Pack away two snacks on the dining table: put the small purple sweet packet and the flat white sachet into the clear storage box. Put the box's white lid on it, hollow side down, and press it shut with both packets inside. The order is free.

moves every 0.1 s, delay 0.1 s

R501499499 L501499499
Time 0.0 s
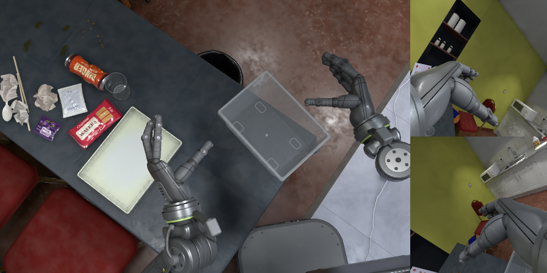C578 R549679319410515540541502591080t513490603i518589604m503590605r489590602l476588586e650655275 L485668290537507593586534463080t513510603i518411604m503411605r489410602l476412586e457728201

R501501499 L501501499
R501505499e500506500 L502505499e500506500
R502512499e500513500 L502512499e500513500
R502520499e500521500 L502519499e500520500
R502526499e500526501 L501526499e500527500
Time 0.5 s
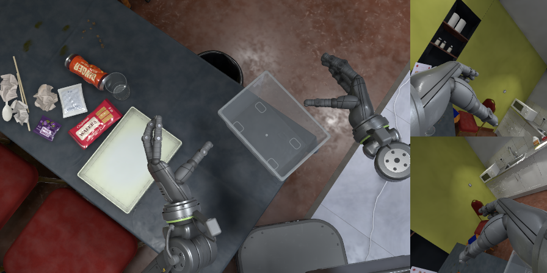C578 R549681319410515540541502591080t513490603i518589604m503590605r489590602l476588586e650656275 L485669290537507593587533463080t513510603i518411604m503411605r489410602l476412586e457730201

R501533499e499530503 L501532499e502534499
R501532499e499530503 L501532499e501533499
R501530499e499529502 L502529499e501531500
R502527499e500528501 L502527499e500528500
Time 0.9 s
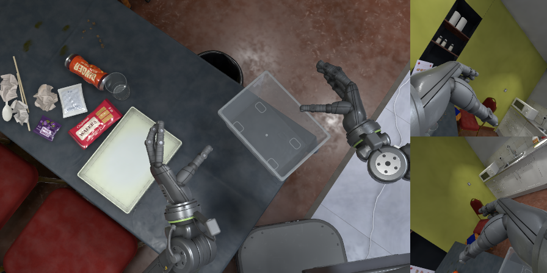C578 R549690319410515540541502591080t513490603i518589604m503590605r489590602l476588586e649665276 L485679290537507593587534463080t513510603i518411604m503411605r489410602l476412586e457740201

R502527499e500528501 L502527498e500528500
R502526499e500528500 L501526499e500527500
R501526499e499528500 L501526499e500527500
R501527499e499528500 L501527499e500527500
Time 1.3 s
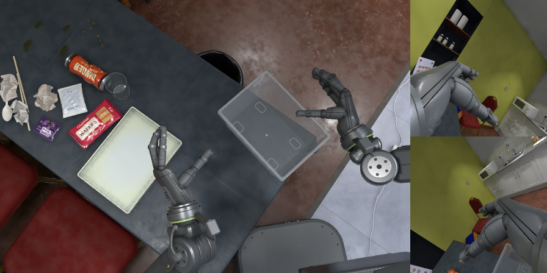C578 R549699319410515540541502591080t513490603i518589604m503590605r489590602l476588586e649674276 L485688290537507593587533463080t513510603i518411604m503411605r489410602l476412586e457749201

R501527499e499528500 L501527499e500528500
R501527499e500528500 L501527499e500528500
R501527499e500528500 L501527499e500528500
R501527499e500528500 L502527499e500528500
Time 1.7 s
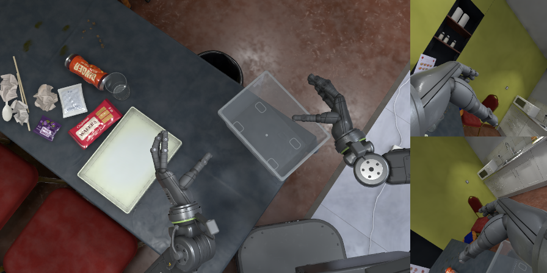C578 R549708319410515540541502591080t513490603i518589604m503590605r489590602l476588586e649683276 L485697290537507593587533463080t513510603i518411604m503411605r489410602l476412586e457758201

R502527499e500528500 L502526499e500527500
R502526499e500528500 L502526499e500527500
R502525499e500527500 L501525499e500526500
R501522499e500526499 L501522499e499523500
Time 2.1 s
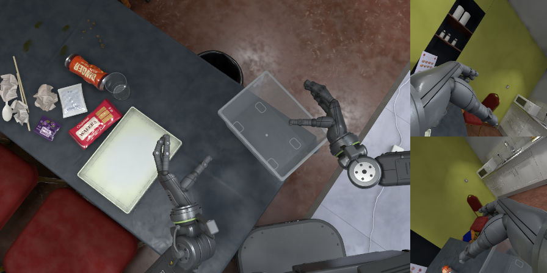C578 R549717319410515540541502591080t513490603i518589604m503590605r489590602l476588586e649692276 L485706290537507593587533463080t513510603i518411604m503411605r489410602l476412586e457767201

R501516499e500521497 L501516499e498516500
R501509499
hold
hold
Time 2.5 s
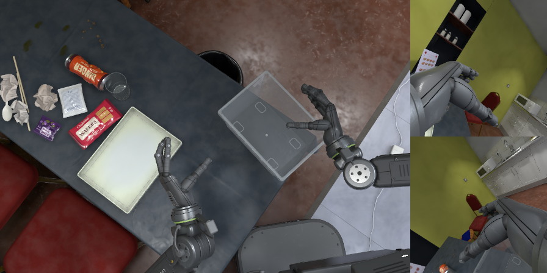C578 R549723319410515540541502591080t513490603i518589604m503590605r489590602l476588586e650699275 L485712290537507592587533463080t513510603i518411604m503411605r489410602l476412586e457773201

hold
hold
L501500499t504498501i500498499
Lt528480501i501489495m500493499r500498499
Lt548454491i503481490m500482495r499490496l498497498
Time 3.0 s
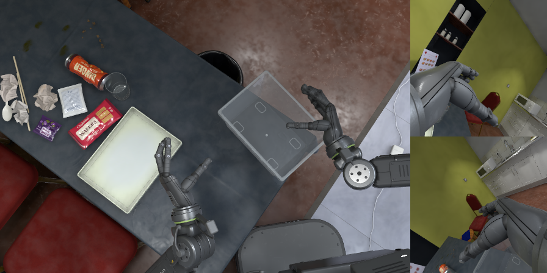C578 R549724319410515540541502591080t513490603i518589604m503590605r489590602l476588586e650700275 L485712290537507593587533463080t513510603i518411604m503411605r489410602l476412586e457773201

Lt545432474i504472480m500473490r497480490l495494496
Lt514425461m500474487r497477487l492489491
Lt488443467i502488489m500482489r497480485l492487488
Li501495494m500489491r498488489l495492492
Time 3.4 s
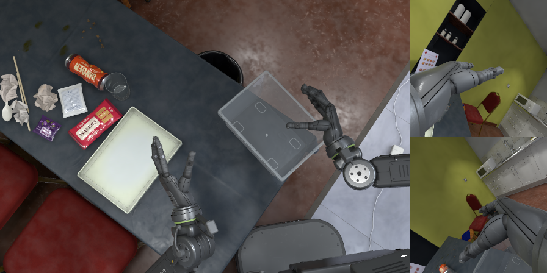C578 R549724319410515540541502591080t513490603i518589604m503590605r489590602l476588586e650700275 L485712290537507593587533463047t568445581i521386589m503384596r487391593l472407582e457773201

Lm501493493r499494493l498496495
Lt493496498i501497497l499498498
L501500499r500499499l499498498
L498501502499500500500t498499500l499498498
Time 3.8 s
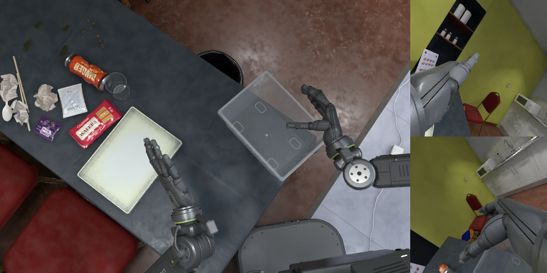C578 R549724319410515540541502591080t513490603i518589604m503590605r489590602l476588586e650700275 L485712290537507593587533463023t549414563i522383586m504372586r485379582l467398574e457773201

L492503507498499500500i500498497l500499498e500502503
L484505513495498500500i500498497l500499498e500500508
L476509520493497500500e499502509
L468515527490497501500l500499498e500501513
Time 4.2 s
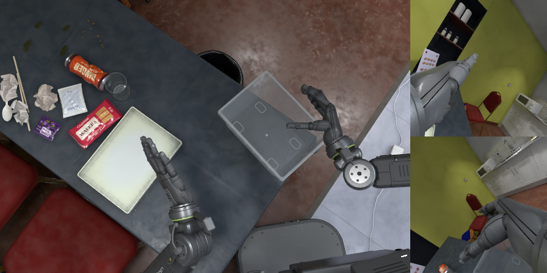C578 R549724319410515540541502591080t513490603i518589604m503590605r489590602l476588586e650700275 L483713292537509593587533463024t547413563i522381583m504371586r485379582l467397573e457773202

L462521534487496501500e499502515
L457528540484496502500e499502518
L453536544482496503500e500501522
L451544547479496505500e500500524
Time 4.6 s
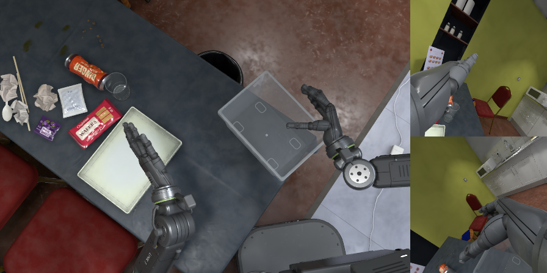C578 R549724319410515540541502591080t513490603i518589604m503590605r489590602l476588586e650700275 L471720302533521592588528462024t547413563i522381583m504371586r485379582l467398573e457774206

L449552548477497506500l499499498e500497524
L449558548475497508500e500494526
L448563544473498510500
L448566538471498512500e501490527
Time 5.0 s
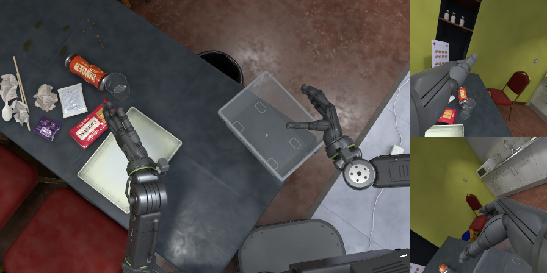C578 R549724319410515540541502591080t513490603i518589604m503590605r489590602l476588586e650700275 L454736318529545585588523458024t547413563i522381583m504371586r485379582l467399574e457773214

L448567531470499513500e502488526
L447565522470499514500e502485524
L445561511471499515500e501482522
L443555501471499516500e502483519
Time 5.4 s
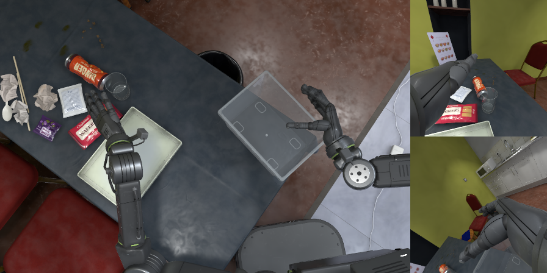C578 R549724319410515540541502591080t513490603i518589604m503590605r489590602l476588586e650700275 L437759329521573565585519451024t547413563i522381583m504371586r485379582l467399574e457769223

L442547491472498516500e502481515
L443538483474498515500e502481513
L445529476476497514500e502482510
L449521472479497512500e502485508
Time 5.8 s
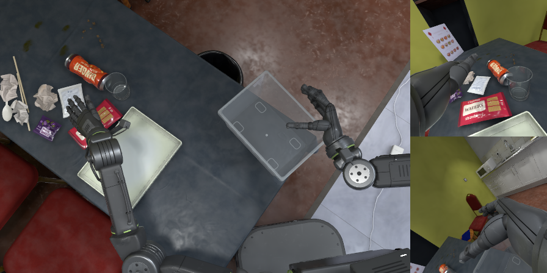C578 R549724319410515540541502591080t513490603i518589604m503590605r489590602l476588586e650700275 L418777327508592539582517446024t547413563i522381583m504371586r485379582l467399574e457763228

L455514471482497511500e501486508
Re498498501 L462508472485497509500e501487506
L470505476488498507500e501490504
L479502481491498505500e501493504
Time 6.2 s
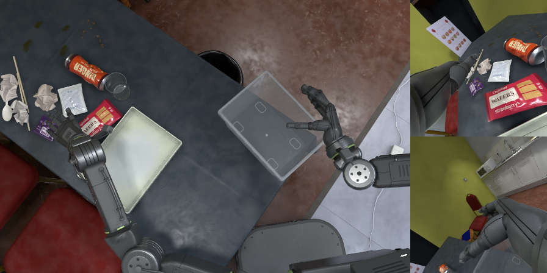C578 R549724319410515540541502591080t513490603i518589604m503590605r489590602l476588586e650699275 L402783318495598519582515444024t547413563i522381583m504371586r485379582l467399574e458758230

L488500488e500496503
L495499494497499502500
hold
hold
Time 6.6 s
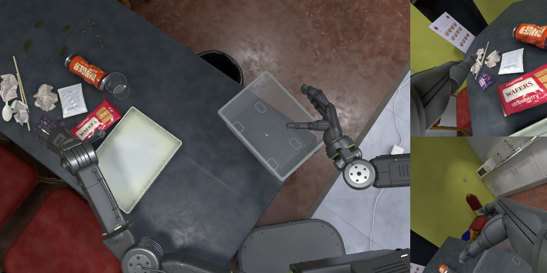C578 R549724319410515540541502591080t513490603i518589604m503590605r489590602l476588586e650699275 L396784313491599511582514445024t547413563i522381583m504371586r485379582l467399574e458756231

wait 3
L502498499
hold
L502498498
hold
hold
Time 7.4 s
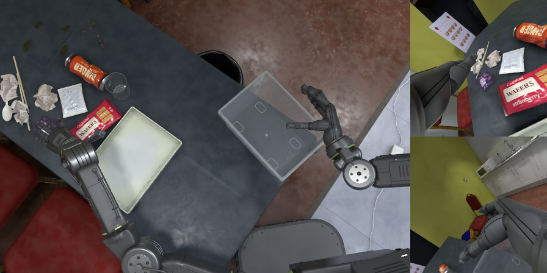C578 R549724319410515540541502591080t513490603i518589604m503590605r489590602l476588586e650699275 L396784313491599511582514445024t547413563i522381583m504371586r485379582l467399574e458756231

hold
R508500504493503503500t500502501i500498501m500498500r500498500l500499501 L500502500
R516500509485506505500t500507501i500493501m500492500r500492500l500495503 L498505502
R528502515473510509500t500511501i500488501m500488500r500488500l500491504 L496511504
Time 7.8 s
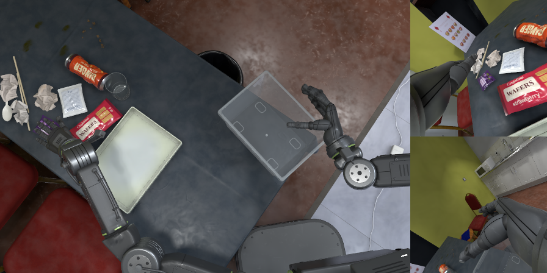C578 R550724319410515541542506591080t513491604i518588605m503588605r489589602l476587586e650699275 L396784313491599511582514445024t547413563i522381583m504371586r485379582l467399574e458756231

R536504518464513512500t500512500i500488500m500488500r500488500l500491504 L494515505
R540506516457514514500t500512500i500489500m500488500r500488500l501492503 L492519506
R540508511455514515500t500512500i500490500m500488500r500489500l501491502 L491520506
R537510504454513516500t500513500m500496500r500493500l500492501 L491521506
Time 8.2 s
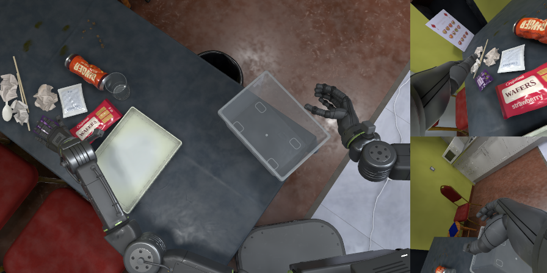C578 R561726325414521546550545574055t513505604i518572605m503573605r489573602l477576591e658701275 L394789315491599511582513445024t547413563i522381583m504371586r485379582l467399574e459758234

R535512498453513517500t500502500i500499500m500499500r500499500l500497500 L491520506
R532513492453512518500t500502500i500498500m500499500r500498500l500498500e523519503 L492517505
R530512487453511518500t501517497i500489499m500492499 L495513504
R527512483453511519500t500501500i500498500m500498500r500498500l500498500 L498508502
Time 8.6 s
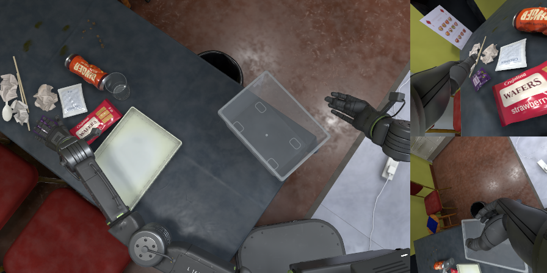C578 R572730325416529546546583532043t513513605i518567606m503569605r489568602l477570592e667707276 L391796317491599511582513445024t547413563i522381583m504371586r485379582l467399574e461760240

R525511479454510520500t500496500m500499500
R523510477454509521500
R523509477454509521500 L501499499
R522507477455508523500
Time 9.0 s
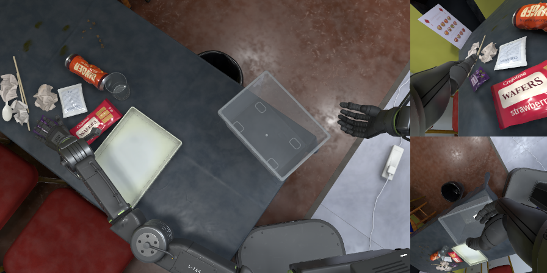C578 R579733319414531540526595481041t513513604i518566606m503566605r489567602l477569592e675715277 L390798317491599511582514445024t547413563i522381583m504371586r485379582l467399574e462761242

R522506478455508524500e529533497
R522504480456507525500
R523502482456507526500
R526501486457507527500
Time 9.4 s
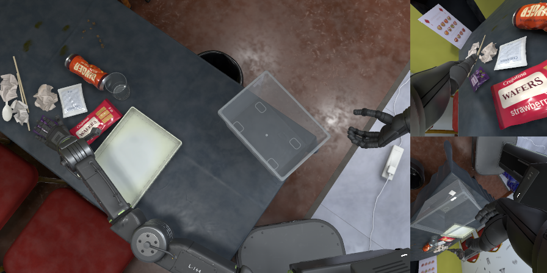C578 R586735312409526533498576435042t513512604i518566606m503566605r489567602l477569592e684725276 L390798317491599511582514445024t547413563i522381583m504371586r485379582l467399574e462761242

R529500490458507529500
R534499494459507530500
R537498498461507530500
R535498501467506527500
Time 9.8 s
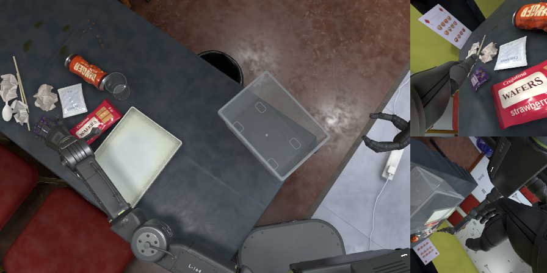C578 R595734309406511532473534410042t513512604i518566606m503566605r489567602l477569592e695739271 L390798317491599511582514445024t547413563i522381583m504371586r485379582l467399574e462761242

R530498503474505522500
R519499503484503514500
hold
R504500500
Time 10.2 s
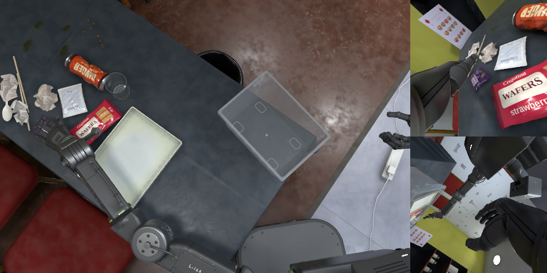C578 R604733310407499536464501407042t513512604i518566606m503566605r489567602l477569592e702748264 L390798317491599511582514445024t547413563i522381583m504371586r485379582l467399574e462761242

hold
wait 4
R501500498
hold
hold
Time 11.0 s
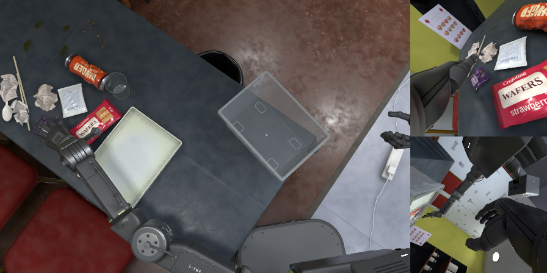C578 R605733310407499536464499407042t513512604i518566606m503566605r489567602l477569592e702749263 L390798317491599511582514445024t547413563i522381583m504371586r485379582l467399574e462761242

hold
L500507499
L500515499500501501500
L499521499
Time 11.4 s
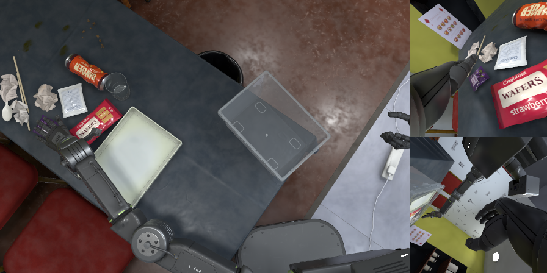C578 R605733310407499536464499407042t513512604i518566606m503566605r489567602l477569592e702749263 L390799317491599510582514445024t547413563i522381583m504371586r485379582l467399574e462761242

R500499499 L499521499
L500518499
L501514499501500500500
L501509499
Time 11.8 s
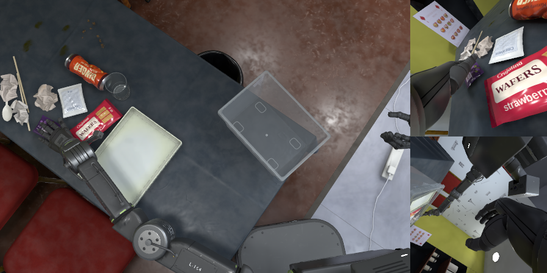C578 R604733310407499536464499407042t513512604i518566606m503566605r489567602l477569592e702749263 L389806317490599510582514444024t547413563i522381583m504371586r485379582l467399574e463764243

hold
L501501499
hold
hold
hold
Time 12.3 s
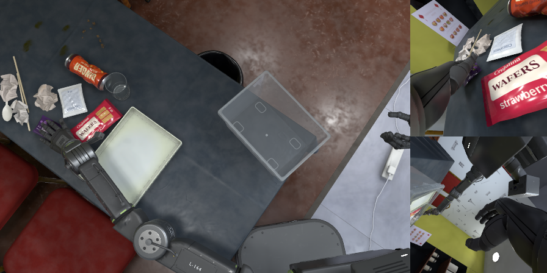C578 R604733310407499536464499407042t513512604i518566606m503566605r489567602l477569592e702749263 L390808317490599511582515444024t547413563i522381583m504371586r485379582l467399574e463765243

L501500499
L501501499
L501502499
hold
L501501499
L502501498
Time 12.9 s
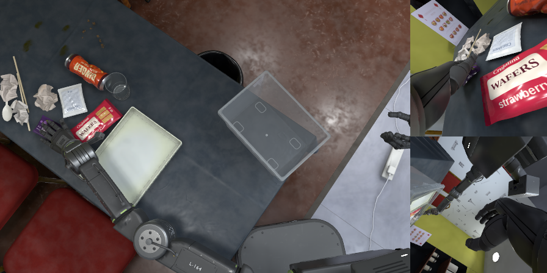C578 R604733310407499536464499407042t513512604i518566606m503566605r489567602l477569592e702749263 L390808317490599511582514444024t547413563i522381583m504371586r485379582l467399574e463765243

L502502495500499500500
L504502491
L505502486500498500500
L507502482500497499500
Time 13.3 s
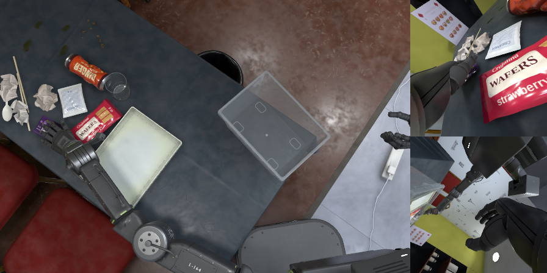C578 R604733310407499536464499407042t513512604i518566606m503566605r489567602l477569592e702749263 L390809316490599511582515445024t547413563i522381583m504371586r485379582l467399574e462766241

L507501480500497499500
L508501480500497499500
L509501481500497500500
L510502482499497500500
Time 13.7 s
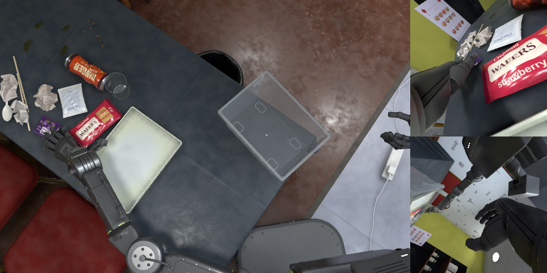C578 R604733310407499536464499407042t513512604i518566606m503566605r489567602l477569592e702749263 L392810311490599511584514447024t547413563i522381583m504371586r485379582l467399574e458766231

L511502482499496499500
L511502482500496499500
L512502482500496499500
L512502483500496500500
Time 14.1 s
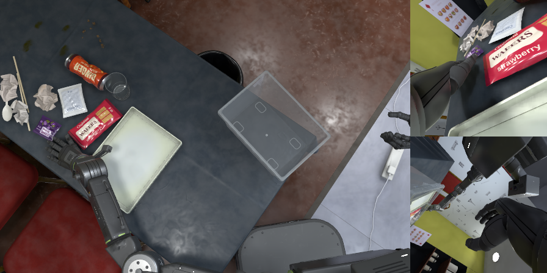C578 R604733310407499536464499407042t513512604i518566606m503566605r489567602l477569592e702749263 L395811305490599510586514451024t547413563i522381583m504371586r485379582l467399574e456765223

L512502483500496500500
L511502485500496500500
L510502487
L507502491500498499500
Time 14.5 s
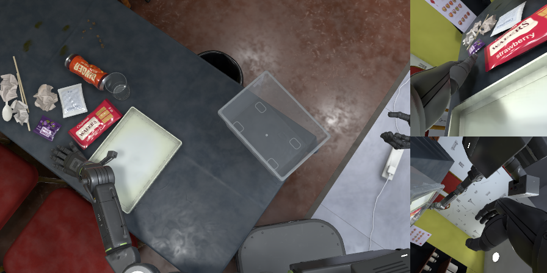C578 R604733310407499536464499407042t513512604i518566606m503566605r489567602l477569592e702749263 L399812300489599509588514455024t547413563i522381583m504371586r485379582l467399574e455763216

hold
hold
hold
hold
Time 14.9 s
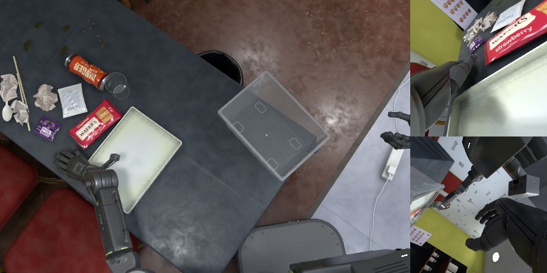C578 R604733310407499536464499407042t513512604i518566606m503566605r489567602l477569592e702749263 L400813298489599509589514456024t547413563i522381583m504371586r485379582l467399574e455762214

L500496501
L499492504
L496486508
L494482512
L490483520500503501500
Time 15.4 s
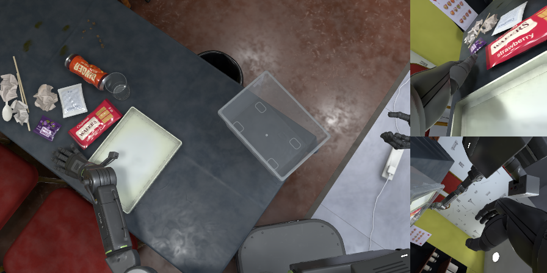C578 R604733310407499536464499407042t513512604i518566606m503566605r489567602l477569592e702749263 L399810299490599509589513456024t547413563i522381583m504371586r485379582l467399574e455762215

L488487527500506501500
L484491534500508501500
L483495536500509500500
L485499532500508501500
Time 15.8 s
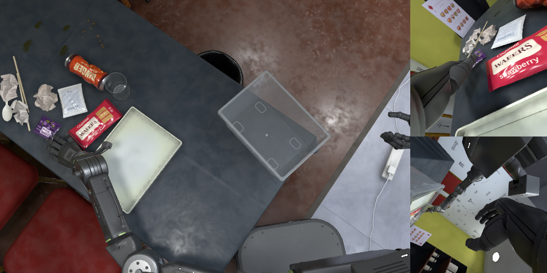C578 R604733310407499536464499407042t513512604i518566606m503566605r489567602l477569592e702749263 L395806308490599509586513451024t547413563i522381583m504371586r485379582l467399574e457764224

L488503525
L492504517
L495503510
L498502505
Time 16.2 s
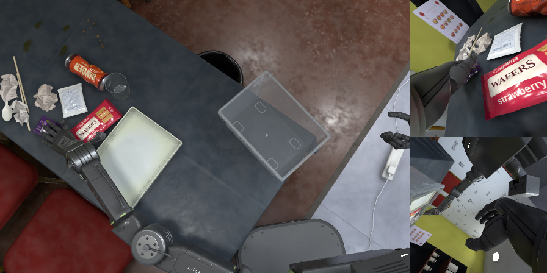C578 R604733310407499536464499407042t513512604i518566606m503566605r489567602l477569592e702749263 L391807316491599510583513446024t547413563i522381583m504371585r485379582l467399574e462765240

hold
hold
hold
hold
L501500499
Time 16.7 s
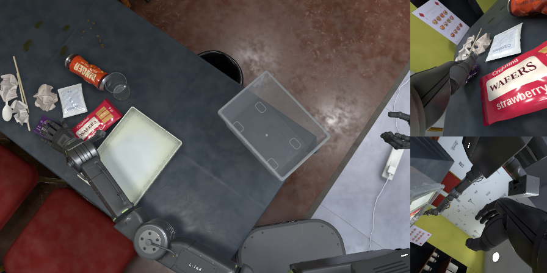C578 R604733310407499536464499407042t513512604i518566606m503566605r489567602l477569592e702749263 L390808317490599510583514446024t547413563i522381583m504371585r485379582l467399574e463765243

L501502499
L501504499
L501506500
L501506500
L501506499
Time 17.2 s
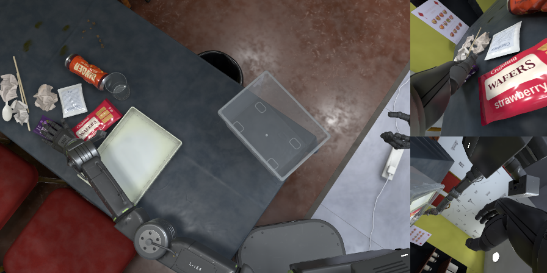C578 R604733310407499536464499407042t513512604i518566606m503566605r489567602l477569592e702749263 L390809317490599510583514446024t547413563i522381583m504371586r485379582l467399574e463766243

L501505499
L501505499
L501505499
L501506499
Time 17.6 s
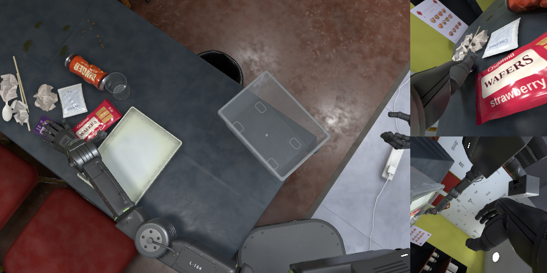C578 R604733310407499536464499407042t513512604i518566606m503566605r489567602l477569592e702749263 L390811318490599510583514446024t547413563i522381583m504371585r485379582l467399574e464767244

L501505499m499501501
hold
Li500497496
L501501499500500499500
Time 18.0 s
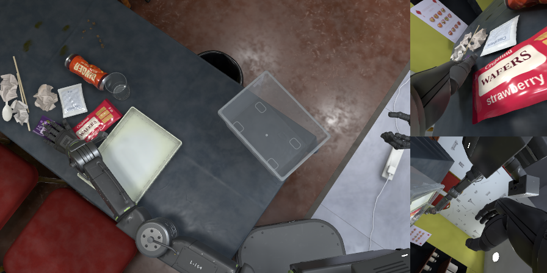C578 R605733310407499536464499407042t513512604i518566606m503566605r489567602l477569592e702749263 L390813318489599510583514446025t547413563i522381583m504370584r485378582l467399574e464768244

Lm499502503
Li501498498
Lm499503504
Li500498498m499504504
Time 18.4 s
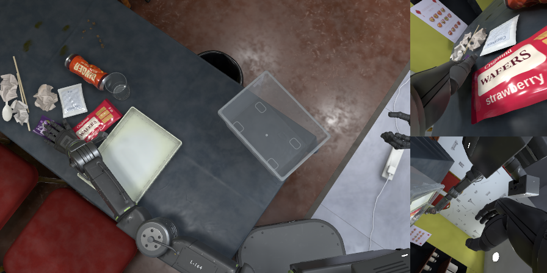C578 R605733310407499536464499407042t513512604i518566606m503566605r489567602l477569592e702749263 L390813318490599510583514446025t547413563i522379582m504369584r485378582l467399574e464768245

hold
Lm500504505
L502501497
L503501494m500505505
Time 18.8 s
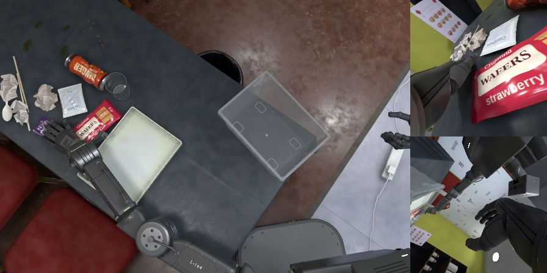C578 R605733310407499536464499407042t513512604i518566606m503566605r489567602l477569592e702749263 L390813318490599511583514446026t547413563i522378580m504370584r485378582l467399574e464768245

L504501488500499499500
L506501483500498499500
L507501480500497499500m499505506
L508501479499497499500m498506506l500498498
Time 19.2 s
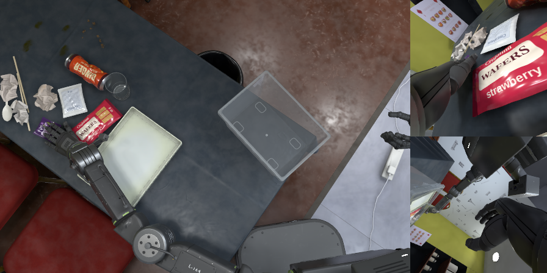C578 R605733310407499536464499407042t513512604i518566606m503566605r489567602l477569592e702749263 L391813315489599511583515447026t547413563i522378580m505370584r486378582l466399574e462768239

L508501479499497498500m498506507
L509501479500496498500
L510501479500496498500m498506507l500499498
L511501479500496498500m498507508l500499498
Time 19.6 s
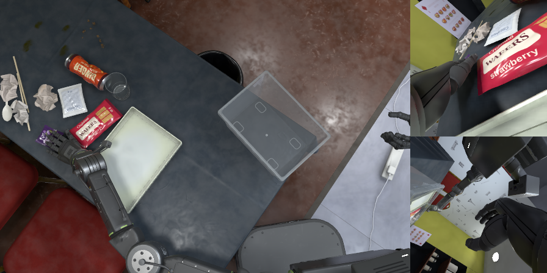C578 R605733310407498536464499407042t513512604i518566606m503566605r489567602l477569592e702749263 L394813309489599510585515449026t547413563i522378580m504370584r486378581l466397572e458768229

L511501480499496498500
L512501481499495498500m498507508l500499498
L513502481499495499500m497508508
L513502482499495499500
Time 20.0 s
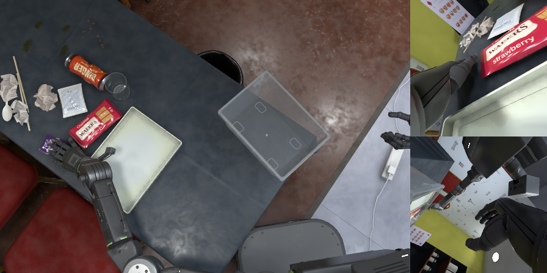C578 R605733310407498536464499407042t513512604i518566606m503566605r489567602l477569592e702749263 L397813303489599510587515453026t547413563i522378580m504370584r486378582l467398573e456766220

L511502484
L508501487499497498500m498509508l499499498
L505502491
L503502495m498508508
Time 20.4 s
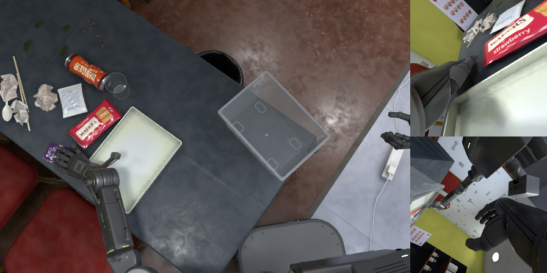C578 R605733310407498536464499407042t513512604i518566606m503566605r489567602l477569592e702749263 L400813299488599510589515457025t547413563i522378580m504371585r485378582l467398574e455763214

Lm498508509
hold
hold
L501496498m497510510
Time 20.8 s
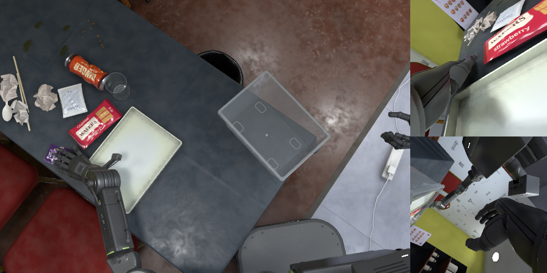C578 R605733310407499536464499407042t513512604i518566606m503566605r489567602l477569592e702749263 L401813298488599509589515457026t547413563i522378580m504370584r485378582l467399574e455763214

L500491499
L498482500500499498500
L494476502502498498500
L483474506507494496500m500503503
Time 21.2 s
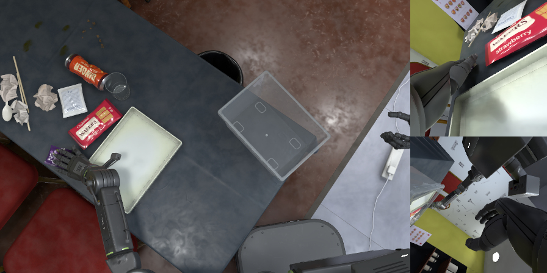C578 R604733310407499536464499407042t513512604i518566606m503566605r489567602l477569592e702749263 L401811298489599509590514458023t547413563i522378580m502376591r485378582l467399574e455762213

L472474511512490494500m502494495
L462476514516487492500m502493493
L459478516518487491500e506502540
L463481514516488493500m501497496
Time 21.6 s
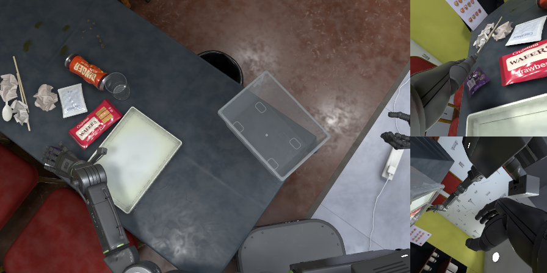C578 R605733310407499536464499407042t513512604i518566606m503566605r489567602l477569592e702749263 L393803301494598518594512467024t547413563i522378580m503374589r485378582l467399574e456763219

L471485511513490495500
L483490507
Ll500498498
hold
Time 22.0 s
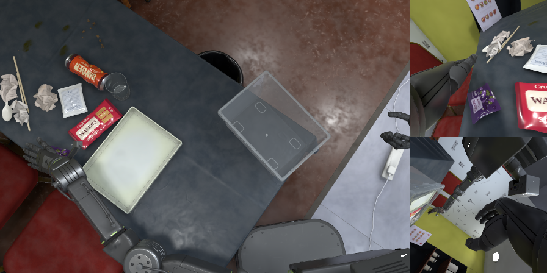C578 R604733310407499536464499407042t513512604i518566606m503566605r489567602l477569592e702749263 L383798306499595533598508479025t547413563i522378580m504371586r485378582l466398574e458763231

hold
Ll500499498
Ll500499498
Lt503502500i500501501l500498497
Lt516516510i499508509m500505506r500502502l500499498
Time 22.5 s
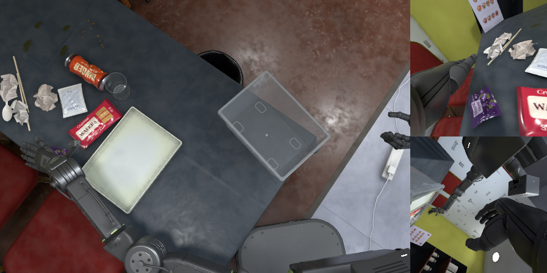C578 R604733310407499536464499407042t513512604i518566606m503566605r489567602l477569592e702749263 L382798306498594534598509481025t547413563i522378580m504371586r485378582l467397573e458763232

Lt518540525i497516515m500518514r501509509l501501501
Lt500564537i496523517m500525515r502516513l504506507
Lt463576533i497522514m500531512r504526517l507508508
Lt454561519i498517509m500522507l507509508
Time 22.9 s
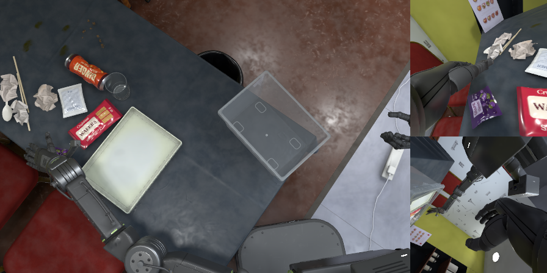C578 R604733310407499536464499407042t513512604i518566606m503566605r489567602l477569592e702749263 L382798306498594534598509481044t564448586i519394595m504388599r486387590l468400576e458763232

Lm500513503r502515507
Lt483517498l503505504
Lt492508498l501504503
L501499498t494502499i500502500m500503500r500503500l501504503
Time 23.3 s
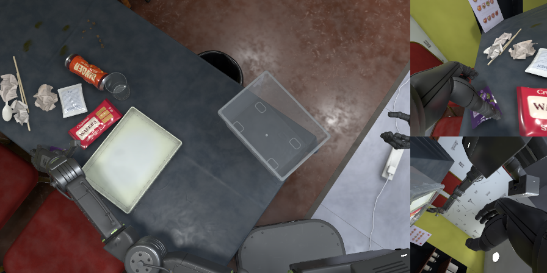C578 R604733310407499536464499407042t513512604i518566606m503566605r489567602l477569592e702749263 L382798306498594533598509481080t519507604i518411604m504410605r490409602l475410584e458763232

L501501496501501500500i500502501
L501502494
L500503493501502501500t499500500
L501503493
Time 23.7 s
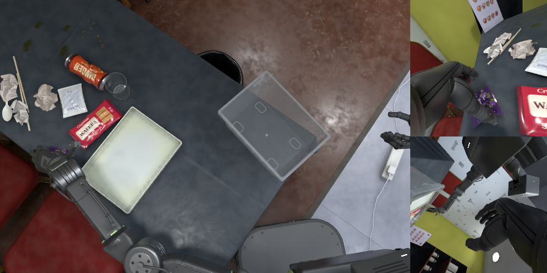C578 R604733310407499536464499407042t513512604i518566606m503566605r489567602l477569592e702749263 L382798305498594534598509480080t513509603i517412605m504412605r490412602l476414587e458763230

L501504495
L501505495
L501506497
L501506498
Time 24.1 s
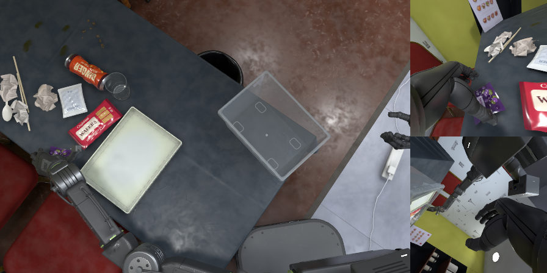C578 R604733310407499536464499407042t513512604i518566606m503566605r489567602l477569592e702749263 L382800304498594534597510479080t513509604i517413605m504413605r490412602l476414587e457764227

L501506499
L501506499
L501506500
L501506500
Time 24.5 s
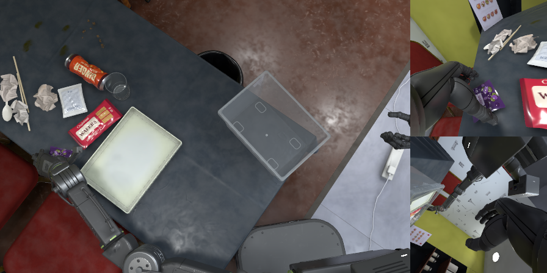C578 R604733310407499536464499407042t513512604i518566606m503566605r489567602l477569592e702749263 L382802303498594534597510479080t513509604i517413605m504413605r490412602l476414587e457764227

L501506499
L501506499
L501506499
L501499499
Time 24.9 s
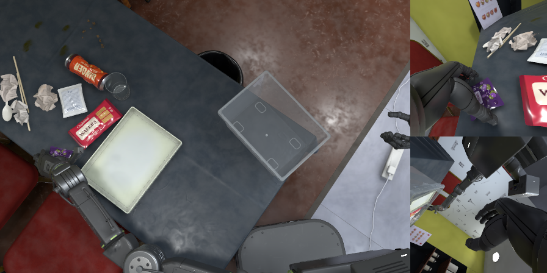C578 R604733310407499536464499407042t513512604i518566606m503566605r489567602l477569592e702749263 L382804303498594535597510479080t513509604i517413605m504413605r490412602l476414587e457765227

hold
hold
Lt499500500
hold
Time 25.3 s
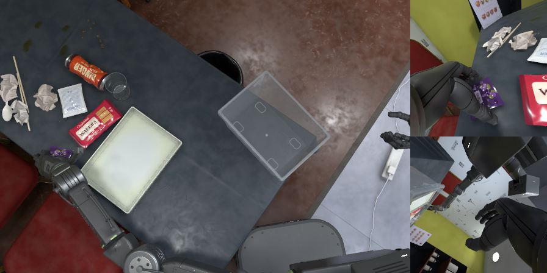C578 R604733310407499536464499407042t513512604i518566606m503566605r489567602l477569592e702749263 L382804303498594534597510479080t513509604i517413605m504413605r490412602l476414587e457765227

hold
L501499500500501501500t499496501i500502500m500503500r500501500l500501501
Lt500492501i500505500m500506500r500505500l500504502
Li500505500m500506500
Li500505500m500506500r500505500
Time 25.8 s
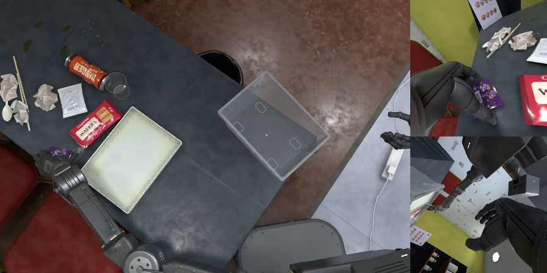C578 R605733310407499536464499407042t513512604i518566606m503566605r489567602l477569592e702749263 L383804303498594534597510478079t513507604i517416605m504415605r490414602l476415588e457765227

Lt499495500i500506500m500506500r500505500
Lt499495500i500506500m500506500r500505500
Lt499494500i500506500m500505500r500505500
L500501500500500501500t499494500i500506500m500505500r500505500
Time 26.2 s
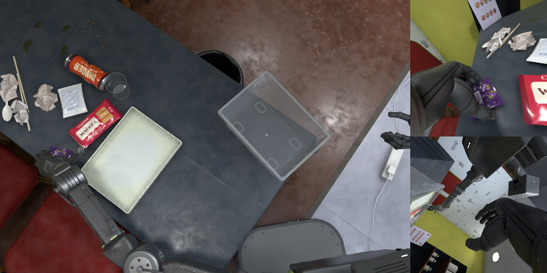C578 R605733310407499536464499407042t513512604i518566606m503566605r489567602l477569592e702749263 L383804303498594534597510478066t513502604i517423605m504423605r490420602l476417589e457765227

Lt499494500i500506500m500505500r500505500
Lt499493500i500505500m500505500r500505500
Li500505500m500505500r500505500l500497499
Lt499493500i500505500m500505500r500505500
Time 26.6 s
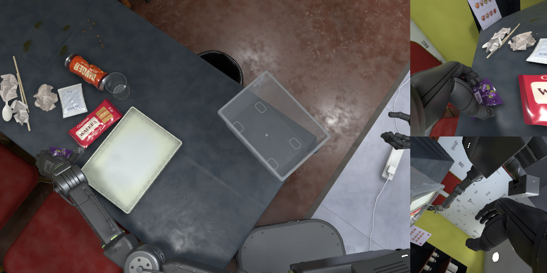C578 R605733310407499536464499407042t513512604i518566606m503566605r489567602l477569592e702749263 L383804304497594534597511478055t513498604i517430605m504429605r490426602l476418589e457765227

L500501499t499493500i500505500m500505500r500505500
Li500505500m500505500r500505500
Lt499494500i500505500m500505500r500505500
L500501499t499494500i500505500m499505500r500505500
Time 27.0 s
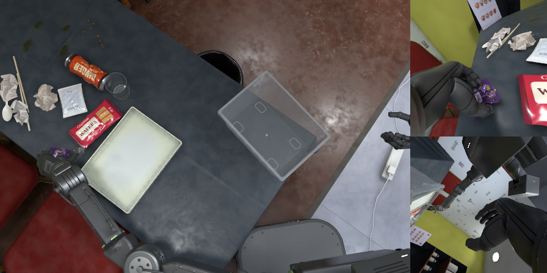C578 R605733310407499536464499407042t513512604i518566606m503566605r489567602l477569592e702749263 L383804304497594534597511478045t514493604i517436605m504434605r490432602l476416588e457765227

Lt499494500i500505500m499505500r500505500
Li500505500m500505500r500505500
Lt499495500i500505500m500505500r500505500
Li500505500m500505500r500505500
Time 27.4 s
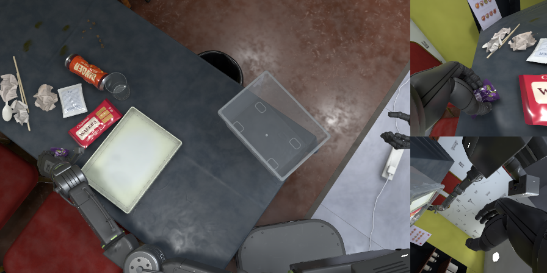C578 R605733310407499536464499407042t513512604i518566606m503566605r489567602l477569592e702749263 L382804304497594534597511478035t513488604i517442605m503439605r490435602l476416588e457765227

Lt499496500i500505500m500505500r500505500
Lt500496500i500505500m500506500r499505500
Lt500496500i500506500m500506500r499506500
Lt500496500i500506499m500506499
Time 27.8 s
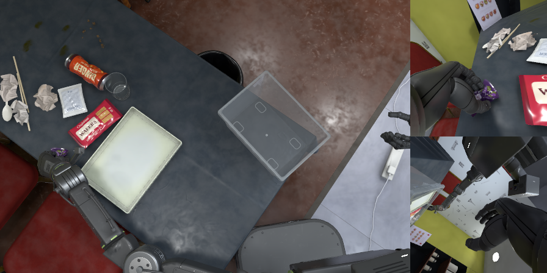C578 R605733310407499536464499407042t513512604i518566606m503566605r489567602l477569592e702749263 L382804304497594534597512478026t513485604i517447606m503444606r490438603l476416588e457765227

Lt500496500i500506499m500507499r500506500
Lt500496500i500506500m500507499r500506499
Lt500496500r500507499
L501501499t499496500i500505500r500506499
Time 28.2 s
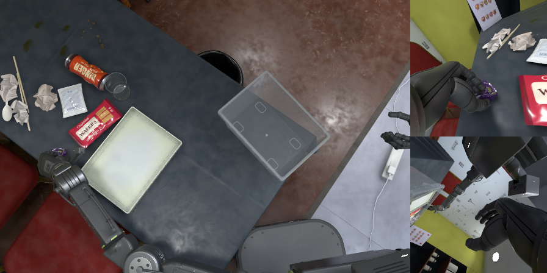C578 R605733310407499536464499407042t513512604i518566606m503566605r489567602l477569592e702749263 L382804304496594534597512478017t513482604i517453605m503449606r490442603l476416588e457765227

Lt499495500i500507498m500501499r500505500
Lt499495500r500505500
Lt500495500
Lt500495500r499500500
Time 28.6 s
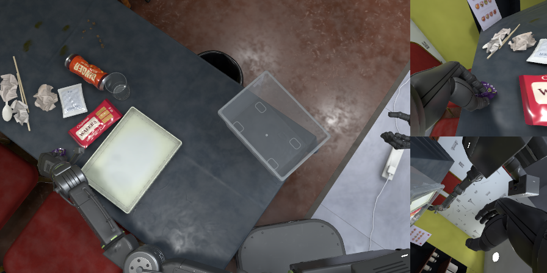C578 R605733310407499536464499407042t513512604i518566606m503566605r489567602l477569592e702749263 L382804303497594534597512478010t513478605i517460605m503451605r490447602l476416588e457765227

Lt500494500
Lt500493500
Lt500493499
Lt500492499m500499501
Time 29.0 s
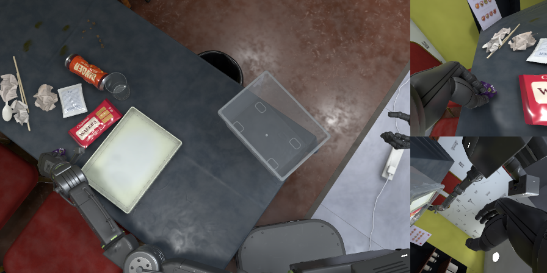C578 R605733310407499536464499407042t513512604i518566606m503566605r489567602l477569592e702749263 L383804303497594534597511478006t513474605i517460604m503451605r489447602l476416588e457765227

L500497500t500492499i500498501
L500493500t500489497i500502499m501501500r500502499l500501500
L500486500t502475490i499512495m501506498r501504499
L501478499t505465480i498520490m501511495r501505498l500503501
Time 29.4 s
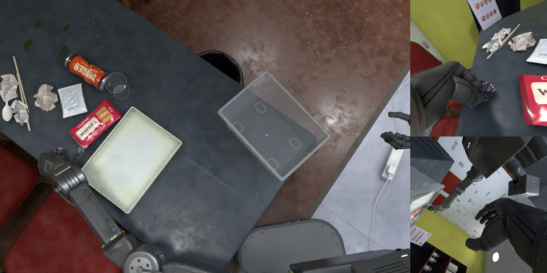C578 R605733310407499536464499407042t513512604i518566606m503566605r489567602l477569592e702749263 L383803304497594534597511478003t513470605i518457606m503450606r489447602l476416588e457765227

L501465498t507464478i498523488m500511495l500503501
L501456498t508466479r500503499l500503501
L501454499l500503501
L502459499l500502501
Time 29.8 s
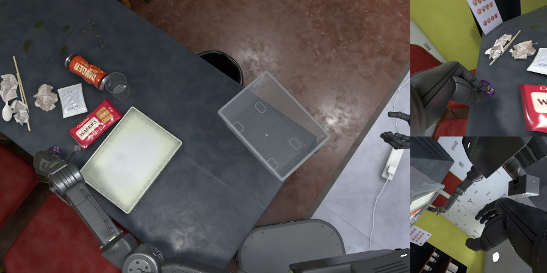C578 R604733310407499536464499407042t513512604i518566606m503566605r489567602l477569592e702749263 L382794303497594534597511478000t509464603i518455606m502452605r490452601l477424591e457762227

L502472500t508473483l500501500
L501484499r500502500
hold
Ll500501500
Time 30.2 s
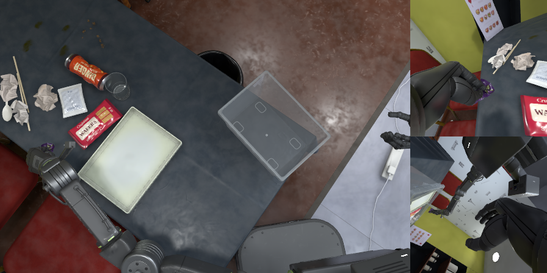C578 R604733310407499536464499407042t513512604i518566606m503566605r489567602l477569592e702749263 L383784304497594534597511478000t509460601i519453607m502450606r490452601l477427592e457759228

Lr500502499
Lr500502499l500502500
hold
Ll500501500
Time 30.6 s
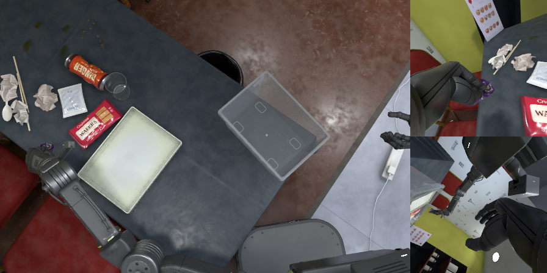C578 R604733310407499536464499407042t513512604i518566606m503566605r489567602l477569592e702749263 L382783303497594534597511478000t510460601i519453607m502450606r490454601l477428592e457759228

Ll500501500
hold
Ll500501500
Ll500501500
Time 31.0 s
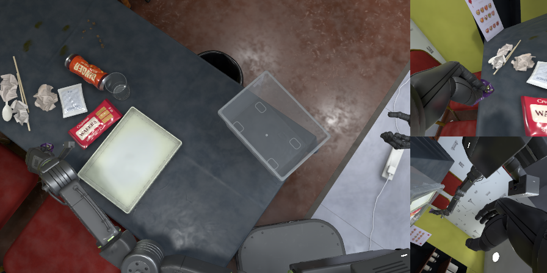C578 R604733310407499536464499407042t513512604i518566606m503566605r489567602l477569592e702749263 L382783303497594534597511478000t509459601i519453607m502450606r490454601l477430592e457759228

hold
Lt508476485l500501500
hold
Ll500501500
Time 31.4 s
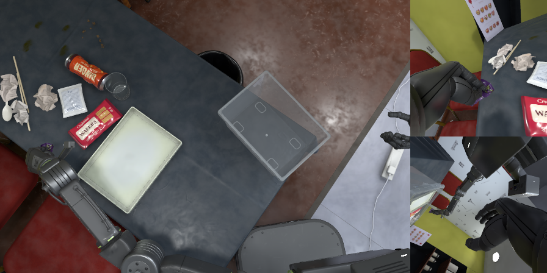C578 R604733310407499536464499407042t513512604i518566606m503566605r489567602l477569592e702749263 L382783303497594534597511478000t509458600i519453607m502449606r490454601l477431592e457759228

hold
hold
Ll500501500
hold
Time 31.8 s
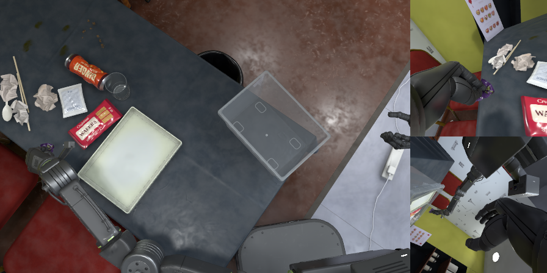C578 R604733310407499536464499407042t513512604i518566606m503566605r489567602l477569592e702749263 L382783303497594534597511478000t509458600i519453607m502449607r490454601l476432592e457759228

hold
Ll501501500
hold
hold
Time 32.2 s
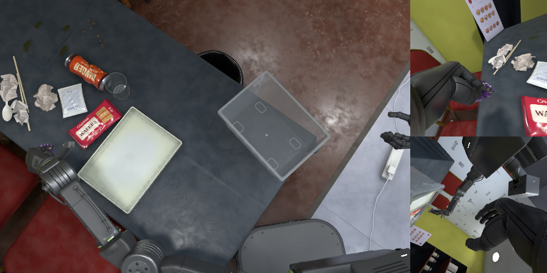C578 R604733310407499536464499407042t513512604i518566606m503566605r489567602l477569592e702749263 L382783303497594534597511478000t509458600i519453607m501449607r490454601l477433592e457759228

Ll500501500
hold
hold
Ll500501500
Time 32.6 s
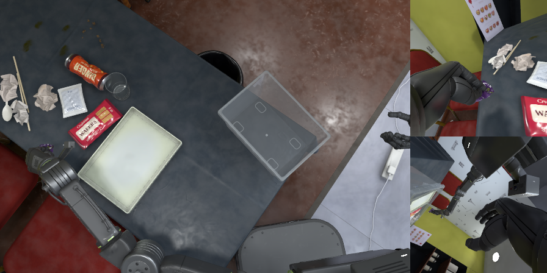C578 R604733310407499536464499407042t513512604i518566606m503566605r489567602l477569592e702749263 L382783303497594534597511478000t509458600i519453607m501449607r490454600l477434592e457759228

hold
hold
L511495506500504501500l500501500
L523490513500509503500
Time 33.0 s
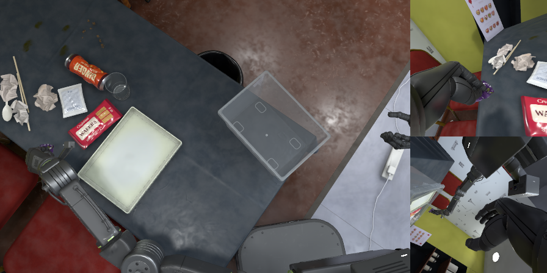C578 R604733310407499536464499407042t513512604i518566606m503566605r489567602l477569592e702749263 L382783303497594534597511478000t509458600i519453607m501449607r490454600l477434592e457759228

L541482524500517505500
L555476532500523507500l500501500
L564472538499527508500
L569471541499529509500l500501500
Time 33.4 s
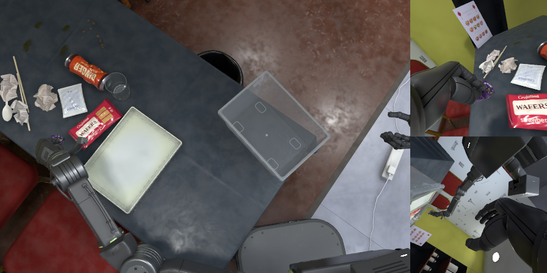C578 R604733310407499536464499407042t513512604i518566606m503566605r489567602l477569592e702749263 L392779310498594534592516464000t508457600i519454607m501448607r490454600l477435592e456759225

L570470541500530509500l500501500e500495508
L571471540500530509500t508477485
L571471537500530509500l500501500
L572473535500530509500i497522488m503515493l500501500
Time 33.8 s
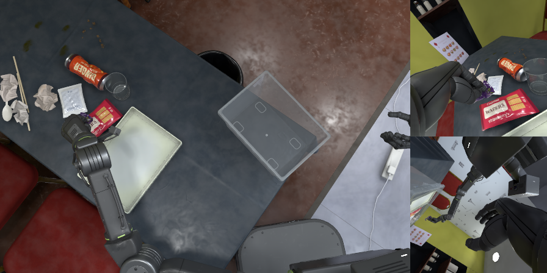C578 R604733310407499536464499407042t513512604i518566606m503566605r489567602l477569592e702749263 L414770323499594534574524437000t509457600i518458605m501448607r490454600l477436592e457758226

L573475530500530509500i498516490
L575477526499530508500t507480487i499511493l500502500
L576479520498528507500t507482488
L577481515496527506500t506483489e506495521
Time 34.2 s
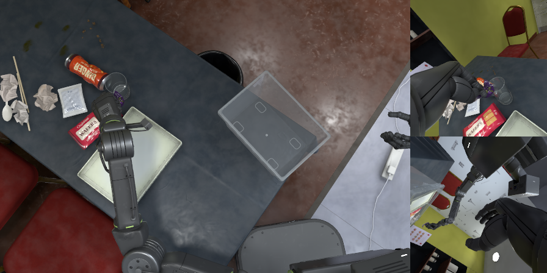C578 R604733310407499536464499407042t513512604i518566606m503566605r489567602l477569592e702749263 L437763334500594533547529417000t511452597i517468601m503447608r490454600l477438592e458758231

L579484510495525505500l500502500e509494521
L580486506493524505500e509492521
L581489500492524504500m501517491l500502500
Re499499501 L583491496492524504500l501502500e509487520
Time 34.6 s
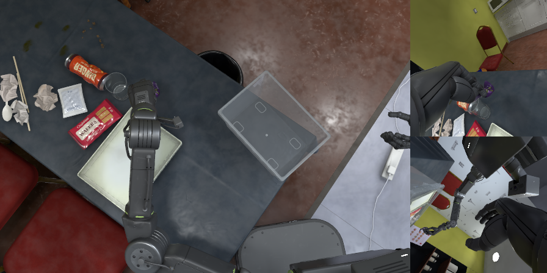C578 R605733310407499536464499407042t513512604i518566606m503566605r489567602l477569592e702749263 L462758338503596528520527406000t511451597i517467601m503446608r490455600l476440592e460756238

L584493492492524504500l501503500e509481517
L585494489492523504500e509475514
L585495487492523504500e512470517
L585495487492523504500l500502499e515468519
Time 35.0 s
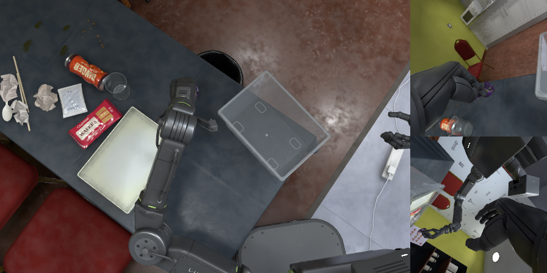C578 R605733310407499536464499407042t513512604i518566606m503566605r489567602l477569592e702749263 L489755337504598519493519402000t511451597i517467601m503447608r490455600l477443592e463751243

L585496487491523504500e519465521
L585495487491523504500l500502500e524465525
L585495486491523504500t506486491e529465528
L583495486492522504500e533465528
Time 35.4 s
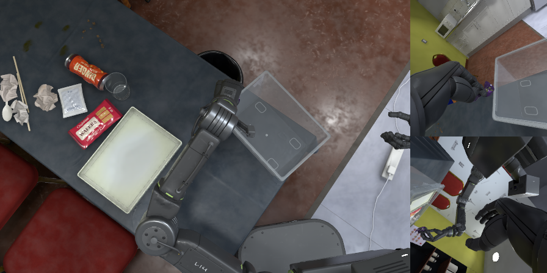C578 R605733310407499536464499407042t513512604i518566606m503566605r489567602l477569592e702749263 L516754333502600508468509406000t511450596i517467602m503447608r490455600l477445591e468740250

L571496488493519503500l500502500e532471525
L555497491495515502500
L534498494497510501500
Ll500502500
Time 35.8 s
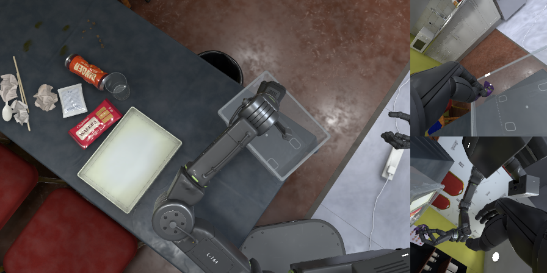C578 R605733310407498536464499407042t513512604i518566606m503566605r489567602l477569592e702749263 L540753329499600500448499414000t511450596i517467602m503447608r490455600l477447592e478731258

hold
hold
L500499499l500502500
hold
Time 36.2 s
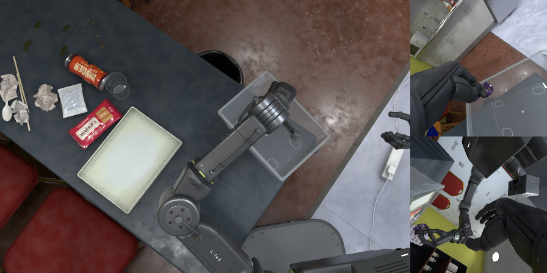C578 R605733310407498536464499407042t513512604i518566606m503566605r489567602l477569592e702749263 L544753328498600499444498417000t511450596i517467602m503447608r490455600l477448592e480730260

hold
Ll500502500
L498499499
hold
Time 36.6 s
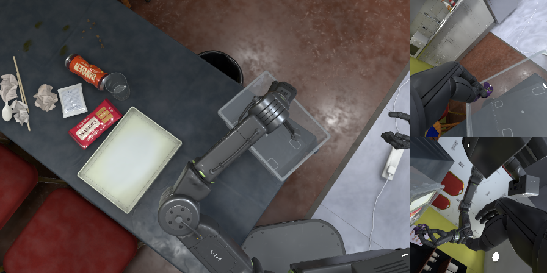C578 R605733310407498536464499407042t513512604i518566606m503566605r489567602l477569592e702749263 L544753328499600499444498417000t511450596i517467602m503447608r490455600l477450592e480730260

Ll500502500
hold
hold
Ll501502499
hold
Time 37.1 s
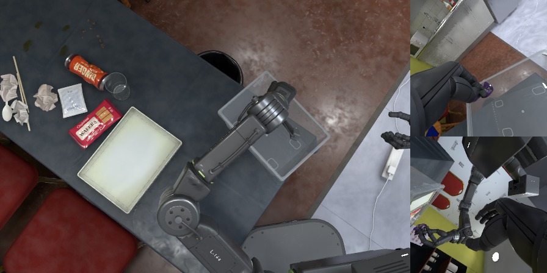C578 R605733310407498536464499407042t513512604i518566606m503566605r489567602l477569592e702749263 L544753328499600499444498417000t511450596i517467602m503447608r490455600l477454591e480730259

hold
hold
hold
hold
hold
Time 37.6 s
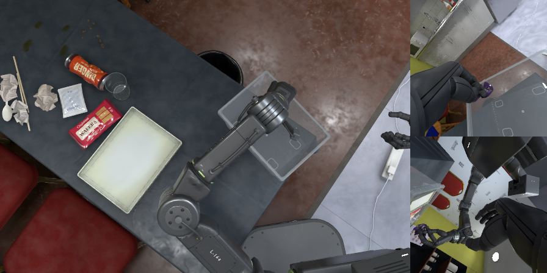C578 R605733310407498536464499407042t513512604i518566606m503566605r489567602l477569592e702749263 L544753328499600499444498417000t511450596i517467602m503447608r490455600l477455591e480730259

hold
hold
hold
hold
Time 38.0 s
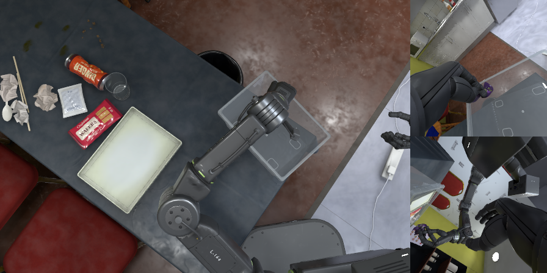C578 R605733310407498536464499407042t513512604i518566606m503566605r489567602l477569592e702749263 L544753328499600499444498417000t511450596i517467602m503447608r490455600l477455591e480730259

hold
hold
hold
hold
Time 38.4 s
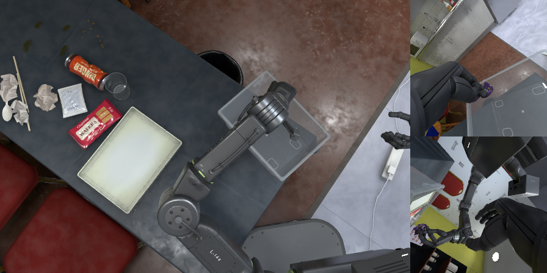C578 R605733310407498536464499407042t513512604i518566606m503566605r489567602l477569592e702749263 L544753328499600499444498417000t511450596i517467602m503447608r490455600l477455591e480730259

hold
hold
hold
hold
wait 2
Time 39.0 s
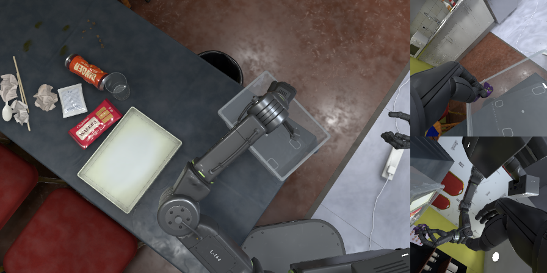C578 R605733310407498536464499407042t513512604i518566606m503566605r489567602l477569592e702749263 L544753328499600499444498417000t510450596i517467601m503447608r490455600l477455591e480730259

hold
hold
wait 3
L500509498499500500500t506485490
L500520497498500499500
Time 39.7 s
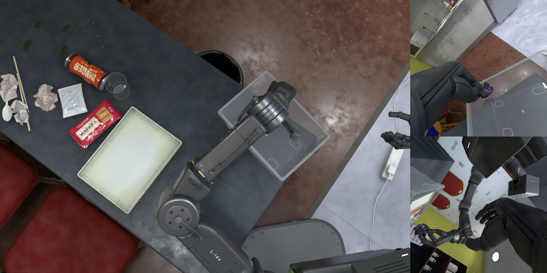C578 R605733310407498536464499407042t513512604i518566606m503566605r489567602l477569592e702749263 L544753328499600499444498417000t510450597i517467601m503447608r490455600l477455591e480730259

L501536495497500498500
L501548494496500497500
L501555493495500496500e491522500
L501559493494500496500
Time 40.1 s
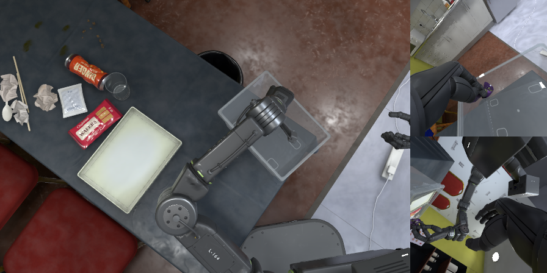C578 R605733310407498536464499407042t513512604i518566606m503566605r489567602l477569592e702749263 L544762327500600496444497417000t510450596i517467601m503447608r490455600l477455591e478734260

L501558493494500496500
L501557494494500496500
L501550495
L500543496497500498500
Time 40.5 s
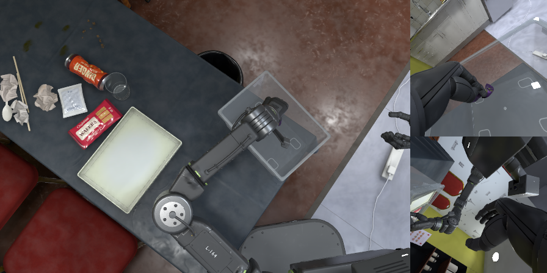C578 R605733310407499536464499407042t513512604i518566606m503566605r489567602l477569592e702749263 L545781325504599490444494417000t511450596i517467601m503447608r490455600l477455591e475742260

L500535497t506486491
L500530498
L500524499
L500519499e501506502
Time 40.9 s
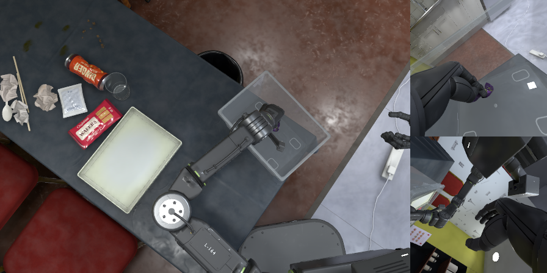C578 R605733310407499536464499407042t513512604i518566606m503566605r489567602l477569592e702749263 L545794325506599487444492418000t511449596i517467602m503447608r490455600l477455591e474749260

L500511499
Lt505487491i499511493m501516492l500499500
Lt504497498i500501499m501509495r500495501l499494501
Lt502519506i502481505m501497497r500486502l498488502
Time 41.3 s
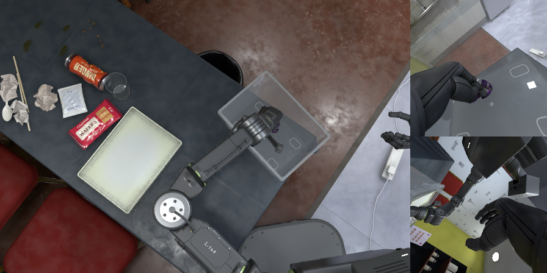C578 R605733310407498536464499407042t513512604i518566606m503566605r489567602l477569592e702749263 L545799325506599487444493418000t511450596i517467601m502447607r490455600l477454591e474750260

Lt502535508i503467505m502488498r500482502l498482501
Lt502539508i501473504m502487498r500488501l500485500
Lt503529504i500480500m501489500r500491500l501490499
Lt501511500i499492499m500496500l501495499
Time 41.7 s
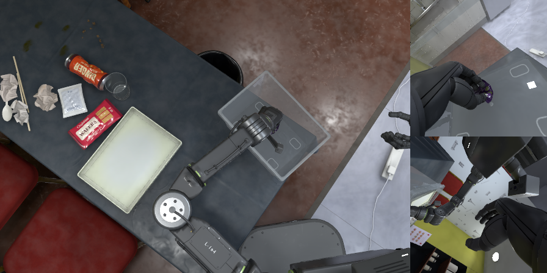C578 R605733310407498536464499407042t513512604i518566606m503566605r489567602l477569592e702749263 L545799325506599487444493418025t512477604i519442606m503438605r490439602l475437592e474750260

Lt500502500i499496499
Lt500499500i499499500
hold
hold
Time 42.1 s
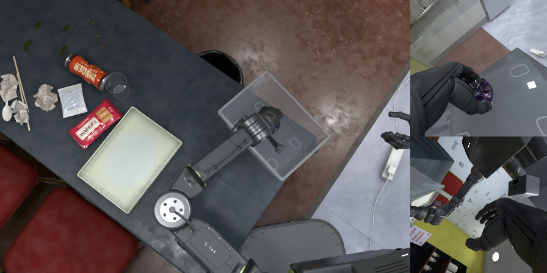C578 R605733310407498536464499407042t513512604i518566606m503566605r489567602l477569592e702749263 L545799325506599487444492418041t513488604i518434605m503434605r490434602l476432591e474750260

hold
hold
hold
hold
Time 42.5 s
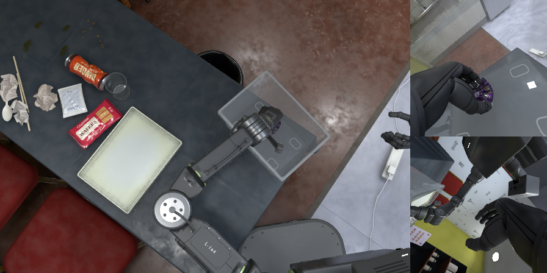C578 R605733310407498536464499407042t513512604i518566606m503566605r489567602l477569592e702749263 L545799325506599487444492418040t513487604i517435605m503434605r490434602l476432591e474750260

hold
hold
hold
hold
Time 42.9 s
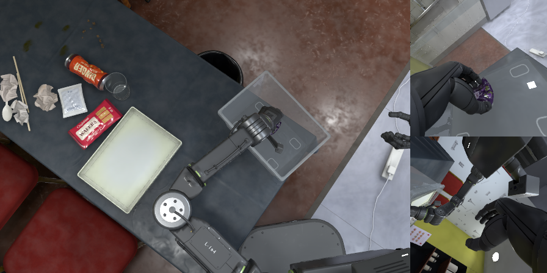C578 R605733310407498536464499407042t513512604i518566606m503566605r489567602l477569592e702749263 L545799325506599487444492418040t513487604i517435605m503434605r490434602l476432591e474750260

hold
hold
hold
hold
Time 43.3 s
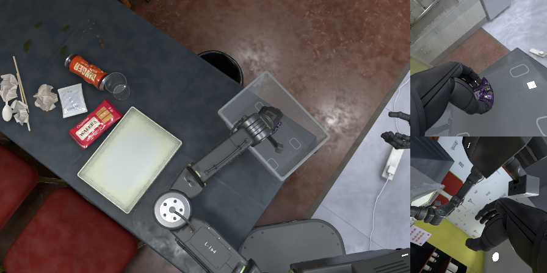C578 R605733310407498536464499407042t513512604i518566606m503566605r489567602l477569592e702749263 L545799325506599487444492418040t513487604i517435605m503434605r490434602l476432591e474750260

hold
L499500498t500505500i500494500m500495500r500494500l501494500
L499500497t500511500i500488500m500489500r500489500l500489499
L498500497t500514500i500486500m500486500r500486500l500488498
L498499497
L498499497
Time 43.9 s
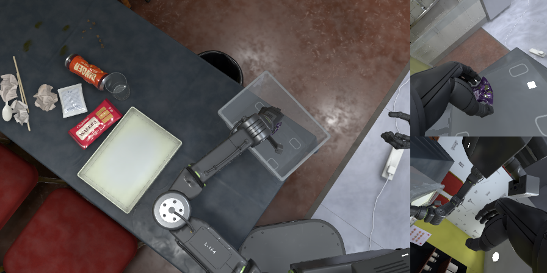C578 R605733310407498536464499407042t513512604i518566606m503566605r489567602l477569592e702749263 L545799324506599487444493418060t513497605i517424605m503424605r490424602l476422590e474750260

L498499496
L498499496
L498499496
L498497497
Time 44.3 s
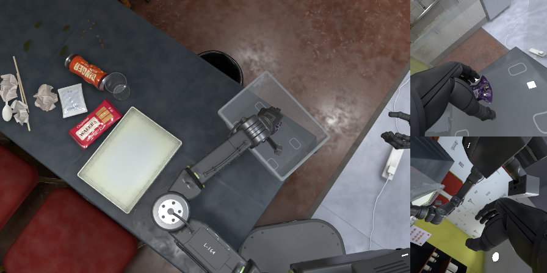C578 R605733310407498536464499407042t513512604i518566606m503566605r489567602l477569592e702749263 L545799323506599487444493418070t513502604i517420605m503419605r490419602l476419589e473750259

L499495498
L499493499
L500493499
L500494499
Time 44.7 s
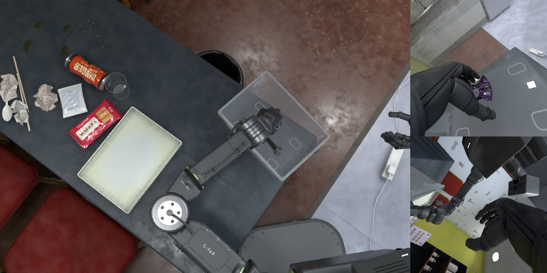C578 R605733310407498536464499407042t513512604i518566606m503566605r489567602l477569592e702749263 L544798323506599487444492418070t513502604i517420605m503419605r490419602l476419589e473750259

hold
hold
hold
hold
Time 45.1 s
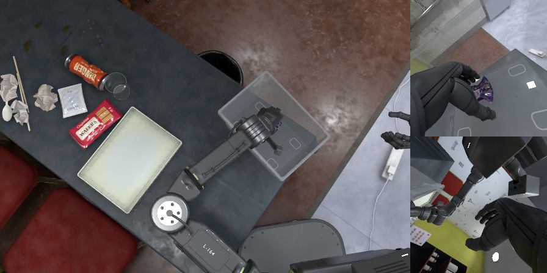C578 R605733310407498536464499407042t513512604i518566606m503566605r489567602l477569592e702749263 L544797323506599487444492418070t513502604i517420605m503419605r490419602l476419589e473749259

L500489501501500501500
L500476502502500502500
L500458504504500502500
L500444505505500503500e506475501
L500434506505500503500e508470501
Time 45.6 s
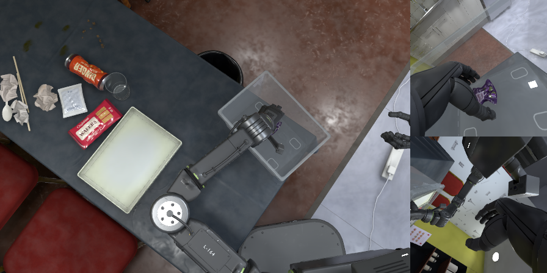C578 R605733310407498536464499407042t513512604i518566606m503566605r489567602l477569592e702749263 L544791324505599489444493417070t513502604i517420605m503419605r490419602l476419589e474747259

L500430507505500504500e511468502
L498431507505500504500e511470501
L494436507506498503500t500502500i500497500m500497500r500497500l500498499e510472499
L482448506507492500500t500506500i500494500m500494500r500493500l500495497
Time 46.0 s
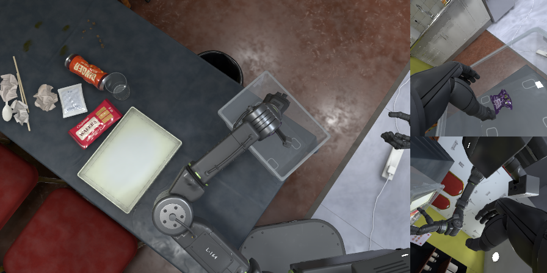C578 R605733310407498536464499407042t513512604i518566606m503566605r489567602l477569592e702749263 L544770326501600494444496417070t513502604i517420605m503419605r490419602l476419589e476737259

L468463506509484497500i500494500r500494500
L449481506510476494500
L436496507512470491500
L428505507512467490500
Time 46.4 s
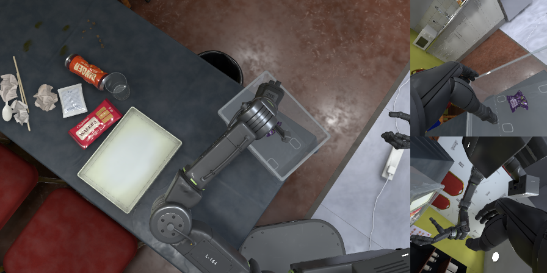C578 R605733310407498536464499407042t513512604i518566606m503566605r489567602l477569592e702749263 L536756329503600503456504410080t513508604i517414605m503414605r490413602l477417588e474733254

L425508507513465489500
L425509507512465489500e475519462
L425510507512464489500e479517464
L425510507512465489500
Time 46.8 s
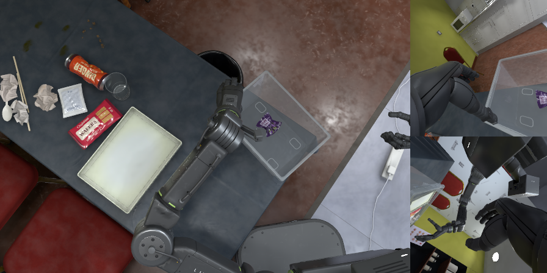C578 R605733310407499536464499407042t513512604i518566606m503566605r489567602l477569592e702749263 L512758332510598519494520402080t513508604i517414605m503413605r490413602l477417588e464739241

L426510507513464489500
L426511507513464489500
L426511507513464490500
L425511506513464490500
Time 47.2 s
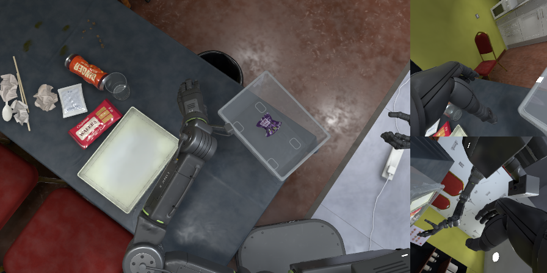C578 R605733310407499536464499407042t513512604i518566606m503566605r489567602l477569592e702749263 L488761335511592537535531412080t513508604i517414605m503413605r490413602l477417588e459745232

L425512506513464490500
L426514505513464489500e498509496
L425515504512465489500e500505502
L425517503512468490500
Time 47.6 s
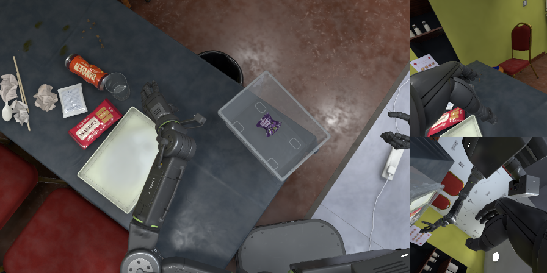C578 R605733310407499536464499407042t513512604i518566606m503566605r489567602l477569592e702749263 L464764338504585552570535438080t513508604i517414605m503413605r490413602l477417588e457749228

L425519501512471490500
L424522500512474491500
L423524498512476491500
L423526496512476492500
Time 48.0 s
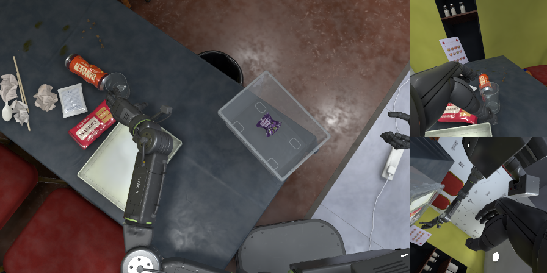C578 R605733310407499536464499407042t513512604i518566606m503566605r489567602l477569592e702749263 L439770339495577563590531469080t513508604i517414605m503413605r490413602l477417588e457751228

L423527495512477492500e504509517
L425528495512477492500e507508522
L430529496512478492500
L442529498509483494500
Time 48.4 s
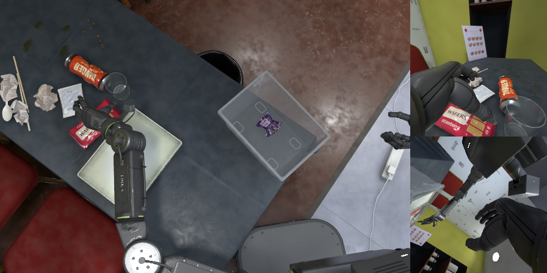C578 R605733310407499536464499407042t513512604i518566606m503566605r489567602l477569592e702748263 L414779338485570570597524497080t513508604i517414605m503413605r490413602l477417588e458754232

L456530502506488496500
L470530506
L481530508
L488526509
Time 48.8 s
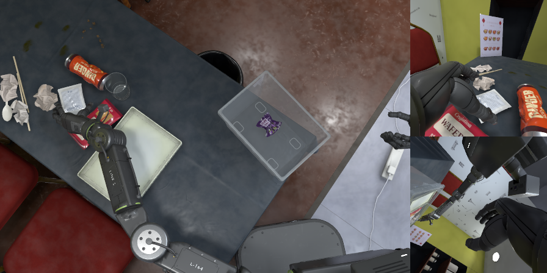C578 R604733310407499536464499407042t513512604i518566606m503566605r489567602l477569592e702749263 L397788339478565573598517514080t513508604i517414605m503413605r490413602l477417588e462758242

L493521507
L497513504
hold
hold
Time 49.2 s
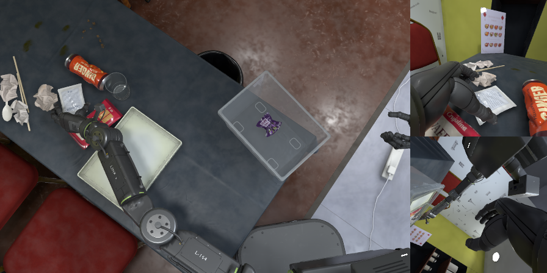C578 R604733310407499536464499407042t513512604i518566606m503566605r489567602l477569592e702749263 L393796341478565573597517514080t513508604i517414605m503413605r490413602l477417588e466763249

hold
L501499500
hold
hold
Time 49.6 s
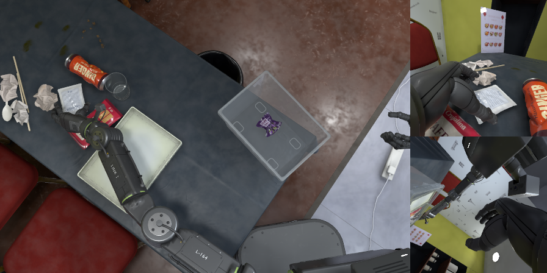C578 R605733310407499536464499407042t513512604i518566606m503566605r489567602l477569592e702749263 L393796341477565573597518515080t513508604i517414605m503413605r490413602l477417588e467763250

L501499499
L501501499
L500505500
L500509502
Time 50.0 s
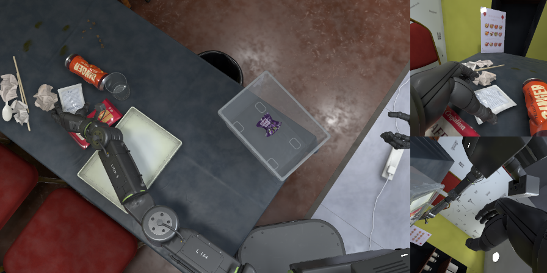C578 R605733310407499536464499407042t513512604i518566606m503566605r489567602l477569592e702749263 L393797342477565573597518515080t513508604i517414605m503413605r490413602l477417588e467763250

L500511502
L500510501
L501509500
L501508499
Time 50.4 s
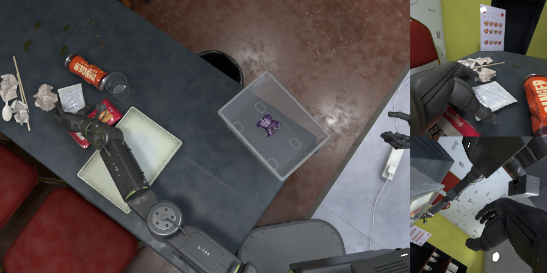C578 R604733310407499536464499407042t513512604i518566606m503566605r489567602l477569592e702749263 L392800342477565573597518515080t513508604i517414605m503413605r490413602l477417588e469765253

L501508499
L501507499t500493501i500503500m500505500r500505500l500505502
L501504499i500503500
Lt500494500m500505500r500505500l500505502
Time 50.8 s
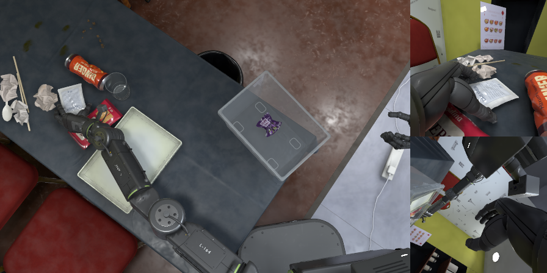C578 R605733310407499536464499407042t513512604i518566606m503566605r489567602l477569592e702749263 L392803343477565573597518515075t513505605i517417606m503416605r490415602l477420590e471767255

L501500499500500501500t499496500i500498499m500505500r500505500l499505501
Lm500505500r500505500l499505501
L501500499500500502500t499495500m500505500r500505500l499504500
L502500499500500502500i501492498m500505500r500505500l499502500
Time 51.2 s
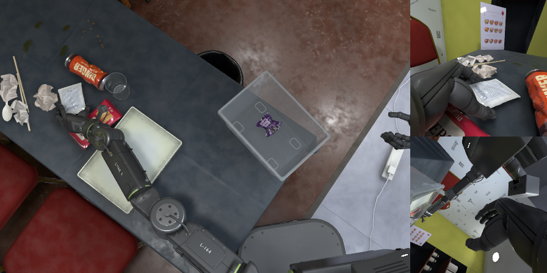C578 R605733310407499536464499407042t513512604i518566606m503566605r489567602l477569592e702749263 L392803342477564573597518515067t513501605i517421607m503422605r490421602l478428592e471768255

L502500499500500502500m500505500r500505500l498501499
L501500499500500502500t499495500m500505500r500505500l498500499
L501500499500500502500t499495500m500505500r500505500l498499499
L501500499500500502500t499495500m500505500r500505500l498499499
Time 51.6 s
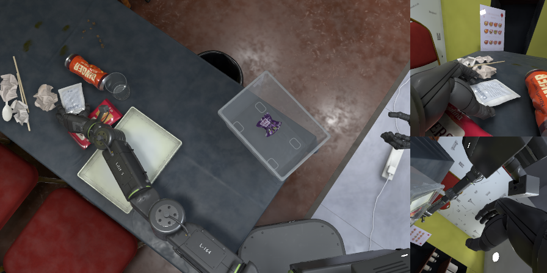C578 R605733310407499536464499407042t513512604i518566606m503566605r489567602l477569592e702749263 L393803343475564573597521515065t514498604i518413605m503426605r489425602l479430593e470768255

L501499499500500502500t499495500m500505500r500505500l498494499
L501499499500500502500t498494500m500505500r500505500
L501499499500500503500m500505500r500505500
Lt498494500m500505500r500505500
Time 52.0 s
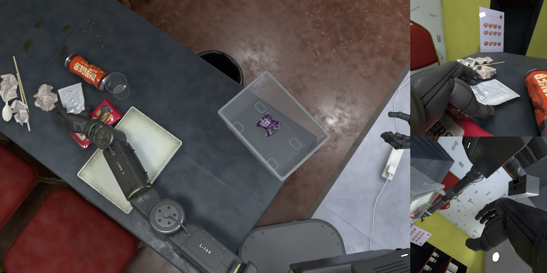C578 R605733310407499536464499407042t513512604i518566606m503566605r489567602l477569592e702749263 L393803343474564573596523514061t514495604i518413605m503430606r489429602l478427592e470768254

L501498498500500502500m500505500r500505500
L501498499499500502500t498495500m500506500r500505500
L501498499499500502500t499495500r500505500
L501498499500500502500t499495500m500506499r500505500
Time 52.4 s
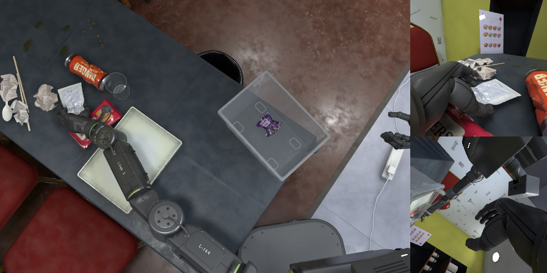C578 R605733310407499536464499407042t513512604i518566606m503566605r489567602l477569592e702749263 L393803343472563572596525514057t513493604i518413605m503433606r489434602l477426592e470768254

L501498499500500502500m500507499r500506500
Lt499495500r500506500
Lm501506499r500506500
L501498499m501506500r500506499
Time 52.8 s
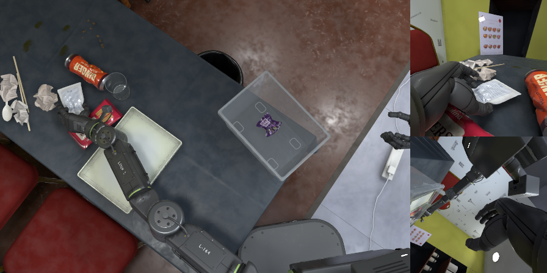C578 R605733310407499536464499407042t513512604i518566606m503566605r489567602l477569592e702749263 L393803343471563572595527514053t513491604i518413605m503437606r489440603l477426592e470768254

Lt499495500r500507499
L501498499m500506499
Lm500507499r501506500
L501498499t500501500m500507499r501506500
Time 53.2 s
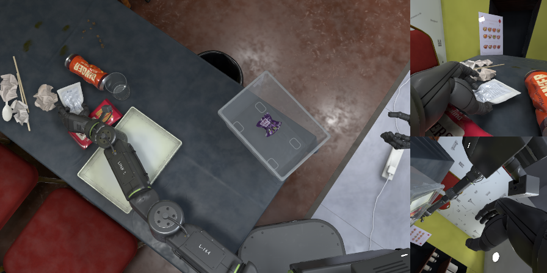C578 R605733310407499536464499407042t513512604i518566606m503566605r489567602l477569592e702749263 L393803343471563572595527514050t513489605i518413605m503441606r489445602l477426592e470768254

Lm500506499r500506500
L501498499m500507499r500507499
Lt499500500m500507499r500507499
L501498499r500507499
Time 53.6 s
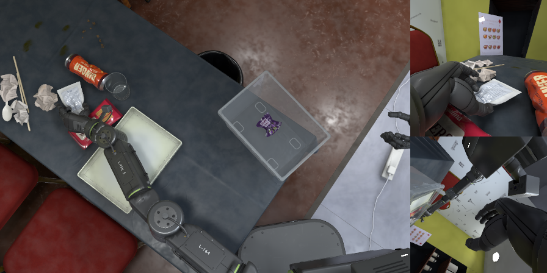C578 R605733310407499536464499407042t513512604i518566606m503566605r489567602l477569592e702749263 L393802343471563572595527514050t513493605i518413605m503446606r489450603l477426592e470767254

Lt499499500m500507499r500507499
Lt499499500m500507499r500507499
Lr501507499
L501499499t500499500m500507499r501507499
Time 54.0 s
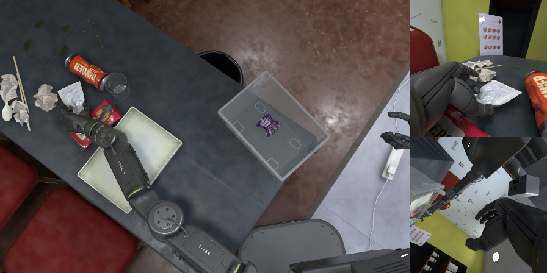C578 R605733310407499536464499407042t513512604i518566606m503566605r489567602l477569592e702749263 L393802343471563572595527514050t513494605i518413605m503451606r489456603l476426592e470767253

Lm500507499
L501498499m500507499
L501496499t499498500m500508499
L502490498t499497500m500503498r499496500
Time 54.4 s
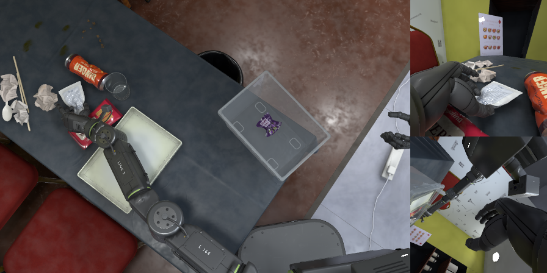C578 R605733310407499536464499407042t513512604i518566606m503566605r489567602l477569592e702749263 L393801343471563572595527514049t514496604i518413605m503455607r489460603l477426592e469767253

L503482497t500482499i499508502m501506496r500481499
L504471494t501467494i499517503m501509494l501500500e488481483
L507460492t503459488i499523503m501512494r501488499l501501500
L509455489t503468487i500521499m502512495r501500500
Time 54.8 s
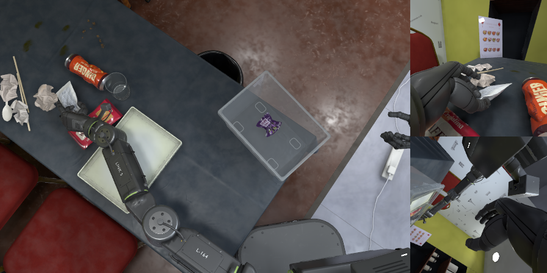C578 R604733310407499536464499407042t513512604i518566606m503566605r489567602l477569592e702749263 L393795342471563572595527514018t514475602i517425608m503462603r489444602l477426592e467764250

L511456489t502480491i500515497r500506500
L510465490t500484493i500516494r500507500l500501500
Lt500484493i500513494r500510500
L503490496i500510496r500511500
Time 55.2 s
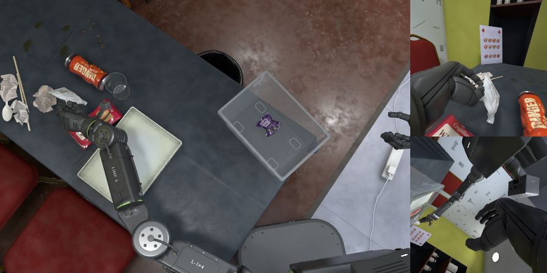C578 R605733310407498536464499407042t513512604i518566606m503566605r489567602l477569592e702749263 L396783339471563572595527515000t517457597i517444605m504466603r490449602l477427592e462757242

Lr500509500l500501500
hold
Lt499488492r500503500
Li500511497l500501500
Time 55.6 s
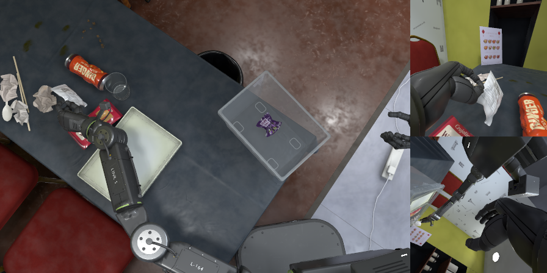C578 R604733310407499536464499407042t513512604i518566606m503566605r489567602l477569592e702749263 L397781338471563572595527514000t519453597i517441604m504469601r490459602l477429592e461756241

hold
Lt499490494
L502499500
Lm500502499
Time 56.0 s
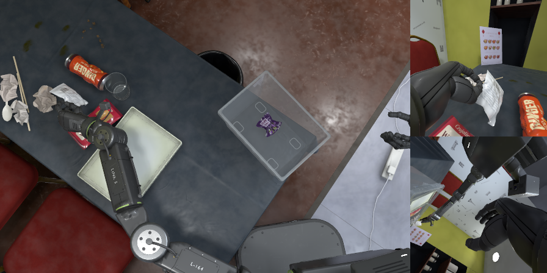C578 R604733310407499536464499407042t513512604i518566606m503566605r489567602l477569592e702749263 L397781338471563572595527514000t517451595i517441605m505470600r490460602l477430592e461756241

Li500513496
hold
hold
Lt500494496
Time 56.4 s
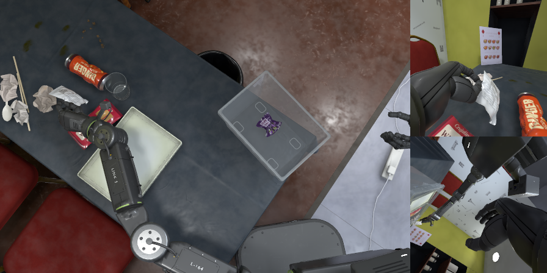C578 R604733310407499536464499407042t513512604i518566606m503566605r489567602l477569592e702749263 L397781339471563572595527514000t517448594i517440605m504470601r490460602l477430592e461756241

Lt500495497
hold
hold
hold
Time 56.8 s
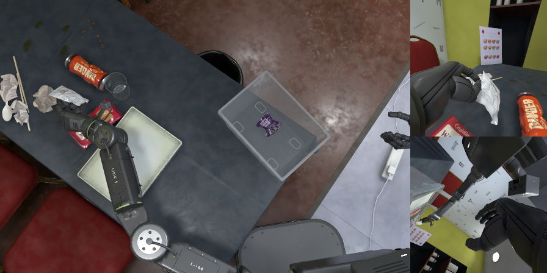C578 R604733310407499536464499407042t513512604i518566606m503566605r489567602l477569592e702749263 L397781339471563572595527514000t518447593i517440605m504471600r490460602l477430592e461756241

hold
hold
hold
hold
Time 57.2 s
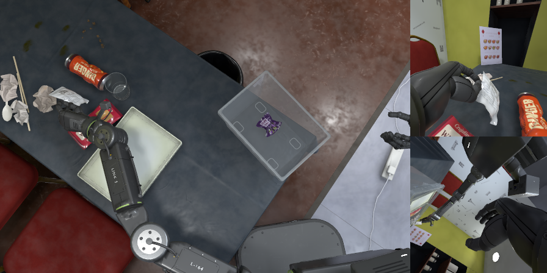C578 R604733310407499536464499407042t513512604i518566606m503566605r489567602l477569592e702749263 L397781339471563572595527514000t518447593i517439605m504471600r490460602l477430592e461756241

hold
hold
hold
hold
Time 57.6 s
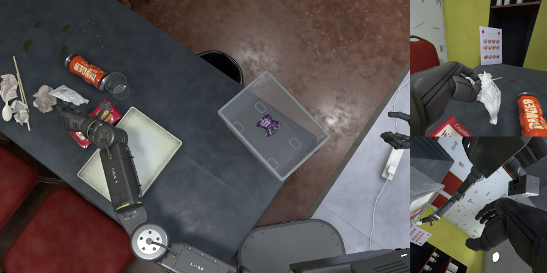C578 R604733310407499536464499407042t513512604i518566606m503566605r489567602l477569592e702749263 L397781339471563572595527514000t518447592i517439605m504471600r490460602l477430592e461756241

hold
Lt498499500
hold
hold
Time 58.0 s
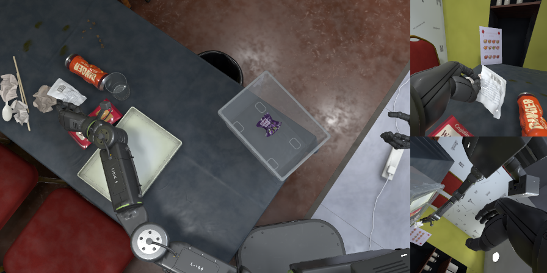C578 R604733310407499536464499407042t513512604i518566606m503566605r489567602l477569592e702749263 L397781339471563572595527514000t518445591i517438605m504471600r490460602l477430592e461756241

Lt498500501
Lt498499500
hold
hold
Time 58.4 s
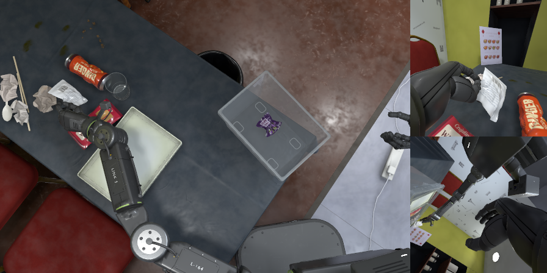C578 R604733310407499536464499407042t513512604i518566606m503566605r489567602l477569592e702749263 L397781339471563572595527514000t518446591i517438605m504471600r490460602l477430592e461756241

hold
Lt498501503
hold
Lt497502504
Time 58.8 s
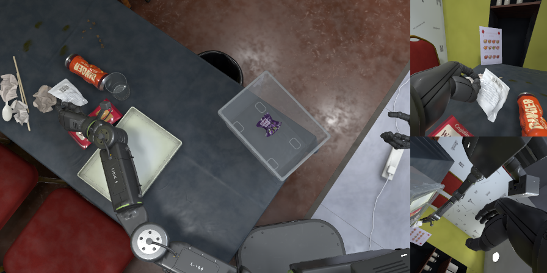C578 R604733310407499536464499407042t513512604i518566606m503566605r489567602l477569592e702749263 L397781339471563572595527514000t519444589i518437605m504470601r490460602l477430592e461756241

hold
hold
hold
hold
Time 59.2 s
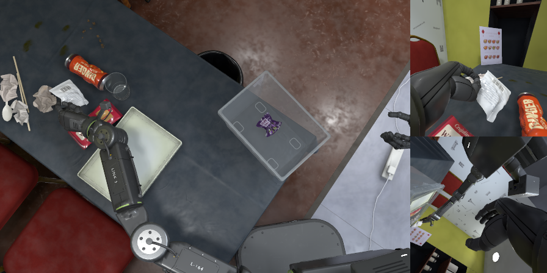C578 R604733310407499536464499407042t513512604i518566606m503566605r489567602l477569592e702749263 L397781339471563572595527514000t520443589i518437605m505472600r490460602l477430592e461756241

hold
hold
hold
Lt497501502
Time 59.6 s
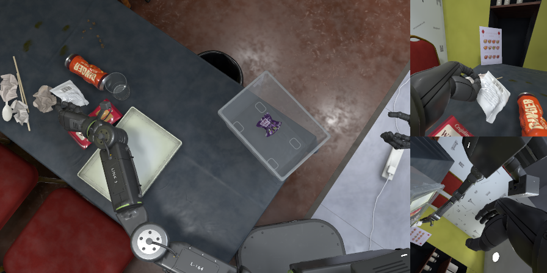C578 R604733310407499536464499407042t513512604i518566606m503566605r489567602l477569592e702749263 L397781339471563572595527514000t520444591i518437605m505472599r490460602l477430592e461756241

hold
hold
Lt497497498
Lt497496497
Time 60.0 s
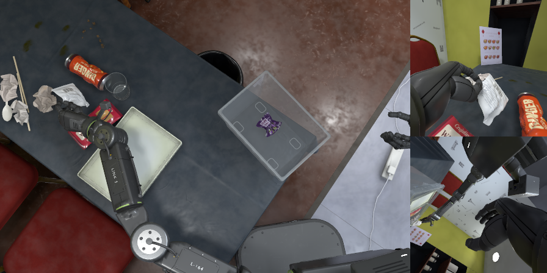C578 R604733310407499536464499407042t513512604i518566606m503566605r489567602l477569592e702749263 L397781339471563572595527514000t520448593i517438605m505473599r490460602l477430592e461756241

hold
hold
Lm500498501
hold
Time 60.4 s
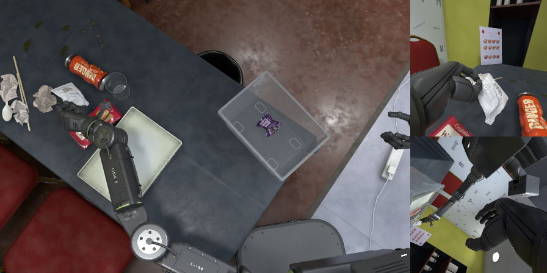C578 R604733310407499536464499407042t513512604i518566606m503566605r489567602l477569592e702749263 L397781339471563572595527514000t520448593i517438605m505473599r490460602l477430592e461756241

hold
hold
hold
hold
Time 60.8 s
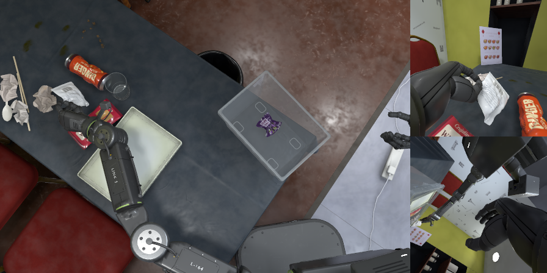C578 R604733310407499536464499407042t513512604i518566606m503566605r489567602l477569592e702749263 L397781339471563572595527514000t519448593i517439605m505472599r490460602l477430592e461756241

hold
hold
hold
hold
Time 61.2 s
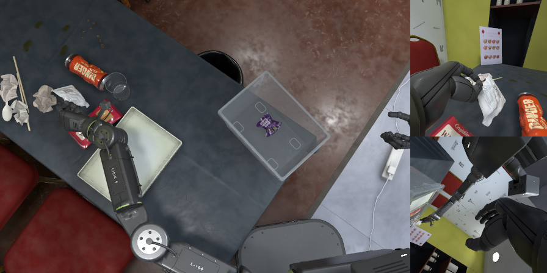C578 R604733310407499536464499407042t513512604i518566606m503566605r489567602l477569592e702749263 L397781339471563572595527514000t520449594i517440604m505472599r490460602l477430592e461756241

Lt497494496
hold
Lt497492495
Li501512497
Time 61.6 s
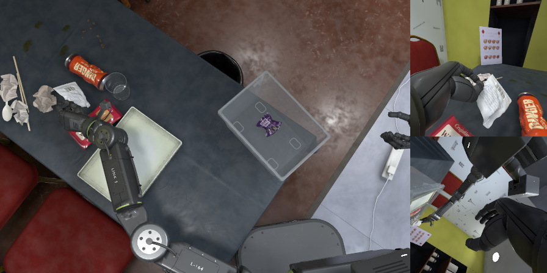C578 R604733310407499536464499407042t513512604i518566606m503566605r489567602l477569592e702749263 L397781339471563572595527514000t521450595i516442604m505472599r490460602l477430592e461756241

hold
hold
Lt495496497r500501500
hold
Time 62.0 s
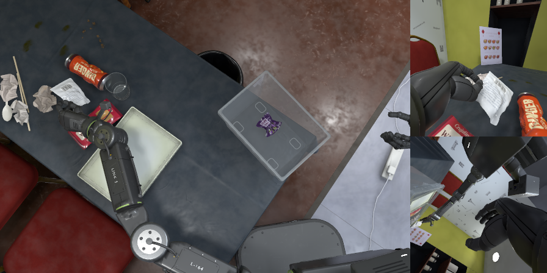C578 R604733310407499536464499407042t513512604i518566606m503566605r489567602l477569592e702749263 L397781339471563572595527514000t519448594i517440605m505472599r490460602l477430592e461756241

hold
hold
hold
Lt498493495
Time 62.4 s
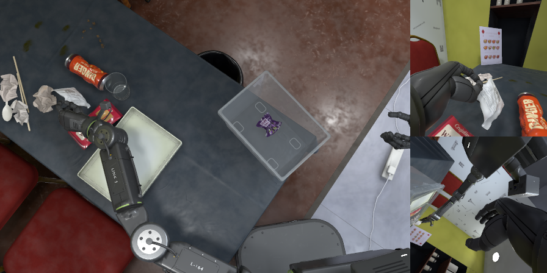C578 R604733310407499536464499407042t513512604i518566606m503566605r489567602l477569592e702749263 L397781339471563572595527514000t519449595i517441604m505472599r490461602l477430592e461756241

hold
hold
Lt498490492
Lt498494496
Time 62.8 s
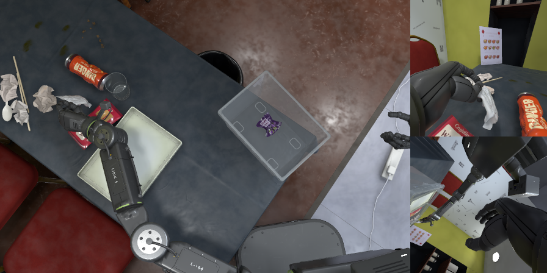C578 R604733310407499536464499407042t513512604i518566606m503566605r489567602l477569592e702749263 L397781339471563572595527514000t518448594i518445604m505471600r490461602l477430592e461756241

L501496498
L504489495
L508480492
L514469489
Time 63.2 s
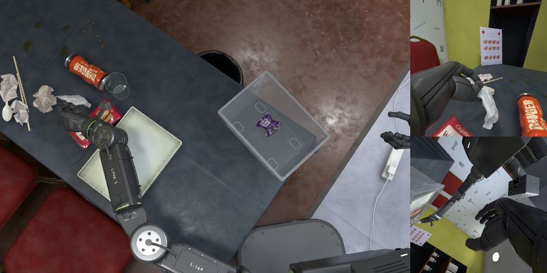C578 R604733310407499536464499407042t513512604i518566606m503566605r489567602l477569592e702749263 L397780338471563572595527514000t518447593i518444604m505471600r490461602l477430592e461756240

L519460488500502501500
L527457490498507503500
L534458495496513505500e494487477
L542462501494519508500
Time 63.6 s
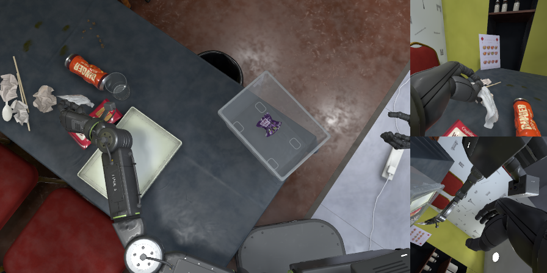C578 R604733310407499536464499407042t513512604i518566606m503566605r489567602l477569592e702749263 L404768335473563572595529511000t518447593i518444604m505471600r490461602l477430592e459753234

L548466506493524509500
L552468509492527510500
L554468511492528511500
L555468512491528511500
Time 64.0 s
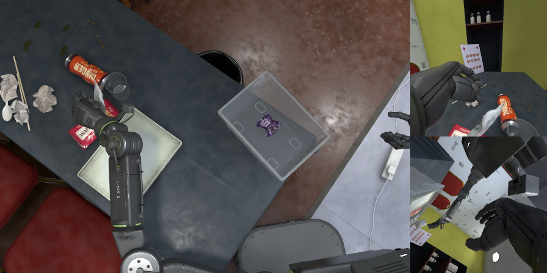C578 R604733310407499536464499407042t513512604i518566606m503566605r489567602l477569592e702749263 L419757337485567573591538484000t517447593i517444604m505471600r490461602l477430592e457750228

L556468512491528511500t496525511i500492501m499491505r500501500l500499500
L545474509493523509500t496517511i500501501l500503500
L528483505496515506500m499489504r500497500
Li500503500
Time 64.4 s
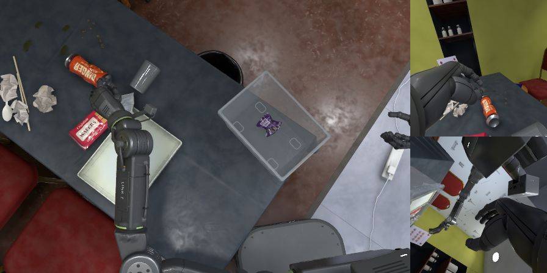C578 R605733310407499536464499407042t513512604i518566606m503566605r489567602l477569592e702749263 L435748341496573569578545457000t514462603i517442605m504464604r490462602l477431592e457748227

Li500504500l500503499
Li500504500
Ll500503500
Li500504500m500499501l500506500
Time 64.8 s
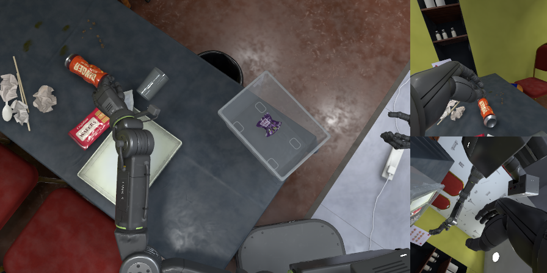C578 R604733310407499536464499407042t513512604i518566606m503566605r489567602l477569592e702749263 L437747341498573568576546453000t514463604i517447605m503459604r490458602l477435591e457747227

Li500504501
Li500504500l500505500
Li500506500l500505500
Lt499502501i500507500l500505500
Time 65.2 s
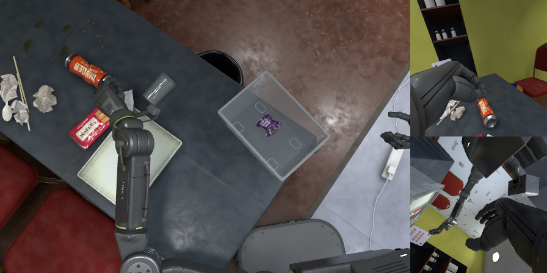C578 R605733310407499536464499407042t513512604i518566606m503566605r489567602l477569592e702749263 L437747341498573568576546453000t514463604i517451606m503459605r490458602l477441592e457747227

Ll500505500
Lt500490496i500507497m500502498l500508500
Lt501480492i499510495m500505498l500511500
Lt502479491i499510495m500505498
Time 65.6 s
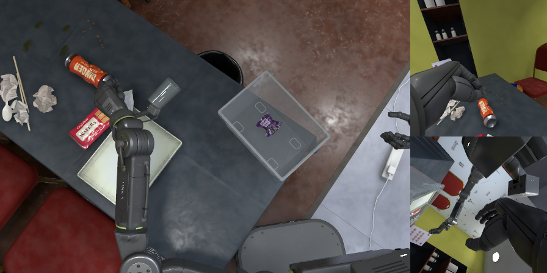C578 R605733310407499536464499407042t513512604i518566606m503566605r489567602l477569592e702749263 L437747341498573568576546453000t513463604i518456606m503459605r490458602l477449592e457747227

Lt502486495i499508497m501503499
Lt501499499i500503499m501500500
Lt500501500i501502499
hold
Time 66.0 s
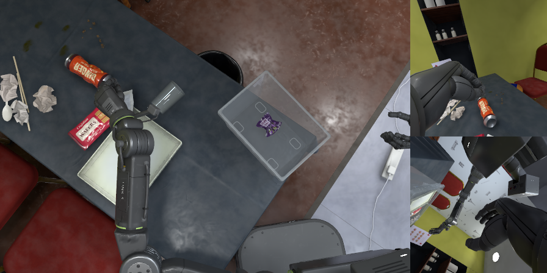C578 R605733310407499536464499407042t513512604i518566606m503566605r489567602l477569592e702749263 L437747341498573568576546453000t513461604i517454606m504459605r490458602l477456592e457747227

Lt500498499i500503499
hold
hold
hold
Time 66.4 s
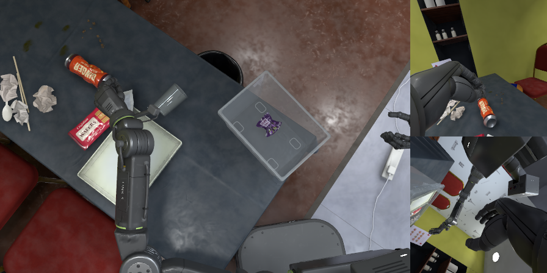C578 R605733310407499536464499407042t513512604i518566606m503566605r489567602l477569592e702749263 L437747341498573568576546453000t513462604i518454606m504459605r490458602l477456592e457747227

hold
hold
hold
hold
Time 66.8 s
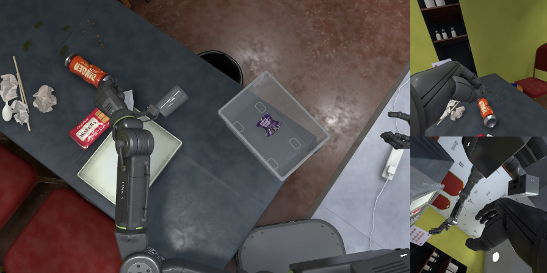C578 R605733310407499536464499407042t513512604i518566606m503566605r489567602l477569592e702749263 L437747341498573568576546453000t513462604i518454606m504459605r490458602l477456592e457747227

hold
L500502499499497499500i500502499m500499500r500499500l500499500
L499506500497494498500t499510502i500491502m499488502r499489502l497490502
L499512501495490496500t499532503i502472502m499470503r499471503l497473501
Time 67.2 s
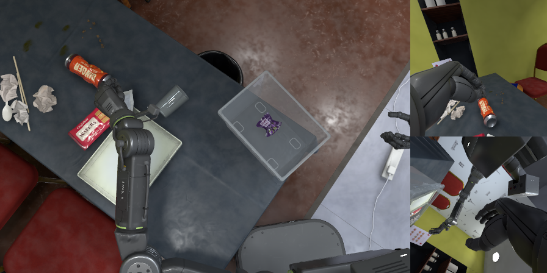C578 R605733310407499536464499407042t513512604i518566606m503566605r489567602l477569592e702749263 L437748341498573568577545454000t513462604i518454606m504458605r490458602l477455592e457747227

L498516501494487495500t499543501i500462500m500462501r499461500l500464497
L497519501493485494500t500535498i499470497r501471498l502473495
L497520502493484493500m501482497l502487496
L497520502492483493500r501492498l502493497
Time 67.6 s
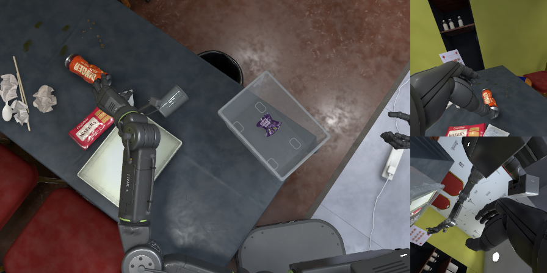C578 R605733310407499536464499407042t513512604i518566606m503566605r489567602l477569592e702749263 L436753342493578562585538462071t512503605i518418606m503421607r489420603l476421590e459747231

L497520502492483493500t500502500
L498521502492484493500
L497521502492484494500i500497499
L497520502492484494500
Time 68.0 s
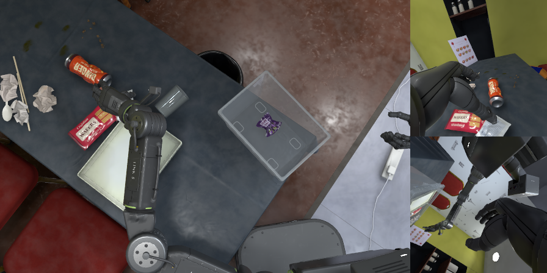C578 R605733310407499536464499407042t513512604i518566606m503566605r489567602l477569592e702749263 L435760342489584553593527476078t512507604i517418606m504415605r490414602l477416588e461746237

L497520502492483494500
L497520502492483493500e515497526
L497520502492483493500e517495527
L497520502492484493500e519492529
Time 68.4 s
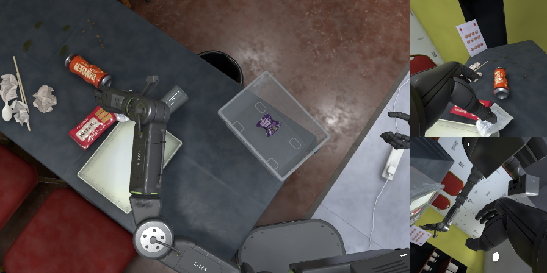C578 R605733310407499536464499407042t513512604i518566606m503566605r489567602l477569592e702749263 L433768343487589543598519492078t512507604i517418606m504415605r490414602l477416588e465746245

L497520503492484493500e522493530
L496521503492484494500e525493532
L496521503493484494500e527497534
L497521502494486495500e526499531
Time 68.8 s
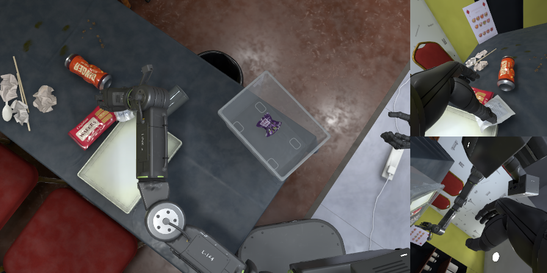C578 R605733310407499536464499407042t513512604i518566606m503566605r489567602l477569592e702749263 L432775344487594533599511508078t512507604i517418606m504415605r490414602l477416588e471743254

L497521502495489496500e524503527
L497522502497493497500e519504520
L497523502
L497525502
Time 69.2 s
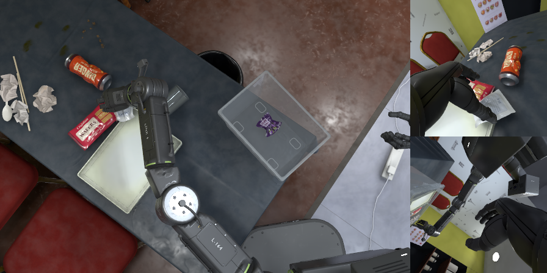C578 R605733310407499536464499407042t513512604i518566606m503566605r489567602l477569592e702749263 L431783345489596526598506520078t512507604i517418606m504415605r490414602l477416588e478743263

L498525502
L498522502
L499517501
L500511500
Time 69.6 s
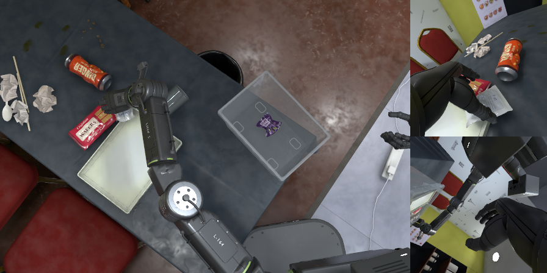C578 R605733310407499536464499407042t513512604i518566606m503566605r489567602l477569592e702749263 L430791346489596526598506520078t512507604i517418606m504415605r490414602l477416588e480747265

L500505499
hold
hold
hold
L501504498
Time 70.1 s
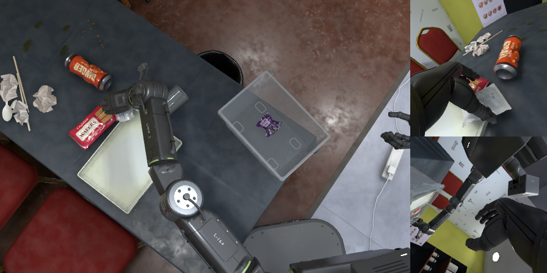C578 R605733310407499536464499407042t513512604i518566606m503566605r489567602l477569592e702749263 L430793346488596526598506520078t512507604i517418606m504415605r490414602l477416588e480748266

L501509498500500501500
L502512498
L502513499
L501512499
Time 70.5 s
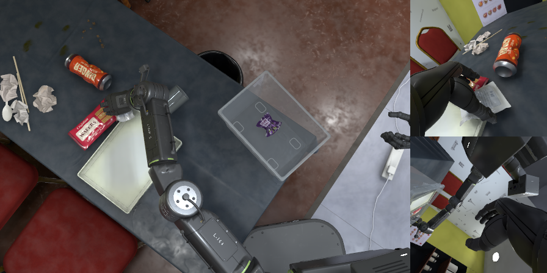C578 R605733310407499536464499407042t513512604i518566606m503566605r489567602l477569592e702749263 L430795346488596526598507520078t512507604i517418606m504415605r490414602l477416588e480749265

L501512499
L500511498
L501510498
L500507498
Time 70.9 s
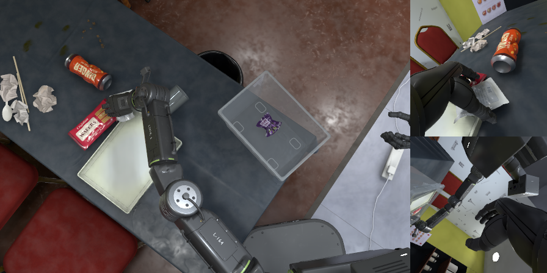C578 R605733310407499536464499407042t513512604i518566606m503566605r489567602l477569592e702749263 L430800346488596526598507520078t512507604i517418606m504415605r490414602l477416588e480751266

hold
hold
Lt500497500m500502500r500503500l500503501
Lt500494500i500500499m500505500r500505500l500504502
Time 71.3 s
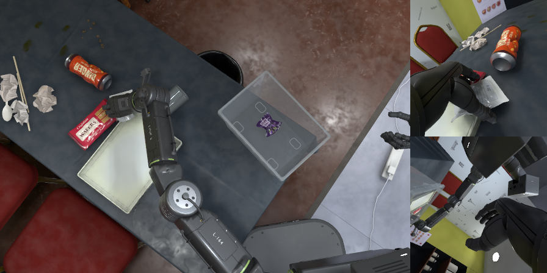C578 R605733310407499536464499407042t513512604i518566606m503566605r489567602l477569592e702749263 L430801346488596526598507520078t512507604i517418606m504415605r490414602l477416588e479752265

Li500500499r500505500l500505502
Lt500495500i500499499m500505500r500505500l499505502
Lt500495500i500497498m500505500r500505500
Lt500494500r500505500l500506501
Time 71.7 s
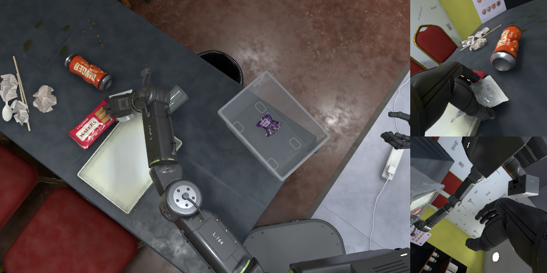C578 R605733310407499536464499407042t513512604i518566606m503566605r489567602l477569592e702749263 L430801346488596526598507520067t512500604i517421607m504420605r490420602l477423591e479752266

Li501492498m500505500r500505500l500506500
Lt500495500m500505500r500505500l500505500
Lt500495500r500505500l500505500
Lt500494500m499505500r500505500l500506500
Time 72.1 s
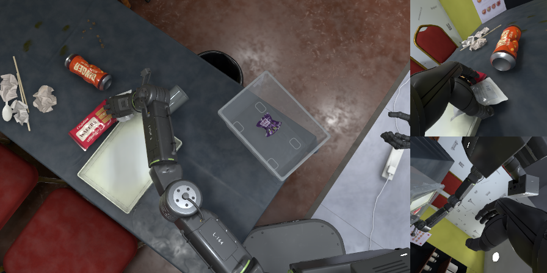C578 R605733310407499536464499407042t513512604i518566606m503566605r489567602l477569592e702749263 L430801346488596526598507520063t513496604i518414605m504425605r489425602l477430592e479752266

Lm499505500r500505500
Lt500494500m500505500r500505500l500505500
Lm500505500r500505500l500506500
Lt499495500m500505500r500505500l500506500
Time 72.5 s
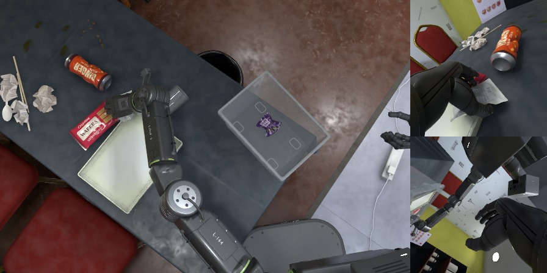C578 R605733310407499536464499407042t513512604i518566606m503566605r489567602l477569592e702749263 L430801346488596526598507520059t513493604i518413605m503429606r489428602l477436592e479752265

Lt499495500m500506500r500505500l500505500
Lt499495500m500506500r501505500l500505500
Lt499495500m500506499r501505500l500505500
Lt499495500m500506499r501505500l500505500
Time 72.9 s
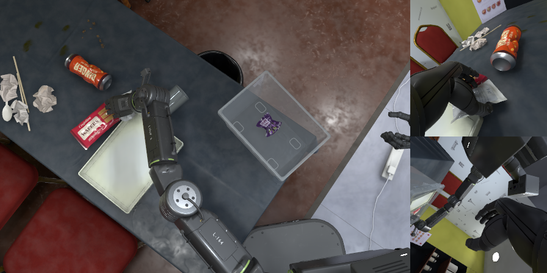C578 R605733310407499536464499407042t513512604i518566606m503566605r489567602l477569592e702749263 L430801346488596526598507520055t514492604i518413605m503435606r489432602l476441592e479752265

Lm500506500r500505500l500506500
Lt499495500r500506500l501506500
Lt499500500m500506500l501506500
Lm500507499r500506499l501506500
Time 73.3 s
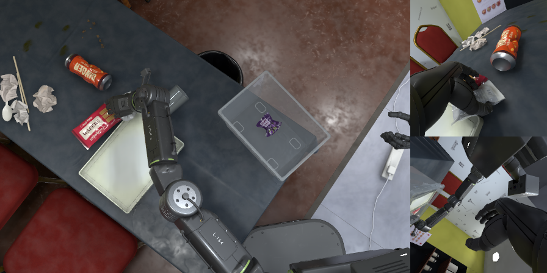C578 R605733310407499536464499407042t513512604i518566606m503566605r489567602l477569592e702749263 L430801346488596526598507520052t514492605i518413605m503439606r489436603l477446592e479752266

Lm500507499r500507499l500506500
Lt499499500m500507499l500506500
Lm500506499r500506500l500507499
Lt499498500m500506500r500506500l501507499
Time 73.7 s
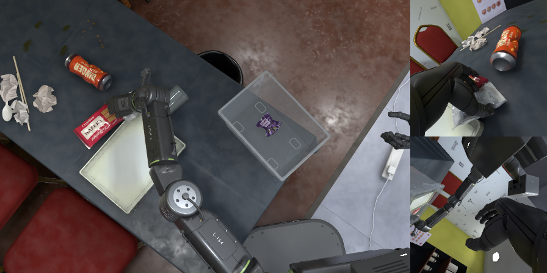C578 R605733310407499536464499407042t513512604i518566606m503566605r489567602l477569592e702749263 L430801346488596526598507520054t513496604i518413605m503445606r489441602l476452592e479752266

Lt499498500m500506500r500506500l501507499
Lm501506499r501506500
Lm501507499r501507499
Lm500507499r500507499
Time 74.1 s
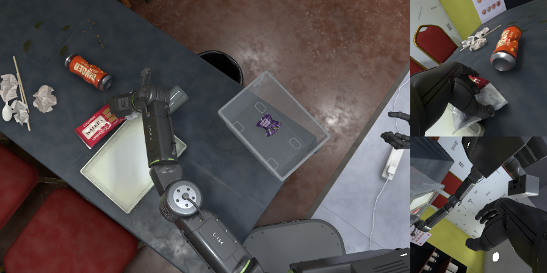C578 R605733310407499536464499407042t513512604i518566606m503566605r489567602l477569592e702749263 L430801346488596526598507520053t514498604i518413605m503450606r489447603l476459592e479752266

Lt499497500m500507499r500507499
Lm500507499r500506500
Lm500507499r500506500
Lm500507499r500506499
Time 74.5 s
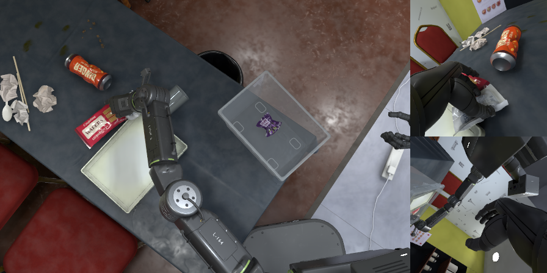C578 R605733310407499536464499407042t513512604i518566606m503566605r489567602l477569592e702749263 L430801346488596526598507520051t514498604i518413605m503455607r489453603l476460592e479752266

Lt499482500i499507502m501506497r500487499l499487501
Lt500466495i499516503m502509494r501487499l500480500
Lt502456489i499523503m502512492l501483500
Lt502462487i500521499m501514493r501500500l501495499
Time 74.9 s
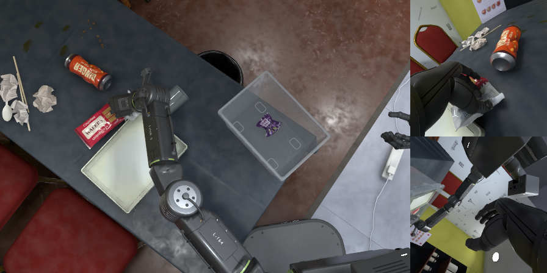C578 R605733310407498536464499407042t513512604i518566606m503566605r489567602l477569592e702749263 L431801346488596526598507520027t515482604i517424608m505459605r489444602l476446592e479752266

Lt501475489i500516497r500505500l501504500
L500501499t500481492i500518493r500508500l500507500
Lt499485493r500511500l500511500
Li500509496r500512500l500512500
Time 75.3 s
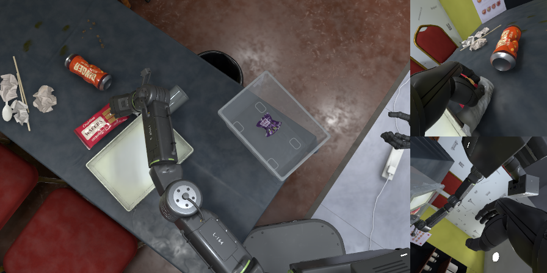C578 R605733310407499536464499407042t513512604i518566606m503566605r489567602l477569592e702749263 L430801346488596526598507520000t519456597i517444605m503464605r490449602l477448592e479752266

Lt498486492
Lr500505499
Lt497485491r500503500
hold
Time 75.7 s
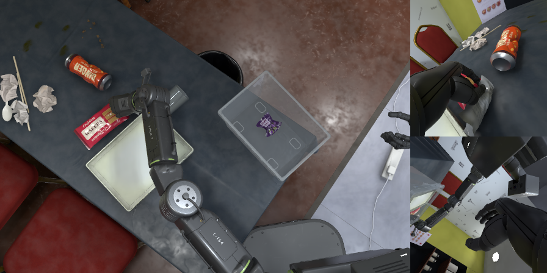C578 R605733310407499536464499407042t513512604i518566606m503566605r489567602l477569592e702749263 L430801346488596526598507520000t520456598i517443604m503464604r490459602l477458592e479752266

Li500510497r500501500l500501500
hold
hold
hold
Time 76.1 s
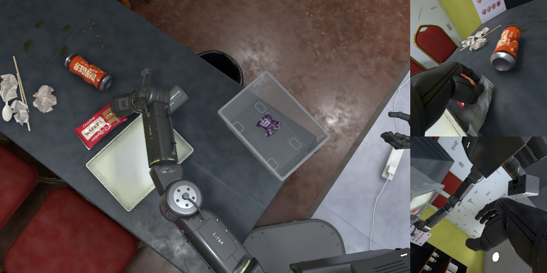C578 R605733310407499536464499407042t513512604i518566606m503566605r489567602l477569592e702749263 L430801346488596526598507520000t519454597i517442604m504466603r490461602l477459592e479752266

hold
L500499499
hold
hold
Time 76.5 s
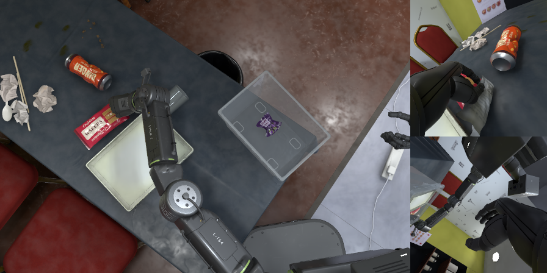C578 R605733310407499536464499407042t513512604i518566606m503566605r489567602l477569592e702749263 L430801346488596526598507520000t519453596i517442604m504468602r490461602l477459592e479752266

Lt498490493
hold
hold
Lt496492495
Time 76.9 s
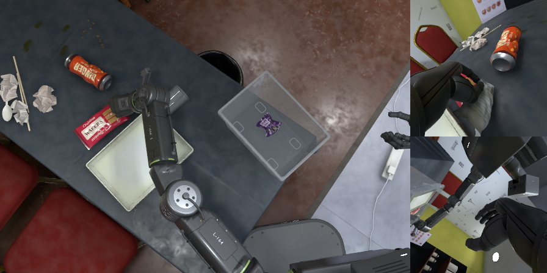C578 R605733310407499536464499407042t513512604i518566606m503566605r489567602l477569592e702749263 L430801346488596526598507520000t520451595i516442604m504469602r490461602l477459592e480752266

Lm500503498
hold
hold
hold
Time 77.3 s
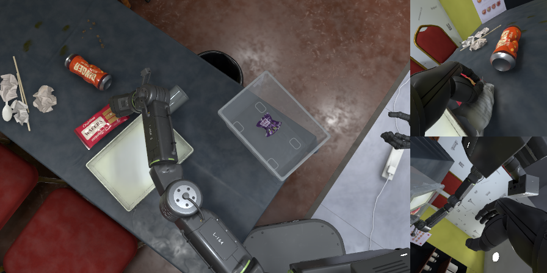C578 R605733310407499536464499407042t513512604i518566606m503566605r489567602l477569592e702749263 L430801346488596526598507520000t520451595i516442604m504468602r490461602l477459592e480752266

L501499499
hold
hold
hold
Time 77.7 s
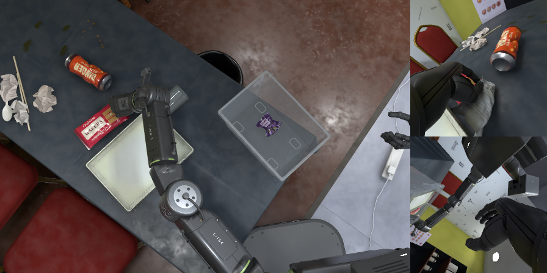C578 R605733310407499536464499407042t513512604i518566606m503566605r489567602l477569592e702749263 L431801346488596526598507520000t520450595i516441604m504468602r490461602l477459592e480752266

hold
hold
L500499498
L500496498
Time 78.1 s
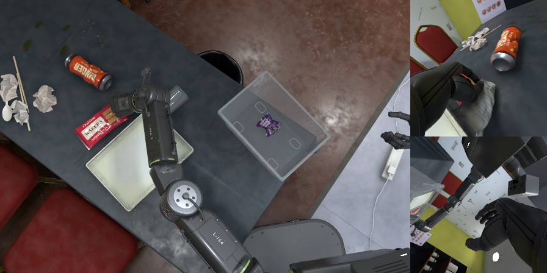C578 R605733310407499536464499407042t513512604i518566606m503566605r489567602l477569592e702749263 L431801346488596526598507520000t522450595i516442604m504470601r490461602l477459592e480752266

L500493498
L501486498502502500500
L502478496504504500500
L504469494506506501500i501512497
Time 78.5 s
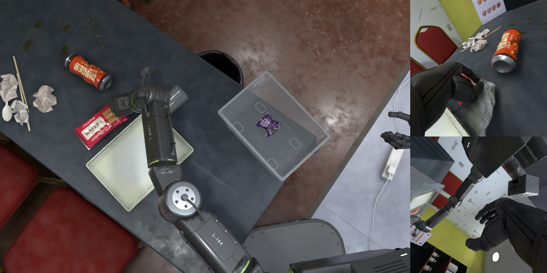C578 R605733310407499536464499407042t513512604i518566606m503566605r489567602l477569592e702749263 L431798346488596527598507519000t521450595i516442604m504470601r490461602l477459592e479751265

L505463492508508501500e478479472
L506463491509509501500t496493495e478481470
L505466491509509500500e481483471
L504477493506506500500
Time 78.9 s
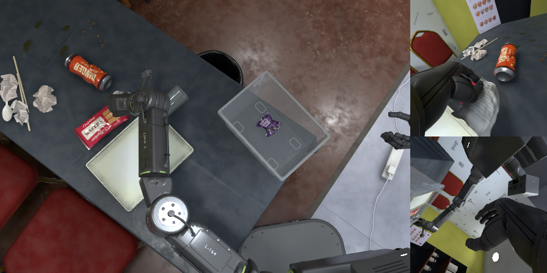C578 R605733310407498536464499407042t513512604i518566606m503566605r489567602l477569592e702749263 L432787344489593536599507512000t521450594i516441605m504470601r490461602l477459592e472745256

hold
hold
Lt495494497
Lt495496499
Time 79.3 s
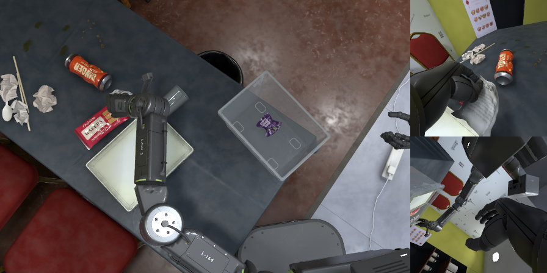C578 R605733310407499536464499407042t513512604i518566606m503566605r489567602l477569592e702749263 L433783343491591540599507508000t522448593i516441605m504471600r490461602l477459592e469742251

Lt495496498
Lt495495497
hold
hold
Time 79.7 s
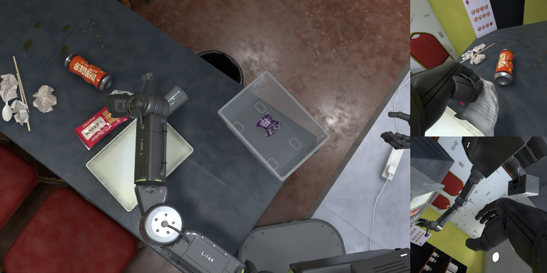C578 R605733310407499536464499407042t513512604i518566606m503566605r489567602l477569592e702749263 L433783343491591540599507508000t521448593i516440605m504471600r490461602l477459592e469742251

L499500499
hold
hold
hold
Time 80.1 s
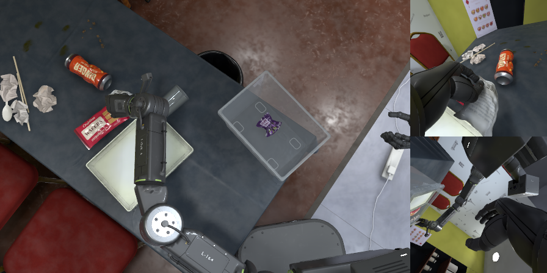C578 R605733310407499536464499407042t513512604i518566606m503566605r489567602l477569592e702749263 L433783343491591540599507508000t522449594i516441605m504470601r490461602l477459592e469742251

hold
hold
hold
hold
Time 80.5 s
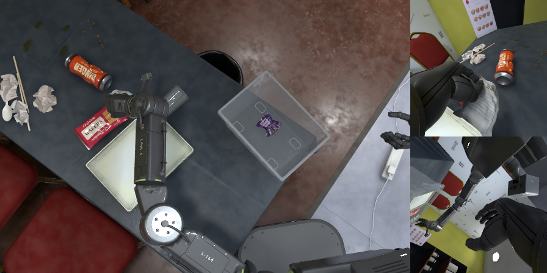C578 R605733310407499536464499407042t513512604i518566606m503566605r489567602l477569592e702749263 L432783343491591540599507508000t522449594i516442604m504470601r490461602l477459592e469742251

hold
hold
hold
Lt495493495
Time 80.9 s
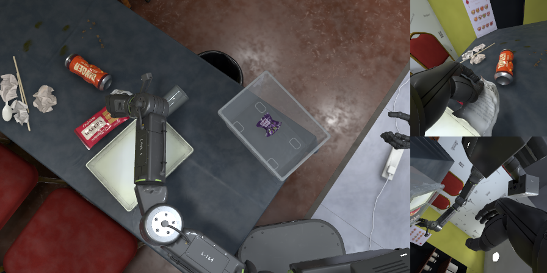C578 R605733310407499536464499407042t513512604i518566606m503566605r489567602l477569592e702749263 L432783343491591540599507508000t522450595i516442604m504471600r490461602l477459592e469742251

L504495498501503501500
L510489496501509503500
L519479494502517506500
L529469492503526509500
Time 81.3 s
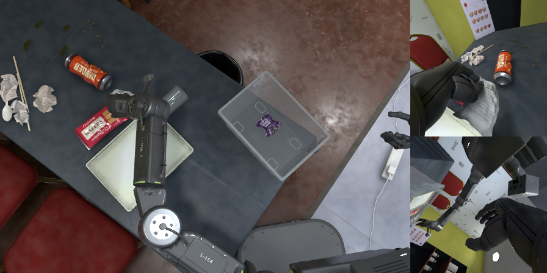C578 R605733310407499536464499407042t513512604i518566606m503566605r489567602l477569592e702749263 L434781343491591541600509503000t521450594i516441605m504470601r490461602l477459592e468742250

L536462491504533511500
L540457490504537512500
L542456490504539512500
L542455490504539512500t495494497e489497467
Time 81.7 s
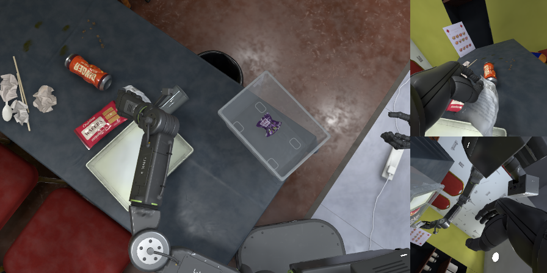C578 R605733310407498536464499407042t513512604i518566606m503566605r489567602l477569592e702749263 L445770340495588547593521469000t522449594i516442604m504471600r490461602l477459592e462741238

L543456490504539513500t495493496
L544458490504539513500
L547461490504540513500t495491494r500501500
L549464489504540512500
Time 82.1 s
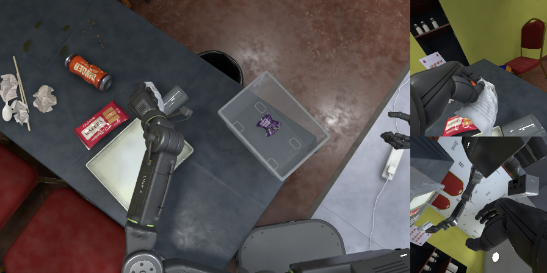C578 R605733310407498536464499407042t513512604i518566606m503566605r489567602l477569592e702749263 L459756338504587550568535435000t522451595i516442604m504471600r490461602l477459592e459740228

L551467489503539512500
L554470488501539512500
L557474488498538513500
L561477488494538513500e507483511
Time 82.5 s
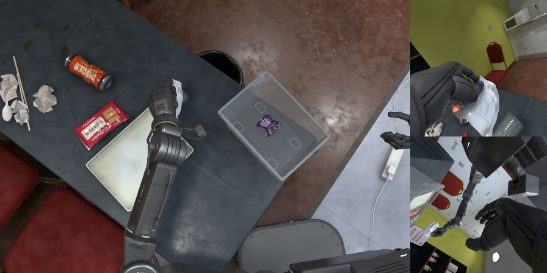C578 R605733310407499536464499407042t513512604i518566606m503566605r489567602l477569592e702749263 L476746334513587548529543415000t522450595i516441604m504471600r490462602l477459592e458740223

L565481488491538514500e510479518
L569486488489538514500e513477524
L573491487489538514500e516477529
L576495486488538514500e519477533
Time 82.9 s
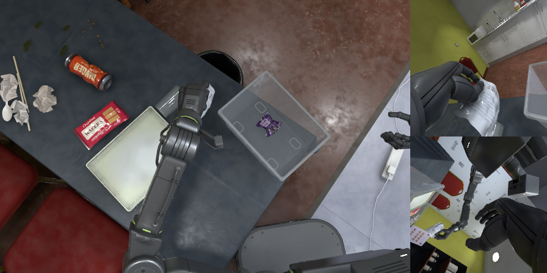C578 R605733310407499536464499407042t513512604i518566606m503566605r489567602l477569592e702749263 L497741331516593533486536408000t522450595i516441604m504471600r490462602l477459592e460735228

L578497486488537514500i501513496e523478537
L579498486488537514500e529476541
L572499487489534513500t495493495
L560499488491529511500
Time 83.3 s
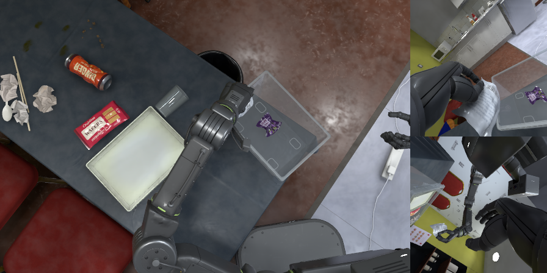C578 R605733310407499536464499407042t513512604i518566606m503566605r489567602l477569592e702749263 L521740326510598515445518418000t522450595i516441604m504471600r490462602l477459592e467727238

L542499491494520507500
L524499494
L510499497498505501500
hold
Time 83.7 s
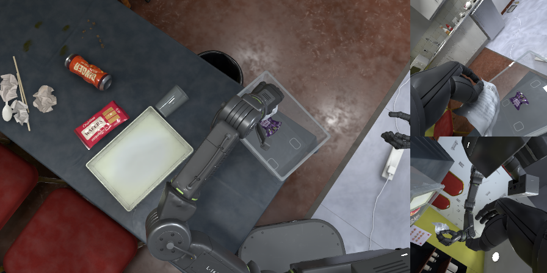C578 R605733310407498536464499407042t513512604i518566606m503566605r489567602l477569592e702749263 L534740323504600507428508431000t521450595i516441604m504471600r490462602l477459592e474723247

hold
hold
hold
hold
hold
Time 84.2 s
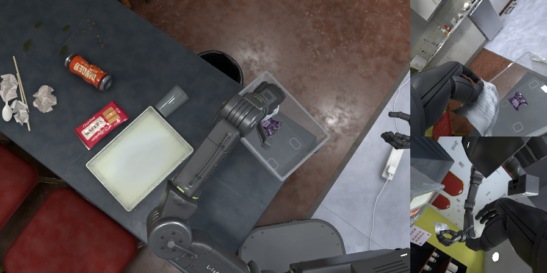C578 R605733310407498536464499407042t513512604i518566606m503566605r489567602l477569592e702749263 L535740323504600506427507432000t521450595i516441604m504471600r490462602l477459592e475723248

hold
hold
Lt496497499
Lt496498500
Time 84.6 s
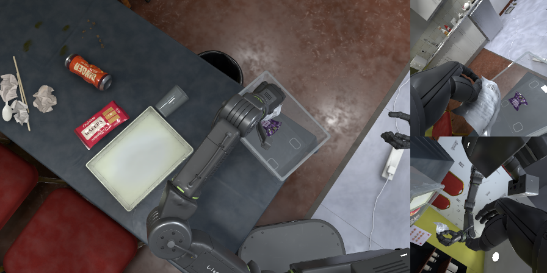C578 R605733310407498536464499407042t513512604i518566606m503566605r489567602l477569592e702749263 L535740323504600506427507432000t520446592i516440605m504471600r490462602l477459592e475723248

Lt496496498
hold
hold
hold
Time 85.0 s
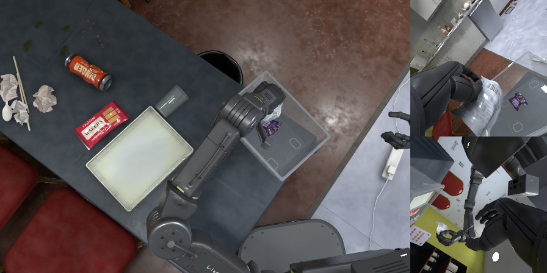C578 R605733310407498536464499407042t513512604i518566606m503566605r489567602l477569592e702749263 L535740323504600506427507432000t520448593i517439605m504471601r490462602l477459592e475723248

hold
hold
hold
hold
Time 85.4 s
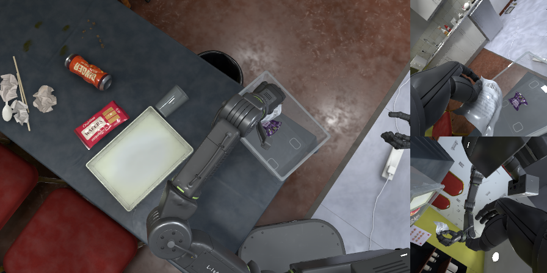C578 R605733310407498536464499407042t513512604i518566606m503566605r489567602l477569592e702749263 L535740323504600506427507432000t520447593i516439605m504470601r490462602l477459592e475723248

hold
hold
hold
hold
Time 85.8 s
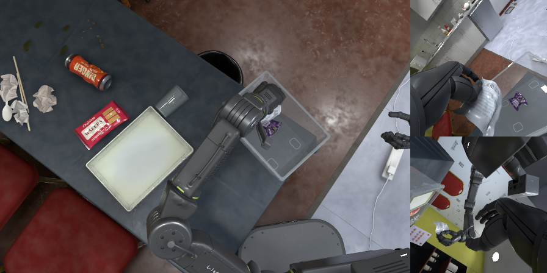C578 R605733310407498536464499407042t513512604i518566606m503566605r489567602l477569592e702749263 L535740323504600506427507432000t520447592i516439605m504469601r490462602l477459592e475723248

hold
hold
hold
L502509501499499500500
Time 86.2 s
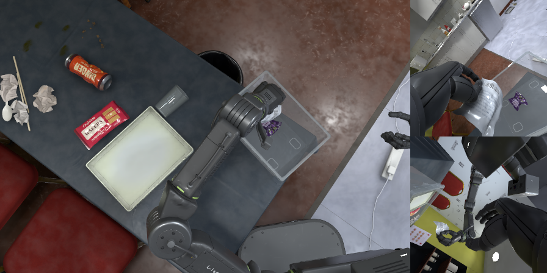C578 R605733310407498536464499407042t513512604i518566606m503566605r489567602l477569592e702749263 L535740323504600506427507432000t520447592i516439605m504470601r490462602l477459592e475723248

L506521504496497500500
L511537508493495500500e505506512
L514550511491494500500e507508516
L515558512490494500500e508511518
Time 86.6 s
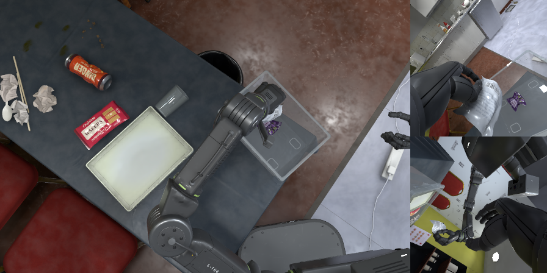C578 R605733310407499536464499407042t513512604i518566606m503566605r489567602l477569592e702749263 L536745325504600503429505430000t520447592i516439605m504470601r490462602l477459592e476724250

L513562511491494500500e507514519
L510562508e504518517
L507562506497498500500e501519513
L505560503
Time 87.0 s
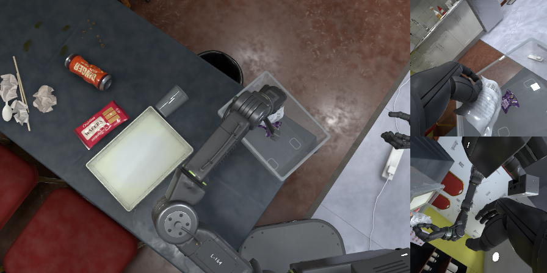C578 R605733310407499536464499407042t513512604i518566606m503566605r489567602l477569592e702749263 L541765328504600493433497425000t520447593i516439605m504470601r490462602l477459592e478728256

L502556502
L501547501
L500538500
L500528499
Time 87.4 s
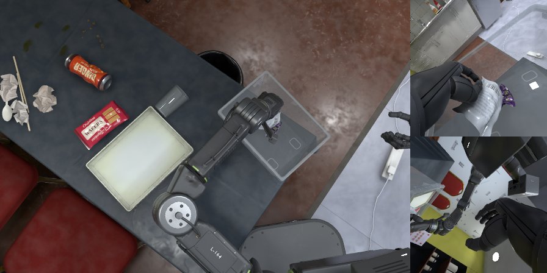C578 R605733310407499536464499407042t513512604i518566606m503566605r489567602l477569592e702749263 L542783330504600492434497425000t520447593i516439605m504470601r490462602l477459592e477735258

L500520499
L500512499
Lt496497499m500501499r500499500
Lt495507504i501510498m499492502r499492502l498493501
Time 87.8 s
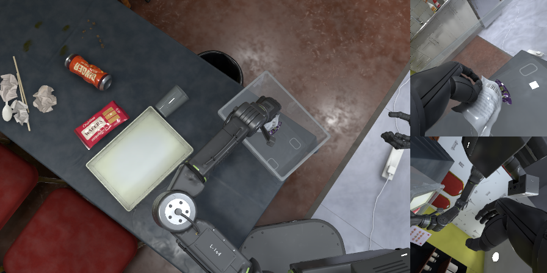C578 R605733310407498536464499407042t513512604i518566606m503566605r489567602l477569592e702749263 L542791330504600492434497425000t520447593i516439605m504470601r490462602l477459592e477738259

Lt493528511i501499500m499473506r499482502l497481502
Lt493541512i501491501m499464506r499472500l499474501
Lt494542508i501487501m500467501r500479499l502476499
Lt497527502i500491500r501489499
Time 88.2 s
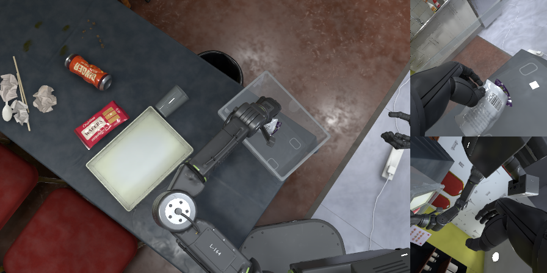C578 R605733310407498536464499407042t513512604i518566606m503566605r489567602l477569592e702749263 L542792330504600492434497425014t515469602i517438605m503447607r488445604l474442594e477738259

Lt499510500i500497500m500493498r501493499l502493498
Lr501495499
Lt500498500
hold
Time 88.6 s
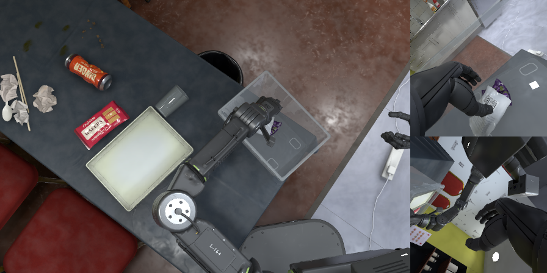C578 R605733310407498536464499407042t513512604i518566606m503566605r489567602l477569592e702749263 L542792330504600492434497425052t513493604i518429605m503429605r489431602l477428592e477738259

Lt500499500
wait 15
L499489498
L498478497501500500500e499490495
L497460496503501499500e498484491
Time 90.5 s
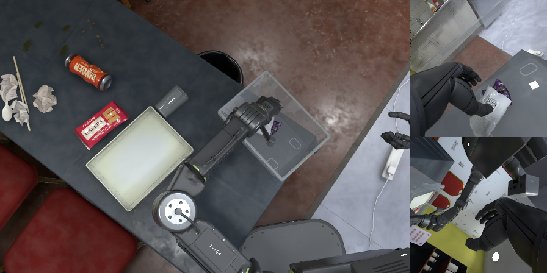C578 R605733310407498536464499407042t513512604i518566606m503566605r489567602l477569592e702749263 L542791330504600492434497425050t513492604i518429606m503429605r490429602l477427592e476738259

L496447495504501499500e498481489
L495438495504502499500e499480488
L494436495504501500500t500503500i500497500m500497500r500497500l500497500
L489439498504499501500t500509500i500492500m500492500r500491500l500493498
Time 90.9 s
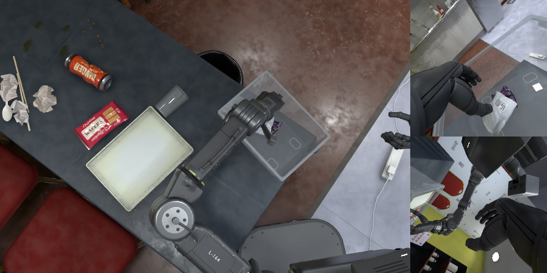C578 R605733310407498536464499407042t513512604i518566606m503566605r489567602l477569592e702749263 L541774329505600496433501426050t513492604i518429606m503429605r490429602l477427592e476732256

L482445503503495502500t500514500i500487500m500487500r500486500l500489496
L470457512502486505500t500516498i500488499m500485500r500487500l501491496
L460468520501477507500t500511498i500490498m500489500e508479496
L452479526500470510500r500494500l500495497e511479498
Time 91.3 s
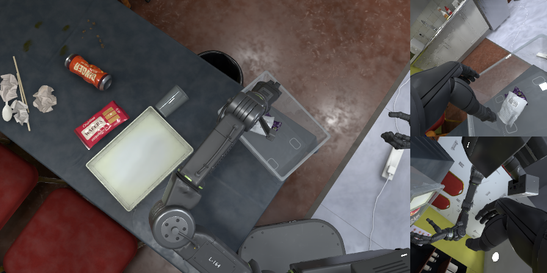C578 R605733310407498536464499407042t513512604i518566606m503566605r489567602l477569592e702749263 L534757331502600500439501421080t512507604i518415605m503414605r490414602l477416588e476727253

L447487527500467511500t500502500l499497498e513481501
L446496526500466512500i500499500e513485503
L445503523500466512500e512489504
L446511519500466512500e511492506
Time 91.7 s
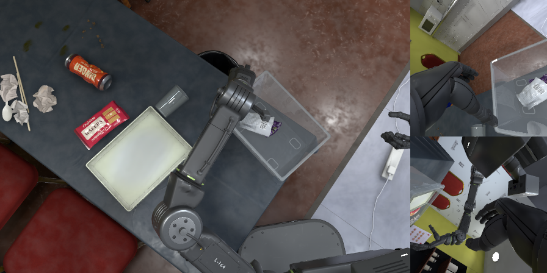C578 R605733310407498536464499407042t513512604i518566606m503566605r489567602l477569592e702749263 L517754339491600497471495405080t512511603i518410604m503411605r490410602l477415587e479721252

L446516515500466512500e510495508
L448522512500466512500e510498510
L448526511500465512500e511501513
L449529509499465512500e513504516
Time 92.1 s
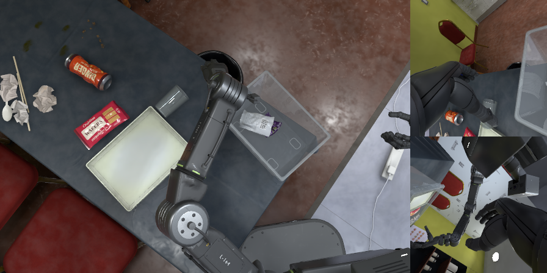C578 R605733310407498536464499407042t513512604i518566606m503566605r489567602l477569592e702749263 L500759344481598491509492401080t512511603i518411604m503411605r490410602l477415587e482719254

L449531508499466512500e515507520
L449532507499466512500
L450533507500467512500
L457534506500470511500
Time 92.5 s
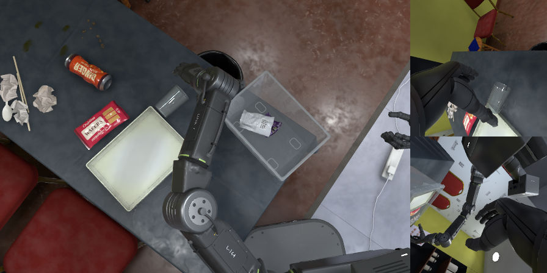C578 R605733310407499536464499407042t513512604i518566606m503566605r489567602l477569592e702749263 L483768347475595480546494412080t512511603i518411604m503410605r490410602l477415587e486720259

L465535505500476510500
L477537502500484507500
L486537501
L494532499
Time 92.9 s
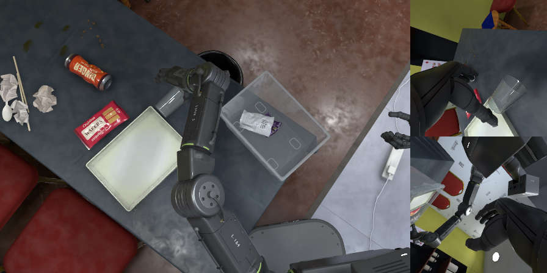C578 R605733310407499536464499407042t513512604i518566606m503566605r489567602l477569592e702749263 L472780348472592473568499427080t512511603i518411604m503410605r490410602l477415587e490727267

L498525499e501510505
L500515499e502505504
L500508499
hold
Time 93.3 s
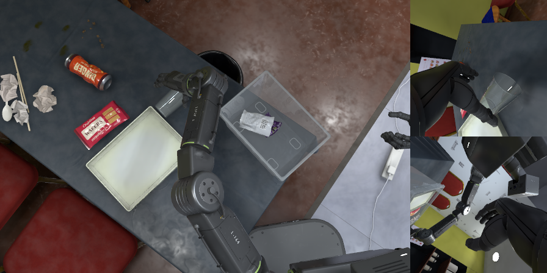C578 R605733310407498536464499407042t513512604i518566606m503566605r489567602l477569592e702749263 L471787348472592473569500428080t512511603i518411604m503410605r490410602l477415587e490731268

hold
hold
hold
L498505498500501500500
L497512498
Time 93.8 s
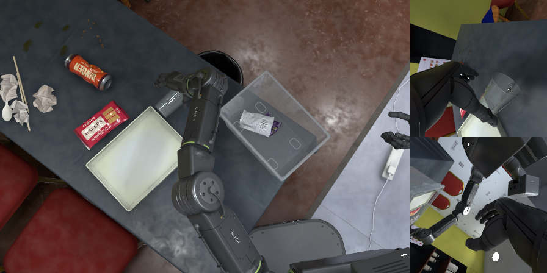C578 R605733310407498536464499407042t513512604i518566606m503566605r489567602l477569592e702749263 L471788348472592473569500427080t512511603i518411604m503410605r490410602l477415587e490731269

L496517498500502500500
L496519498500502500500
L497519498e494514501
L498517498
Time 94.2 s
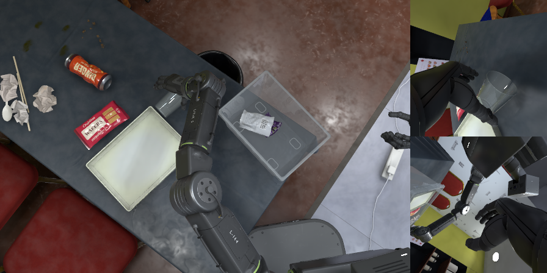C578 R605733310407499536464499407042t513512604i518566606m503566605r489567602l477569592e702749263 L470793348471592473567500426080t512511603i518411604m503410605r490410602l477415587e489733269

L499516498
L499515498
L500510499
hold
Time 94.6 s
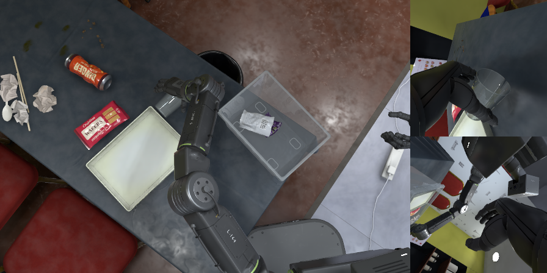C578 R605733310407499536464499407042t513512604i518566606m503566605r489567602l477569592e702749263 L470799348471592473567500426080t512511603i518411604m503410605r490410602l477415587e488736269

hold
Lt500497501i500505501m500503500r500503500l500503502
Lt500495501i500507501m500505500r500505500l500505503
Li500507501m500506500r500505500
Lt500495500i500505500m500506500r500505500l500504502
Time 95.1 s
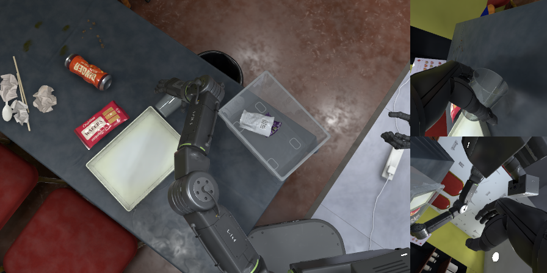C578 R605733310407498536464499407042t513512604i518566606m503566605r489567602l477569592e702749263 L470800348471592473567500426080t512508604i518416605m503413605r490413602l477417589e488737269

Lt500494500i500505500m500505500r500505500l500505502
Lt500494500i500504500m500505500r500505500l500505502
Lt500494500i500505500m500505500r500505500l500505501
Lt500494500i500505500m500505500r500505500l500505500
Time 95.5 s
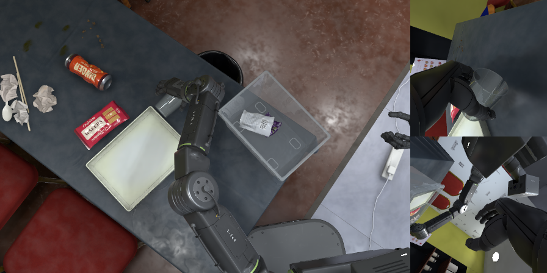C578 R605733310407498536464499407042t513512604i518566606m503566605r489567602l477569592e702749263 L470800348471592474567500426067t513501604i517422605m503420605r490419602l477424591e488737269

Lt500494500i500505500m500505500r500505500l500504500
Lt500494500i500505500m500505500r500505500l500504500
Lt500499500i501500500m500505500r500505500l500505500
Lm500505500r500505500
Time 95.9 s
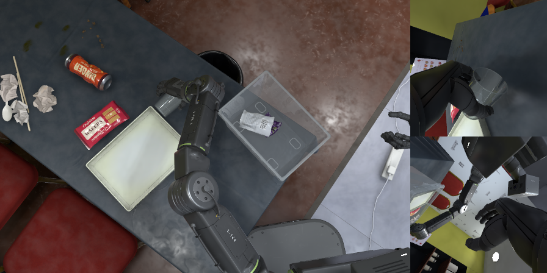C578 R605733310407498536464499407042t513512604i518566606m503566605r489567602l477569592e702749263 L470800348471592474567500426056t512496604i517427605m503426605r490425602l477430592e488737269

Lt500499500m500500501r500505500l500501500
Lt500493500i499503500r500504500l500497500
Lt501488500i499506500m500501500
Lt501485500i499507500m500504499
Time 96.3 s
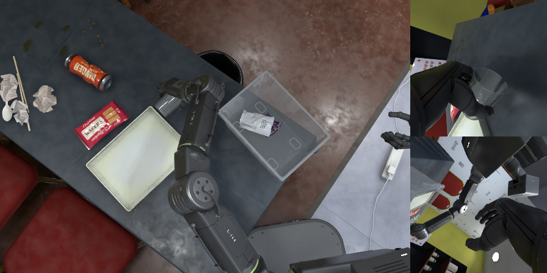C578 R605733310407498536464499407042t513512604i518566606m503566605r489567602l477569592e702749263 L470800348471592474567500426056t513496604i518427605m503427606r490430602l477433592e488737269

Lt500487500i500507500
Lt500487499i500508500m500504499l500501500
Lt499488499
Lr500503500
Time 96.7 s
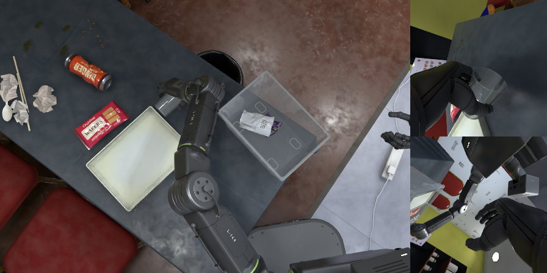C578 R605733310407498536464499407042t513512604i518566606m503566605r489567602l477569592e702749263 L470800348471592474567500426052t513493605i518428605m503428605r490431602l477431592e488737269

hold
hold
L500494499
L500489499
L499480499
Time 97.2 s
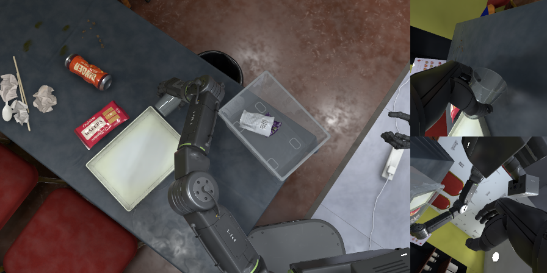C578 R605733310407499536464499407042t513512604i518566606m503566605r489567602l477569592e702749263 L470799348471592473567500426052t512493605i518428605m503428605r490431602l477432592e488737269

L498474499501500500500
L494472500504499498500
L489474501508497496500
L481478502514494493500
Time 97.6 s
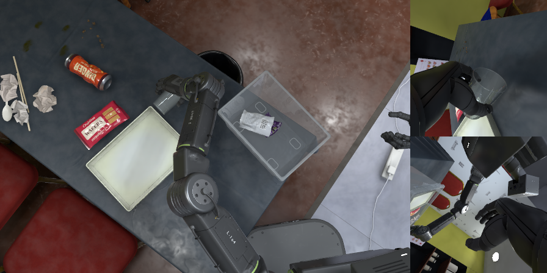C578 R605733310407498536464499407042t513512604i518566606m503566605r489567602l477569592e702749263 L469792348471592475567501426052t512493605i518428605m503428605r490431602l477432592e487734268

L474482503519492491500
L469485504523490489500e476506481
L467487504525489489500e473513479
L467489504526488488500e473518480
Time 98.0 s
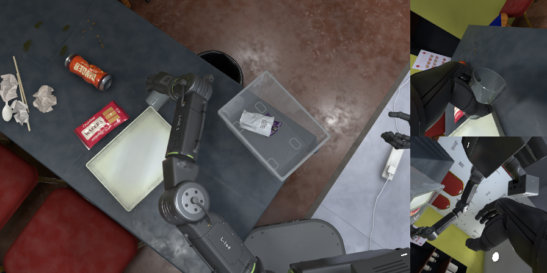C578 R605733310407498536464499407042t513512604i518566606m503566605r489567602l477569592e702749263 L463786350481598490573507432052t512493605i518428605m503428605r490431602l477432592e481733262

L468491504526488488500e477515482
L470492504526488488500e480513482
L472494503526489489500
L474497503526489489500
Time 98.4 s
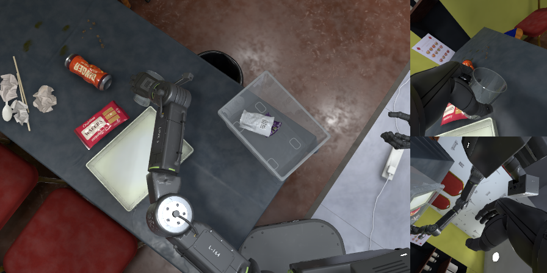C578 R605733310407499536464499407042t513512604i518566606m503566605r489567602l477569592e702749263 L452783352494598517583514446052t512493605i518428605m503428605r490431602l477432592e473738256

L475499502526489488500
L478501502525488488500
L480503501525488488500
L481504501526488488500
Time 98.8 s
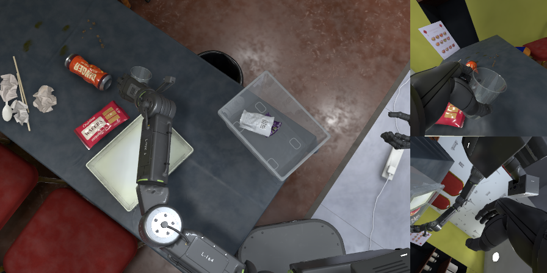C578 R605733310407499536464499407042t513512604i518566606m503566605r489567602l477569592e702749263 L444782354502590543591516462052t512493605i518428605m503428605r490431602l477432592e468742250

L482506501526489488500
L483507501526489488500
L485508501526489488500
L485508501526488488500e496516495
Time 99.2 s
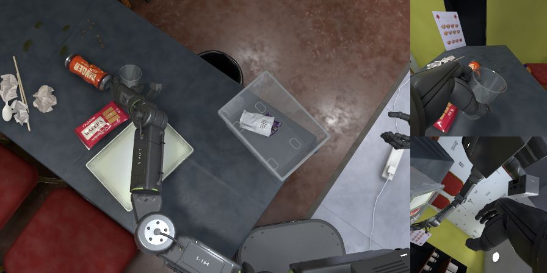C578 R605733310407499536464499407042t513512604i518566606m503566605r489567602l477569592e702749263 L439784356506573568597512478052t512493605i518428605m503428605r490431602l477432592e465747246

L485508501525489489500t498488499m500503500
L487507501522490490500
L490505500517492492500
L495503500511495495500
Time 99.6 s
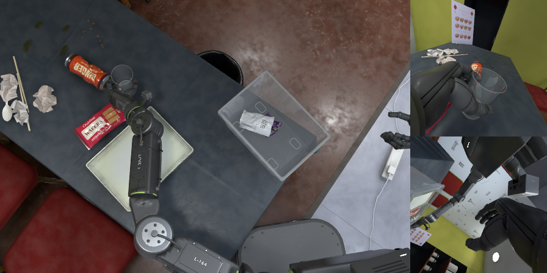C578 R605733310407499536464499407042t513512604i518566606m503566605r489567602l477569592e702749263 L433786357504552586600504493052t511493604i518428605m503428605r490431602l477432592e463753244

hold
Lt501488499i501507500
L500499499
hold
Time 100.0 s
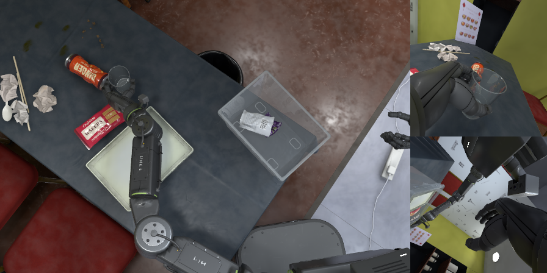C578 R605733310407499536464499407042t513512604i518566606m503566605r489567602l477569592e702749263 L432786358502543590600500497052t511493604i518428605m503428605r490431602l477432592e463755244

hold
L500500499
L501502499
L501504499
L501505499e500507502
L501506499e500509502
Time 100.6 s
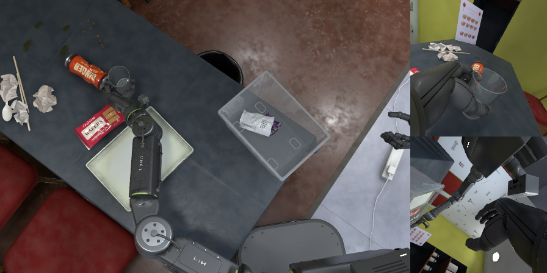C578 R605733310407499536464499407042t513512604i518566606m503566605r489567602l477569592e702749263 L432787358502543590600500497052t511493604i519428606m503428605r490431602l477432592e463756244

Re499501502 L500506499e501510501
L500506499t502488499i499506499m500503500e501508500
L500506499e501507500
L500506499e501508502
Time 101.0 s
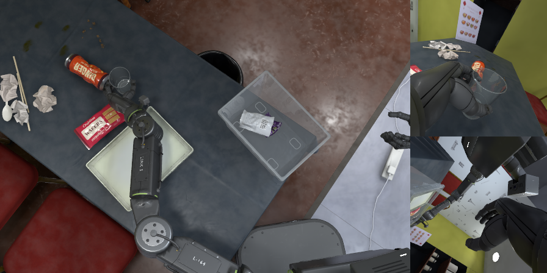C578 R605733310407499536464499407042t513512604i518566606m503566605r489567602l477569592e702750264 L432789358502543590600500497052t512493604i519428605m503428605r490431602l477432592e463758244

L501506499
L501505499
L501506499
L501506499
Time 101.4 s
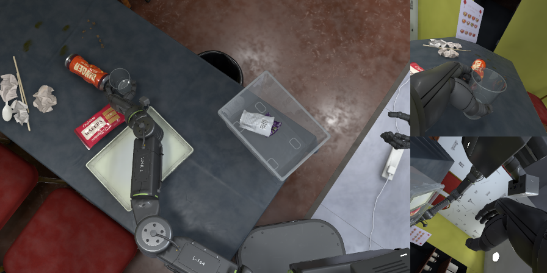C578 R605733310407499536464499407042t513512604i518566606m503566605r489567602l477569592e702750263 L432792358502543590600500497052t513493604i518428605m503428606r490431602l477432592e463760244

L500506499e501509502
Re500498500 L500505499
hold
Lt498488499i500507500
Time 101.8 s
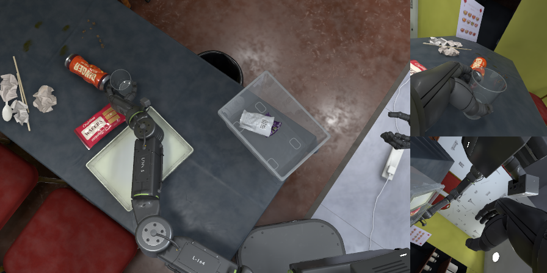C578 R605733310407499536464499407042t513512604i518566606m503566605r489567602l477569592e702750264 L432794358502543590600500497052t513493604i518428605m503428606r490431602l477432592e463762244

hold
L500499499
hold
L500499499
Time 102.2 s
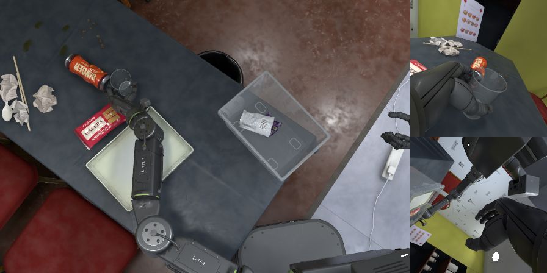C578 R605733310407498536464499407042t513512604i518566606m503566605r489567602l477569592e702749263 L432794357502543590600500497052t513493604i518428605m503428606r490431602l477432592e463762244

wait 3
Lt499489499i500506500
Lt499495500i500503500m500501500r500501500
Lt500501500i500499500m500499500r500499500
Ll500499500
Lt500501500i500498500m500498500r500498500l500498500
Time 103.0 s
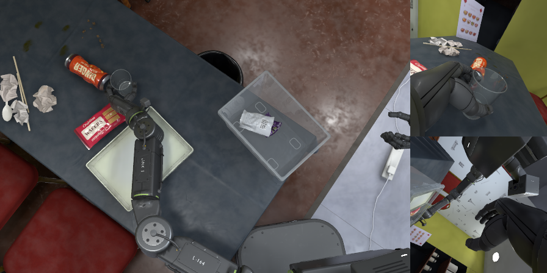C578 R605733310407499536464499407042t513512604i518566606m503566605r489567602l477569592e702749263 L432794357502543590600500497054t512494604i518427605m503428606r490430602l477432592e463762244

Lt500502500i500498500m500497500r500497500l500497500
Lt500503500i500496500m500496500r500496500l500495500
Lt500509500i500492500m500491500r500489500l500489497
Lt500513500i499488500m500487500r500486500l500486495
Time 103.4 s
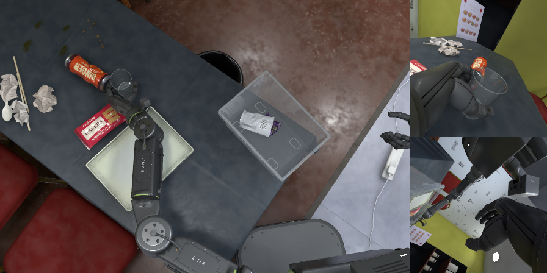C578 R605733310407499536464499407042t513512604i518566606m503566605r489567602l477569592e702749263 L432794357502543590600500497060t512497604i519424605m503424606r490427602l477427592e463762244

Ll500489495
Lr500493499
Ll500498499
Lr500498500
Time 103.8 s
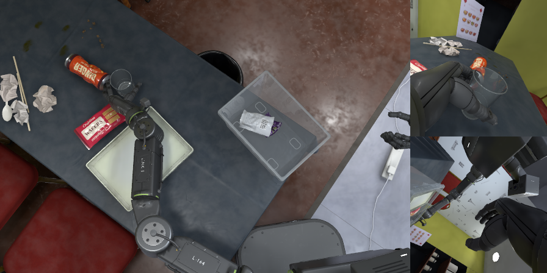C578 R605733310407499536464499407042t513512604i518566606m503566605r489567602l477569592e702749263 L432794357502543590600500497080t512509604i518413605m503412606r490413602l477416588e463762244

hold
hold
L501497494
L500494487
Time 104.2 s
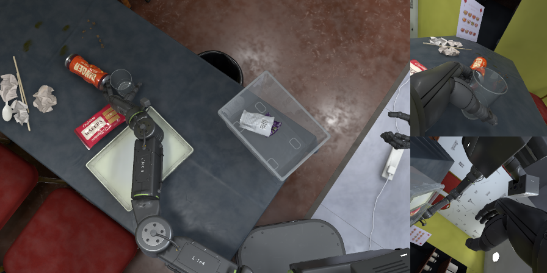C578 R605733310407499536464499407042t513512604i518566606m503566605r489567602l477569592e702749263 L432794357502543590600500497080t512509604i518413605m503412606r490412602l477413586e463762244

L500490477
L499487470
L499486466
L498485467499500500500t500494501i500503501m500502500r500502500l500502501
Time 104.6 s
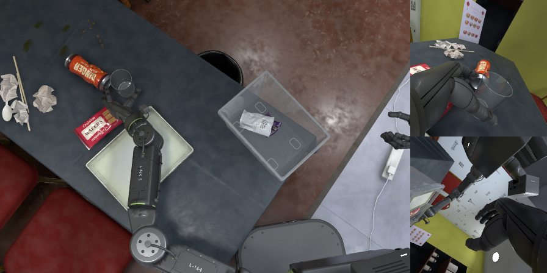C578 R605733310407499536464499407042t513512604i518566606m503566605r489567602l477569592e702749263 L432791350502543590600500498080t512509604i518413605m503412606r490412602l477413586e460761238

L493484474496503503500t500489501i500508501m500507500r500508500l500506503
L487483483491508506500t500486500i500511500m500511499r500512500l500508504
L480483495484513511500t500489500i500509500m500511500r500511500l500507503
L475483505478518515500t500489500i500509499m500512500r500511500l500508503
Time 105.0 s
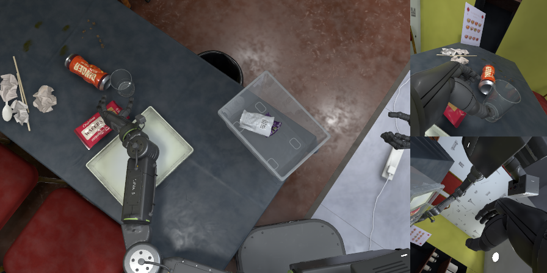C578 R605733310407499536464499407042t513512604i518566606m503566605r489567602l477569592e702749263 L429786343504549587600504493062t513497605i517423606m503421605r490421602l477420590e457759229

L472483511475520518500t500488500i500511500m500512500r500512500l500510502
L473483511474522520500t500485500i500510500m500512500r500512500l500513501
L478484505475522521500t500488500i500512500m500512500r500512500l500511500
L486487497475522521500t500491500i500512500m500512500r500512500l500510499e508482520
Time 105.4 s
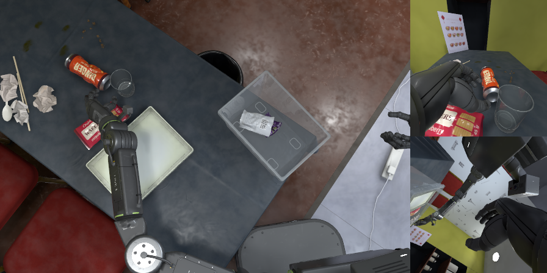C578 R604733310407499536464499407042t513512604i518566606m503566605r489567602l477569592e702749263 L421783345510572569593517468034t513482605i517435606m503435605r490435602l477434592e459754234

L497492485474522520500t500499499i500503499m500501499r500506500
L507498474473522520500t501493498i500505499m500502499r500505500l500506500
L518504461473523520500t500500499i500502500m500501500
L527510451474522520500t500497500i500504500l500503500
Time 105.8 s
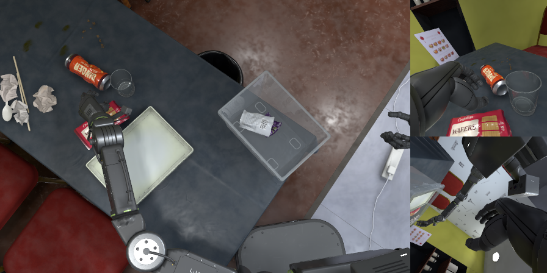C578 R605733310407499536464499407042t513512604i518566606m503566605r489567602l477569592e702749263 L419781340506590543578523441020t513475604i517443605m503441605r490445602l477442592e460749236

L530515449475521518500t500495499i500504499m500503500
L528520454478518516500t501491498i500506499m500503499
L520526468485512510500t500503501i500499500m500501500
L512531481491507506500t500502500i500499500
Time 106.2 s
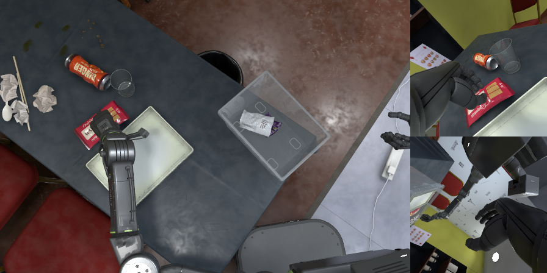C578 R605733309407499536464499407042t513512604i518566606m503566605r489567602l477569592e702749263 L428786324493598518558519421009t513469602i517449604m503445605r490446602l477444591e456750224

L505529491t499505502i500498501m500501501
L502524497t500499500i500501500m501500500
L501515499t500494499i500503500m500501500
Lt500501500i500499500m500501500
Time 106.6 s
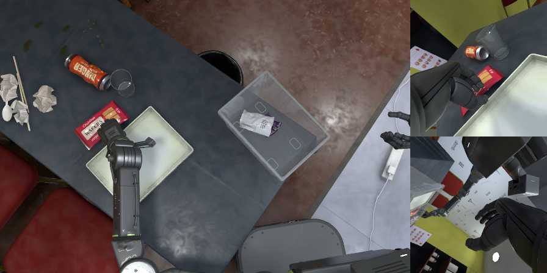C578 R604733310407499536464499407042t513512604i518566606m503566605r489567602l477569592e702749263 L429796321491599513554516417014t513473604i517447605m503445605r490446602l477444591e456753220

L501502499i500499501
hold
hold
L501503499
L500507499501500499500
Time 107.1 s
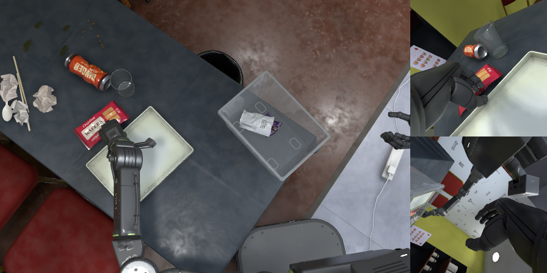C578 R604733310407499536464499407042t513512604i518566606m503566605r489567602l477569592e702749263 L430797321491599513554516417015t513474604i517447606m503446605r490446602l477444591e456753221

L500511499
L500512499
L501511499
L501511499
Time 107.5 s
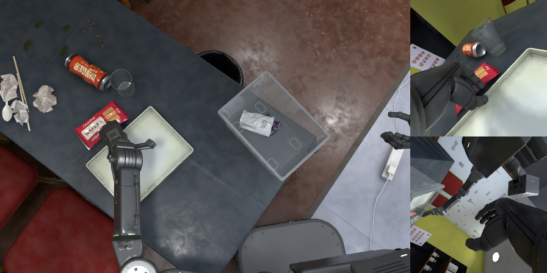C578 R604733310407499536464499407042t513512604i518566606m503566605r489567602l477569592e702749263 L430800321492599514554516417015t513474604i517447606m503446605r490446602l477444591e456754221

hold
hold
hold
L501500499
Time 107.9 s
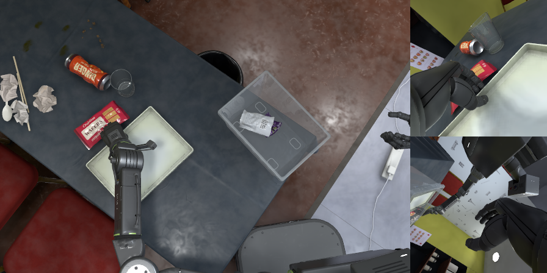C578 R604733310407499536464499407042t513512604i518566606m503566605r489567602l477569592e702749263 L430803321492599514554516417015t513474604i517447606m503446605r490446602l477444591e456754221

Lt500497501i500507500m500505500r500506500l500505500
hold
Lt500496500i500508499m500505500r500506500l500505500
Lt500494500i500507499m500505500r500506500l500505500
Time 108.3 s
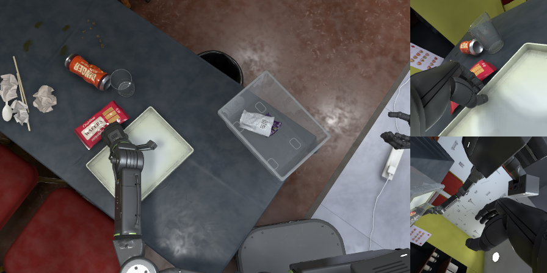C578 R604733310407499536464499407042t513512604i518566606m503566605r489567602l477569592e702749263 L430803321492599514554516417008t513472605i517452606m503451605r490451603l476449592e456754221

Lm500505500r500506500l500505500
Lt500495500i500502500m500506500l501505500
Lt501491497i500506498m500502499r500505499l501507500
Lt503474487i499515493m501505496
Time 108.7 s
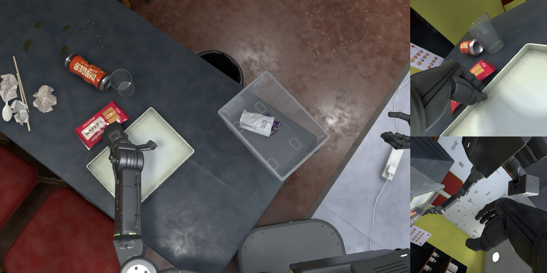C578 R605733310407499536464499407042t513512604i518566606m503566605r489567602l477569592e702749263 L430803321492599514554516418001t513469605i518455606m503457606r490457603l477454592e456754221

Lt506462474i498524486m501509493
L500499500t506461471i498527484m501510493r501506497l500501500
Lt506462472i500529483m500512493r502507496l500501500
Lt505463474m501511494
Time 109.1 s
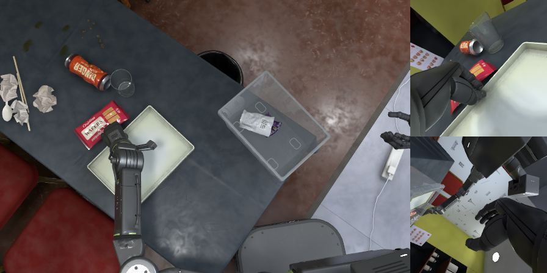C578 R604733310407499536464499407042t513512604i518566606m503566605r489567602l477569592e702749263 L430803321492599514554516418000t514464603i517455606m503457604r489460602l477459592e456754221

hold
Lt504463473r500504498
hold
hold
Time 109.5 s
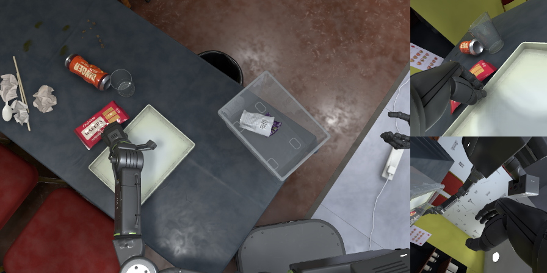C578 R604733310407499536464499407042t513512604i518566606m503566605r489567602l477569592e702749263 L430803321492599514554516418000t515465603i518455606m502458604r490461601l477460592e456754221

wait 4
Lt503463473i497530482m502509495r502505498
hold
hold
R491502498498500501500 L501496499
R479504497496501501500 L501491499
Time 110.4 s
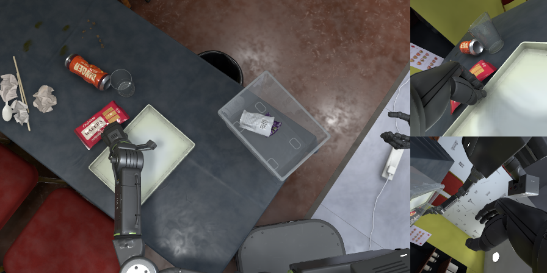C578 R604733310407499536464499407042t513512604i518566606m503566605r489567602l477569592e702749263 L430803321492599514554516418000t515465603i518455606m503458604r490461602l477460592e456754221

R460508496493502503500 L500482499
R446511496491502503500 L500473499
R437512496489502504500 L500460500500500501500e501489501
R433511498488502504500 L500451501
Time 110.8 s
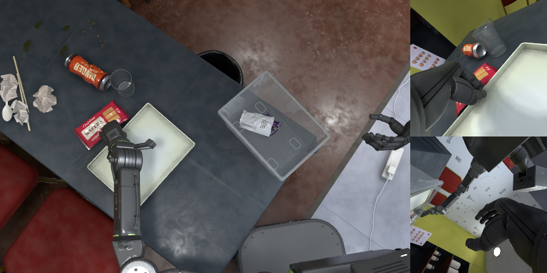C578 R591736309407499538463491408042t513512604i518566606m503566605r489567602l477569592e699749269 L430798321492599514554516418000t515465603i518455606m503458604r491461602l477460592e456754220

R432507501488503504500 L503443504501500500500
R433503505489503504500 L506440506502500498500
R433498509490503504500e451503542 L511436511506500496500t502463474i497530481m501508496
R434494513491502504500e445500540 L514434514510499494500
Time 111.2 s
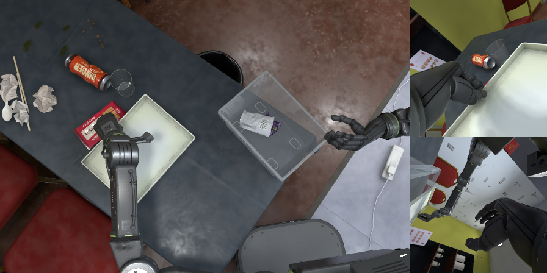C578 R569738310408500540461478411042t513512604i518566606m503566605r489567602l477569592e687750282 L430780323492598516554517418000t515465603i518455606m503458604r491461602l477460592e456750221

R434490516492502504500 L518433517513499493500
R434487519492502503500 L520433519514499492500
R435485521492502503500 L522434521515499492500e507480516
R435484523492503503500 L524436523515499492500e509478517
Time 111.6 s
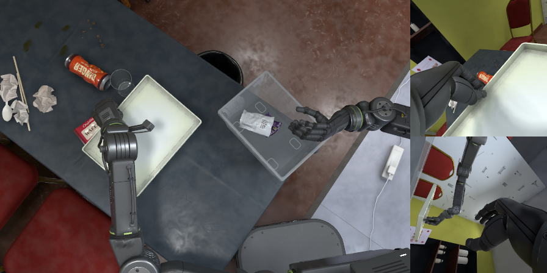C578 R548735316409501541461468414042t513512604i518566606m503566605r489567602l477569592e669750294 L436759329500596529557524421000t514465604i518455606m503458604r491461602l477460592e457745225

R435483523493503503500 L526439525517498491500
R437483522493503503500 L529442528519498489500
R447485518494502503500 L532447531523498487500
R459488514495502503500 L535452535527498485500
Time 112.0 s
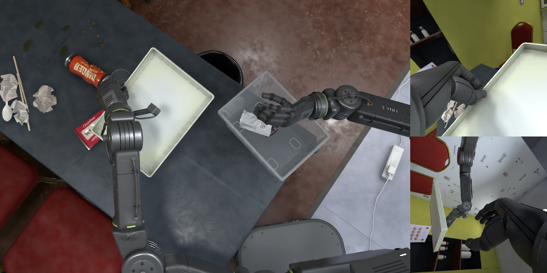C578 R527731323410503543460460418042t513512604i518566606m503566605r489567602l477569592e648748301 L444739338509588547561532428000t514465604i518456606m503458604r491461602l477460592e460738230

R476492508 L538457538529498484500
L540461539529498484500
L536468534525498486500
L529476527520499489500t501463474i497530481
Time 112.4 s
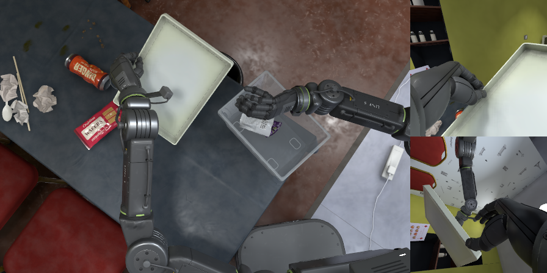C578 R518728326410502544460456420042t513512604i518566606m503566605r489567602l477569592e636747301 L456725352521567571570541441000t514465604i518456606m503458604r491461602l477460592e463736236

L518485516
L509492507507500497500
hold
hold
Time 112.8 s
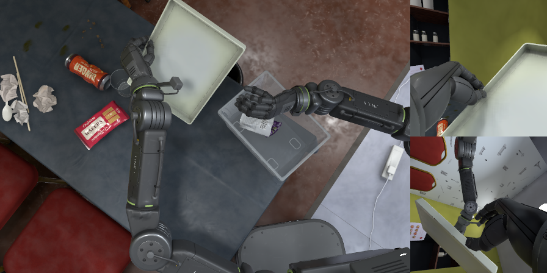C578 R518728326410502544460456420042t513512604i518566606m503566605r489567602l477569592e636747301 L461720358525555580573544447000t514465604i518456606m503458604r491460602l477460592e465736241

hold
hold
hold
hold
R502499499 L502499499
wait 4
R496500504500499500500
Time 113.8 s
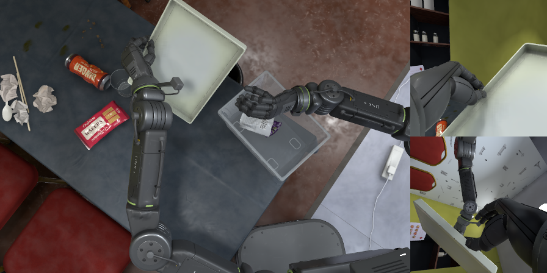C578 R518728326410502544460456420042t513512604i518566606m503566605r489567602l477569592e636747301 L462720358525554580573544448000t514465604i518456606m503458604r491460602l477460592e464737241

R490501508500497501500
R480502515500495502500 Lt500463474i497531480m501507496r500506497
R473503520500494502500
R469503520500495502500
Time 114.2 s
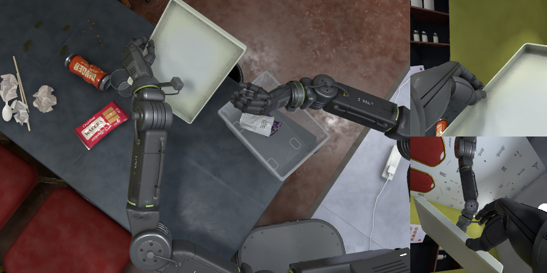C578 R514729330409501541463455419042t513512604i518566606m503566605r489567602l477569592e631747301 L462720358524554580573544448000t513466604i518456606m502458604r489461602l477460592e464737241

R469502518
R470501514
R472500512
R476499509
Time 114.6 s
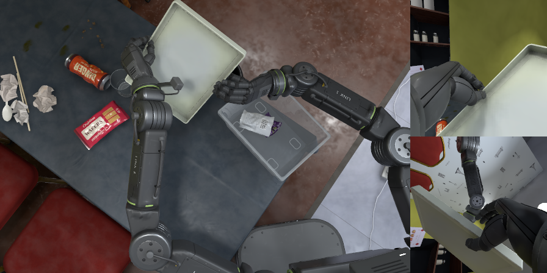C578 R503730336407500537467455417042t513512604i518566606m503566605r489567602l477569592e614747298 L462720358525554580573544448000t512466604i517457606m502458604r488460602l477460592e464737241

R482499506t500503500i500497500m500497500r500497500l500497500
R490499503t500505500i500495500m500495500r500495500l500494500 Lr503507496
R496500501i500494500m500495500r500495500
R500500500t500504500i500494500m500495500r500495500l500495500
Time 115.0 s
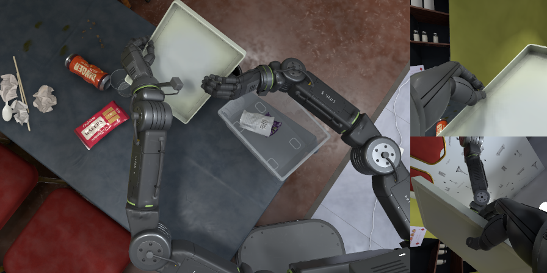C578 R497730338407500537467455417035t513515604i518563606m503563605r490564602l477564592e600747293 L461720358525554580573544448000t512466604i517457606m502458604r490460602l477460592e464737241

R502500500t500504500i500494500m500495500r500495500l500495500
Rt500504500i500494500m500495500r500495500l500495500
R502500499t500504500i500494500m500495500r500495500l500495500
Rt500504500i500494500m500495500r500495500l500495500
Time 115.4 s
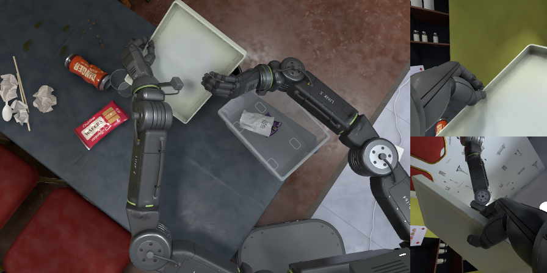C578 R497730339407500537466455417024t513519604i518555606m503557605r490557602l477558592e599747292 L462720358525554580573544448000t513466604i517457606m502458604r491460602l477460592e464737241

R503501499t500504500i500494500m500495500r500495500l500495500
Rt500504500i500494500m500495500r500494500l500495500
Rt500504500i500494500m500495500r500494500l500495500
R503500499t500504500i500493500m500495500r500494500l500495500
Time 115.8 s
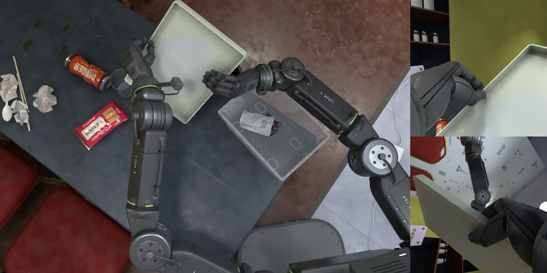C578 R497730339407500538466455417013t513524604i518548606m503551605r490551602l477552592e599747292 L462720358525554580573544448000t513466604i517457606m502458604r491460602l477460592e464737241

Rt500505500i500494499m500495500r500494500l500495500
R502500499t500505500i500496499m500495500r500494500l500495500
Rt499500500i500499500m500495500l500495500
Rt501518494i499491497m500497498r500494500l500494500
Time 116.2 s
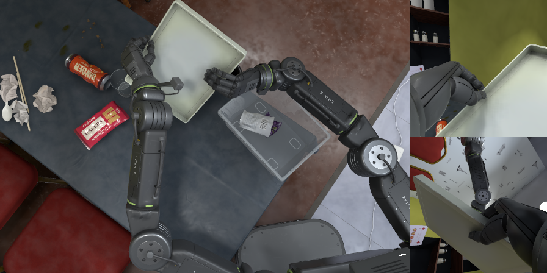C578 R497731339407500538466455417005t513526605i518543605m503545605r489544603l476546592e598747292 L462720358525554580573544448000t513466604i517457606m502458604r491460602l477460592e464737241

Rt504534483i498481491m501494495
Rt507544471i497474485m501491493
Rt507544470i498479487
Ri498479487m500495498l501499500
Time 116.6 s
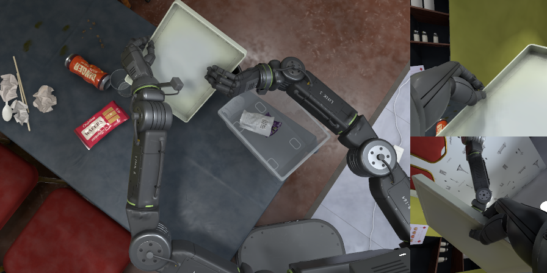C578 R497731340408501539465455418000t514529604i517539604m504538601r489539603l476541592e598747291 L462720357525554580573544448000t513466604i517457606m502458604r491460602l477460592e464737240

hold
Rt505541472
hold
Lt499479490i499516492m501503499r500504498
Lt500501500i500501500m500501500r500501500
Li500499500m500499500r500499500l500499500
Lt500501500i501498500m500498500r500498500l500498500
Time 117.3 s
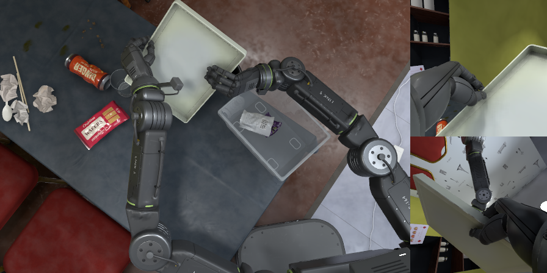C578 R497731340408501539465455418000t514529604i517539604m505538602r489539603l477540592e598747292 L461720358524554580573544448000t513468604i517456606m502458604r490460602l477460592e464737240

Rm499494497 Lt500501499i500498499m500497499r500497500l500497500
Lt500502500i500494501m499497500r501497500l500496500
Lt500508500i500488499m500491501r500488500l500489500
Lt500513500i500482497m500489501r500486500l500487500
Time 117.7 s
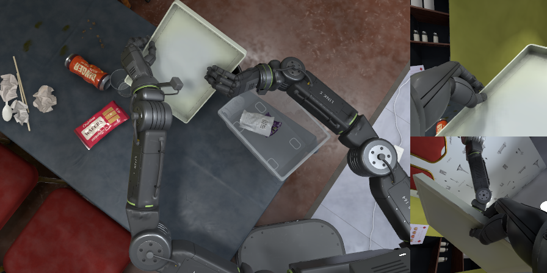C578 R497731340408501538465455418000t514529604i517539604m504538602r489539603l477540592e598747292 L462720358525554580573544448002t513470604i517455606m502455604r490457602l477457592e464737241

Lt500514501i500487498m501490501r499487501
Lt500513500i500495499r499494500l500492500
Rt504541472i498479488m500494495 Lt500509501i500501501r499497500l500495500
Lm501499500
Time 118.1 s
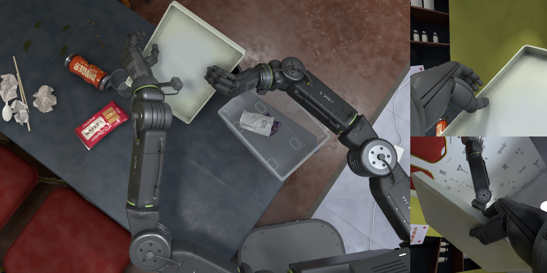C578 R497731340408501538465455418000t514529604i517539604m504538602r489539603l477540592e598747292 L462720358525555580573544448026t512481604i517440605m503443605r490443603l477444592e464737241

hold
Lt501503501l500499500
R503499496501498501500 Lt501501501
hold
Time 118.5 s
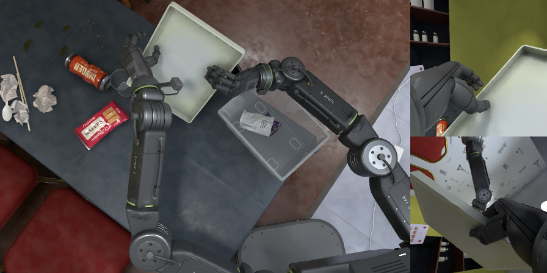C578 R497731340408501539465455418000t514529604i517539604m505538601r489539603l477540592e598747292 L462720357525555580573544448029t512484604i517442605m504443605r489442602l477441592e464737240

Lt501500500
Lt501499500
Lt501498500
Lt500497500
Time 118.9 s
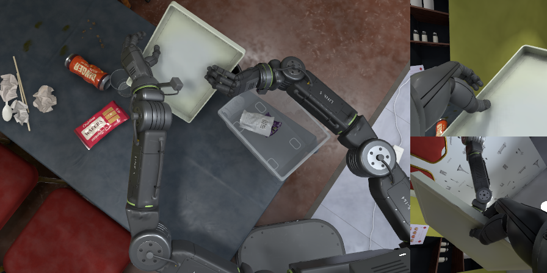C578 R497731340408501538465455418000t514529604i517539604m505538601r489539603l477540592e598747291 L462720357525555580573544447029t513484605i517442605m504442605r489442602l477440592e464737240

L501498498t500497500
Ri498480488m499493495 L499494493t500496500
L496488486500500502500e497497491
L493482477500501503500t500496500e495495485
L493476470499503504500t500497500
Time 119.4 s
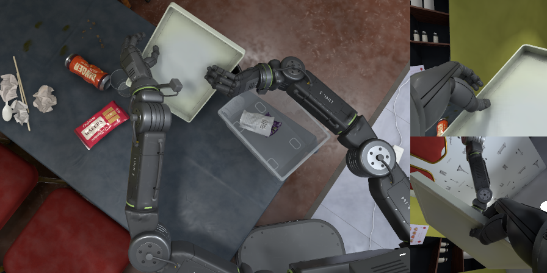C578 R497731340407501538466455418000t513530604i517539604m505539601r489539603l477540592e597747291 L461719356525555580573544447026t513482605i517442605m504442605r489442602l477440592e464736239

R503499497t505540473i498481489m500490494r502492495 L497473465497505505500
R505499497503500501500 L507470461494508508500
R509499497507500501500 L519468457490512513500
R515499498514499502500i498480489r502496498 L527469458488513515500t499494500i500505500m500505500r500506500l500505500
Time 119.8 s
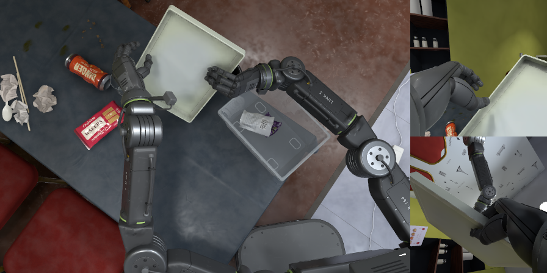C578 R497731339407500537467455417000t513530604i517540605m504539601r489537602l477540592e598747291 L459711346525558577568546443023t513479605i517442605m504442605r489442602l477440592e462735233

R522499497521498502500 L527473464489513513500
R526499497527497503500 L521481474492509509500t500494500i500505500m500505500r500506500l500505500
R528499497530497503500 L513489486495506505500t500494500i500505500m500505500r500506500l500505500
R529499498531497503500 Lt500495500i500505500m500505500r500506500l500505500
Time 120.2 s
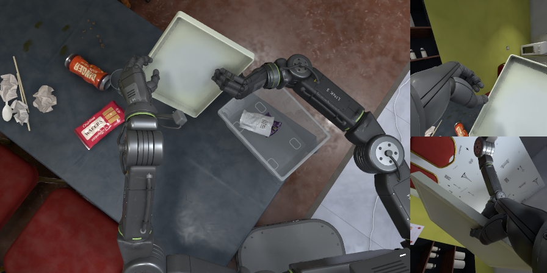C578 R503730339407491535469472409000t513530604i517540605m503539601r491537602l477540592e604747294 L467703334525570567553548430013t512473605i517447605m504447605r489447602l477445592e462731230

R530500498531497503500 L502498497499501501500t500495500i500505500m500505500r500506500l500505500
R530501498531497503500 Lt500494500i500505500m500505500r500506500l500505500
R531503498531497503500r500497498 Lt500494500i500505500m500505500r500505500l500505500
R532505498531497503500 L502499499i500506500m500505500l500505500
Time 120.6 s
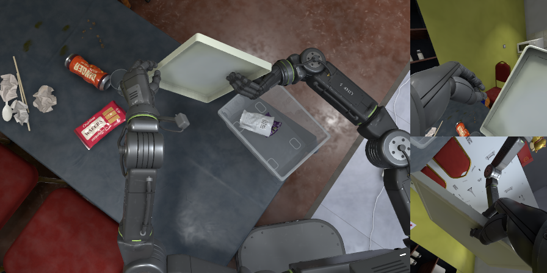C578 R512730339406477526472504404000t513530604i517540605m503539601r491537602l477540592e611747297 L468702332525572564550547428002t513467605i517453605m504453606r489454603l477451592e462730229

R533508498530497503500e526497506 Lt501492498i500504499m500503499
R533511498530497503500 Lt502481492i500511496m500505498
R534513499530497503500m501490493 Lt502482492
R534514499531497503500 Lt501487494i499508496
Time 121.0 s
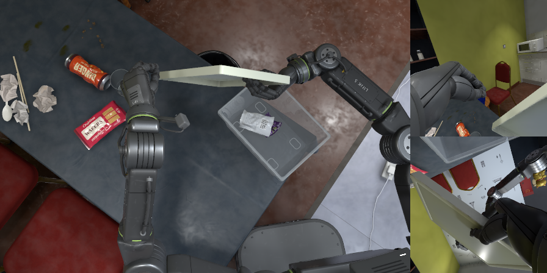C578 R522732338407466514474535410000t513530604i517540605m503539601r490538601l477540592e620746300 L468702332526572564550547428000t513462605i518456606m503457605r489458603l477456592e462730229

R535516499531497503500 Lt501497498i498504498m500501499
R536518499531497503500 Lt501499500i499503499
R537519499531497503500 Lt501497499
R537521500531496503500
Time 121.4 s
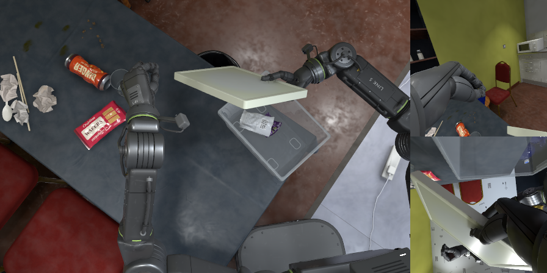C578 R533737338408461498475563426000t513530604i517540605m504539601r490538601l477540592e631747301 L468702332526572564550547428000t512462604i518455606m503458605r489458603l477456592e462730229

R537522500530497503500 Lt500497498
R537523500530497503500e532504498
R537522499530497503500 Lt500496499
R538522499531497503500m501489492r500498499
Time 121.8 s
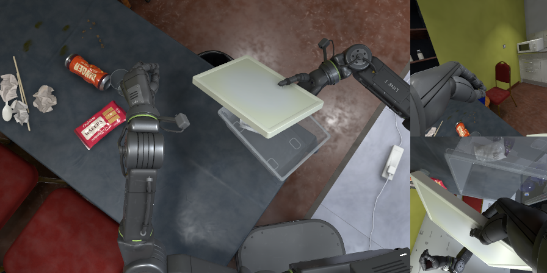C578 R544745338410461482474583451000t513530604i517540605m504539601r490537601l477540592e642749301 L468702332526572564550547427000t512463604i518456606m503458605r489458603l477456592e462730229

R538523499531497503500
R538523500531497503500
R538523500531497503500 Lt501496498
R534521499528497502500
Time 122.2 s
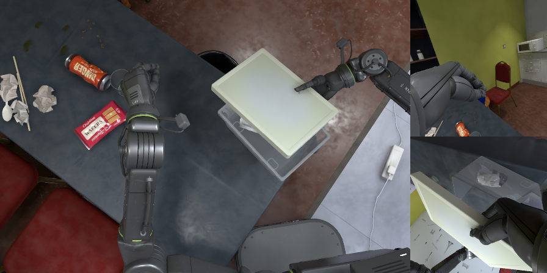C578 R556753337412467467472594481000t513530604i517540605m504539601r489537601l477540592e653751300 L468702332526572564550547428000t512463604i518456606m503458605r489458603l477456592e462730229

R529517499523497502500
R520512499516498501500
R512506499509499501500 Lt500496499
hold
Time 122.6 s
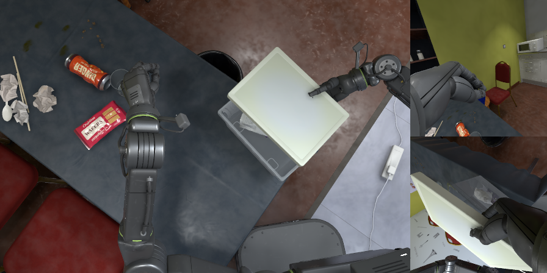C578 R566759337414475456469595507000t513530604i517540605m504539601r489537601l477540592e662753297 L468702332526572564550547428000t512463604i518456606m503458605r489458603l477456592e462730229

Rt504540474m501488491
hold
hold
R501502498499500500500
R501505496498501501500
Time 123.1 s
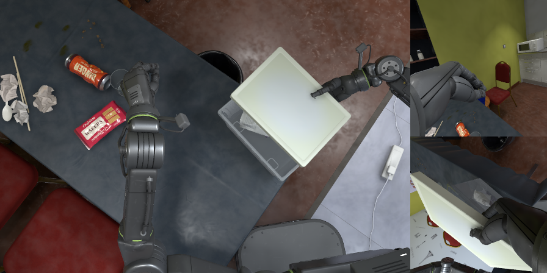C578 R567760337414477455469595510000t513530604i517540605m504539601r489537601l477540592e663754297 L468702332526572564550547428000t512463604i518456606m503458605r489458603l477456592e462730229

R501509494496503501500
R502512492494504502500
R503515491493505501500
R503515491493504502500
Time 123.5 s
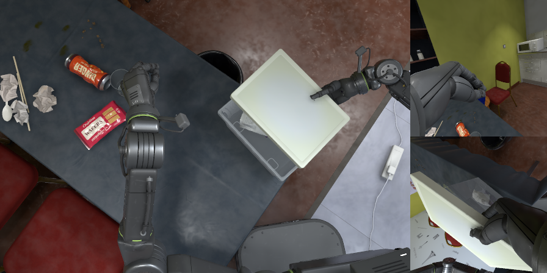C578 R567762336413474458469595507000t513530604i517540605m504539601r489537601l477540592e665755296 L468702332526572564550547428000t512463604i518456606m503458605r489458603l477456592e462730229

R502514493495503501500
R501513495e504504498
R501511497t503540474i498481490m501487490
R501509499
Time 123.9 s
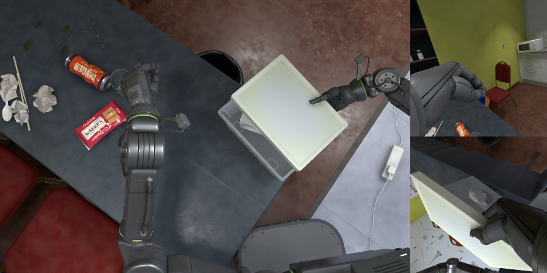C578 R568767334412471463468595503000t513530604i517540605m504539601r489537601l477540592e668758295 L468702332526572564550547428000t512463604i518456606m503458605r489458603l477456592e462730229

R500506501501500499500
R498503502
R497501502
R497501502500501500500
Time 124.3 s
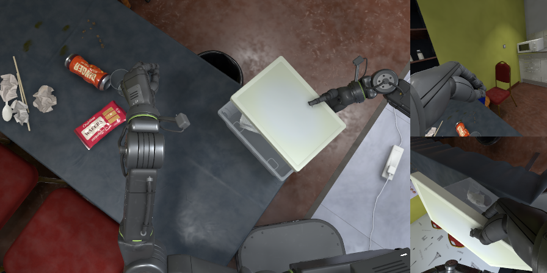C578 R568770334412471463468595503000t513530604i517539605m504539601r489538601l477540592e668758295 L468702332525572564550547428000t512463604i518456606m503458605r489458603l477456592e462730229

R499502502499501500500
R500504501498501499500
R501505500497500498500
R501506499497500497500
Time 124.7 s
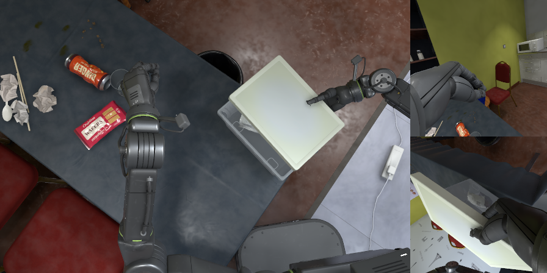C578 R567770335411472464469595502000t513530604i517540605m504539601r489537601l477540592e667759296 L468702332525572564550547428000t512463604i518456606m503458605r489458603l477456592e462730229

R501505498497500497500
R501504498i498482490m501487489r500499500
hold
hold
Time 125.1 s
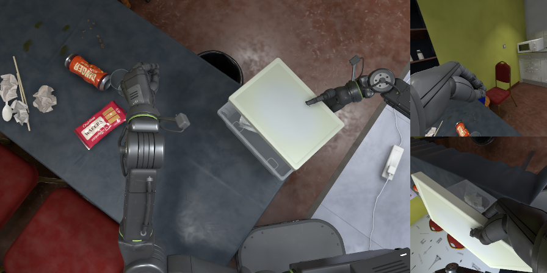C578 R567773335410473465472596499000t513530604i517540605m504539601r489537602l477540592e666758296 L468702332525572564550547428000t512463604i518456606m503458605r489458603l477456592e462730229

hold
R500501499t500523490i499491496m501493495
R500502499t500501500i500501500m500500501r500501500
Rt500499500m500501500l500501500
R501503499t500499499i500502500m500502500r500502500l500502500
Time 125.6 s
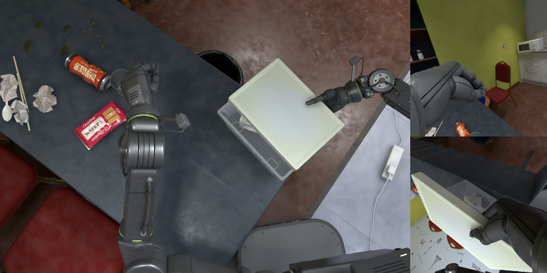C578 R567773335410473465472596499000t513528604i517540605m503538601r489537602l477540592e666759296 L468702332525572564550547428000t512463604i518456606m503458605r489458603l477456592e462730229

R501503499t500500499i500502500m500503500r500503500l500503500
R501503499t500500499i500503500m500504500r499504500l500504500
Rt499496500i500513501m500511503r499515501l499512501
R501502499t499490500i500518501m500516503r500525500l499516500
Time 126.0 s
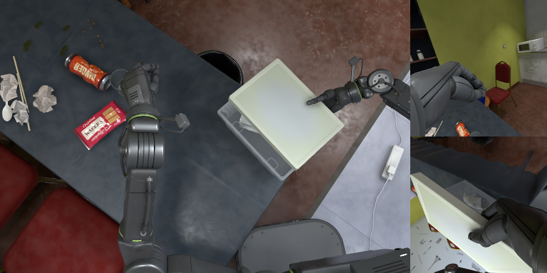C578 R567774335410473465472596499005t514524604i517542605m504541601r489539601l477543592e666759296 L468702332525572564550547428000t512463604i518456606m503458605r489458603l477456592e462730229

Rt499487499i500518500m500517503r500520500l500515500
Rt499490500i500511500m500513502r501512500
Rt500498500l500508500
R501499500t500503500
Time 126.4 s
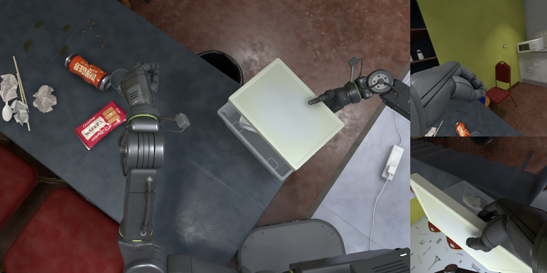C578 R567775335410473465472596499036t513512604i517561605m504560605r489562602l477560592e666759296 L468702332525572564550547428000t512463604i518456606m503458605r489458603l477456592e462730229

R504499502t500505500
R508499505m500501500
R513500510
R517500513
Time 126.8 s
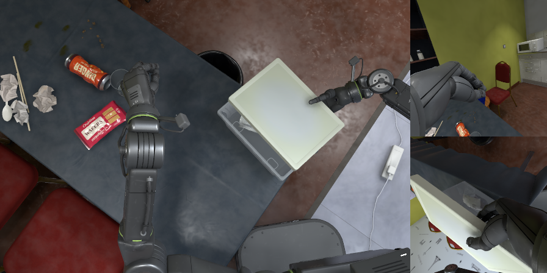C578 R568774336410473465472596499035t513515604i517563605m503563605r489564602l476565592e666760296 L468702332526572564550547428000t512463604i518456606m503458605r489458603l477456592e462730229

R520500516
R521499516
R518499514
R514499511
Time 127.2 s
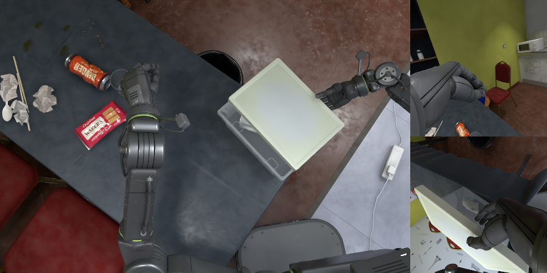C578 R573775341410473465472596499035t513516604i517563605m503563605r489564602l476565592e666760296 L468702332525572564550547428000t512463604i518456606m503458605r489458603l477456592e462730229

R509499507
R505499503
hold
hold
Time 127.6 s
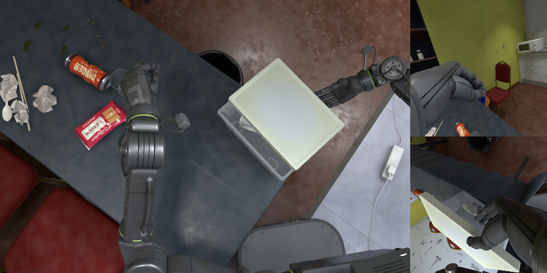C578 R577775344410473465472596499035t513516604i517563605m503563605r489564602l476565592e666760296 L468702332525572564550547428000t512463604i518456606m503458605r489458603l477456592e462730229

R501494501
R501489503
R501485504
R501484505
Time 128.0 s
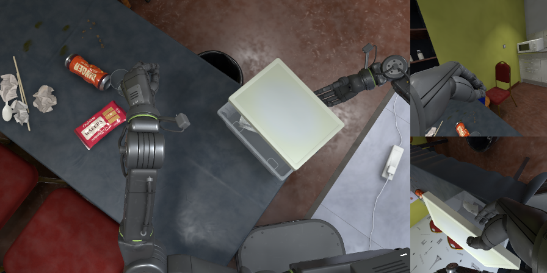C578 R577773345410473465472596499035t513516604i517563605m503563605r489564602l476565592e665760296 L468702332525572564550547428000t512463604i518456606m503458605r489458603l477456592e462730229

R500484504
R499485503
R496489499
R493493494
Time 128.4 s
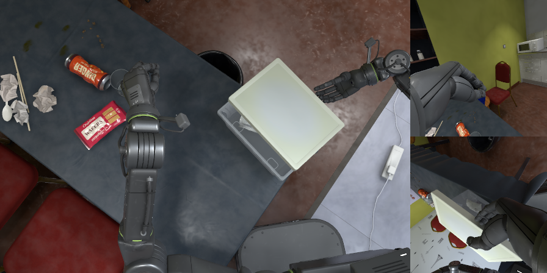C578 R577768346410473465472596499035t513516604i517563605m503563605r489564602l476565592e664758297 L468702332525572564550547428000t512463604i518456606m503458605r489458603l477456592e462730229

R490497490
R489498488
R488499488
R488499488e499497500
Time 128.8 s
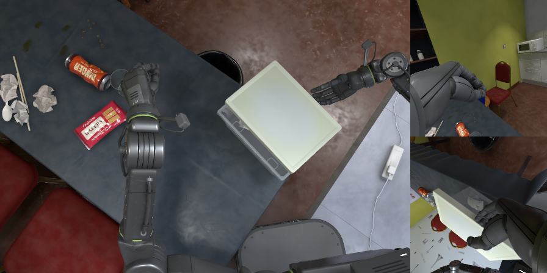C578 R573767344410473465472596499035t513516604i517563605m503563605r489564602l476565592e664757297 L468702332525572564550547428000t512463604i518456606m503458605r489458603l477456592e462730229

R488499488e499496500
R488499487
R490500489
R492499491
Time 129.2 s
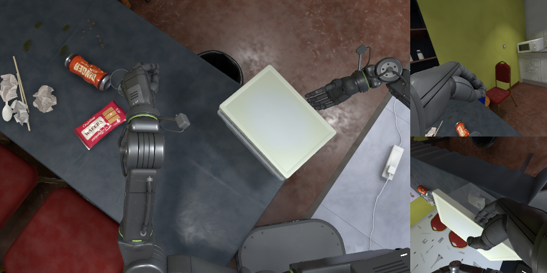C578 R569767340410473465472596499035t513516604i517563605m503563605r489564602l476565592e664756297 L468702332525572564550547428000t512463604i518456606m503458605r489458603l477456592e462730229

R494499493
R495499494
hold
R499500498
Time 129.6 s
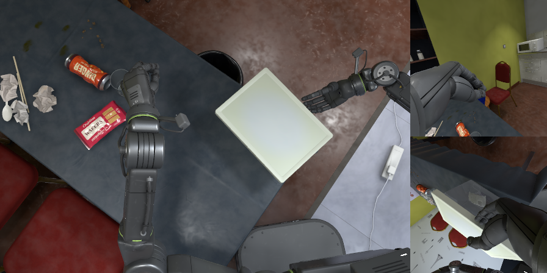C578 R567767338410473465472596499035t513516604i517563605m503563605r489564602l476565592e664756297 L468702332525572564550547428000t512463604i518456606m503458605r489458603l477456592e462730229

R504500502
R508500505
R508499505
R506499503
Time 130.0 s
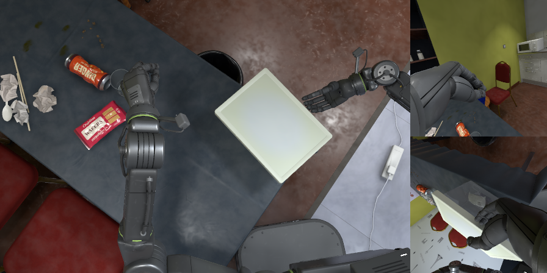C578 R568767339410473465472596499035t513516604i517563605m503563605r489564602l476565592e664756297 L468702332526572564550547428000t512463604i518456606m503458605r489458603l477456592e462730229

hold
hold
hold
R504498502 L510506498500504503500
R507497505 L521514496499509507500
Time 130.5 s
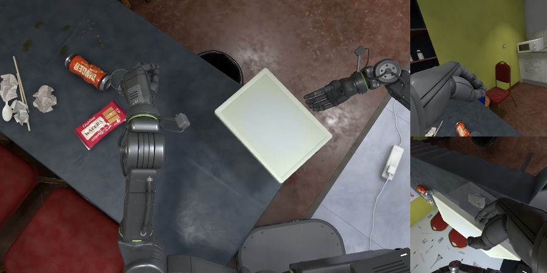C578 R569767340410473465472596499035t513516604i517563605m503563605r489564602l476565592e664756297 L468702332525572564550547427000t512463604i518456606m503458605r489458603l477456592e462730229

R513495510 L538526493497517513500
R518493514 L550535491496523517500e495510494
R521492517 L559541490496527520500e495511494
R522491518 L563544489496529521500e496510496
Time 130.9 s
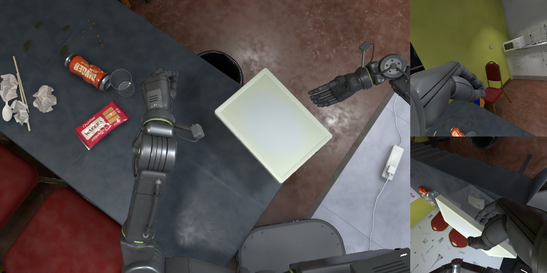C578 R573765343410474465472596499035t513516604i517563605m503563605r489564602l476565592e664756297 L480710330526577558529551419000t512463604i518456606m503458605r489458603l477456592e461733228

R519492515 L565545489496530522500
R515494511 L565546489495531522500
R509497506 L565546489495531522500
L565546489495530522500
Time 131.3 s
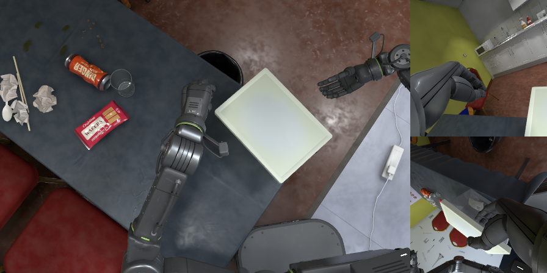C578 R579763348410473465472596499035t513516604i517563605m503563605r489564602l476565592e663755297 L500725327523586546489549414000t512463604i518456606m503458605r489458603l477456592e460736227

R502499500 L565546488495530521500
L565546488495530521500e510495525
L565546488495530521500e513493529
L564546489495530521500e516492533
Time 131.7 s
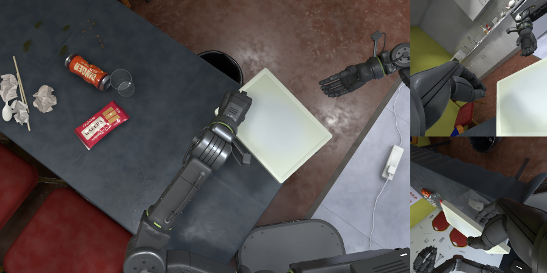C578 R579763349410473465472596499035t513516604i517563605m503563605r489564602l476565592e663755297 L521741323514593535451537421000t512463604i518456606m503458605r489458603l477456592e461737233

L558545490496527519500e517495534
L547542492497523516500e516497530
L531538495498515511500
L517534498
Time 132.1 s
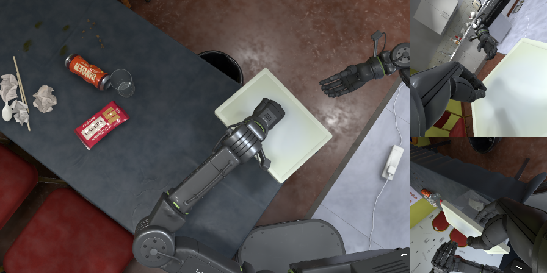C578 R579763349410473465472596499035t513516604i517563605m503563605r489564602l476565592e663755297 L538755321504596528425521438000t512463604i518456606m503458605r489458603l477456592e466734243

L508528500
L503521501
L501513500
hold
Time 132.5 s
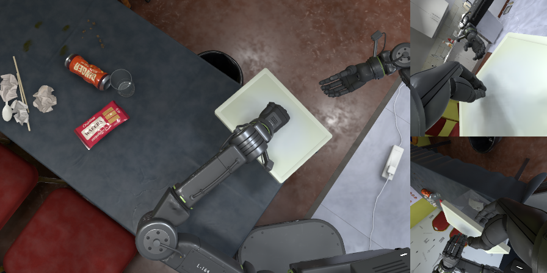C578 R579763349410473465472596499035t513516604i517563605m503563605r489564602l476565592e663755297 L541764321502596527421518441000t512463604i518456606m503458605r489458603l477456592e467736246

Li500502499
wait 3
Li499503499
R499500499 L500499500
hold
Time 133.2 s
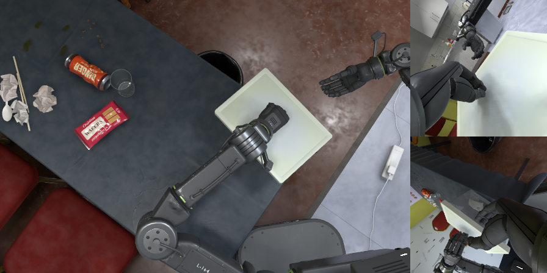C578 R579763349410473465472596499035t513516604i517563605m503563605r489564602l476565592e663755297 L541765321502596527421518441000t512463604i518455606m503458605r489458603l477456592e467737246

hold
L500499499i500503499
R500499498
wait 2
R500499499 L500501499
L500502499
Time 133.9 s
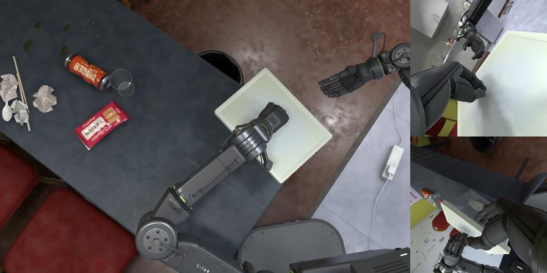C578 R579763349410473465472596499035t513516604i517563605m503563605r489564602l476565592e663755297 L541765321502596527421518441000t512463604i519455606m503458605r489458603l477456592e467737246

L500504499
L500505499
L501506499
L501506499
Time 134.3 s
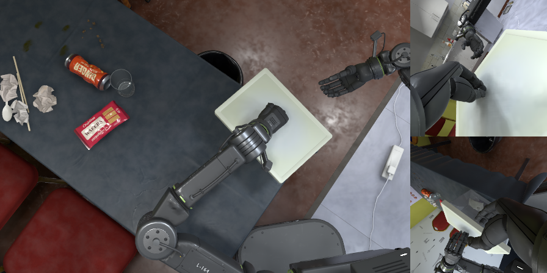C578 R579763349410473465472596499035t513516604i517563605m503563605r489564602l476565592e662755297 L541767321502596527421518441000t512463604i519455606m503458605r489458603l477456592e467738246

L501506498
L501507499t503481491i498512495m501505498
L500509499t506466478i497521489m501510495
L500511499t508460469i497526485m501513493
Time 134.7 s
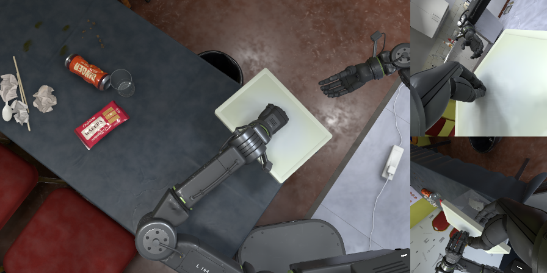C578 R579763348410473465472596499035t513516604i517563605m503563605r489564602l476565592e662755297 L541767321502596528421519441000t512460603i518456606m504458605r489458603l477456592e467738246

L499513499t508463471
L500500500500500500500
L499499499t507469476i497522487m501512493
Lt506472480i498520489m501511494
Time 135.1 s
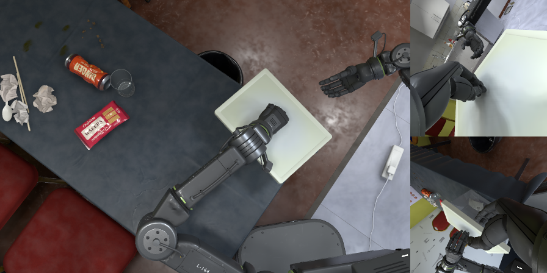C578 R579763349410473465472596499035t513516604i517563605m503563605r489564602l476565592e662755297 L541767321503596528422519441000t512455601i518458605m503457605r489458603l477456592e467739246

Lt506473480
Lm501510494
Lt506474481i499518491
Lt505473478i499519490
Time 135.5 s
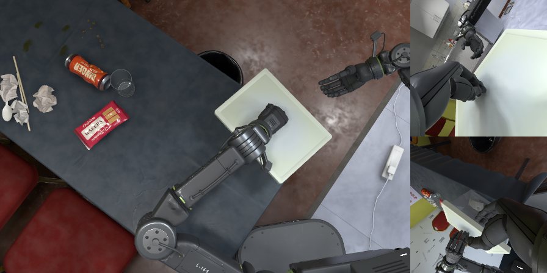C578 R579763349410473465472596499035t513516604i517563605m503563605r489564602l476565592e662755297 L541767321502596528422519441000t512455601i518458605m505457605r489458603l477456592e467739246

Lt503475480i499518492m498509496
L500496499499500501500t502480486i500512495m497506498
L500491499t501487490i502508497m499504499
L500483499t502496494i505503499m501501499r500496500l499496501
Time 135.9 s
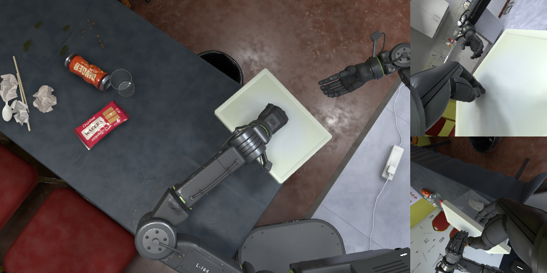C578 R579763349410473465472596499035t513516604i517563605m503563605r489564602l476565592e662755297 L541767321502596528421519441000t509455600i514459605m501457605r489458603l477456592e467738246

L500476500t500516501i505489503m500488502r499489501l498486502
L501472500t498536503i503471504m499478502r500476500l499477501
L501470501t498539503i501469503m499475502r500475499l501478499
L501471502t500527501i500479500m501485499r501483499l503488499
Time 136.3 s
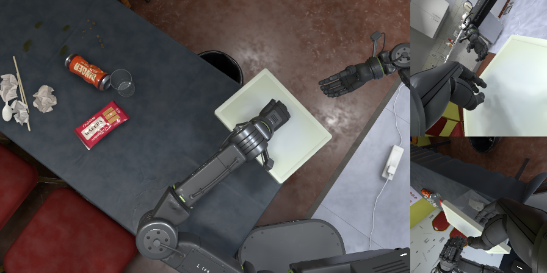C578 R579763349410473465472596499035t513516604i517563605m503563605r489564602l476565592e662755297 L541759321502596527421518441020t510475602i522442609m501443607r489441603l475438594e468736246

L501471502t501511500i498490499m502490499r501492499l502492498e507488504
L501472503t501502501i498497499e507487504
L501472502t501500501i498500499e507487503
L501472503t501500501
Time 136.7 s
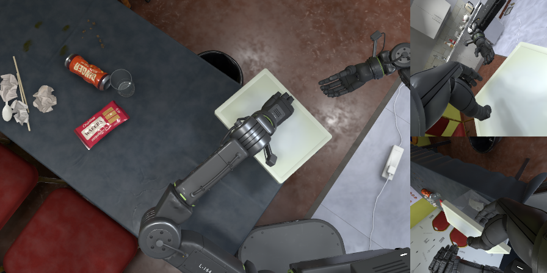C578 R579763349410473465472596499035t513516604i517563605m503563605r489564602l476565592e662755297 L541750322502596527421518441052t511493602i520428608m503429606r490429602l477428592e470732247

L501472502t501500501i499501499
L501476502
L500481501i499500499
L500487501t501499501i499500499m501501499
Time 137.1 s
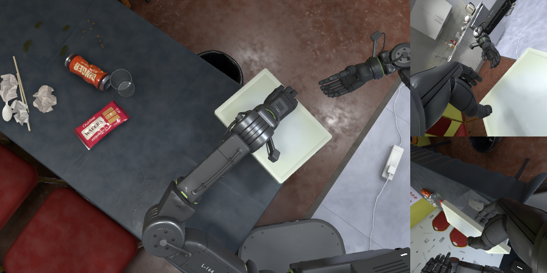C578 R579763349410473465472596499035t513516604i517563605m503563605r489564602l476565592e662755297 L541742323502596527421518441051t511493603i519429607m503429606r490429602l477427591e472729249

L500493500
hold
hold
hold
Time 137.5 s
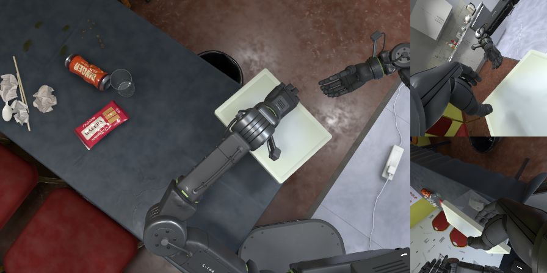C578 R579763349410473465472596499035t513516604i517563605m503563605r489564602l476565592e662755297 L541740324502596527421518441050t512492604i518429606m504430605r490429602l477427591e473728249

hold
hold
hold
hold
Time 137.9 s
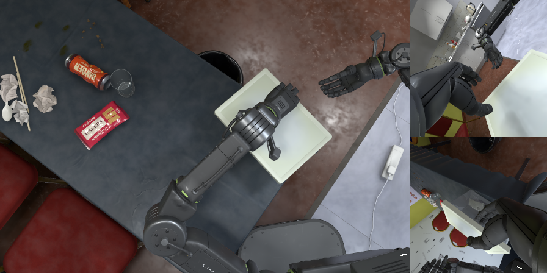C578 R579763349410473465472596499035t513516604i517563605m503563605r489564602l476565592e662755297 L541740324502596527421518441050t512492604i518429606m504430605r490429602l477427591e473728249

hold
hold
hold
hold
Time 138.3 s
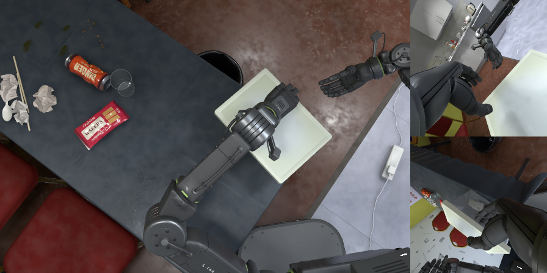C578 R579763349410473465472596499035t513516604i517563605m503563605r489564602l476565592e662755297 L541740324502596527421518441050t512492604i518429606m504430605r490429602l477427591e473728249

done
